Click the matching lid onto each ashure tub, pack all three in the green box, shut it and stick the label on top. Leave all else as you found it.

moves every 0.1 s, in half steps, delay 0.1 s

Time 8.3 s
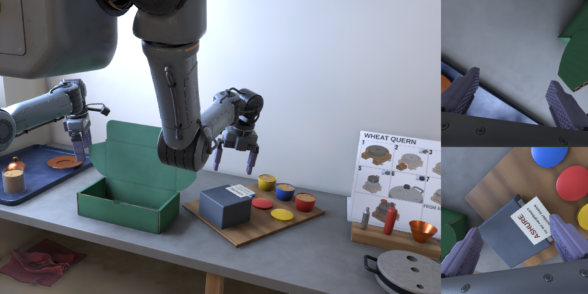C517 R515601516487599510598512514094e485555431 L393606546509599511511510401094e371560453

hold
R515498502502492493500 L497490513505510505500
R540494504506480482500 L490476533515524511500
R569486505509466469500 L483456556525544518500
R595478507510452456500 L479438573533562527500
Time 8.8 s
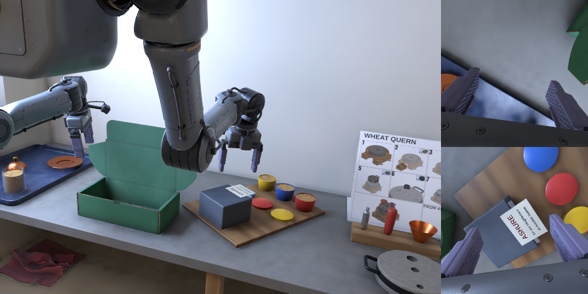C517 R524599517499599513596498529094e490555429 L391601553504598521492521403094e367560456

R607470508505440447500 L479424581537570534500
R608464510502436444500 L485420580536570538500
R604456511498434443500 L492418574535572543500
R596452511494432442500 L498414568534574547500
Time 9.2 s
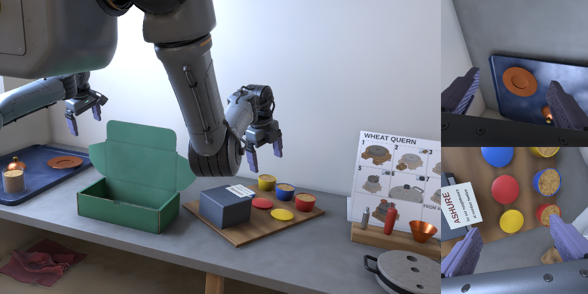C517 R547591519531592522563463568094e505554422 L388584571496588547436534431094e355557464

R585448512489434441500 L502414559533572550500
R577448512483436440500 L507418552529568550500
R567448512479438441500 L513422544528566555500
R557450513478440444500 L520422538529566557500
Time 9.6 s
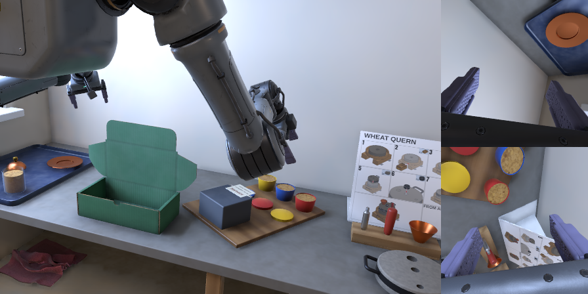C517 R563581521554578532510456589094e520550415 L389567581495574567404515476094e345552471

R546452511475442442500e593434469 L520428530527564559500
R541452508470442439500e594420472 L522434523525562560500
R535452510468442438500e585414479 L527442516524560562500
R525456508466442438500e573412486 L529446509524560564500
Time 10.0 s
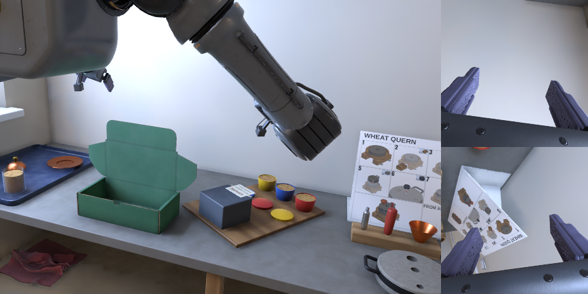C517 R573570523568557546454485587094e540535409 L394552588501557582408469523094e330540481

R518462506464446439500 L530452503525560566500
R513470503463450441500 L530458497525558568500
R504476501463452441500 L528468489524556570500
R500478500462452437500 L527476483524556570500
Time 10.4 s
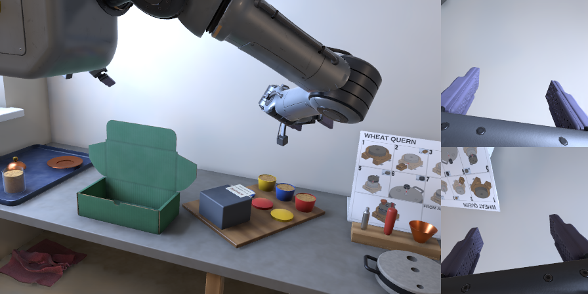C517 R577562524568538562427542555094e555515406 L401541587515543589460420545094e316521490

R497484495459450434500 L524486480524556570500
R492490492459452434500 L521492476522554571500
R488496486459452434500 L517500471522552571500
R485502483459452434500 L511508468521552569500
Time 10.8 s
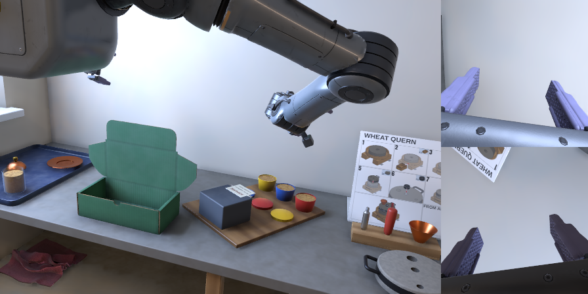C517 R575559523559528576448585509094e559507402 L406539582530540587526409533094e310511491

R486508477461454435500 L505516462522552571500
R485514471461454435500 L500522459522554571500
R485518463461454433500 L493530454522556571500
R483522455461452433500 L484536451522556571500
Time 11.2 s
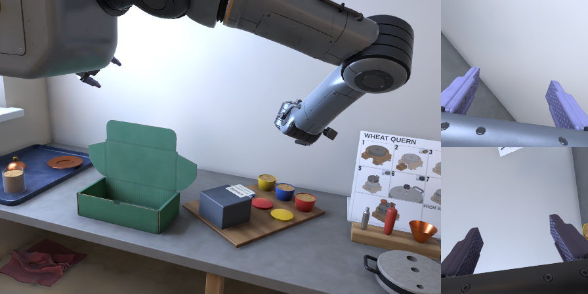C517 R572562516543527586499596471094e561501395 L406544573542545579576435496094e303504489

R483528449461450433500 L480536453517548560500
R484528444464452437500 L483528465511536545500
R488524445470460448500 L489518480507522527500
R490520453478468460500 L494506491502510510500
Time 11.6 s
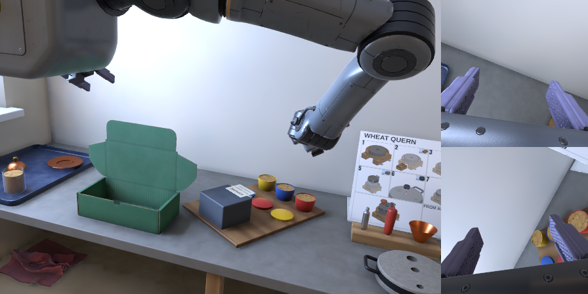C517 R568567504527535590553573456094e562494385 L402550565546553571589467467094e299499485

R495514470486478477500 L500502498
R497506488494492491500
R500500500
R500500502500500500500
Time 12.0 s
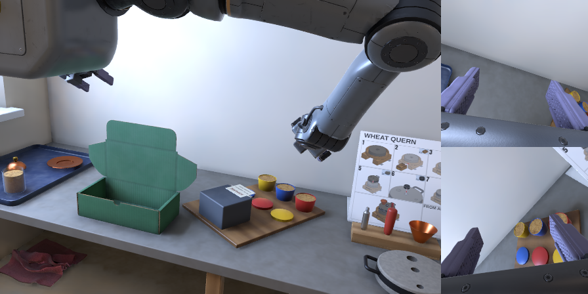C517 R567569500522538590564563457094e562492382 L402550565547553571588467466094e299499485

hold
R500500500500500500494
R500506490499494494500
R498518474492486485500
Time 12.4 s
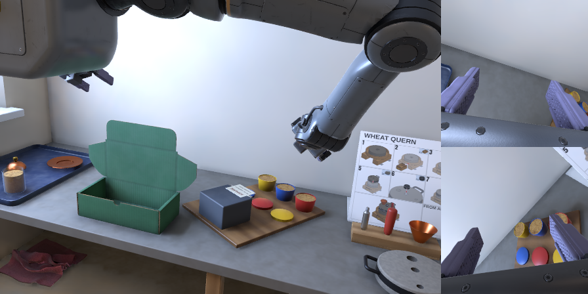C517 R567570500521538590566562458088e562492382 L402550565547553571588467466094e299499485

R498526459489480480500
R495528456488476478500
R497530453488476476500
R497532453488476476500
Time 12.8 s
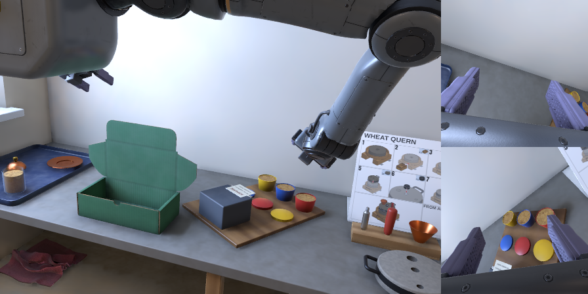C517 R566575492514543589580548465088e562490379 L402550565547553571588467466094e299499485

R497532453488476476500
R497532453485476475500
R496532451485476475500
R497530453488476476500
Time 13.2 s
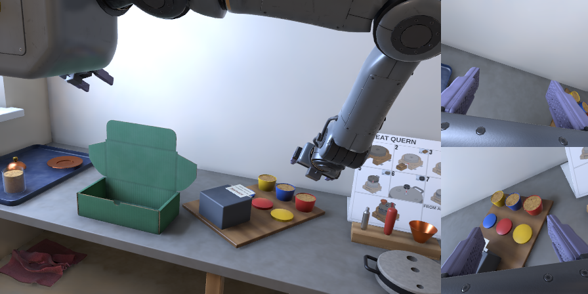C517 R565583480506551586594526479088e561487375 L402550565547553571588467466094e299499485

R496532451488476476500
R497532453486474477500
R499528455486476477500
R500526457488478478500
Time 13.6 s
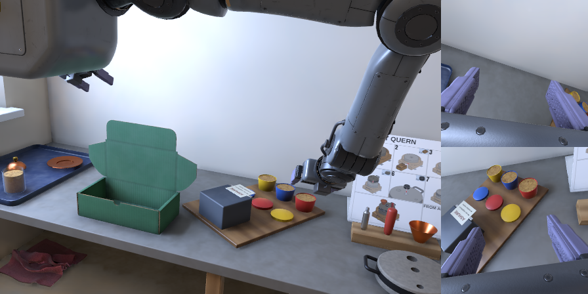C517 R565590470500559581600507495088e561485372 L402550565547553571588467466094e299499485

R497520470492484485500
R499510486
hold
hold
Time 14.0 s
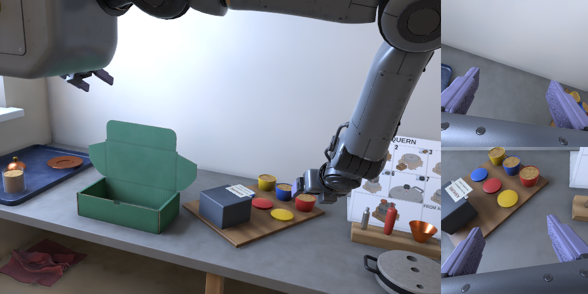C517 R565592465498561579600500502088e561484372 L402550565547553571588467466094e299499485

hold
B502498506
B506492520
B512485537
B516480551
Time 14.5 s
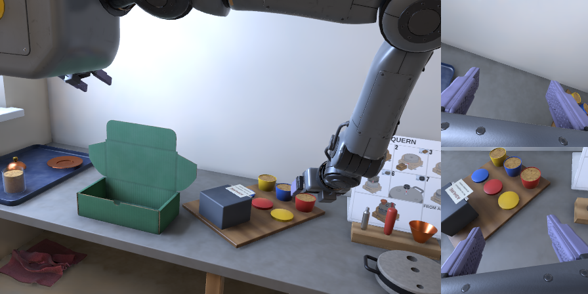C517 R564593472495561579600500506088e566484381 L398550565544553573590467470094e298499480

B519477558
B519477558
B516480551
B511486536
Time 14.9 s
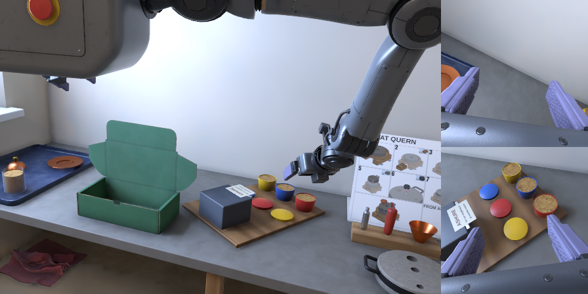C517 R562592502482561577597500523088e579484412 L382550564531553579593467486094e298499463

B505493518
hold
hold
hold
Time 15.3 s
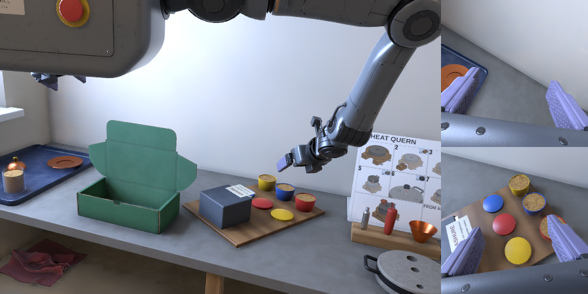C517 R561592510478562576596500528088e581484418 L377550563526553581594467491094e299499460

hold
hold
R497520503
R493542506
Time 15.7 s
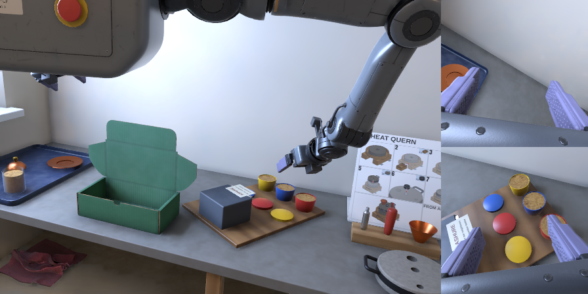C517 R561593510478561576596500528088e581484418 L377550563527553581594467490094e299499460

R490564509500498500500
R488580511
R486588512
R486588510
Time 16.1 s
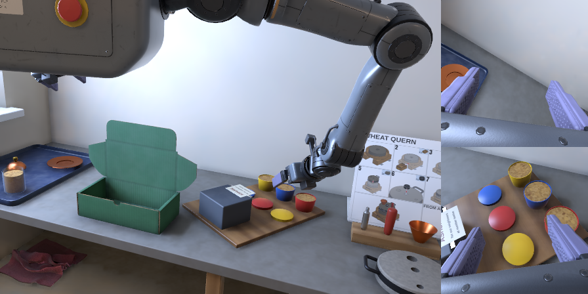C517 R558610512477561576596500529088e578499428 L377550563526553581594467491094e299499460

R490570509500498500500
R493548506
R499524504500500498500
R500508500
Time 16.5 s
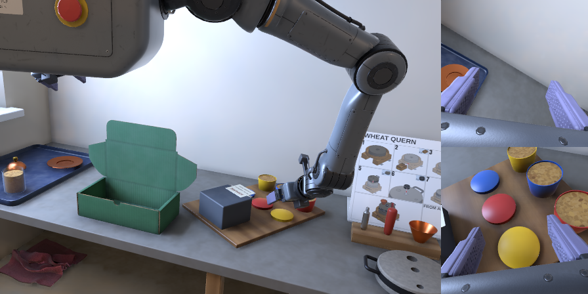C517 R556622514476561575595500530088e574509433 L377550563527553581594467491094e299499460

hold
hold
R500518498
R500536498
R498540499
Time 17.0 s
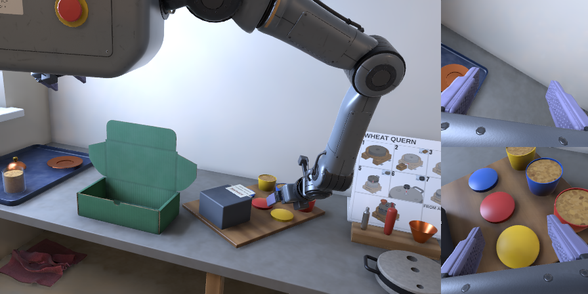C517 R557623514477562575595500530088e574510433 L378550563527553581594467491094e299499460

R500534500
R500522500
hold
hold
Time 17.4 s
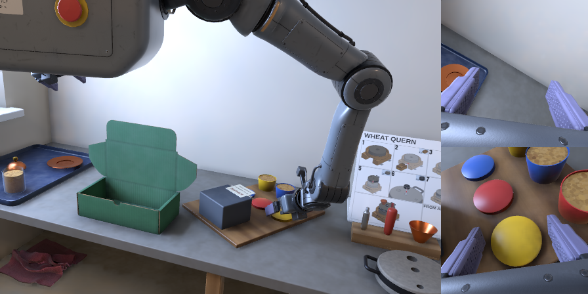C517 R556631513477562575595500530088e570517435 L377550563527553581594467491094e299499460

R502498500500500500481
hold
R500500500
hold
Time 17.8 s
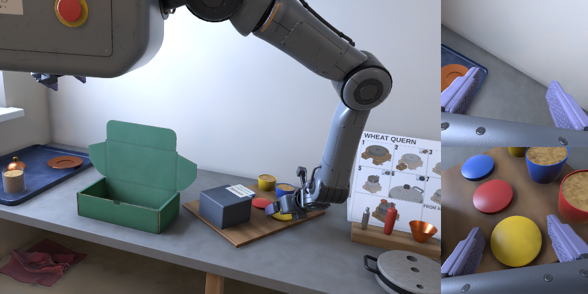C517 R556631513477562575595500530088e570517435 L377550563527553581594467490094e299499460

hold
hold
hold
hold
R500482502
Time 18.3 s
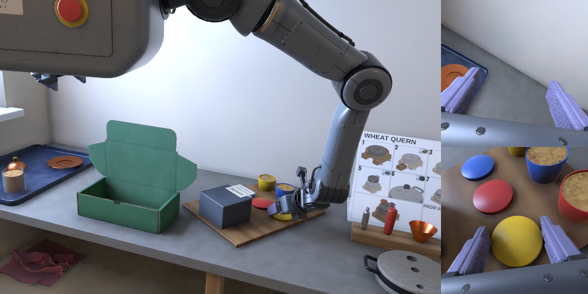C517 R556631513477562575595500530071e570517435 L377550563527553581594467490094e299499460

R498464507
R494454534
R484458562
R485462580e499484531
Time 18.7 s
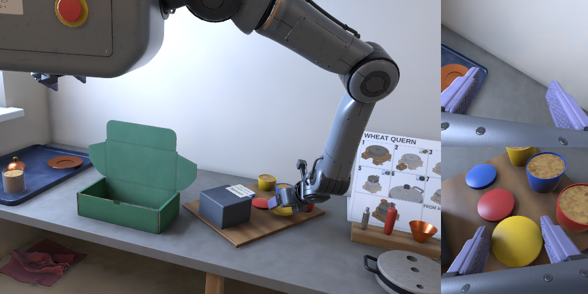C517 R555623518477562575595500530071e573511435 L378551563527553580594467491094e299499460

R488468583
R493474586
R495484586
R497492589
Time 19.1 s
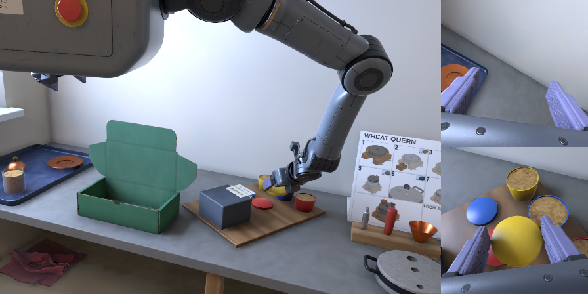C517 R553617535477562575595500530071e572510442 L378550563527553581594467491094e299499460

R498500585
R500506568
R501508547
R502504524
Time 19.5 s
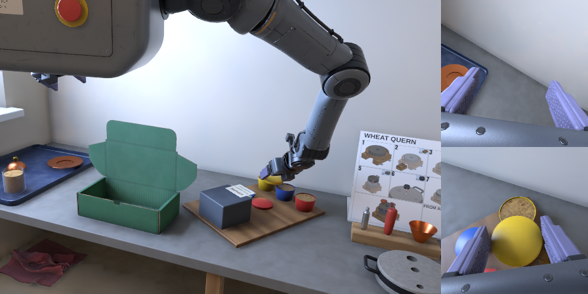C517 R553617554476562575595500530071e564516453 L377550563526553581594467491094e299499460

R500500508
hold
hold
R495502514511500503500
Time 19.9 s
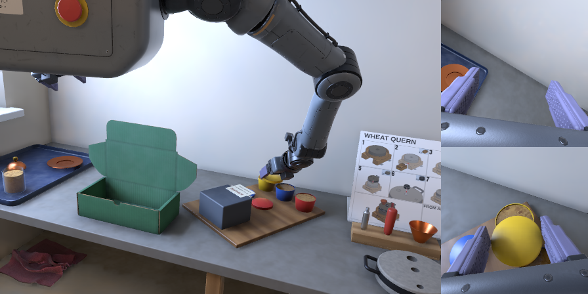C517 R553617556476562575595500530071e563516454 L377550563527553581594467491094e299499460

R491506529522500507500
R485508532527500508500
R487504532525500508500
R492504525514500505500
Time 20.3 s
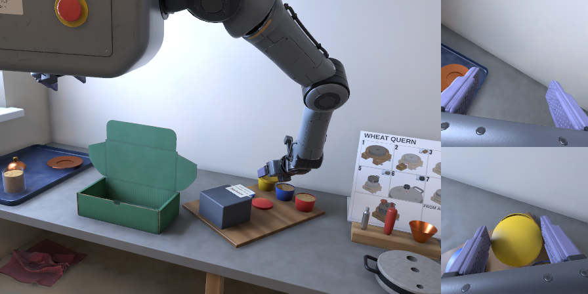C517 R551618561474550583595500530071e557525456 L377550563526553581594467491094e299499460

R494506518
R498506515491502496500
R498510509480502493500
R501510506475500492500
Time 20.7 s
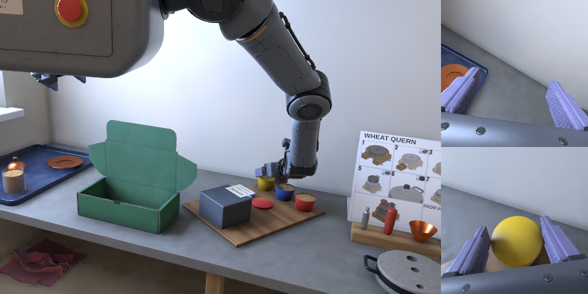C517 R549620565474549583596500529071e553527459 L377550563527553581594467491094e299499460

R500512502475500492509
R500508500484500496500
hold
hold
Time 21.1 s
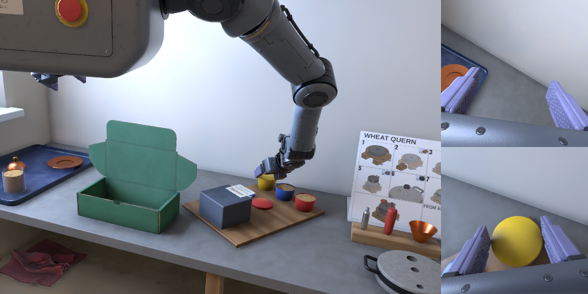C517 R550621566477561576596500530071e554523462 L378550563527553581594467490094e299499460

R498500500
hold
hold
hold
R500488500
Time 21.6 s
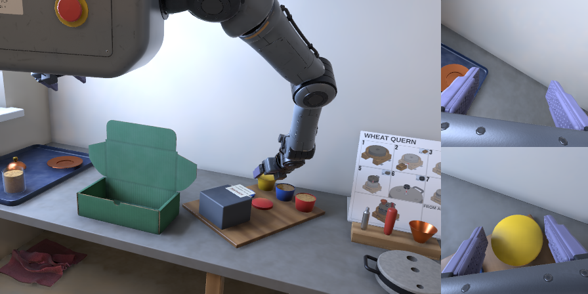C517 R549622566477561575596500530080e554523462 L377550563527553581594467491094e299499460

R502478500500500500464
R504484501
hold
hold
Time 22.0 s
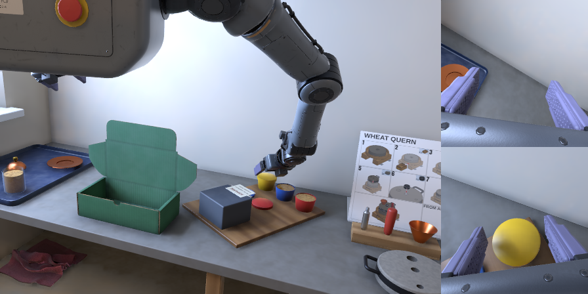C517 R550619566477561575596500530078e556521461 L378550563527553581594467490094e299499460

hold
hold
hold
R500508498
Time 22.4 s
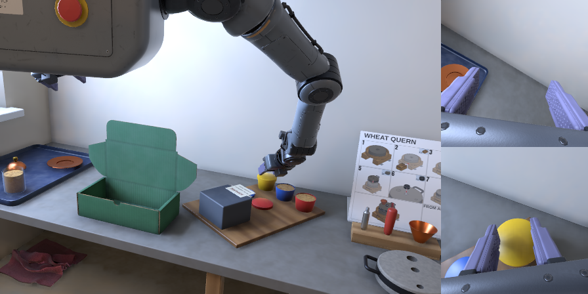C517 R550619566477561575596500530044e556521461 L377550563527553581594467491094e299499460

R500518498
R500522498
R501526496498500499500
hold
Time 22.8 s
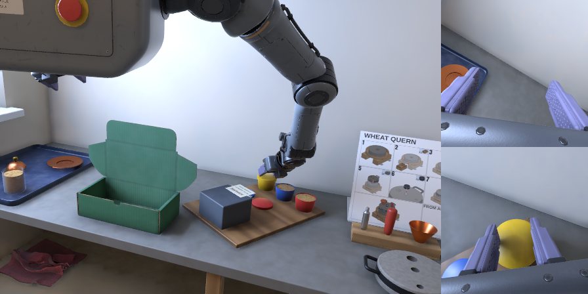C517 R550621567477560576596500529044e554523462 L378550564527553581594467490094e299499460

R497526486
R496526484
hold
R494522485494500500540
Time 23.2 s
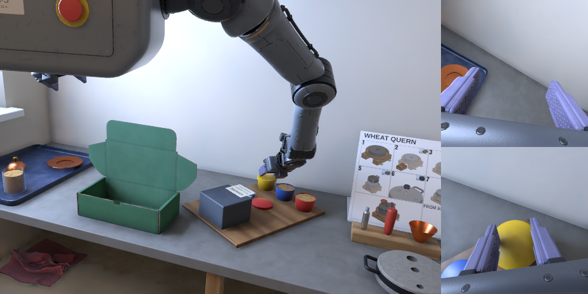C517 R550621567476559577596500529044e553524462 L378550564527553581594467490094e299499460

R495502487493498498540
R488482484495496497540
R462470472498484499540
R435472452498472500537
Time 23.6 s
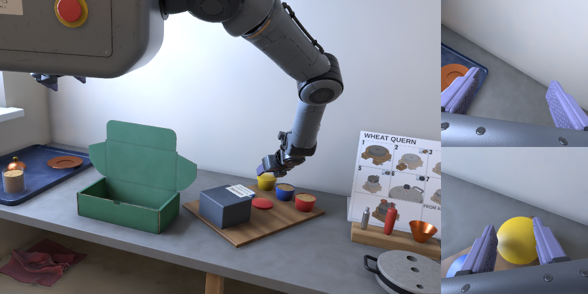C517 R546617563473562574594500535065e559518460 L377550563527553581594467490094e299499460

R421492437500466500500
R420512435500464500500e511488493
R440528451500470500500e493506506
R464536472500478502500
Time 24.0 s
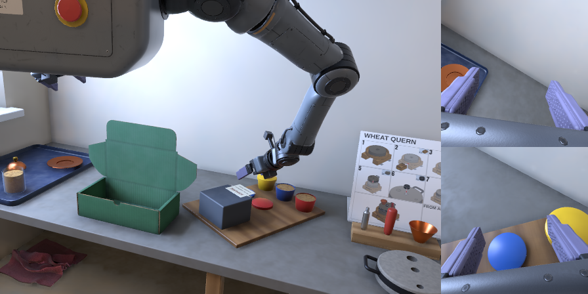C517 R531618552457562566584499555088e563515457 L377550563527553581594467490094e299499460

R484526485
hold
R502500501
hold
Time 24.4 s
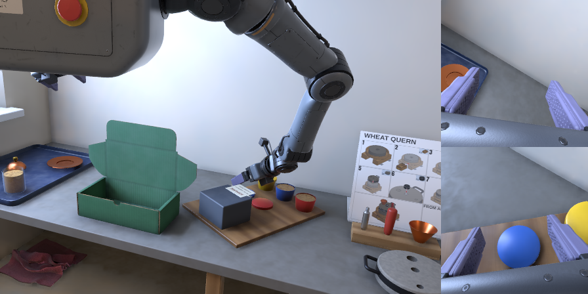C517 R528622549452561563580500560088e560518458 L378550563527553581594467490094e299499460

R498504500
R500518500
R501532498
R500540498
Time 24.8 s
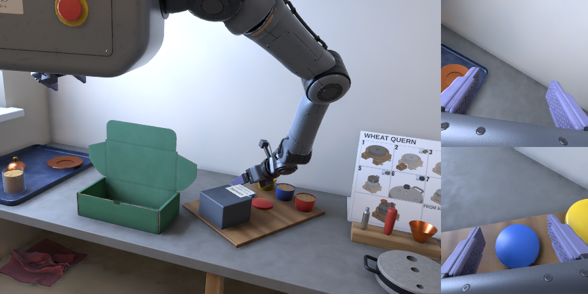C517 R528626549452561563580500560088e558521459 L377550563527553581594467491094e299499460

R500536500
R500520500
R502508500
hold
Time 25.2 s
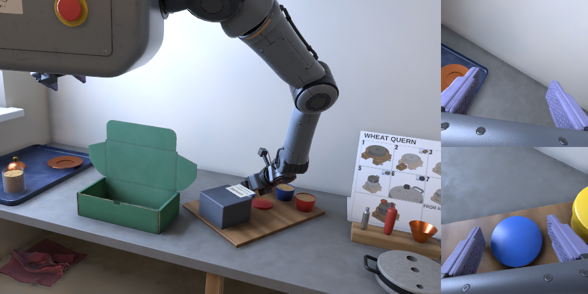C517 R528631549452561563580500560088e554525460 L377550563527553581594467491094e299499460

R500500500500500498481
hold
hold
hold
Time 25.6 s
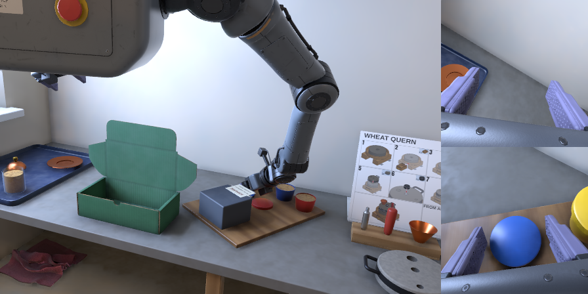C517 R528631549453562563580500560075e554525460 L377550563527553581594467490094e299499460

hold
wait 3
R504478499
R511456495500502500500
R543448481500512500500
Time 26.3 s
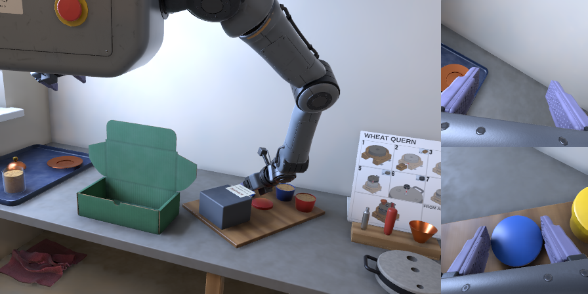C517 R529628549453562563580500560071e558521459 L377550563527553581594467491094e299499460

R570452466500522502500
R589460461500528502500
R595468466500530500500
R597482474500526500500
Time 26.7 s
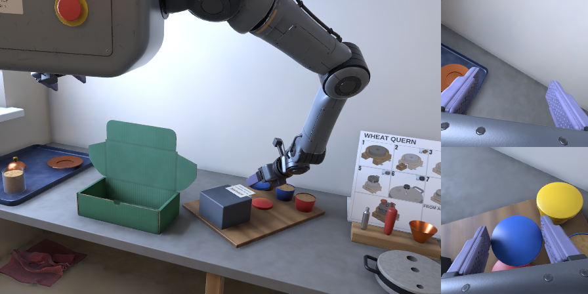C517 R542619543462562569588500548071e567513450 L378551563527553580594467490094e299499460

R598494480500522500500
R582504488500518500500
R558508494500512500500
R528508497
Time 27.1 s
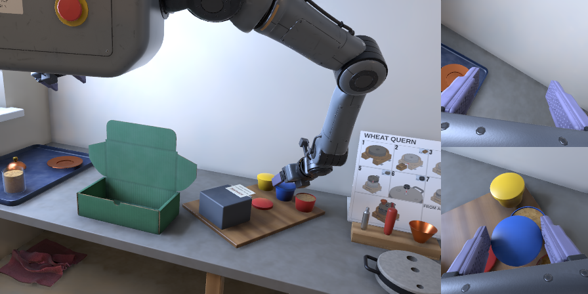C517 R563616538475562575595500532071e571511443 L378550563527553580594467490094e299499460

hold
hold
R500500500
R499500504502500501500
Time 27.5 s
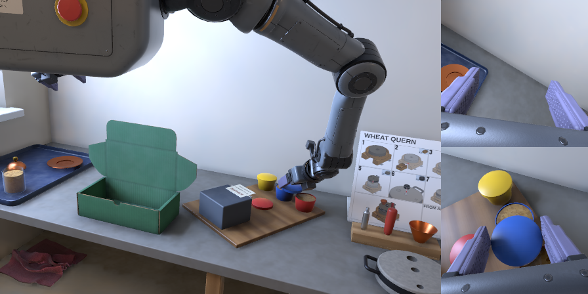C517 R567617538477562575596500530071e570512443 L377550563527553581594467490094e299499460

R496502517511500503500
R489504530522500507500
R486506534527500508500
R485506532524500506500
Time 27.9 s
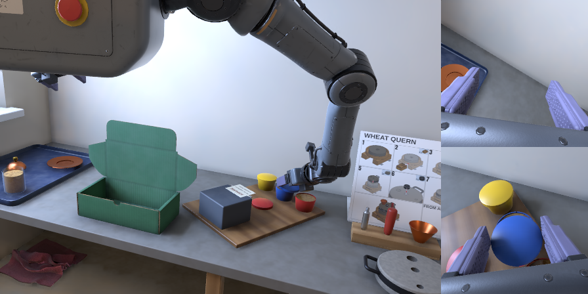C517 R565618543474550583595500530071e565521445 L377550563527553581594467491094e299499460

R490504527514500505500
R495506520
R498506515491500496500
R496510509480500493500
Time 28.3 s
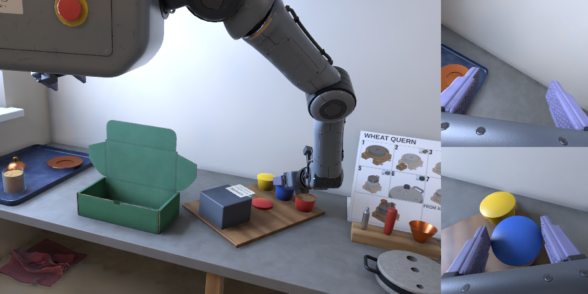C517 R563620548474547584595500530071e560525448 L377550563527553581594467491094e299499460

R501510506475502492500
R500512500475500492509
R500506498483500496500
R500502500493500498500
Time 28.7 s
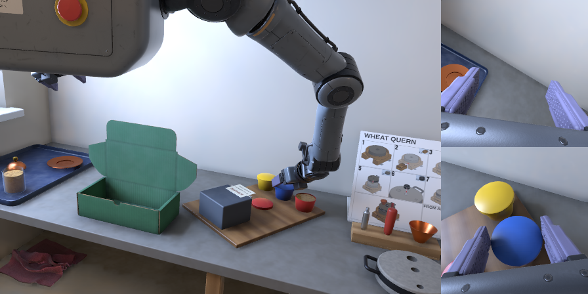C517 R563621549477561576596500529071e564518451 L377550563527553581594467490094e299499460

R500502498
hold
hold
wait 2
R502488501
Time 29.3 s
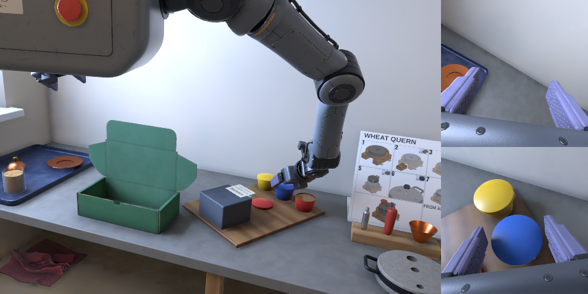C517 R563622548477562575596500530080e564518451 L377550563527553581594467491094e299499460

R502478500500500500464e515478501
R502484500
hold
hold
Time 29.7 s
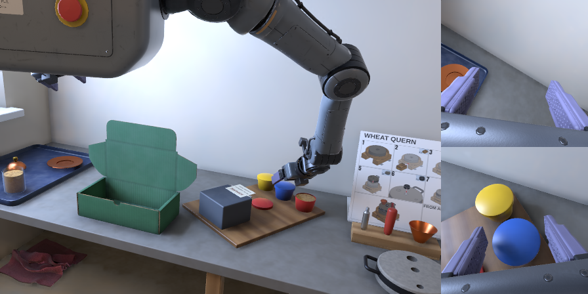C517 R563619548477562575596500530080e566515451 L378550563527553581594467490094e299499460

hold
hold
hold
hold
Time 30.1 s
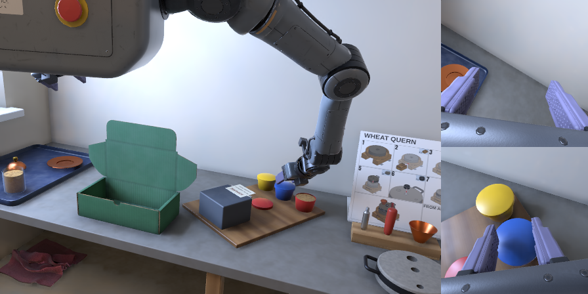C517 R563619548477562575596500530044e566515451 L377550563527553581594467490094e299499460

hold
R500508500
R500518498
R500522498
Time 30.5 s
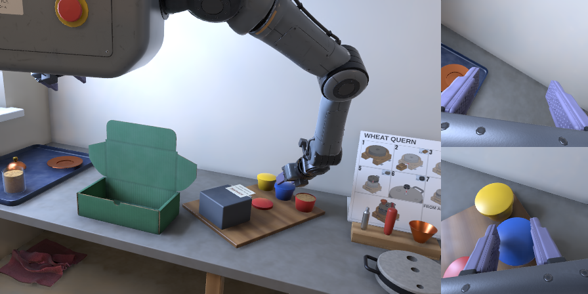C517 R563620549477561575596500530044e565517451 L377550563527553581594467491094e299499460

R501526496
hold
hold
R494524485
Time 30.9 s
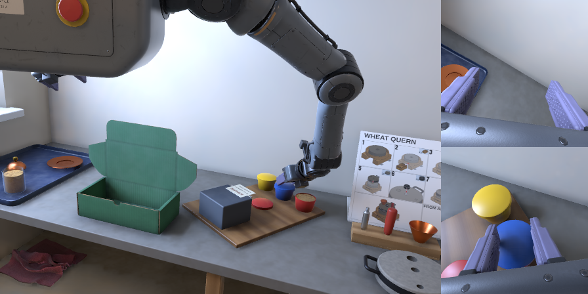C517 R564621550477560577596500529044e563518452 L378550564527553581594467490094e299499460

hold
R493520487496500499540
R491502488494498500540
R486480485494496500540
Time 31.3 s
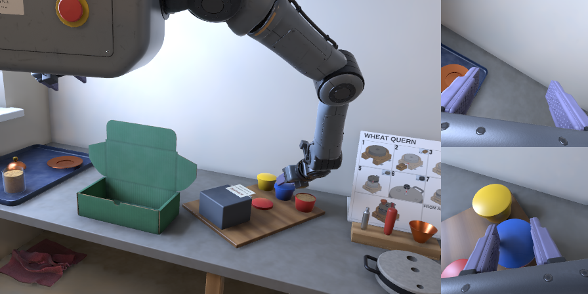C517 R563620548476561576595500530044e564517451 L378551563527553581594467490094e299499460

R463462468498486499540
R436462448500474498530
R421490437500466500500
R418516442500464500500
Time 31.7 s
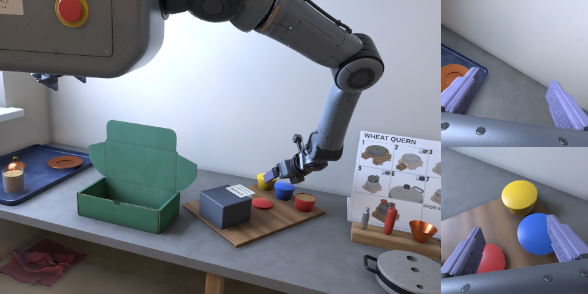C517 R551615538464562570589500545088e571509446 L378550563527553581594467490094e299499460

R437536456500468500500
R464542470500476502500
R485528483
R497510495
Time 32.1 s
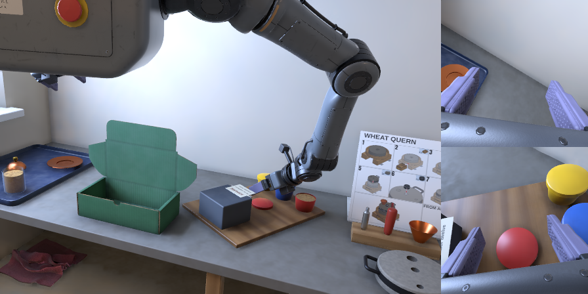C517 R542622531452561563580500560088e568513447 L377550563527553581594467491094e299499460

hold
hold
R500518500
R500534500
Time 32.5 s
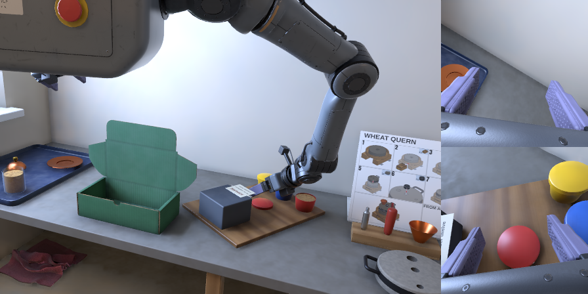C517 R542623531452561563580500560088e567514448 L378550563527553581594467490094e299499460

R500540498
R500536500
R502522500
R500508500
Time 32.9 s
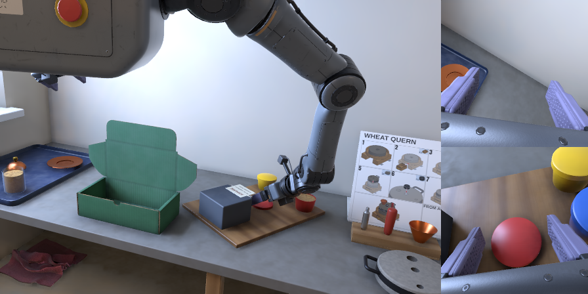C517 R542631531452561563580500560088e563521449 L377550563526553581594467491094e299499460

hold
R500500500500498498481
hold
R502498500500500500500
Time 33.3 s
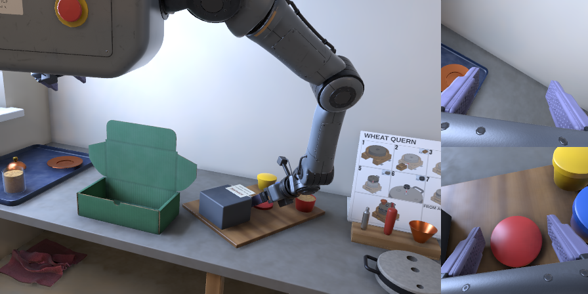C517 R542631531452562563579499561088e563521449 L377550563527553581594467490094e299499460

hold
R500500500
hold
hold
hold
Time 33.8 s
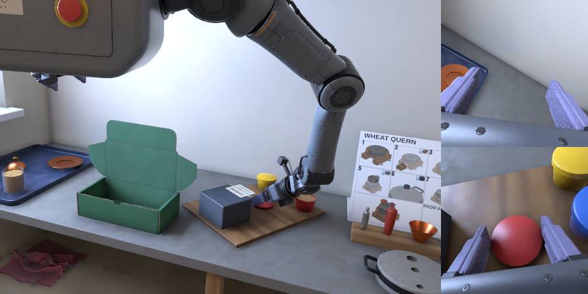C517 R542631531452562563580500561071e563521449 L377550563527553581594467491094e299499460

R502480501500502500500
R506460499500506500500
R519460495500518500500
R529474491498530500500
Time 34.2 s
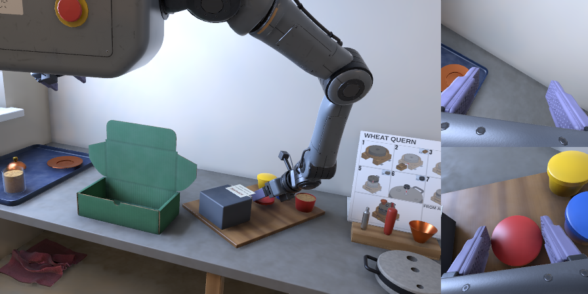C517 R544624531457562566583499555071e568515446 L378550563527553581594467490094e299499460

R534480489500536500500
R538478488500536500500
R540480486500534502500
R542482485502534500500
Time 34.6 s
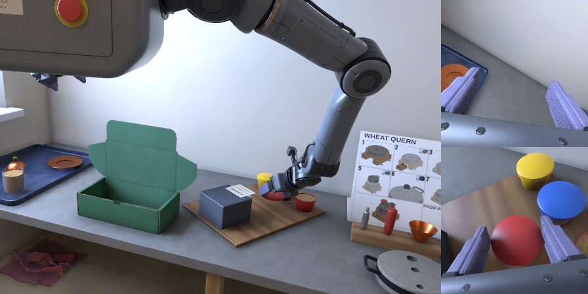C517 R552620528476562575595500531071e572510439 L377550563527553580594467490094e299499460

R542484485500536500500
R544486485500536500500e509484487
R546490485500536500500
R548494484500536500500
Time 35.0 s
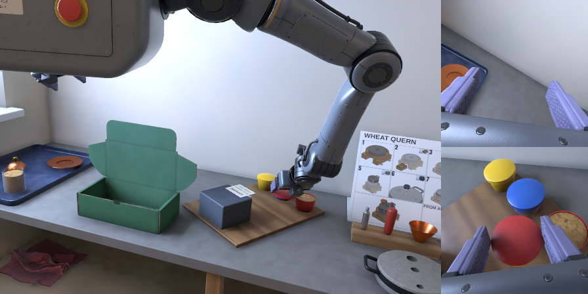C517 R562617525497562579600500503071e574507436 L377550563527553581594467490094e299499460

R548498484500536500500
R548500484502536500500
R546504485502532500500
R540506486500528500500
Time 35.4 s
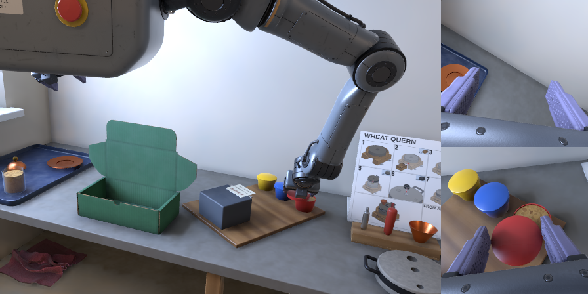C517 R572617521518561577597500477071e575507434 L377550563527553581594467490094e299499460

R525504492500518498500
hold
hold
hold
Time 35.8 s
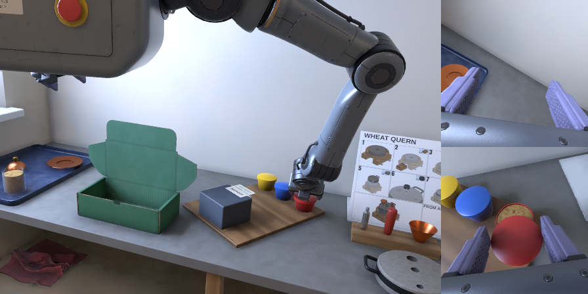C517 R575617520524561575595500469071e574508434 L377550563527553581594467491094e299499460

R504502516512500497500
R508504531523500494500
R509506535525500492500
R510504533523500492500
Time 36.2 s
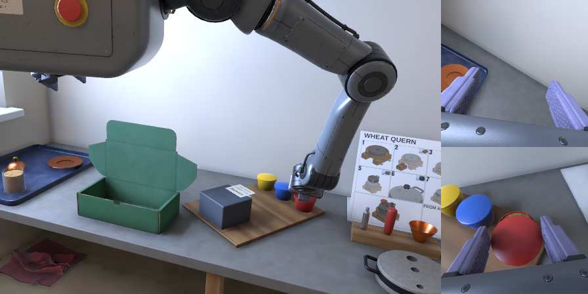C517 R577618524526552581595500469071e572512435 L377550563526553581594467491094e299499460

R509504527515500494500
R505504519504500499500
R505506513490500502500
R504510509479500507500
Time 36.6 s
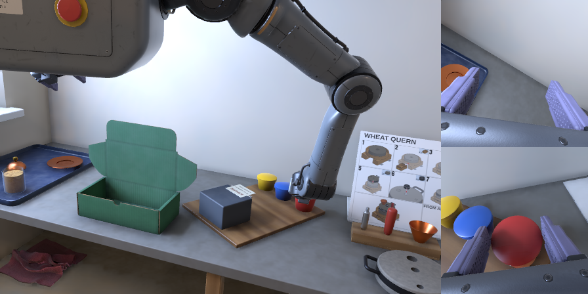C517 R578620529527547584595500470071e568519439 L377550563527553581594467491094e299499460

R501510506475500508500
R500510502475500508509
R500506500483500504500
R500502500494500501500
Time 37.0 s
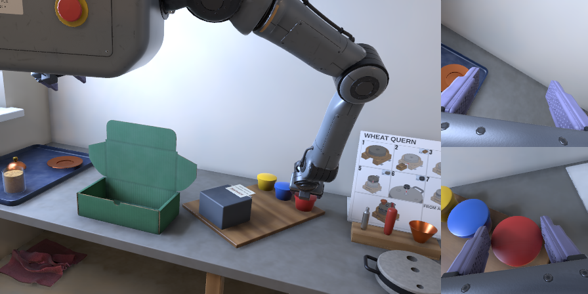C517 R579621530524561575595500470071e571513440 L377550563527553581594467490094e299499460

hold
hold
hold
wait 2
R500488500
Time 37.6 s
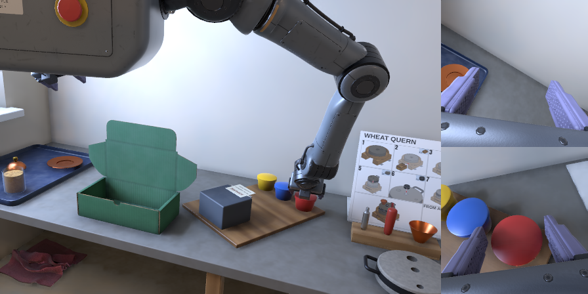C517 R579622530524561575595500470080e571513440 L377550563527553581594467491094e299499460

R500480500500500500464
R502484500
hold
hold
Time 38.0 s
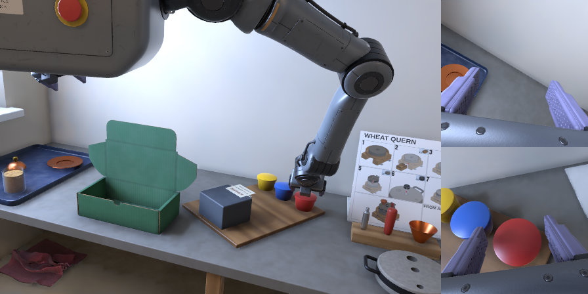C517 R579619530524561575595500470080e572511438 L378550563527553581594467490094e299499460

hold
hold
hold
hold
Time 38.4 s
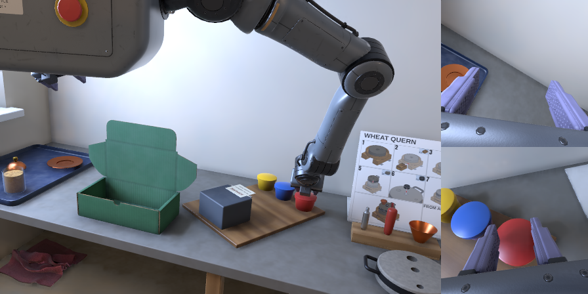C517 R579619530524561575595500470044e572511438 L377550563527553581594467491094e299499460

R500502500
R500510500
R500518498
R500522498
R499524494
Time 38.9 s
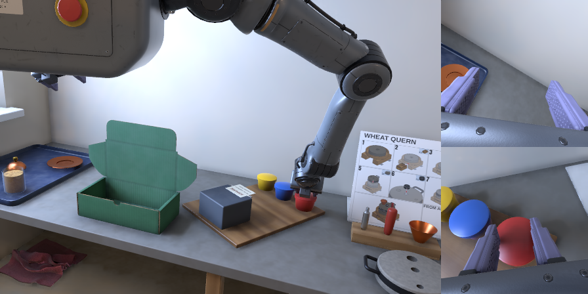C517 R579620531524561576595500469044e571513439 L378550563527553581594467490094e299499460

R496526491
hold
R491524488
hold
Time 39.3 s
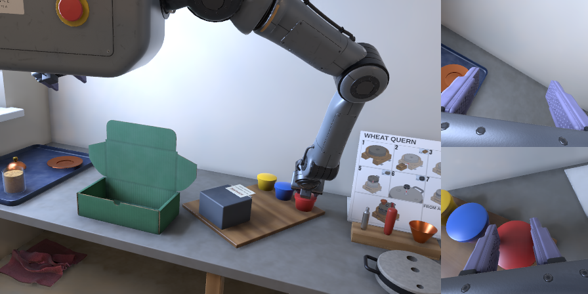C517 R580621531525559577595500469044e570514439 L378550564527553581594467490094e299499460

R491520488
R491506490
R492488494492496502539
R498478500490488500500
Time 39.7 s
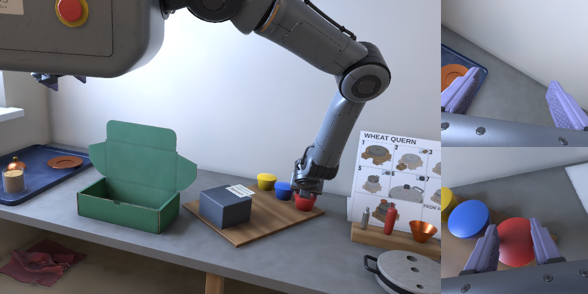C517 R578620530523562575595500470044e572512439 L377551563527553580594467491094e299499460

R501476506490478500500
R499484502488472501500
R496490499486472501500
R499488502485472499500
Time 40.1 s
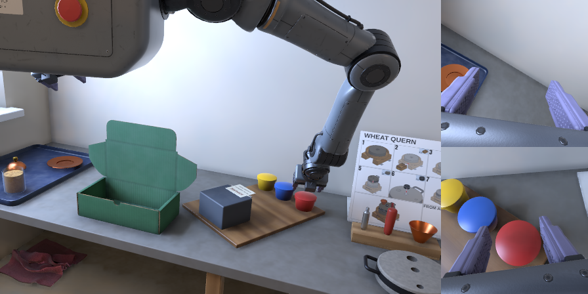C517 R578616531509568573599499489082e574506437 L377550563527553581594467490094e299499460

R499490502485470499500
R498490500486470501500
R496490501486472501500
R498492500488474501500
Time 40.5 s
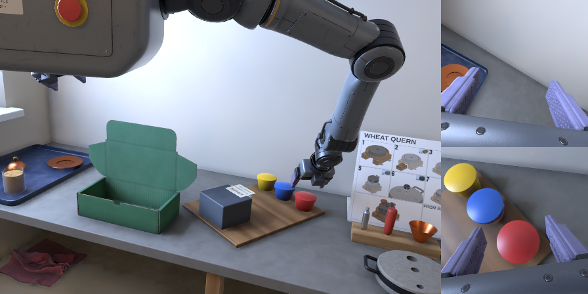C517 R578614531494576565599499511083e576502438 L377550563527553581594467490094e299499460

R498492500490476500500
R500496500492486500500e499490513
hold
hold
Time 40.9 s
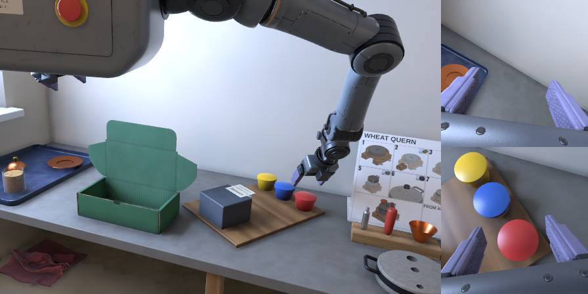C517 R577612531486579560597500522083e576500440 L378550563527553581594467490094e299499460

hold
R500520500
R498540500
R496548499
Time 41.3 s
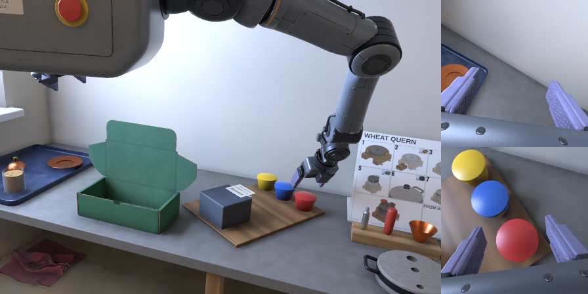C517 R577617531486579560597500522083e574503442 L377550563527553581594467491094e299499460

R500540500
R502524500
hold
hold
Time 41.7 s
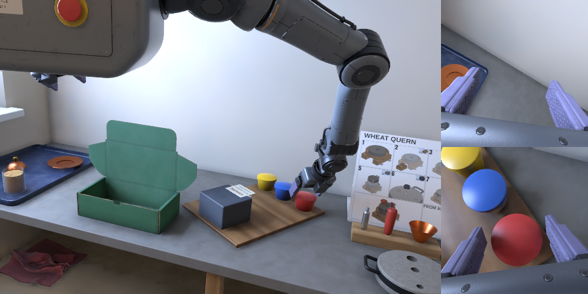C517 R577623531486579560597500522083e572507444 L377550563527553581594467491094e299499460

R500500500500500500486
hold
hold
hold
hold
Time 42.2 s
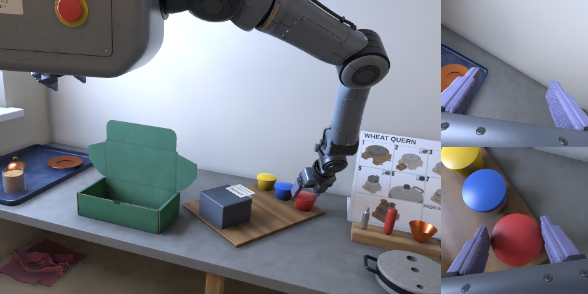C517 R577623531486579560597500522071e572507444 L377550563527553581594467490094e299499460

hold
R500474500
R493450498500498500500
R474436488500494500500
R446436472500490500500
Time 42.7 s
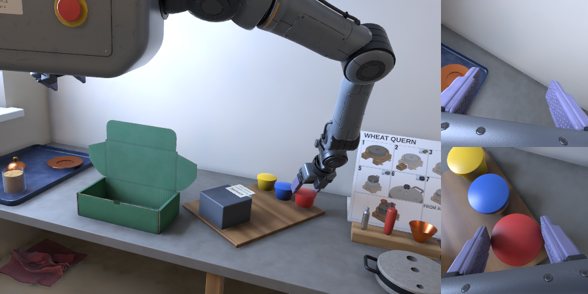C517 R576616530486579560597500523071e576500440 L378550563527553581594467490094e299499460

R422446462500488500500
R413456456500488502500
R407464451500488502500
R407468451500488500500
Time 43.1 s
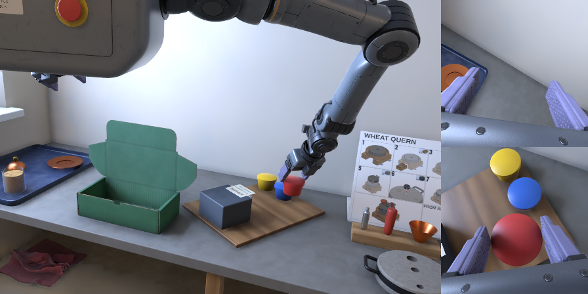C517 R559604522481579558595500532071e579492430 L377550563527553580594467490094e299499460

R405474451500488500500
R405478451500490502500
R405480451500492502500
R404482452500492500500
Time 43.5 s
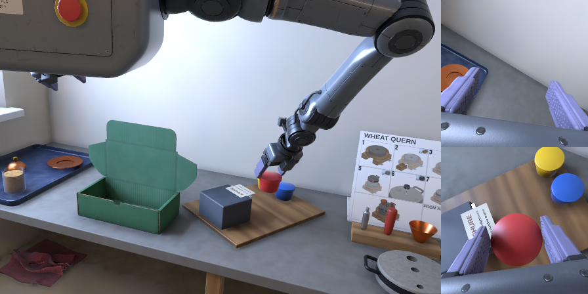C517 R540599512477579557592500538071e580489426 L377550563527553580594467490094e299499460

R402486454500492500500
R401488459500494502500
R398492462500494502500
R395494466500492500500e492526535
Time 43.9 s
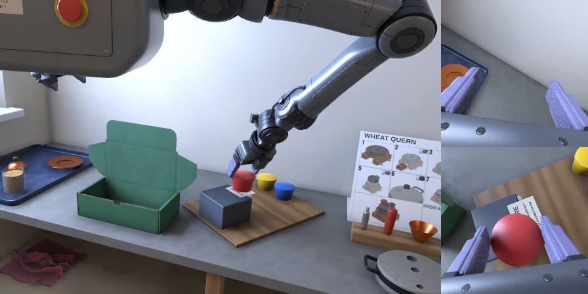C517 R516595501473579556590500543071e580491426 L377550563527553581594467491094e299499460

R394498473500492500500
R394498479500492502500
R392502480499492502500
R392502488500492500500
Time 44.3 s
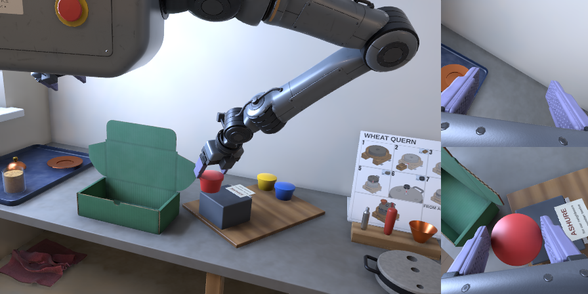C517 R492595495470579554587500549071e576501437 L377550563527553581594467491094e299499460

R392504496500492500500
R392506504500490500500
R394506512500488500500e441554577
R393506518500488500500
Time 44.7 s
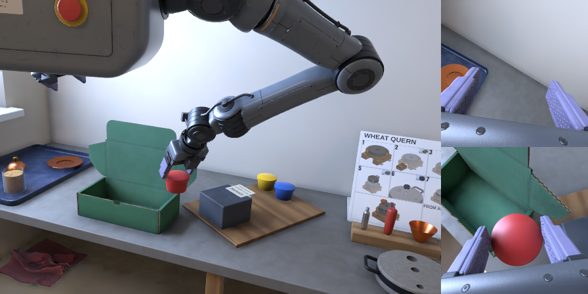C517 R471596495467579552584500554071e568512448 L377550563526553581594467491094e299499460

R395508526500488500500
R396508530500488500500
R398508536500488500500
R401508541500486500500
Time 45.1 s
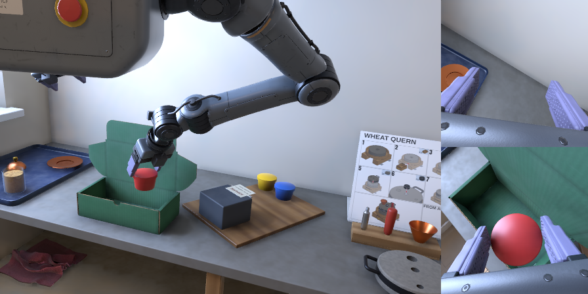C517 R448598500462579549579500561071e553523464 L377550563526553581594467491094e299499460

R402508547500484500500
R409508547500486500500
R426504541499488502500
R446502532499490502500
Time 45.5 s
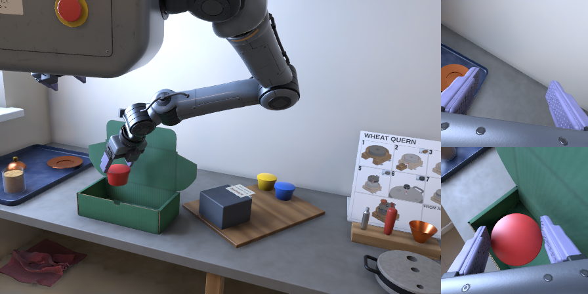C517 R424600511457579544571500570071e531529477 L377550563526553581594467491094e299499460

R474502519
R493500504
hold
hold
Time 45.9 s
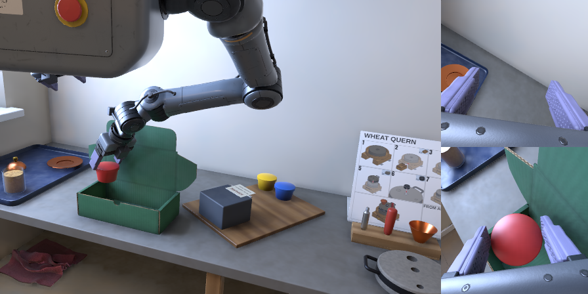C517 R419601515455579542569501573071e528529479 L378550563527553581594467491094e299499460

hold
R501522496
R502544491
R502562491
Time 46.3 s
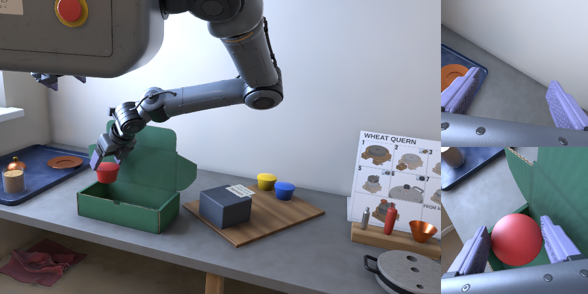C517 R419603515455579542569501573071e527530479 L377550563527553581594467490094e299499460

R501572498502500500500
R502572500
R500564498
R502546500
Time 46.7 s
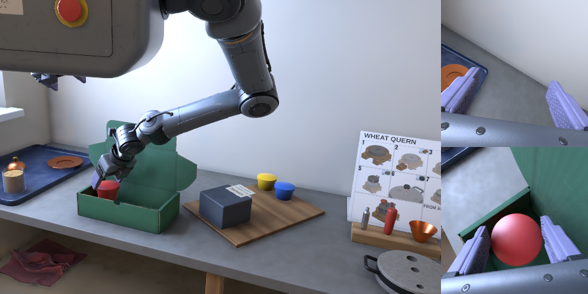C517 R419619513455579542569500573071e523536476 L377550563526553581594467491094e299499460

R500530498500500498508
R500514502
R500502502500500500500
hold
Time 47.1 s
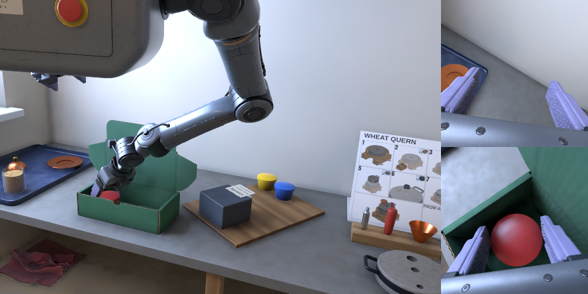C517 R419625513455579542569500573071e521537475 L377550563527553581594467491094e299499460

hold
hold
R500476500
R503452497500502500504
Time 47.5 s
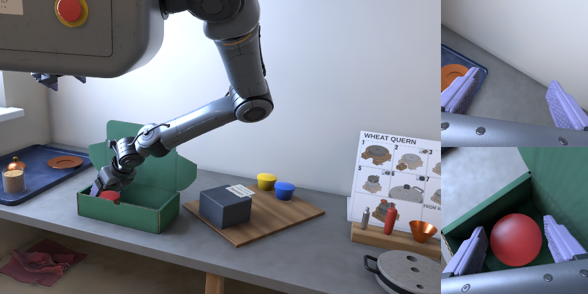C517 R419623513455579542569500573079e522536475 L377551563527553580594467491094e299499460

R518442491500506500500
R538444480500512500500
R566462467500520500500
R586480458500526500500
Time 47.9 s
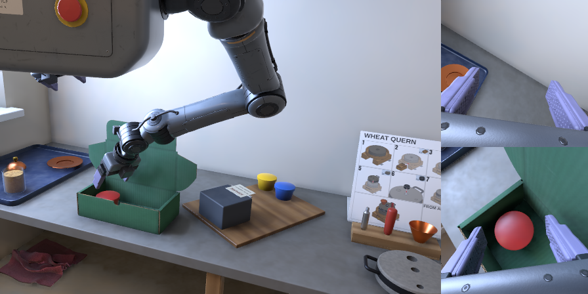C517 R427612509459579546575500566083e532533473 L377550563527553581594467490094e299499460

R596490455500526500500
R599492461500526500500
R603492466500526500500
R604492470500524500500
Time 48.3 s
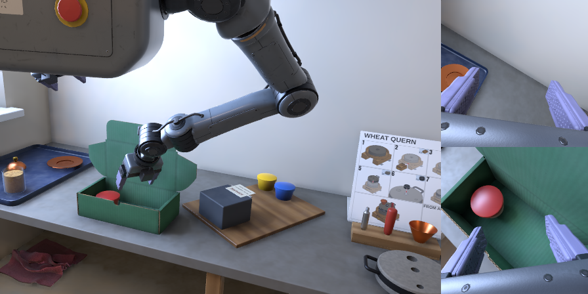C517 R446609501468579553586500552083e544530466 L377550563527553580594467490094e299499460

R606492478500522500500
R606494486500522500500
R605496492500518500500e555456457
R605496501500516500500e553450458
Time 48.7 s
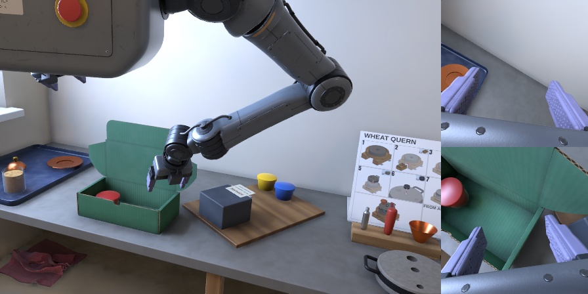C517 R473608496478579557594500535083e562520453 L377550563527553580594467490094e299499460

R608494510502516500500e551448454
R605496517500514500500
R601498526500512500500
R601500535500510498500
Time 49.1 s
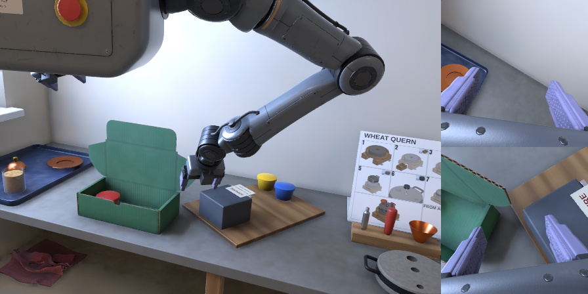C517 R493607499484579559597500526083e570511446 L377550563527553580594467490094e299499460

R598502539500510498500
R596502546500510500500
R594502553500508500500
R591504558500508500500
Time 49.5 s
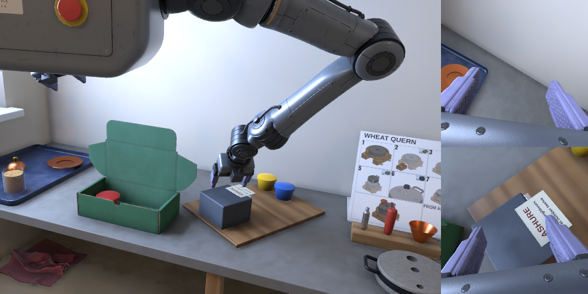C517 R518607510489579560598500518083e576500438 L377551563527553581594467490094e299499460

R585506561500510500500
R584506564500510500500
R582506566500512500500
R581508568500514500500e492502527
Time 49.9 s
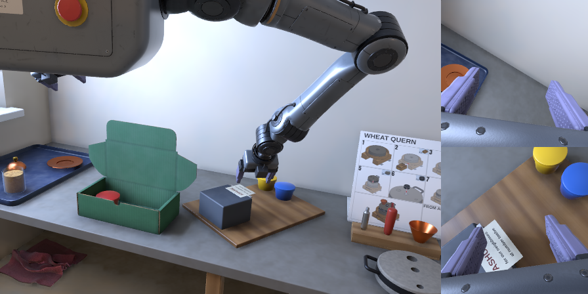C517 R537609524493579561599500510083e576499440 L378550563527553581594467491094e299499460

R579510571500514500500e490504533
R578508573500516498500
R576510574500520498500
R573510570500522500500
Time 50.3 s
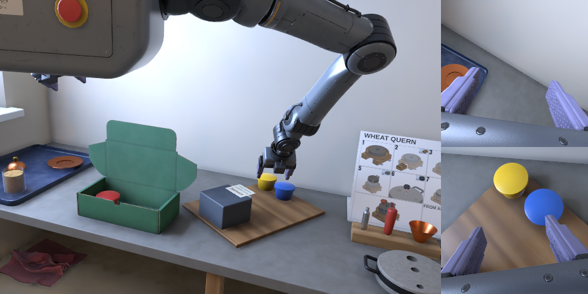C517 R552611538500579561600500500083e574500445 L378550563527553581594467491094e299499460

R560510557500520500500
R544506543500516498500
R522504523
R508500506502502500500
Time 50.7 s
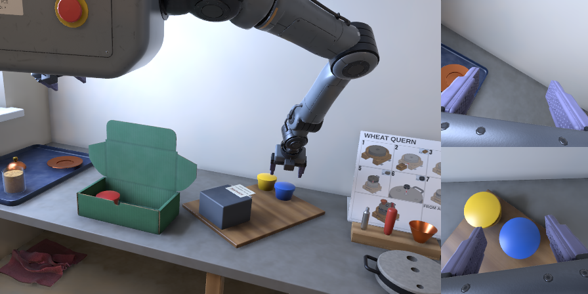C517 R564612549508579561599500486083e569504454 L377550563527553581594467491094e299499460

hold
hold
R500520500
R500542498
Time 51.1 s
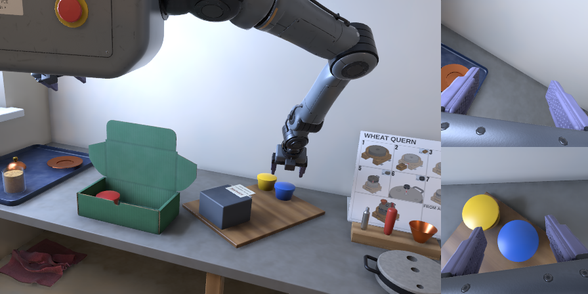C517 R565614549509579561599500486083e569505454 L378550563527553581594467491094e299499460

R497548497
R500540498
R502524500
hold
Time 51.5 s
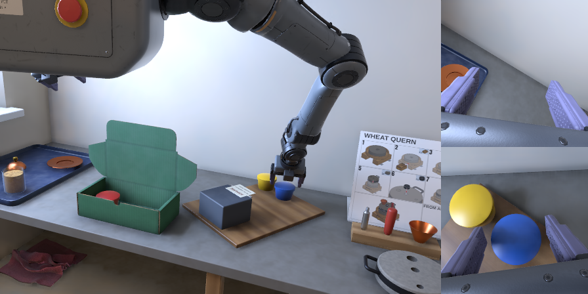C517 R564623549508579561599500486083e565511456 L377550563526553581594467491094e299499460

hold
R500498500500500500486
hold
hold
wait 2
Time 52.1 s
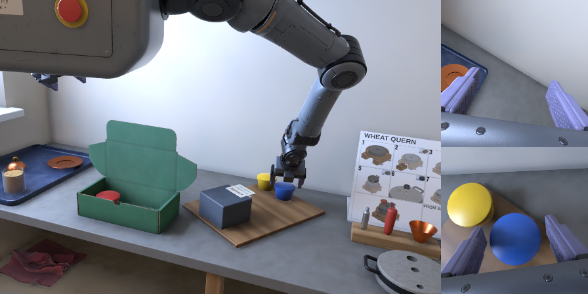C517 R564623549508579561599500486078e565511456 L377550563527553581594467490094e299499460

hold
hold
hold
R498478500
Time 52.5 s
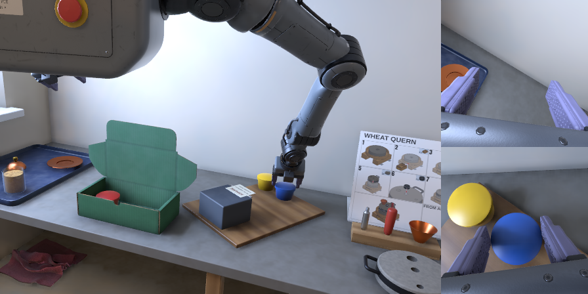C517 R564623549508579561599500486071e565511456 L377550563527553581594467491094e299499460

R495454497
R484438483
R464436464
R448444447500498500500e531456459
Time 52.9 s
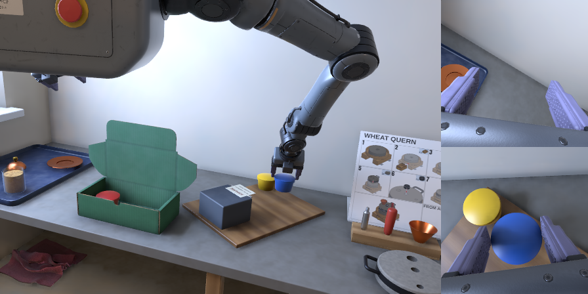C517 R560611544509579561599500486071e572503450 L377550563527553580594467490094e299499460

R438454441500494500500
R432464434500492500500
R431470431500490500500
R429472431500488500500
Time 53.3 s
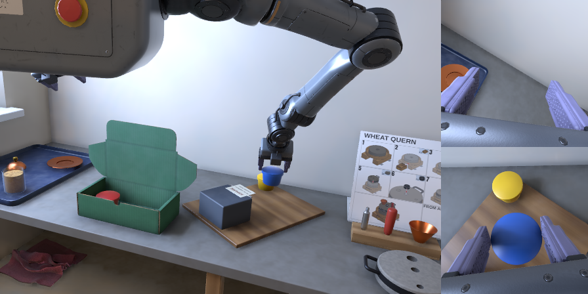C517 R547602532506579561600499491071e576497443 L377550563527553580594467490094e299499460

R428474433500488500500
R426476434500486502500
R425480432499482502500
R423484432498480500500
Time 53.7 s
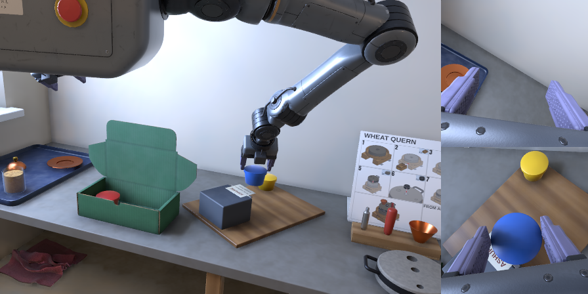C517 R531597517499579562600500501071e578494435 L377550563527553580594467490094e299499460

R418488436500480500500
R413492441500478500500
R412494446500476500500
R407496451500476502500e492520518
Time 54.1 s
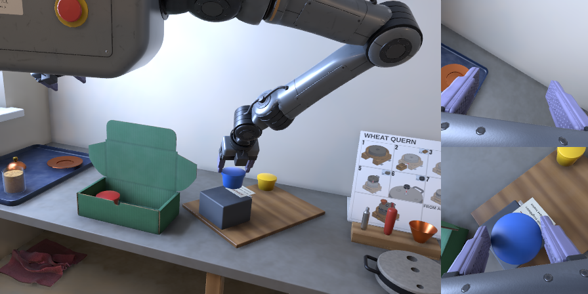C517 R513594504490579560598500517071e579494432 L377550563527553580594467491094e299499460

R404500456500476502500e487528530
R401502467500474500500
R399506474500474500500
R395508485500476500500
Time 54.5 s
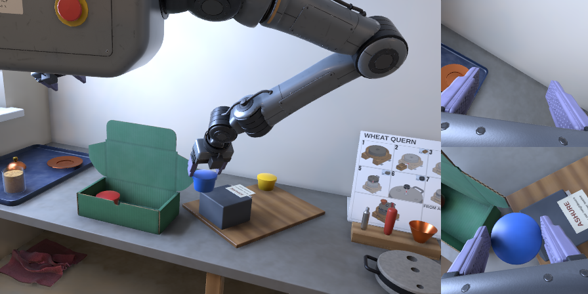C517 R488595494477579557593500538071e574504441 L377551563527553581594467491094e299499460

R396508495500478502500
R397510507500478502500e451546570
R401512516500480500500
R401510527500482500500
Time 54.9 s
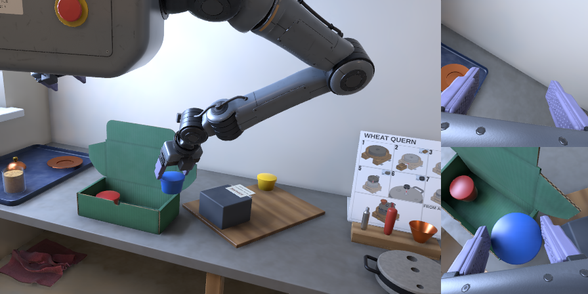C517 R465597495468579553585500553071e564514455 L377551563526553581594467491094e299499460

R402510530500484500500
R406510538500486500500
R414508542500488500500
R431506538500492500500
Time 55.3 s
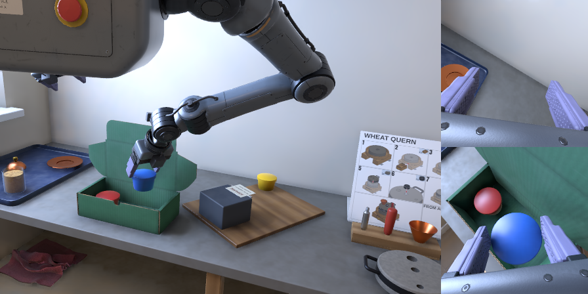C517 R445600504462579549579500562071e549522469 L377550563526553581594467491094e299499460

R449506527498494500500
R474504513
hold
R502498500
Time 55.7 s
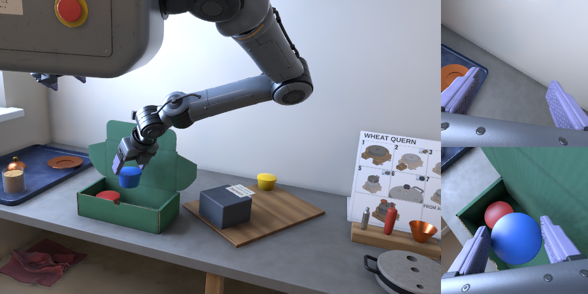C517 R438601507461579547577500564071e543524473 L377550563527553581594467491094e299499460

hold
hold
R502522500
R502546500
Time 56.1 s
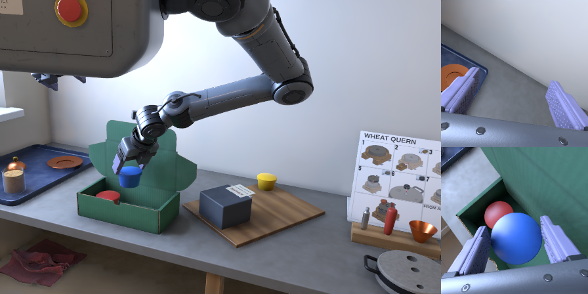C517 R438602508461579547577500564071e543525473 L377550563527553581594467490094e299499460

R500564498
R500572498e477522499
R501572498
R500562500
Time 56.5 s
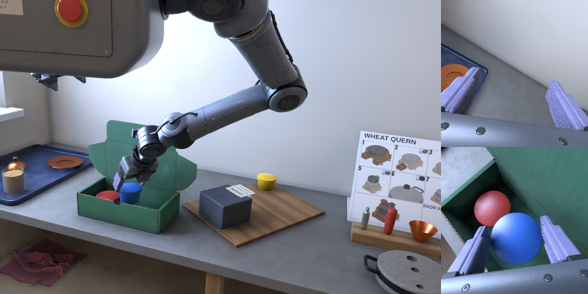C517 R438616507461579547577500564071e539528472 L377551563526553581594467491094e299499460

R500546500
R500530500502500500508
R502512501
hold
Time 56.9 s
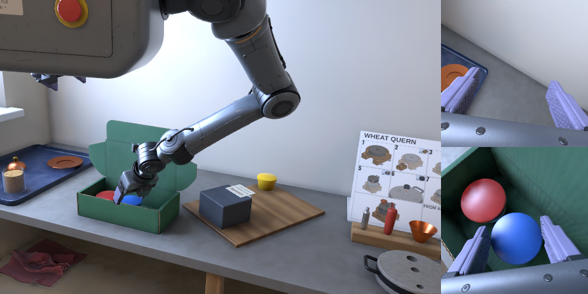C517 R438625507461579548577500564074e535533471 L377550563527553581594467491094e299499460

hold
hold
hold
R500476500
R501450498498500500504
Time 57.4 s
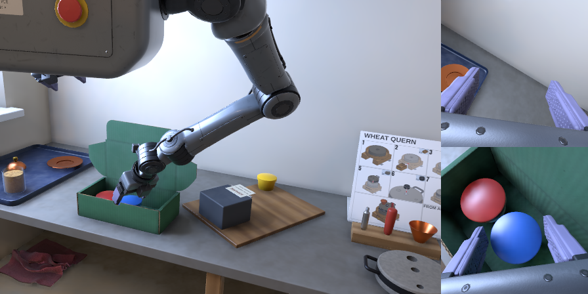C517 R438623507461579548577500564079e536532472 L377551563527553581594467491094e299499460

R515432492
R531424484
R555430472500502500500
R574440465500504500500
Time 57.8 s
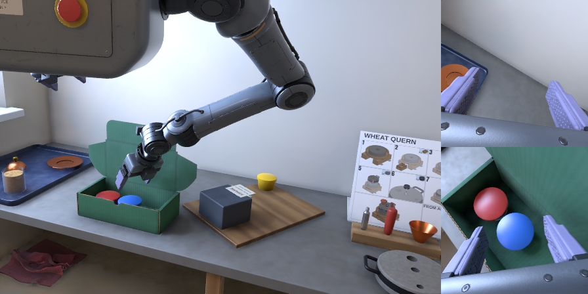C517 R443609505461579547577500563079e543526471 L377550563527553581594467490094e299499460

R585448460500506500500
R590452463500510500500
R593460469500516498500
R599466475500520498500
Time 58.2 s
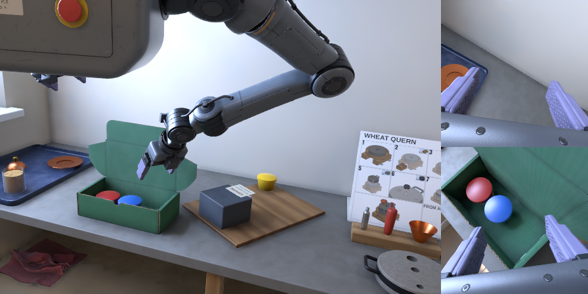C517 R464596496465579550582500557083e564513456 L378550563527553580594467490094e299499460

R604476487498522500500e557444430
R609486500498526500500e546444435
R606496521500530500500
R603508534500530498500
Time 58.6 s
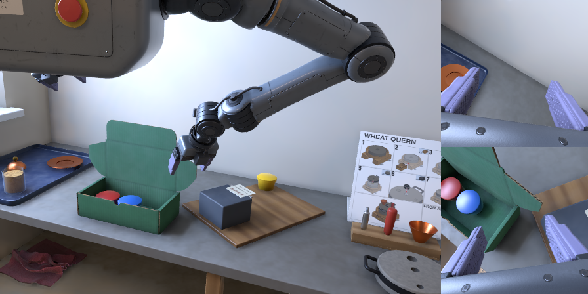C517 R488593495476580555592501540083e575502441 L378550563527553580594467490094e299499460

R597518550500528498500
R590522562498526500500
R583524570498524500500
R576524574500520498500
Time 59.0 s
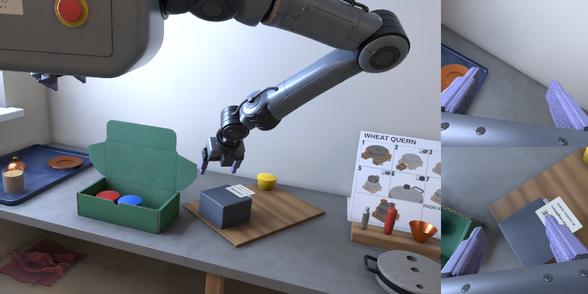C517 R508597508487580558598501520083e576498439 L377550563527553581594467491094e299499460

R571526577500518498500
R567526580500516500500
R566524583500512500500e486506536
R562524585500510498500e484506543
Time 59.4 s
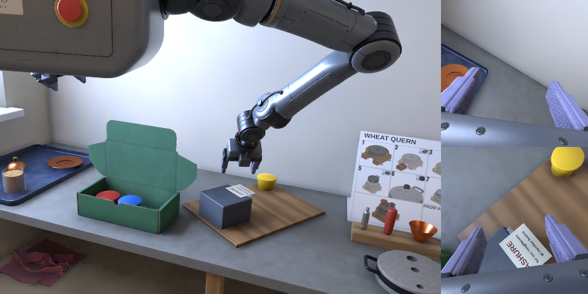C517 R522602523494580559600501510083e575499442 L377550563527553581594467491094e299499460

R561522588500510498500
R559522586498510500500
R557522589500508500500
R555520589
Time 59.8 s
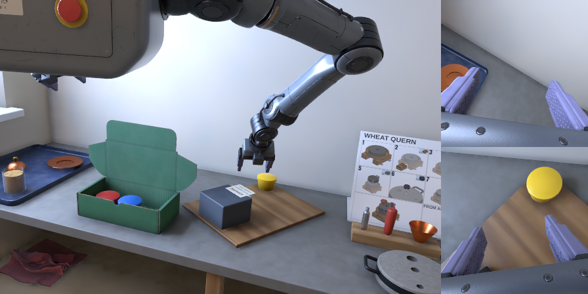C517 R537608545499581559600500502083e569502455 L378550563527553581594467491094e299499460

R553520588500504498500
R553516588
R543512572500502500500
R533510551
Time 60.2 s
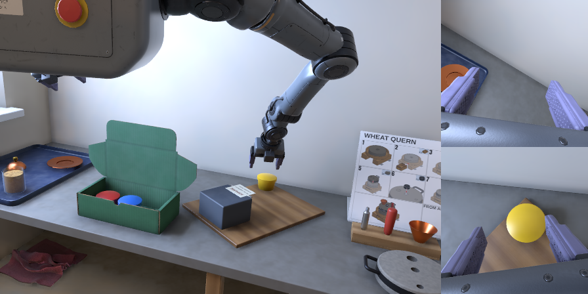C517 R548612564500581559600500500083e561507465 L377550563526553581594467491094e299499460

R519506528
hold
hold
hold
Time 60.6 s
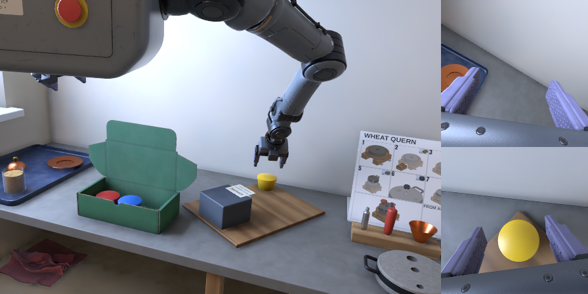C517 R550613567500581559600500500083e559509468 L378550563527553581594467491094e299499460

R500520498
R501540498
R500548498
R500540500
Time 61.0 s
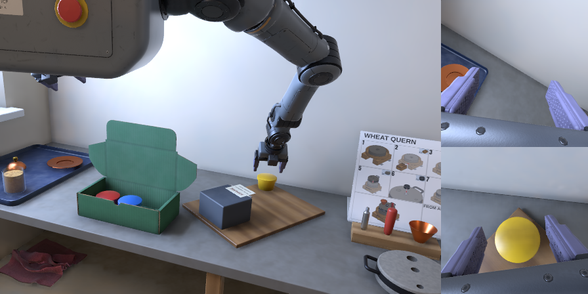C517 R550620567500581559600500500083e555513469 L377550563526553581594467491094e299499460

R500522500
hold
R502500500
R500500500500500500486
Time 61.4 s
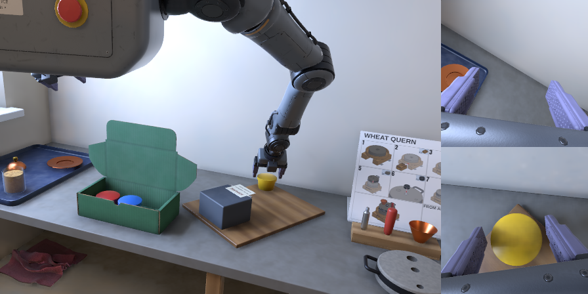C517 R550623567500581559600500499083e553515470 L378550563527553581594467490094e299499460

hold
hold
hold
hold
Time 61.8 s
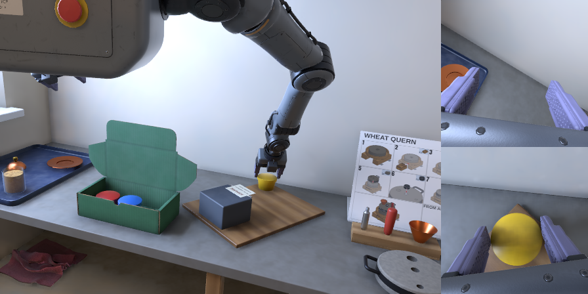C517 R550623567500581559600500499071e553515470 L377550563527553581594467490094e299499460

hold
R500474500
R497450497
R484438475500496500500e547450474
R460442448500492500500e554448460
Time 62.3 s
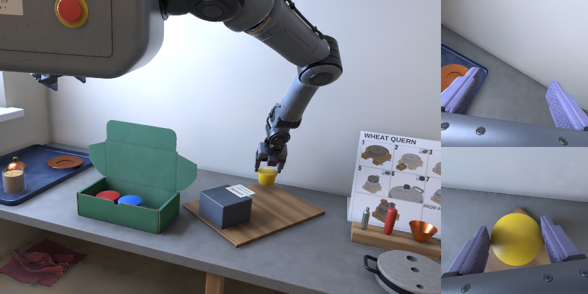C517 R550616566500581559600500500071e557511468 L378550563527553581594467490094e299499460

R447450429500490500500
R441460420500488500500
R440464418500484500500
R440464416500484500500
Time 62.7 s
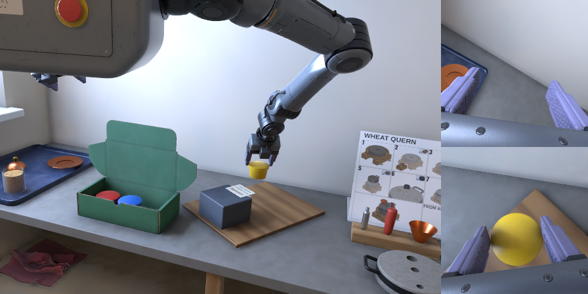C517 R538605550496581559600500508071e568502458 L377551563527553580594467490094e299499460

R440464416499484502500
R439466414499482502500
R439468414500480500500
R439470414500480500500
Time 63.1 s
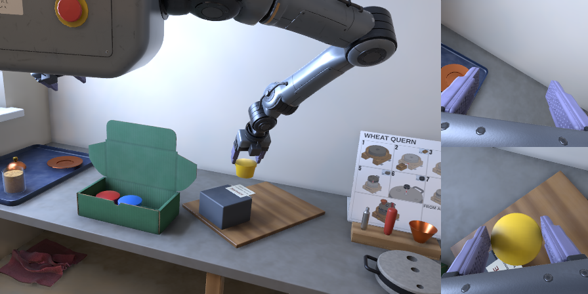C517 R524597531488581557598500521071e575496446 L377550563527553580594467490094e299499460

R438470415500478500500
R436470417500476500500
R432474418500474500500
R426476419500474502500
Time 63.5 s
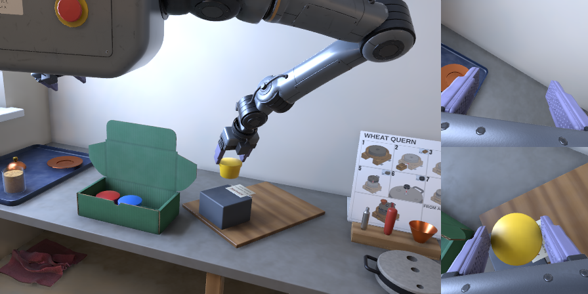C517 R508590510477581554592499540071e578492435 L377550563527553580594467490094e299499460

R422482425499472502500e500498494
R415490431498468500500e497506511
R406498447500466500500e488520534
R399510457500466500500
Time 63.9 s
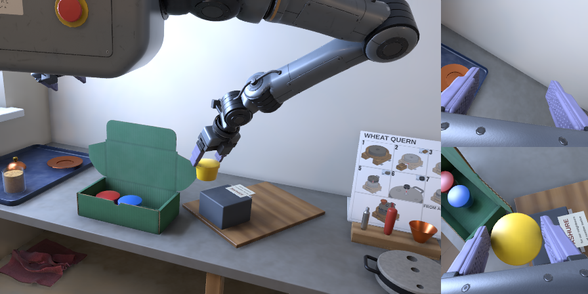C517 R489588495465581547580500560071e578494437 L378550563527553581594467490094e299499460

R397522482500466502500
R397534501500468502500
R402540520500472500500
R411542532500476500500e436544590
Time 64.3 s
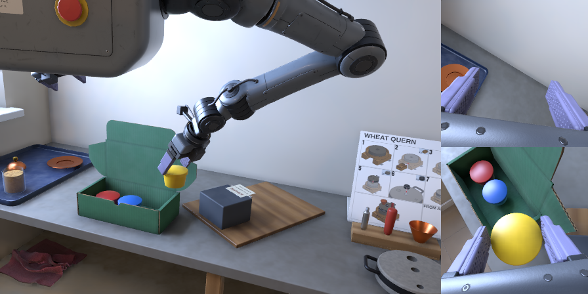C517 R467594495455581537563500578071e568505455 L377551563526553581594467491094e299499460

R430536534500482500500
R453528528500488500500
R477514514498494500500
R495504503
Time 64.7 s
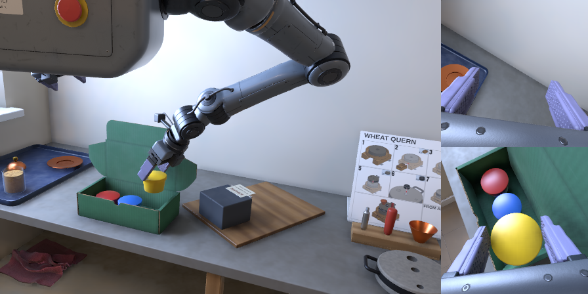C517 R455601501451581532555500584071e559511466 L377550563526553581594467491094e299499460

hold
hold
R500502500
R500522500
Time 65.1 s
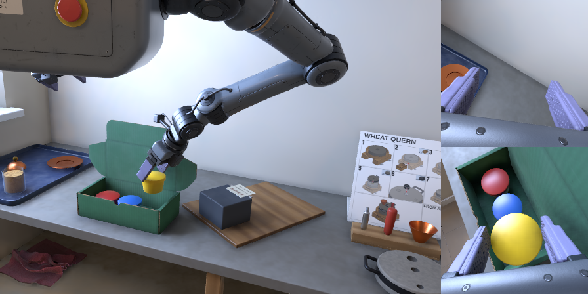C517 R455601501451581532555500584071e559511466 L377550563527553581594467490094e299499460

R500544498
R500562498
R500572500
R500570500
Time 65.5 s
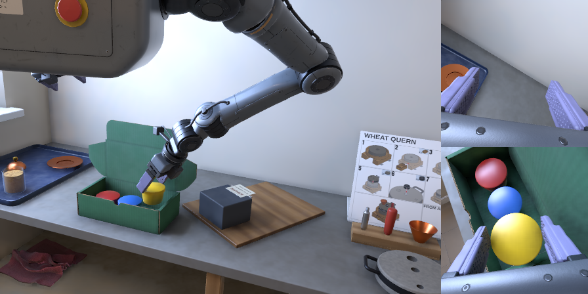C517 R455614501451581532555500584071e555518466 L377550563526553581594467491094e299499460

R502562500
R502546500
R501530498500500500508
R500514500
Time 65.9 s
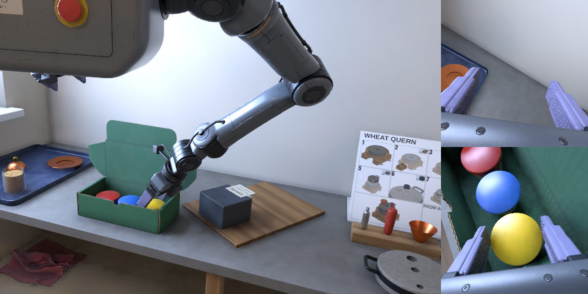C517 R455624500451581532555500584071e551522466 L377550563526553581594467491094e299499460

hold
hold
hold
hold
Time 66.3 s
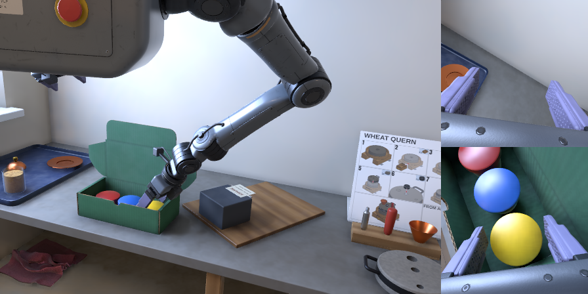C517 R455625500451581532555500584079e551523466 L377550563527553581594467491094e299499460

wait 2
R500476500e508484506
R502450500500500500466
R513430495502500500500
R525422484502498500500
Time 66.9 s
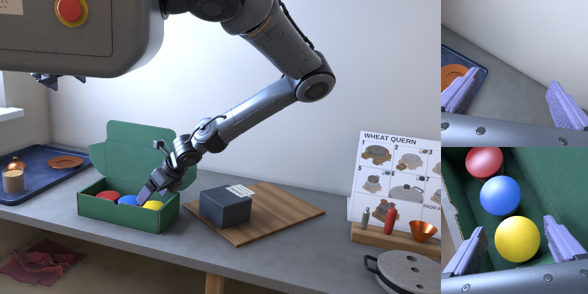C517 R456616500451581533555500584079e555518466 L377550563527553581594467490094e299499460

R543422473502494500500
R559428465502494500500
R568432460504494499500
R571432462504492499500
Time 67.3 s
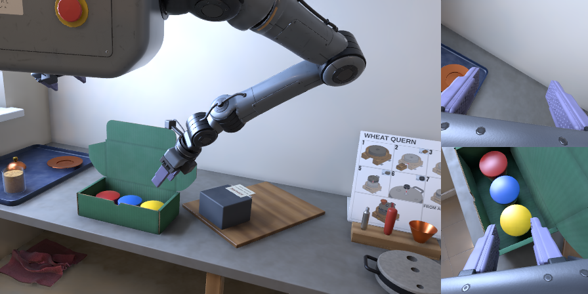C517 R468599492450580532552497586045e569505454 L377550563527553580594467490094e299499460

R573432470504490499500
R577436477504488499500
R581440492504488499500
R579446511504486499500
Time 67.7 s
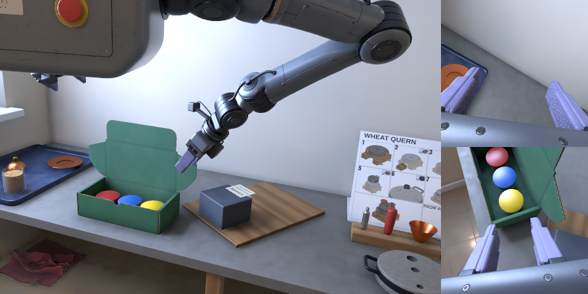C517 R485585487449580531544494589045e579490434 L377550563527553580594467490094e299499460

R567466545502486501500
R552490576500488502500
R528506596501490504500
R509518601500492506500e481512581
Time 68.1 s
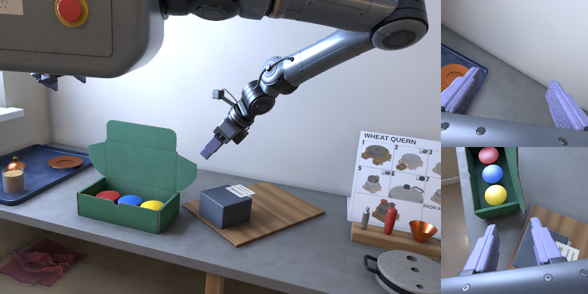C517 R497580499445579527536493593045e580487431 L377550563527553581594467491094e299499460

R496524602500494506500e474518587
R489522604499496504500e468522586
R481522599497498505500e462524586
R478516602500500506500e457522583
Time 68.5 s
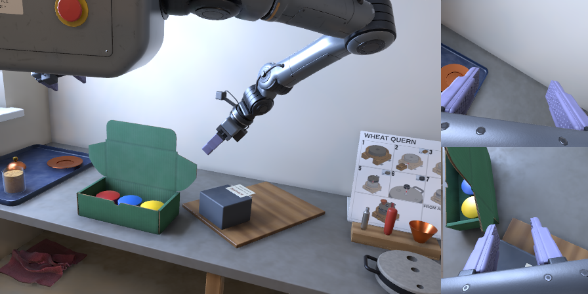C517 R495585522440576524532496595045e574491449 L377551563526553581594467491094e299499460

R476512601500500506500
R473506599500498506500
R471498600500500506500
R471488600500500506500
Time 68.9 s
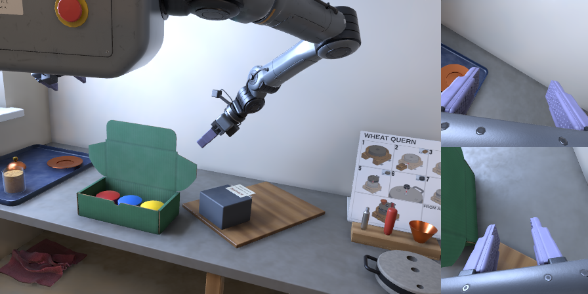C517 R489587547435573523532499595045e561496471 L377550563526553581594467491094e299499460

R472472596500500506500
R475460589
R480458569
R485462547
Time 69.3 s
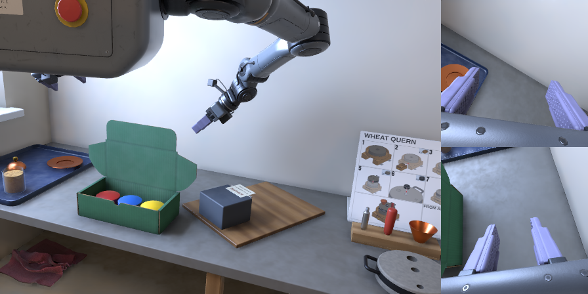C517 R484580564433571522531500595045e551496481 L377550563526553581594467491094e299499460

R493480522500500500500
R500494506
hold
hold
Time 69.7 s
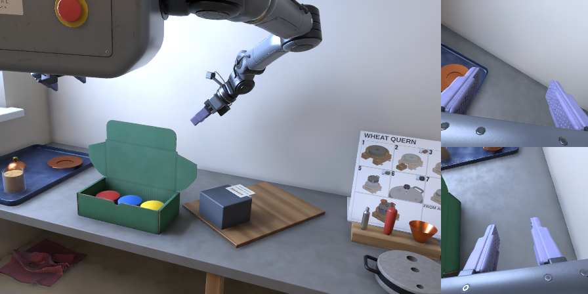C517 R483577569433571522531500595045e547494485 L377550563527553581594467491094e299499460

B499500499
B493503495
B483507488
B470513479
B459517471
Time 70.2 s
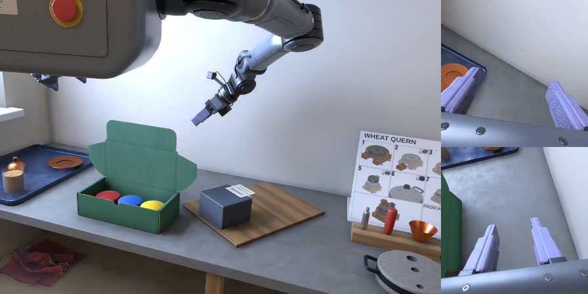C517 R485576563434571524534500594045e547494474 L379550560529553580594467488094e297499458

B451521465
B447523461
B445524460
B445524461
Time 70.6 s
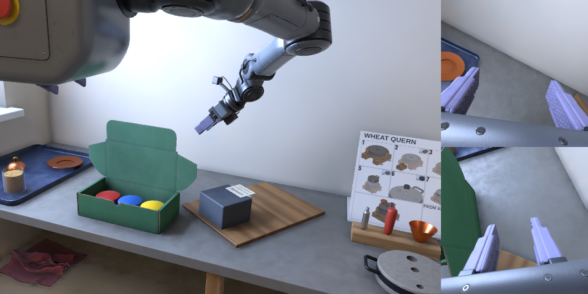C517 R490577535437571531544500590045e542494438 L385550544537553576592467478094e292499451

B449522464
B456519468
B466515475
B477510483
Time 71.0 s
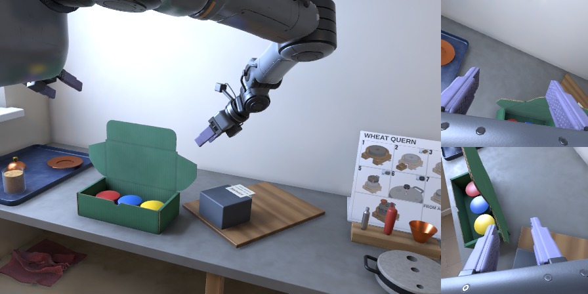C517 R492577507440571538553500585045e534494408 L388551527545553572589467468094e286499446

B489505492
hold
R501498504
hold
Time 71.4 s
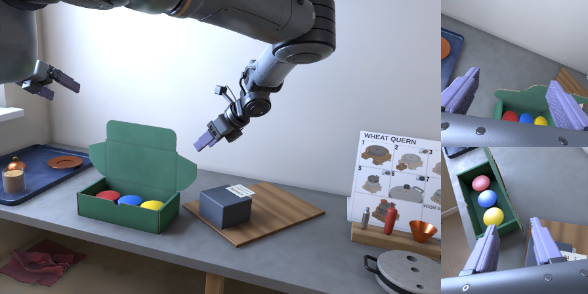C517 R492577502441571539555500583045e532494404 L389550524547553571588467466094e285499445

hold
hold
R500516500 L503518503503512503461
R500534500 L508536506504522507500
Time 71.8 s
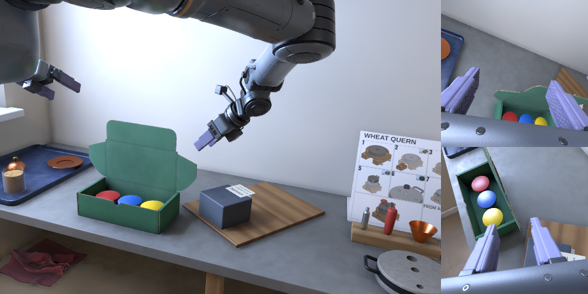C517 R492578502441571539555500583045e532495405 L389552525549553570587469463094e286500445

R498554499 L508546506504528509500
R498562499 L508548508507530511500
R496556499 L508550506507532511500
R500542500 L510550506507532511500
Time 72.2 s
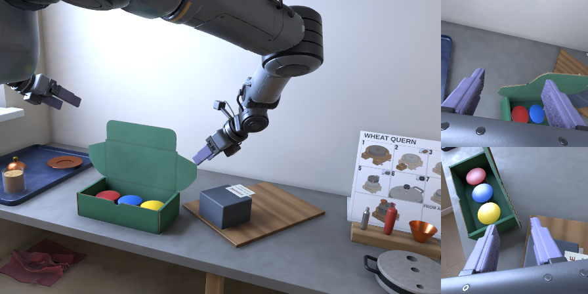C517 R491590502441571539555500584045e528502407 L391563526559554560579477443066e288502446

R502522501 L510550508507530511500
L508552506505530511500
L508552506505532511500
L508550508507532511500
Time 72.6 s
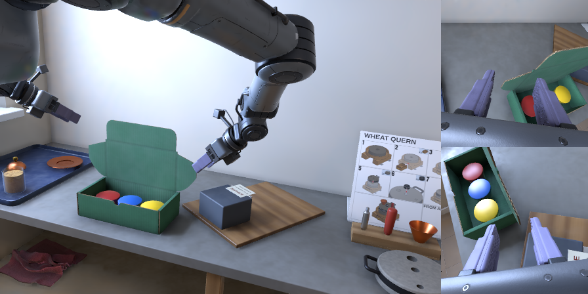C517 R491593502441571539555500583045e526503408 L393574528567557547564486424055e292506450

L508550506506530509500
L508550506504530509500
L506552507505532511500
L506550507507530511500
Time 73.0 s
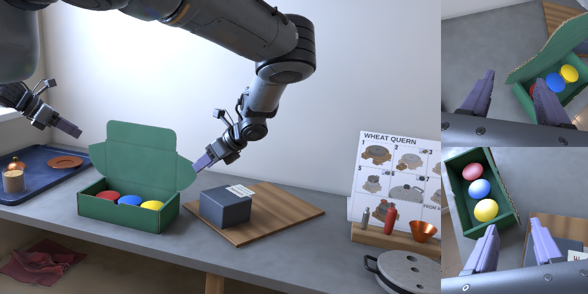C517 R491593502441571539555500583045e526503408 L394584529572560534547493412055e298508453

L505548505507528511500
L505542505504524509500
L503524505501514506500
hold
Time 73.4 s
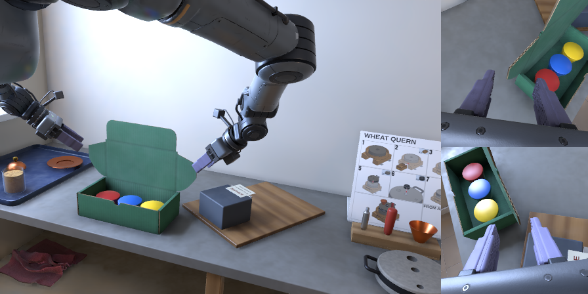C517 R492593502441571539555500583045e526503408 L396594530574564522529500404055e308511459

R498500499
L500498500500500500500
R499502502 L502500501
R492512510500498500500 L511512503
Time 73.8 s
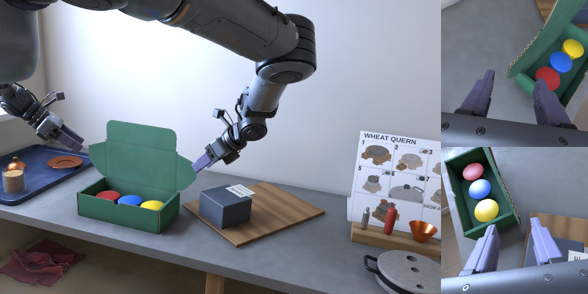C517 R491593502441571539555500583045e526503408 L396594530574564522528500404055e308511459

R480524517 L524524506500498500500
R471532524500498500500 L535532508
R469538524 L538534511500498500500
R468536520 L536532512
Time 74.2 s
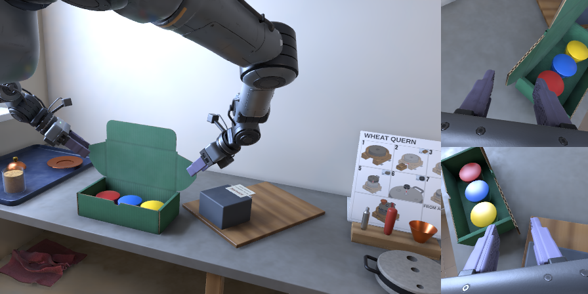C517 R486600507440571538554500584045e518508414 L403600532573564522529500404055e316515461

R473530515500500500460 L529526507500498500460
R485518506500500500460 L515514501500500502460
R493506498502500500460 L501504496500500502460
R499500494502500500461 L499500494
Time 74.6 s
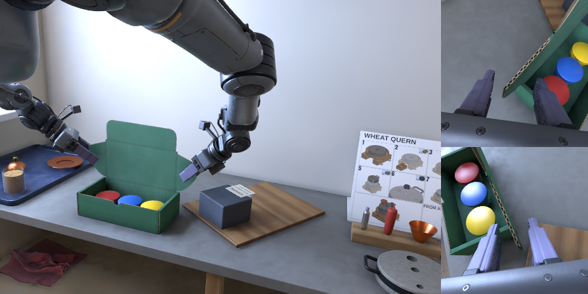C517 R482604508440571538554500584024e513511416 L406604533573565523530500405044e321517462

R498500490500500500500 L498502490500500500460
R496500491 L500500490500500500470
R496500493500504500500 L500498492
R494500491500516500500 L502498491
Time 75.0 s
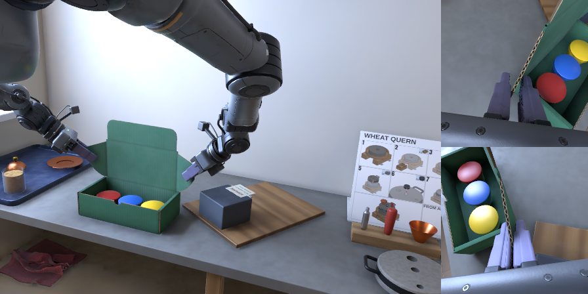C517 R481604507441571539554500584007e516511414 L406604531573565523530500405016e319517461

R493502489498528500500 L503498487
R496502491500536500500 L499500488
R494500491500538500500 L501500487502498500500
R492500492500538500500 L503500487500492500500
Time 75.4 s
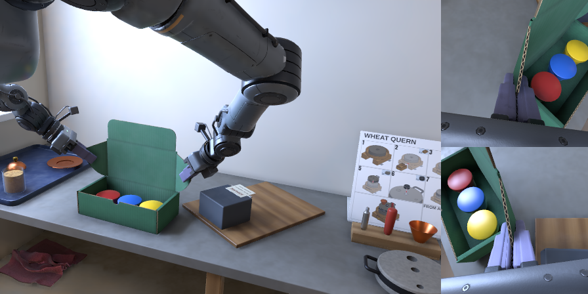C517 R479604505452571552573500568007e524513405 L406604528573564523530500405006e317518460

R490500494500536500500 L505500486500484500500
R490500494500536500500 L505500488500474500500
R488500495500536500500 L507500488500468500500
R489500497500536500500 L508500490500466500500
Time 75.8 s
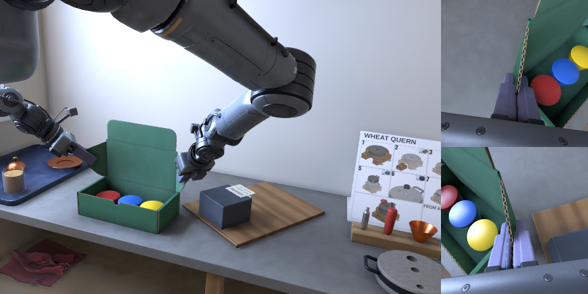C517 R477604503469571563589500545007e526517399 L407604526567565536547500412006e312520456

R489500497500536500500 L508500490500464498500
R487500499500534500500 L510500489500464498500
R487500499500534500500 L510500491500464500500
R487500499500536500500 L511500493500464500500
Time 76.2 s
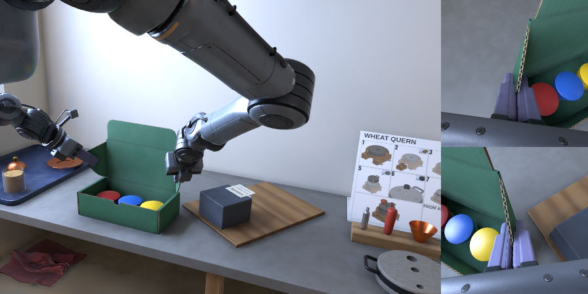C517 R475604502487571569598500519007e525521397 L408604523555564553569500428006e311524453

R487500499500536500500 L511500493500462500500
R486500501502536500500 L511500493500462500500
R486500501502534500500 L511500495502464500500e526522498
R485502499506534499500 L509502494506466499500e530524497
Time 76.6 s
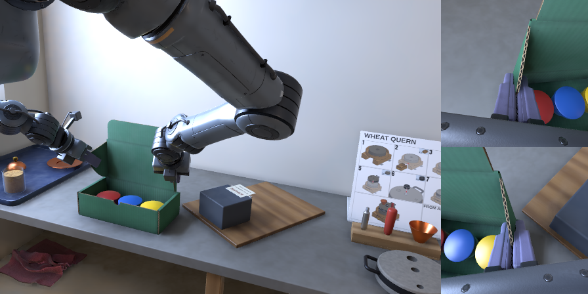C517 R473604502507571571600500491007e519526399 L411604522538564566587500450006e315529451

R485504498512532497500 L508504492511466495500e533528492
R486508495519528495500 L505508486519472493500
R487512491527520493500 L502510485527478491500
R491516488533512492500 L501514485530486488500
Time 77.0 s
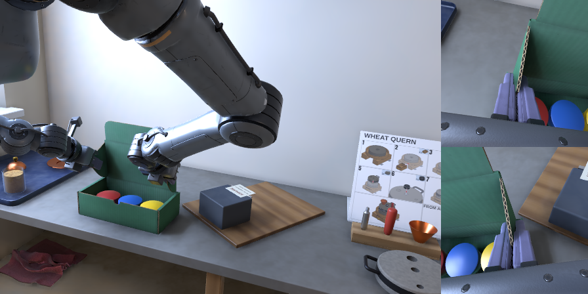C517 R470605501524560576595500470007e513530402 L412606519526553581595500470006e323536449

R495518487535506491500 L499514486534492487500
R495520487533502490500 L495516487534496489500
R497522486533500490500 L495516487534498489500
R498522490531500490500e433542502 L495516489533500490500
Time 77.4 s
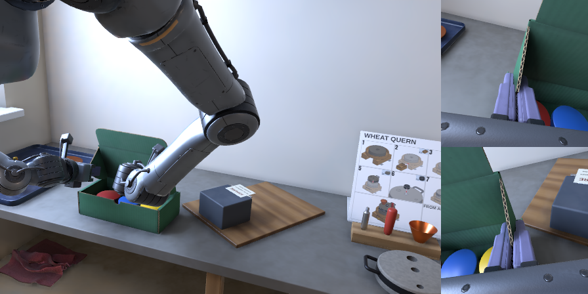C517 R469609498531535589594501467007e501532409 L411609516527527592596498473006e334544444

R498520490529500493500e432554482 L496516491531500492500
R496518493525500494500e437554470 L496512493525498494500
R497514495519500495500e447546468 L499510494519498493500
R497510497e470526481
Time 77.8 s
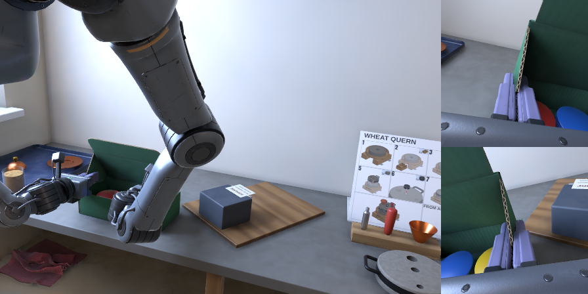C517 R468611497532516593594502467007e490541406 L411612515528508596596498472006e343550437

R500506498502498500500 L500502500502500500500
hold
hold
R498504499498500500510 L498500500500498500500
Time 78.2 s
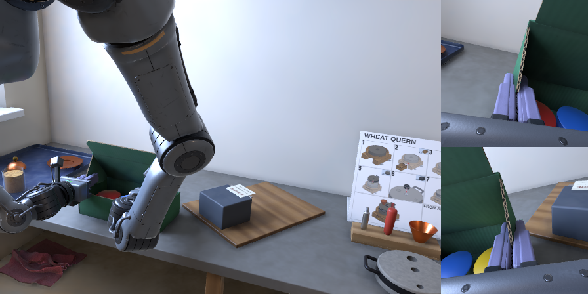C517 R468612496532513594594502467007e486544403 L411612514528505596596498472006e347552435

hold
hold
R500502500500498500500
R500498498
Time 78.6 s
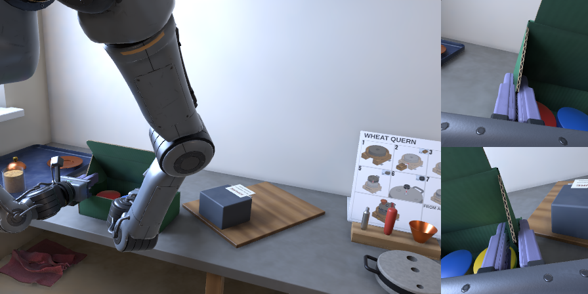C517 R468612496533514593594502467017e486544403 L411612515528506596596498472006e347552435

R493496479
R485494456500498500535e511512479
R482486436e522518464 L500500498
R479476425498496499500e534516456
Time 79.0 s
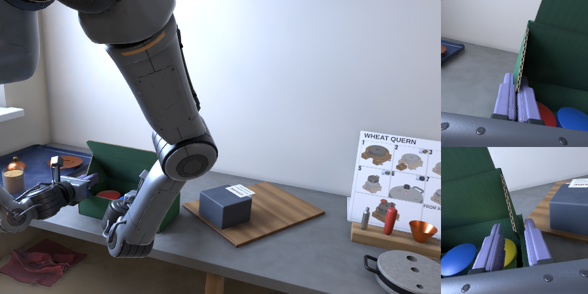C517 R465611487532514594595502468045e489546399 L411612515528506596596498472006e347552435

R477454434495486495500e562500460
R477434450492476494500e588482464
R477428473490470492500e594468471
R472434488488468493500e586462472
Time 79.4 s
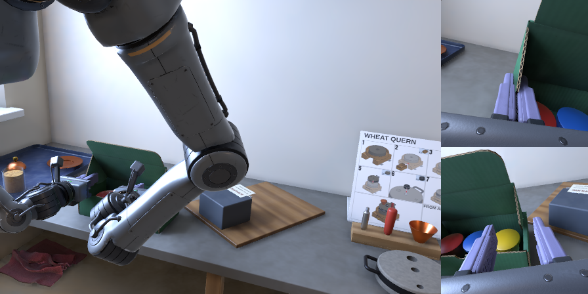C517 R460599476517520596598497483052e506543391 L411612514528505596596498472006e347552435

R470440497488466493500e576456481
R470444503490466492500
R471448507488466493500
R471454509488466493500
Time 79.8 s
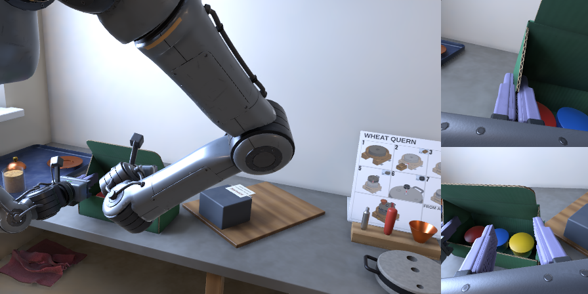C517 R454587476498528596600491505052e517536389 L411612514528505596596498472006e347552435

R474456511488466493500
R473458515486466495500
R473462517486468493500
R474466519486468493500
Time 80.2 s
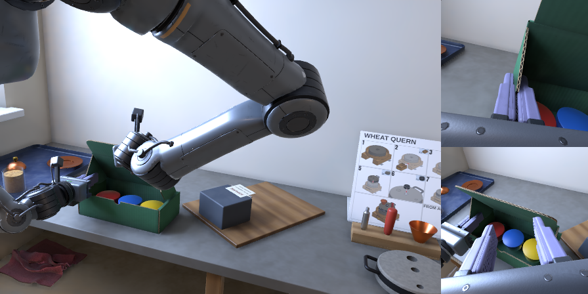C517 R448577479474539589594488533052e531517392 L411612514528505596596498472006e347552435

R476468520486466493500
R479472522486466493500
R479476522486468493500e506438532
R478480526486468493500
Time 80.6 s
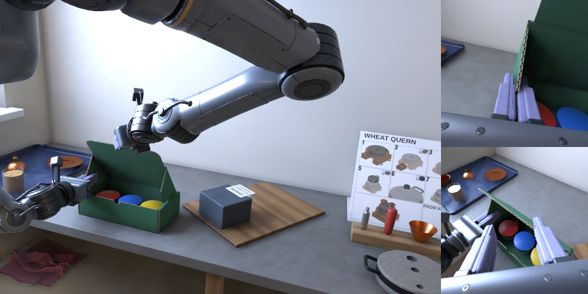C517 R442571484456549575582488556052e534503397 L411612514528505596596498472006e347552435

R479484530485466491500
R481488530485466491500
R481494532486468493500
R482500535486468493500
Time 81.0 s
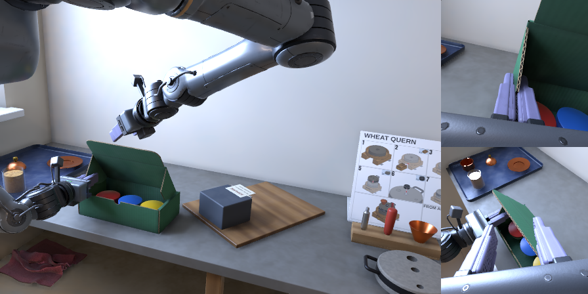C517 R438568491442559557565490576052e530494407 L411612514528505596596498472006e347552435

R483506539488468493500
R486512543488468493500
R489524546486468493500
R490532550488470493500
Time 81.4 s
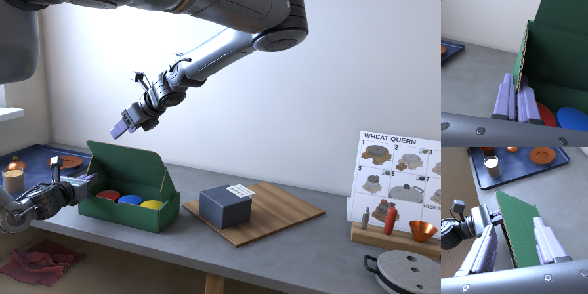C517 R435571500434567535544496590052e519491419 L411612514528505596596498472006e347552435

R493536545490476494500
R497532538493482496500
R499520521495490497500
R500508506
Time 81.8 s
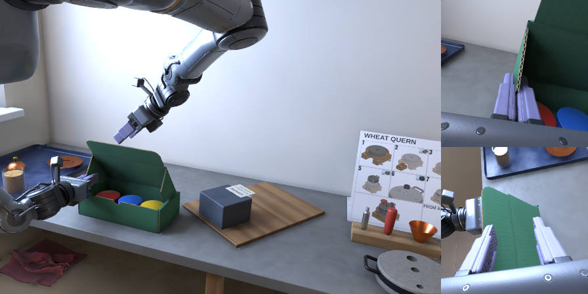C517 R434577508432570521530500595052e505492428 L411612514528505596596498472006e347552435

hold
hold
R496510484
R490522469
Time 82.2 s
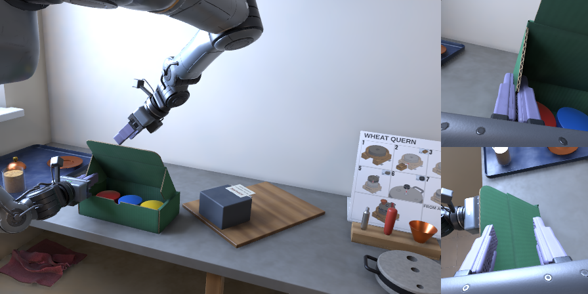C517 R433578507432571521530500595052e505493428 L411612514528505596596498472006e347552435

R489532466
R490540469
R494552475
R496558483
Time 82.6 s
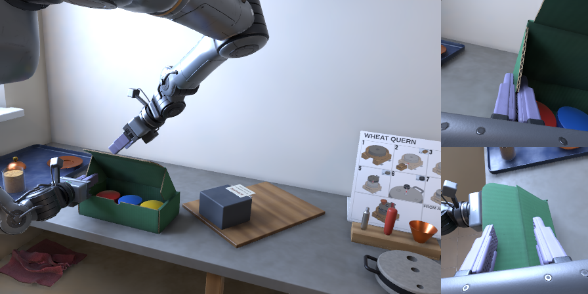C517 R432585502432570522530500595051e507495426 L410613514528505596596498472006e347552434

R500558498
R502556510
R507546521
R510538524500500498489
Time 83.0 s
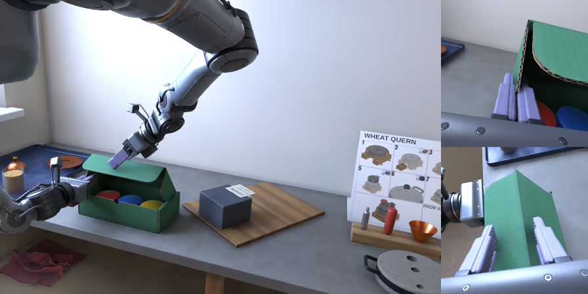C517 R432595503432570521530500595052e501504427 L411613514528506596596498472006e347552434

R508526515
R503516505
hold
hold
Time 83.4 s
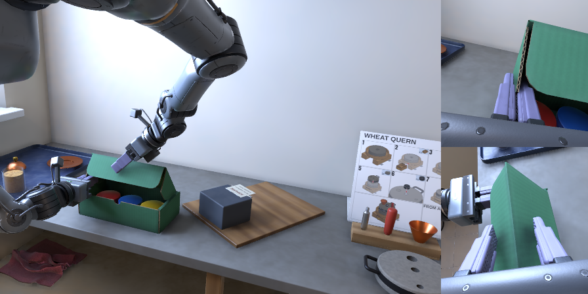C517 R433598506432570522530500595046e498506427 L411612514528506596596498472006e347552435

R501506496
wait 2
L500498502500500500510
L500498502500500500508
hold
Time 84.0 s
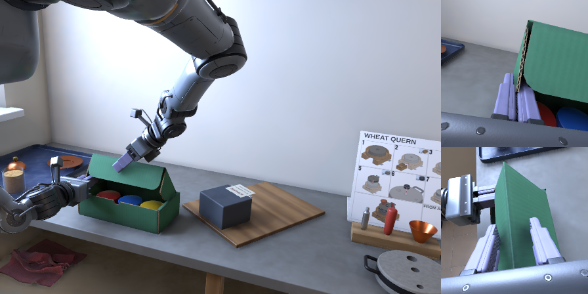C517 R433598506432570522530500595043e498506427 L411612514528506596596498472006e347552435

hold
hold
L500500500
L497502486
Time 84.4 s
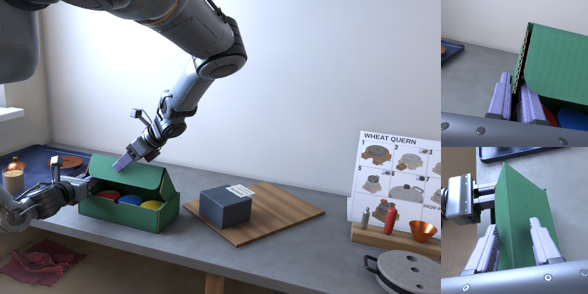C517 R433598506432570522530500595043e498506427 L411612515528505596596498472015e347552435

L492500467
L486500442
R500506498500500498500 L480498420e462512470
R499512494505500497500 L478498421e461516458
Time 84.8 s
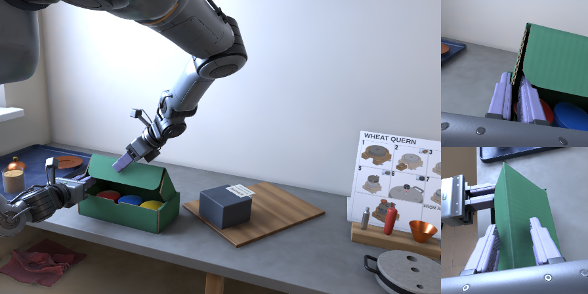C517 R433598505432570521530500595043e499505427 L409612508528505596596498472014e343552434

R496522484513500495500 L482498436e468516461
R495532479519500493500 L486498462e479512472
R494536477523500492500 L494498483
R495536479523500492500
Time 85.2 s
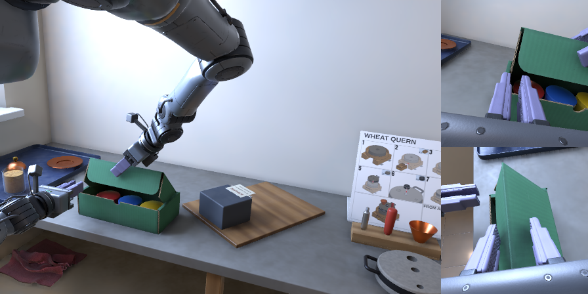C517 R432602502435570530530487595043e503508424 L405611494528506596596498472014e335555426

R495538479517500494500
R497538478501500498509
R497536480483500504500
R498534484471500507500
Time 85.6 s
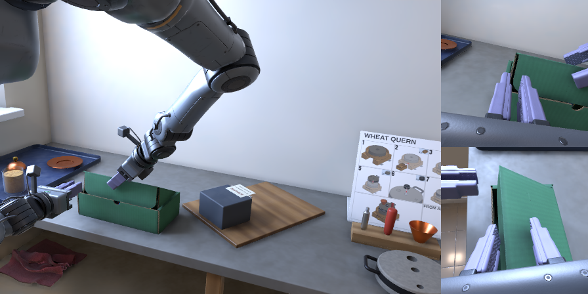C517 R430608499437568536529478593044e504511422 L405611494528505596596498472014e335555426

R499532488467500508500
R498528490467500508500
R499524496469500508500
R500518498477500506500
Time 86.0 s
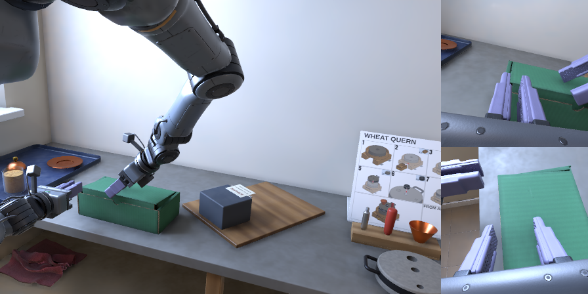C517 R430614496432570519530503595052e493516425 L405611494528505596596498472014e335555426

hold
R500506498
hold
hold
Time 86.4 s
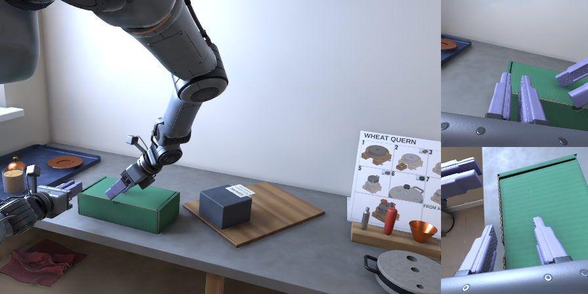C517 R430616497430570514529510595052e490517425 L405611494528505596596498472014e335555426

R499478496
R501456496498502500470
R515450494494508508500
R525460485489516513500
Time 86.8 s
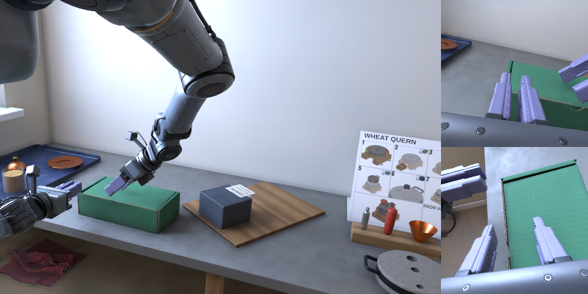C517 R430611496430570514530510595052e495514426 L405611494528505596596498472014e335555426

R534476479486520518500
R535488477485522522500
R539496476483524523500
R539496476483524523500 L503500497500500500486
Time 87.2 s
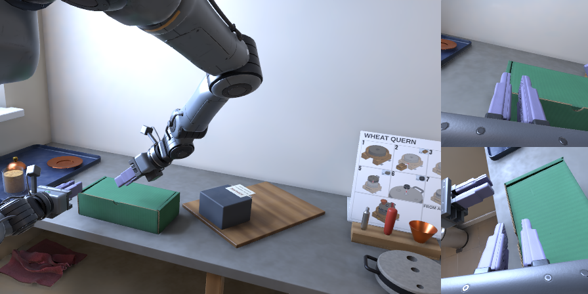C517 R438605491423561519543526587022e510515416 L405611494528505596596498472014e335555426

R542494477483524523500 L522498490497508505500
R541494475483524521500 L545498483492518508500e479494505
R540494478483524521500 L560494477488524511500
R540494478483524523500 L570492468487530514500
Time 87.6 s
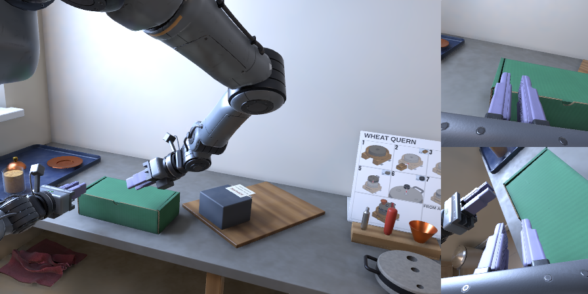C517 R447604486418551527552545573022e519519406 L411611491536511593593500464008e332554427

R542496477483526523500 L575492469487532516500
R542494477485526522500 L574494467487530514500
R544494477485524522500 L574494465485530514500
R544494477483524523500 L574494465485532514500
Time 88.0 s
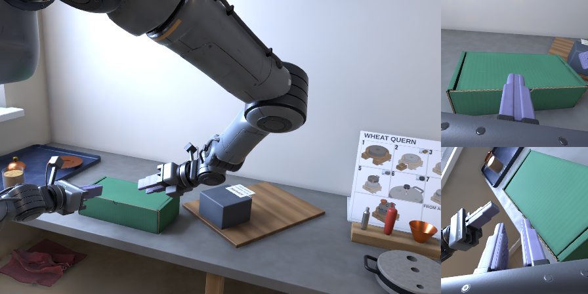C517 R456603481417541537555562556022e526523393 L428609484554524581582505444000e330550434

R542496477483524521500 L570492468487532514500
R542496479484524520500 L572494466487530514500e510474541
R542496479485524522500 L574494465485530514500
R544496479483524523500 L572492468485530514500
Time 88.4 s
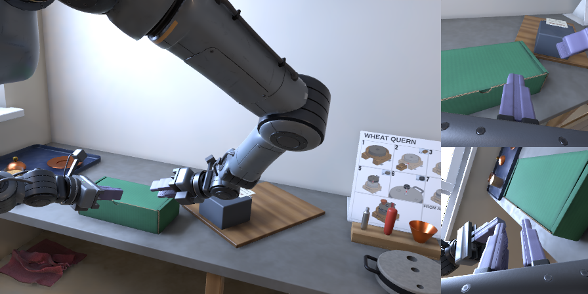C517 R466601476418532548552577537022e530526381 L444608476567538563566507426000e331544443

R544496477483524523500 L570492466485530514500
R544496477483526523500 L571492464485532514500
R544496477483526521500 L569492464487532514500
R544496479484524520500 L566494465487530514500
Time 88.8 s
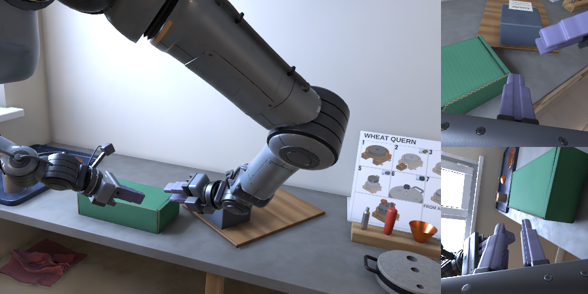C517 R476601471424526559542589516022e533528369 L459606468574552542547504412000e338539450

R546496478485524522500 L558496469487526514500
R544496477483524523500 L547494474488522511500
R546498476483524521500 L527496483493512506500
R544498479484524520500 L507500496499504502500
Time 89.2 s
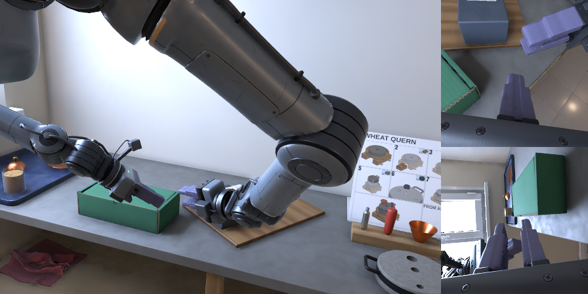C517 R486600466432522569528596498022e534528359 L471604462576561524530500405000e346537454

R542498479484524520500 L500502498
R537498483486522518500
R522498490492512510500
R505500497
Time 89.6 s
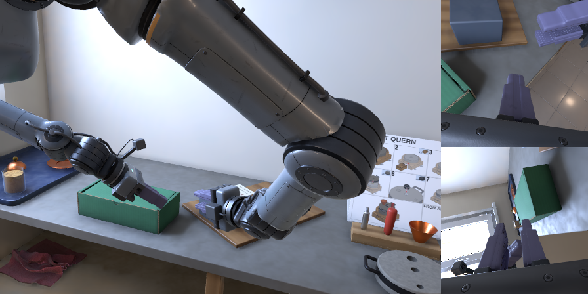C517 R494599461441521578513598483022e535527351 L471605462575562523529500404000e346536454

hold
R500500500
B501499500
B507497500
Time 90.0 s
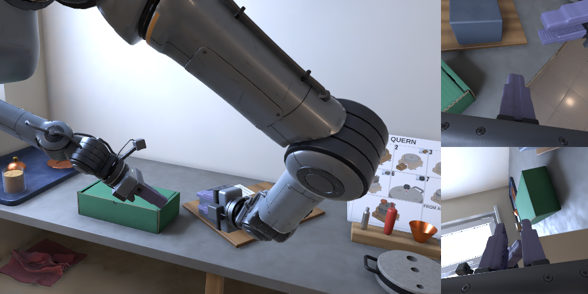C517 R495599461441521578513598483022e535527351 L471605462575562523529500404000e346536454

B517492500
B528486501
B538480501
B547477501
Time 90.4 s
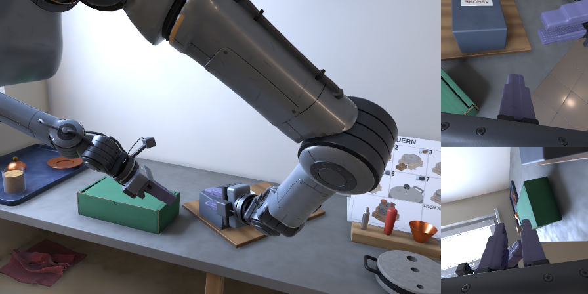C517 R501599468441521578513598483022e540527357 L478605469575562523530500404000e351537459

B552474500
B555473500
B555472501
B552474501
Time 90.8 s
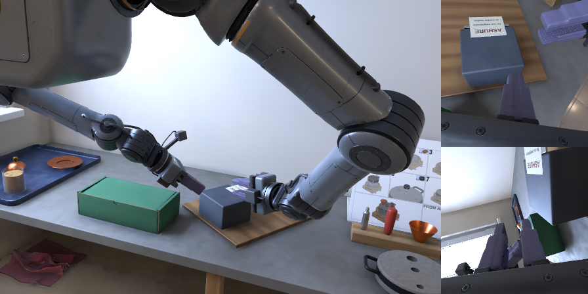C517 R522599490441521578513598483022e563527380 L499605490575561524530500405000e373537482

B547477501
B539481501
B530485500
B519490500
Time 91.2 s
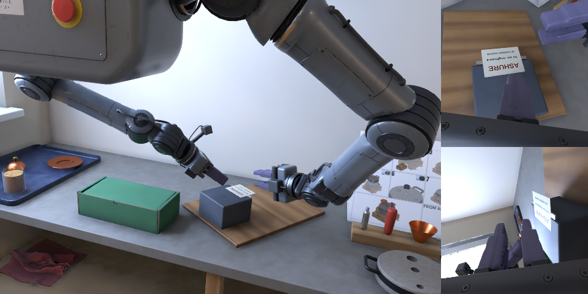C517 R536599505440521577513598484022e576527395 L513604505575561524530500405000e387536496

hold
hold
hold
hold
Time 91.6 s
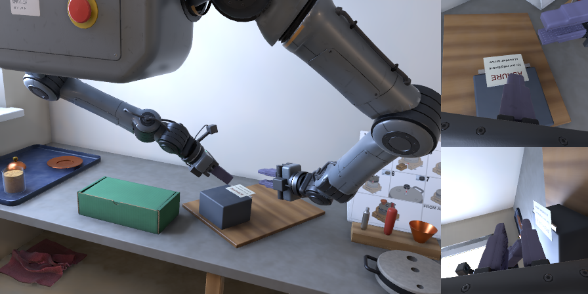C517 R537599505440521577513598483022e578527396 L514605506575562524530500405000e389536497

hold
hold
R506512499
R510528498
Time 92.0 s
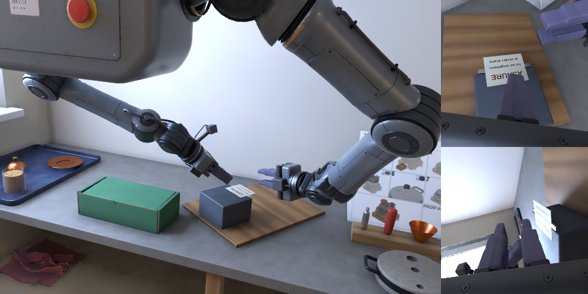C517 R537600506440521577513598483022e578528396 L514605506575562524530500405000e389537497

R503546495
R495554495
R494548500
R497536505500502500500
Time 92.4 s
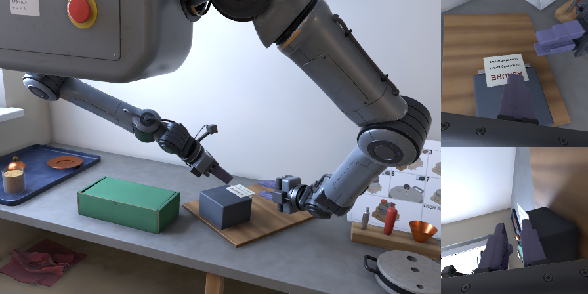C517 R537610505440521577513598483022e574532399 L514605506575562524530500405000e389537497

R501518504
R500506502
hold
hold
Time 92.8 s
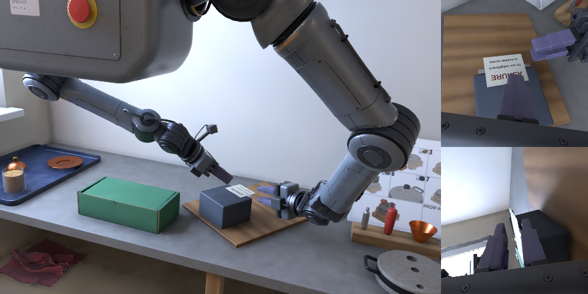C517 R537613506441521578513598483022e571536401 L514605506575562524530500405000e389537497

R487506514 L501514498
R476510529 L503526497
R471510534 L501532498
R477508531 L502530500
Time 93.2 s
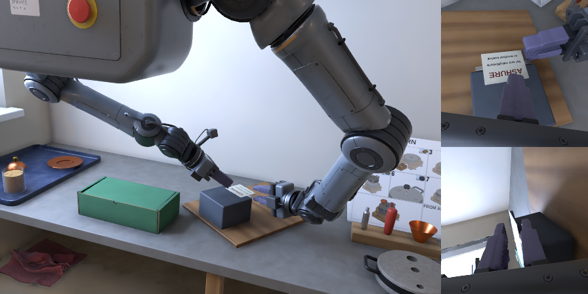C517 R534614510441521578512598483022e569537403 L514608506575562524530500405000e390538496

R486506518 L501526498
L500522500
hold
hold
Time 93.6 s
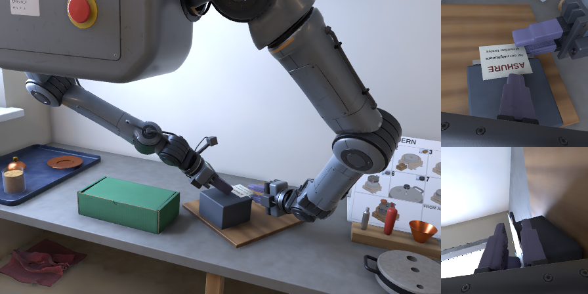C517 R531615513441521578513598483022e567539407 L515613505576561524530500405000e392540494

R500500500500500500478
L498506499
hold
hold
hold
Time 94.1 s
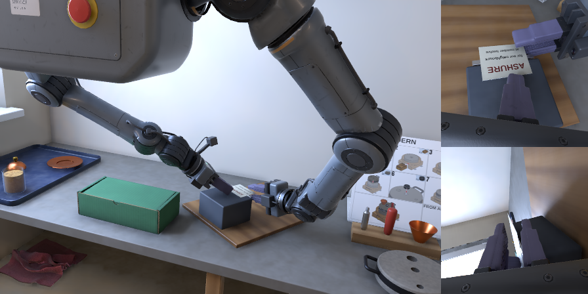C517 R531615513441521578513598483021e567539407 L515613505576561524530500405000e392540494

hold
hold
hold
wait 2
R499498502490500492500
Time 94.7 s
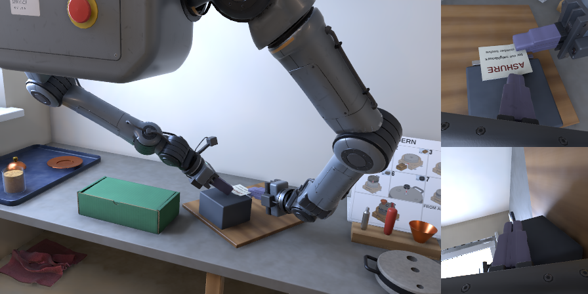C517 R531615513441520578512598484000e567539407 L515613505576561524530500405000e392540494

R499492502480500484500
R497482505477500481500
R496478509477500481500
R495476512479500483500
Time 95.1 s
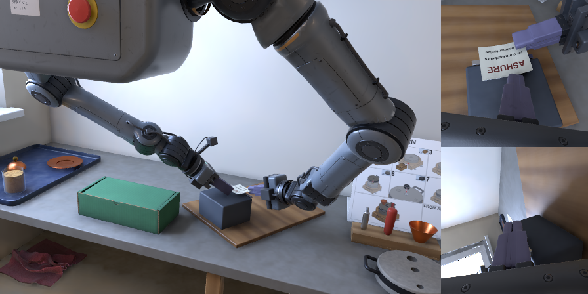C517 R531613513444538574523593470000e575531406 L515613505576561524530500405000e392540494

R494474510482500486500
R494468510487500491500
R493460512493500496500
R493460514495500497500
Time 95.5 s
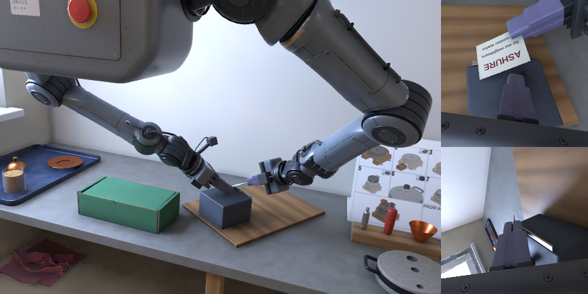C517 R530606516448551569531586460000e579525407 L515613505576561524530500405000e392540494

R493464514
R496478509498500499500
hold
hold
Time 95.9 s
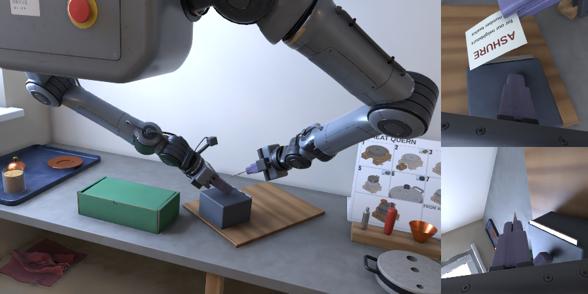C517 R529600518449553567532585457000e580523408 L515613505576561524530500405000e392540494

hold
hold
hold
R498502499
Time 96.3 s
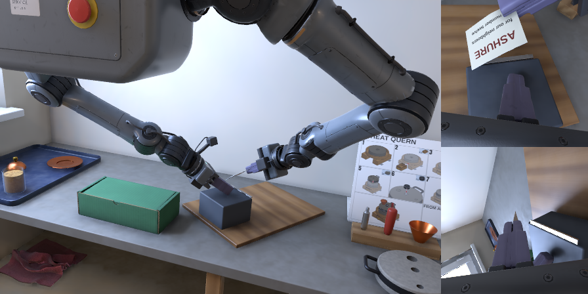C517 R529600518449553567532585457000e580523408 L515613505576561524530500405000e392540494

hold
hold
hold
L485488489
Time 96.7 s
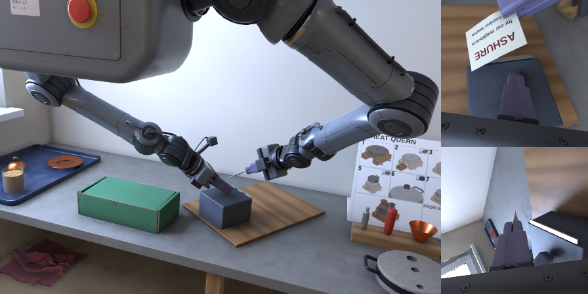C517 R529600518449553567532585458000e580523408 L515613505576561524530500405000e392540494

L467474482
L441470488500502500500
R496500501 L419476496500504498500
R475496500500498500500 L404484503500504498500
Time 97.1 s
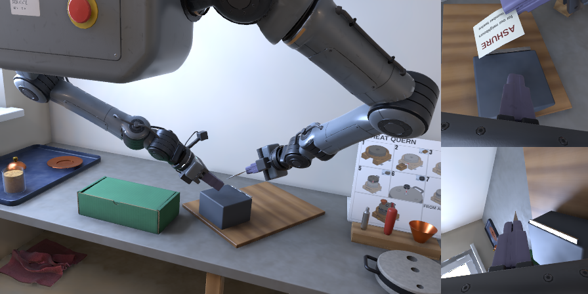C517 R529600518449553567532585457000e580523408 L505608503576561523529500404000e383538496

R450494496502494501500 L401490508500504498500
R422492495503492503500 L400494511501504498500
R402492496501490504500 L397496509501504498500
R389494495503486503500 L397494509500504498500
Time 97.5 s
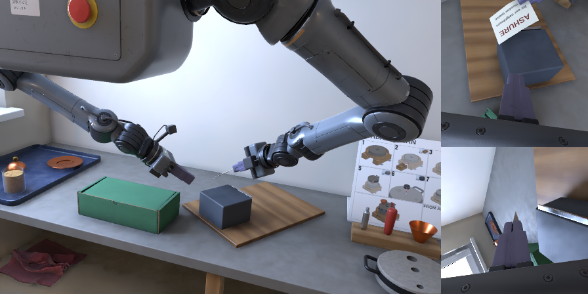C517 R513598517444551565533586460000e577526410 L480606505577560521526500403000e358529495

R391498494503484503500e475524531 L400492511500504498500
R393504492503482503500e472524536 L400494511500504498500
R393506492503480505500 L400496511501504498500
R390512488503478505500 L398494511501504498500
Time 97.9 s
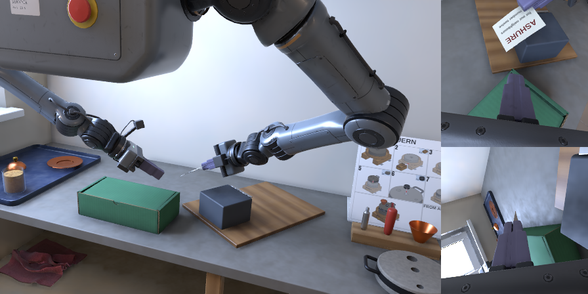C517 R488599516434548558535588467000e571532418 L457604507579559519523500403000e341519490

R392514488503476505500 L399492509500506498500
R394516487504474507500 L400494511
R395516485506472507500 L404494512501504498500
R394520481506472507500 L419496508
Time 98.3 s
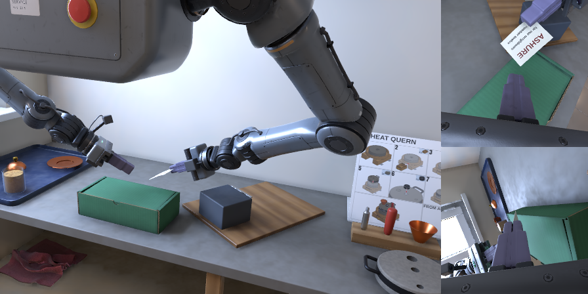C517 R464602513422543545536590478000e560539427 L435603510580558516520500402000e328509483

R399520482504472507500 L442498506500502500500
R418518483503476505500 L470498503500502500500
R442512490503482503500
R471506493500490502500
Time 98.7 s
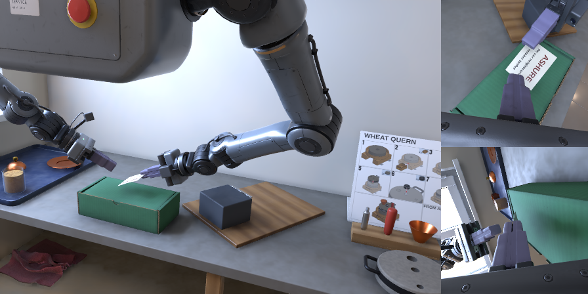C517 R446606510413538532535593487000e549543436 L427602510581557515519500402000e324505481

R493502498
hold
R500500500
R500502500 L502502500
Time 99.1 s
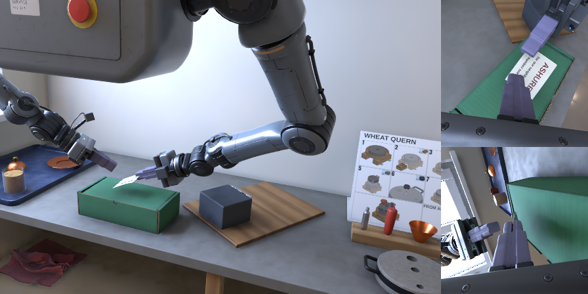C517 R445606510412538530535593487000e548543437 L427602510580557515519500402000e324505481

R500514500 L512514497
R500526500 L521528493
R500532500 L528536489e527530518
R500530500 L528540489
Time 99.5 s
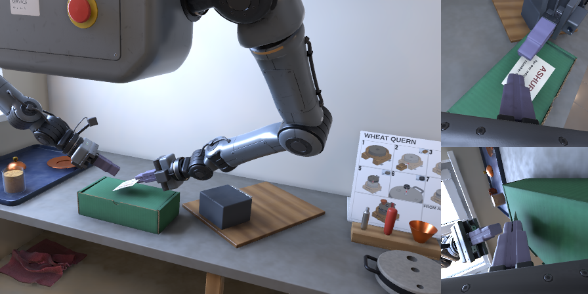C517 R445611510412538530535593487000e546544437 L431608509580557515519500402000e328509483

R498518500 L521536493500498500500
L511534495
L506528499
R502498500500498500512 L504522499
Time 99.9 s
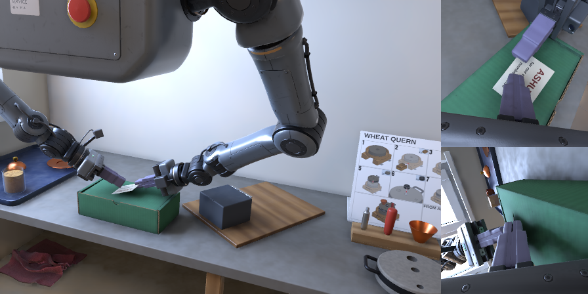C517 R444613510412538530535593487000e544544437 L434614508580557516519500402000e332514484

L502514500
hold
R500500500 L498504499
hold
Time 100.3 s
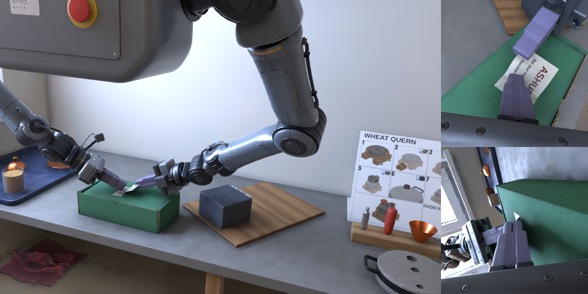C517 R444613510412538530536593488012e544544438 L435616508581557516519500402000e333517484

hold
R502500500
R515498494
R533496490
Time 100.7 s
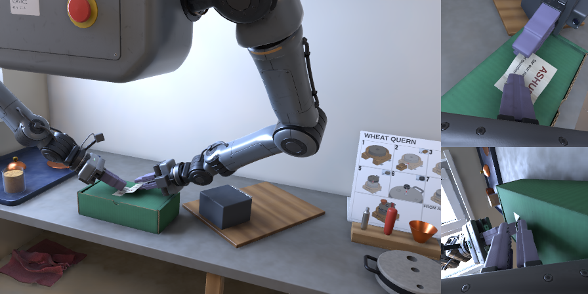C517 R446613509412537530535593488012e545544437 L435616508581557516519500402000e333517484

R548492484
R553486481 L501502498
R561476479 L511502495
R565468478 L525502492
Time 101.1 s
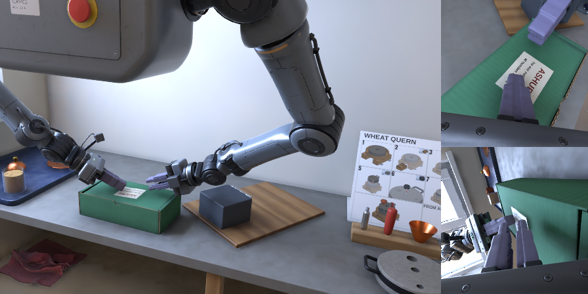C517 R457610505412538530536593488012e555541432 L436616508581557516519500402000e334517485

R559468481 L534502487
R544476485 L533502485
R523486492 L532502488
L532502486
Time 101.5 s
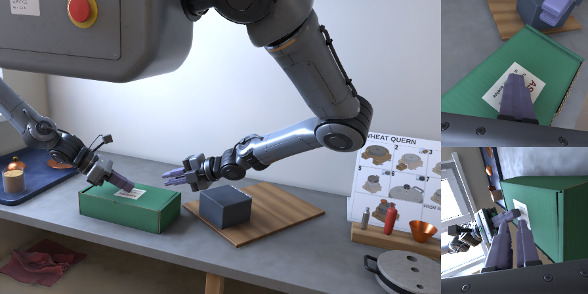C517 R467604502412538530536593488012e563536427 L443616505581557516519500402000e337520486

L523502476
L507502469
L481502482
L457502500
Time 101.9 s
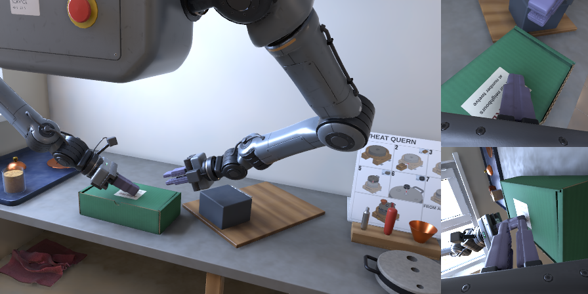C517 R467604502412538530536593488012e563536427 L445616500580557516519500402000e338522485

L446500514
L451500518
L471500534
L495500545
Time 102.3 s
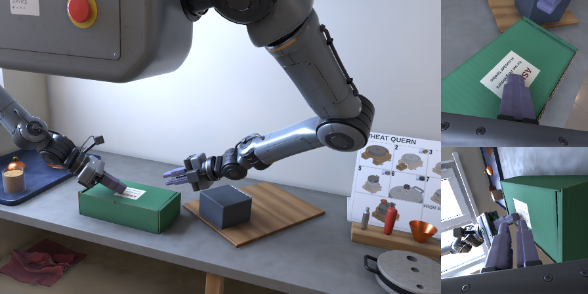C517 R467604502412538530535593488012e563536427 L435616505580557516519500402000e333517483

L518502539
L533502525
L544502503
L549502488e527516516
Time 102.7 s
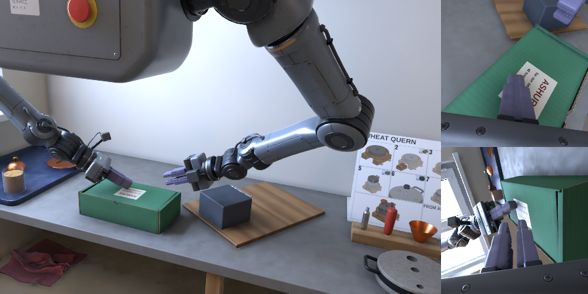C517 R467604502412538530536593488012e563536427 L441616511580557516519500402000e337519486

L549504480
L541504484
L524504490
L509504494
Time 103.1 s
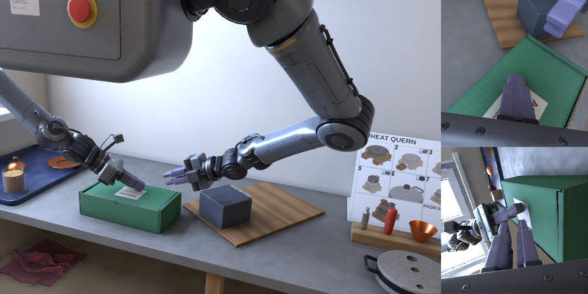C517 R467604502412538530536593488012e563536427 L449616508580557516519500402000e341522488

hold
hold
R507490496500500500540 L498484499
R513476495500500500540 L496462499500500500540
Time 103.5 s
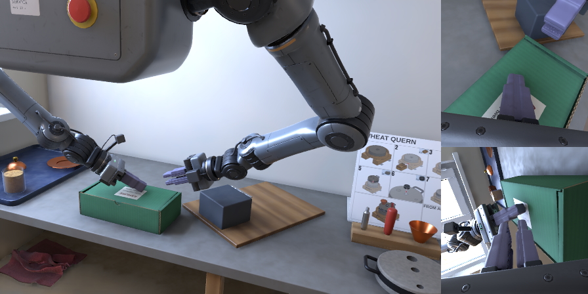C517 R467604502412538530536593488012e564536426 L449615507580557516519500402000e340521488

R517470496500502500540 L487438499500500500540
R517468496500500500540 L474424496500500500540
R517470492500500500533 L468418494500500500540
R516472496 L469420493500502500540
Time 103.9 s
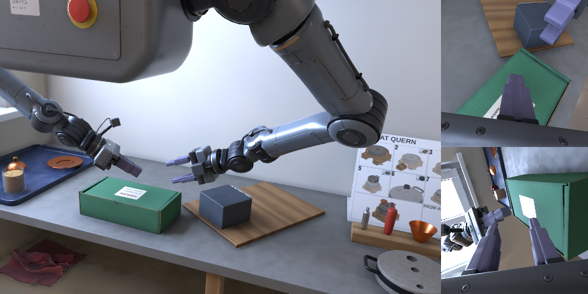C517 R471597501412538530536593488056e569532423 L445599507580557516520500402009e331511486

R510484498 L476436494500502500540
L483456496500500500537
L491476498
hold
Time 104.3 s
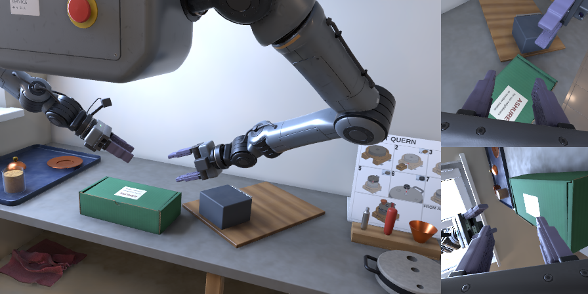C517 R472595500412538530536593488060e570531422 L441589506580558516519500402060e325503483

hold
hold
hold
hold
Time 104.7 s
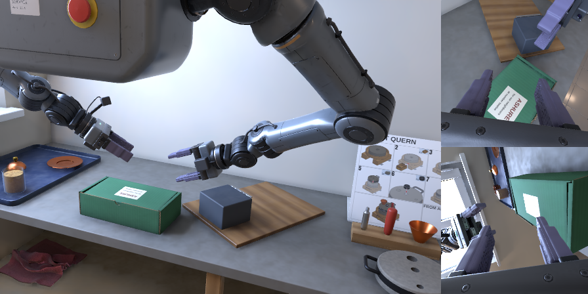C517 R472595500412538530536593488060e570531423 L441589506580558516519500402060e325503483

hold
hold
hold
hold
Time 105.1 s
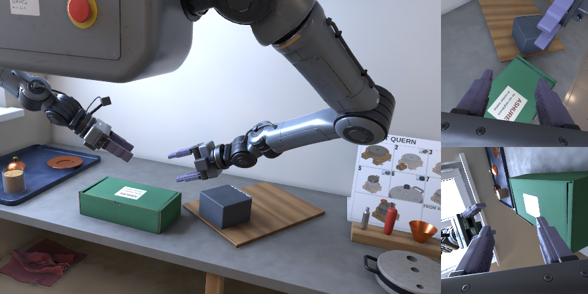C517 R472595500412538530536593488060e570531423 L441589506580558516519500402060e325503483

done
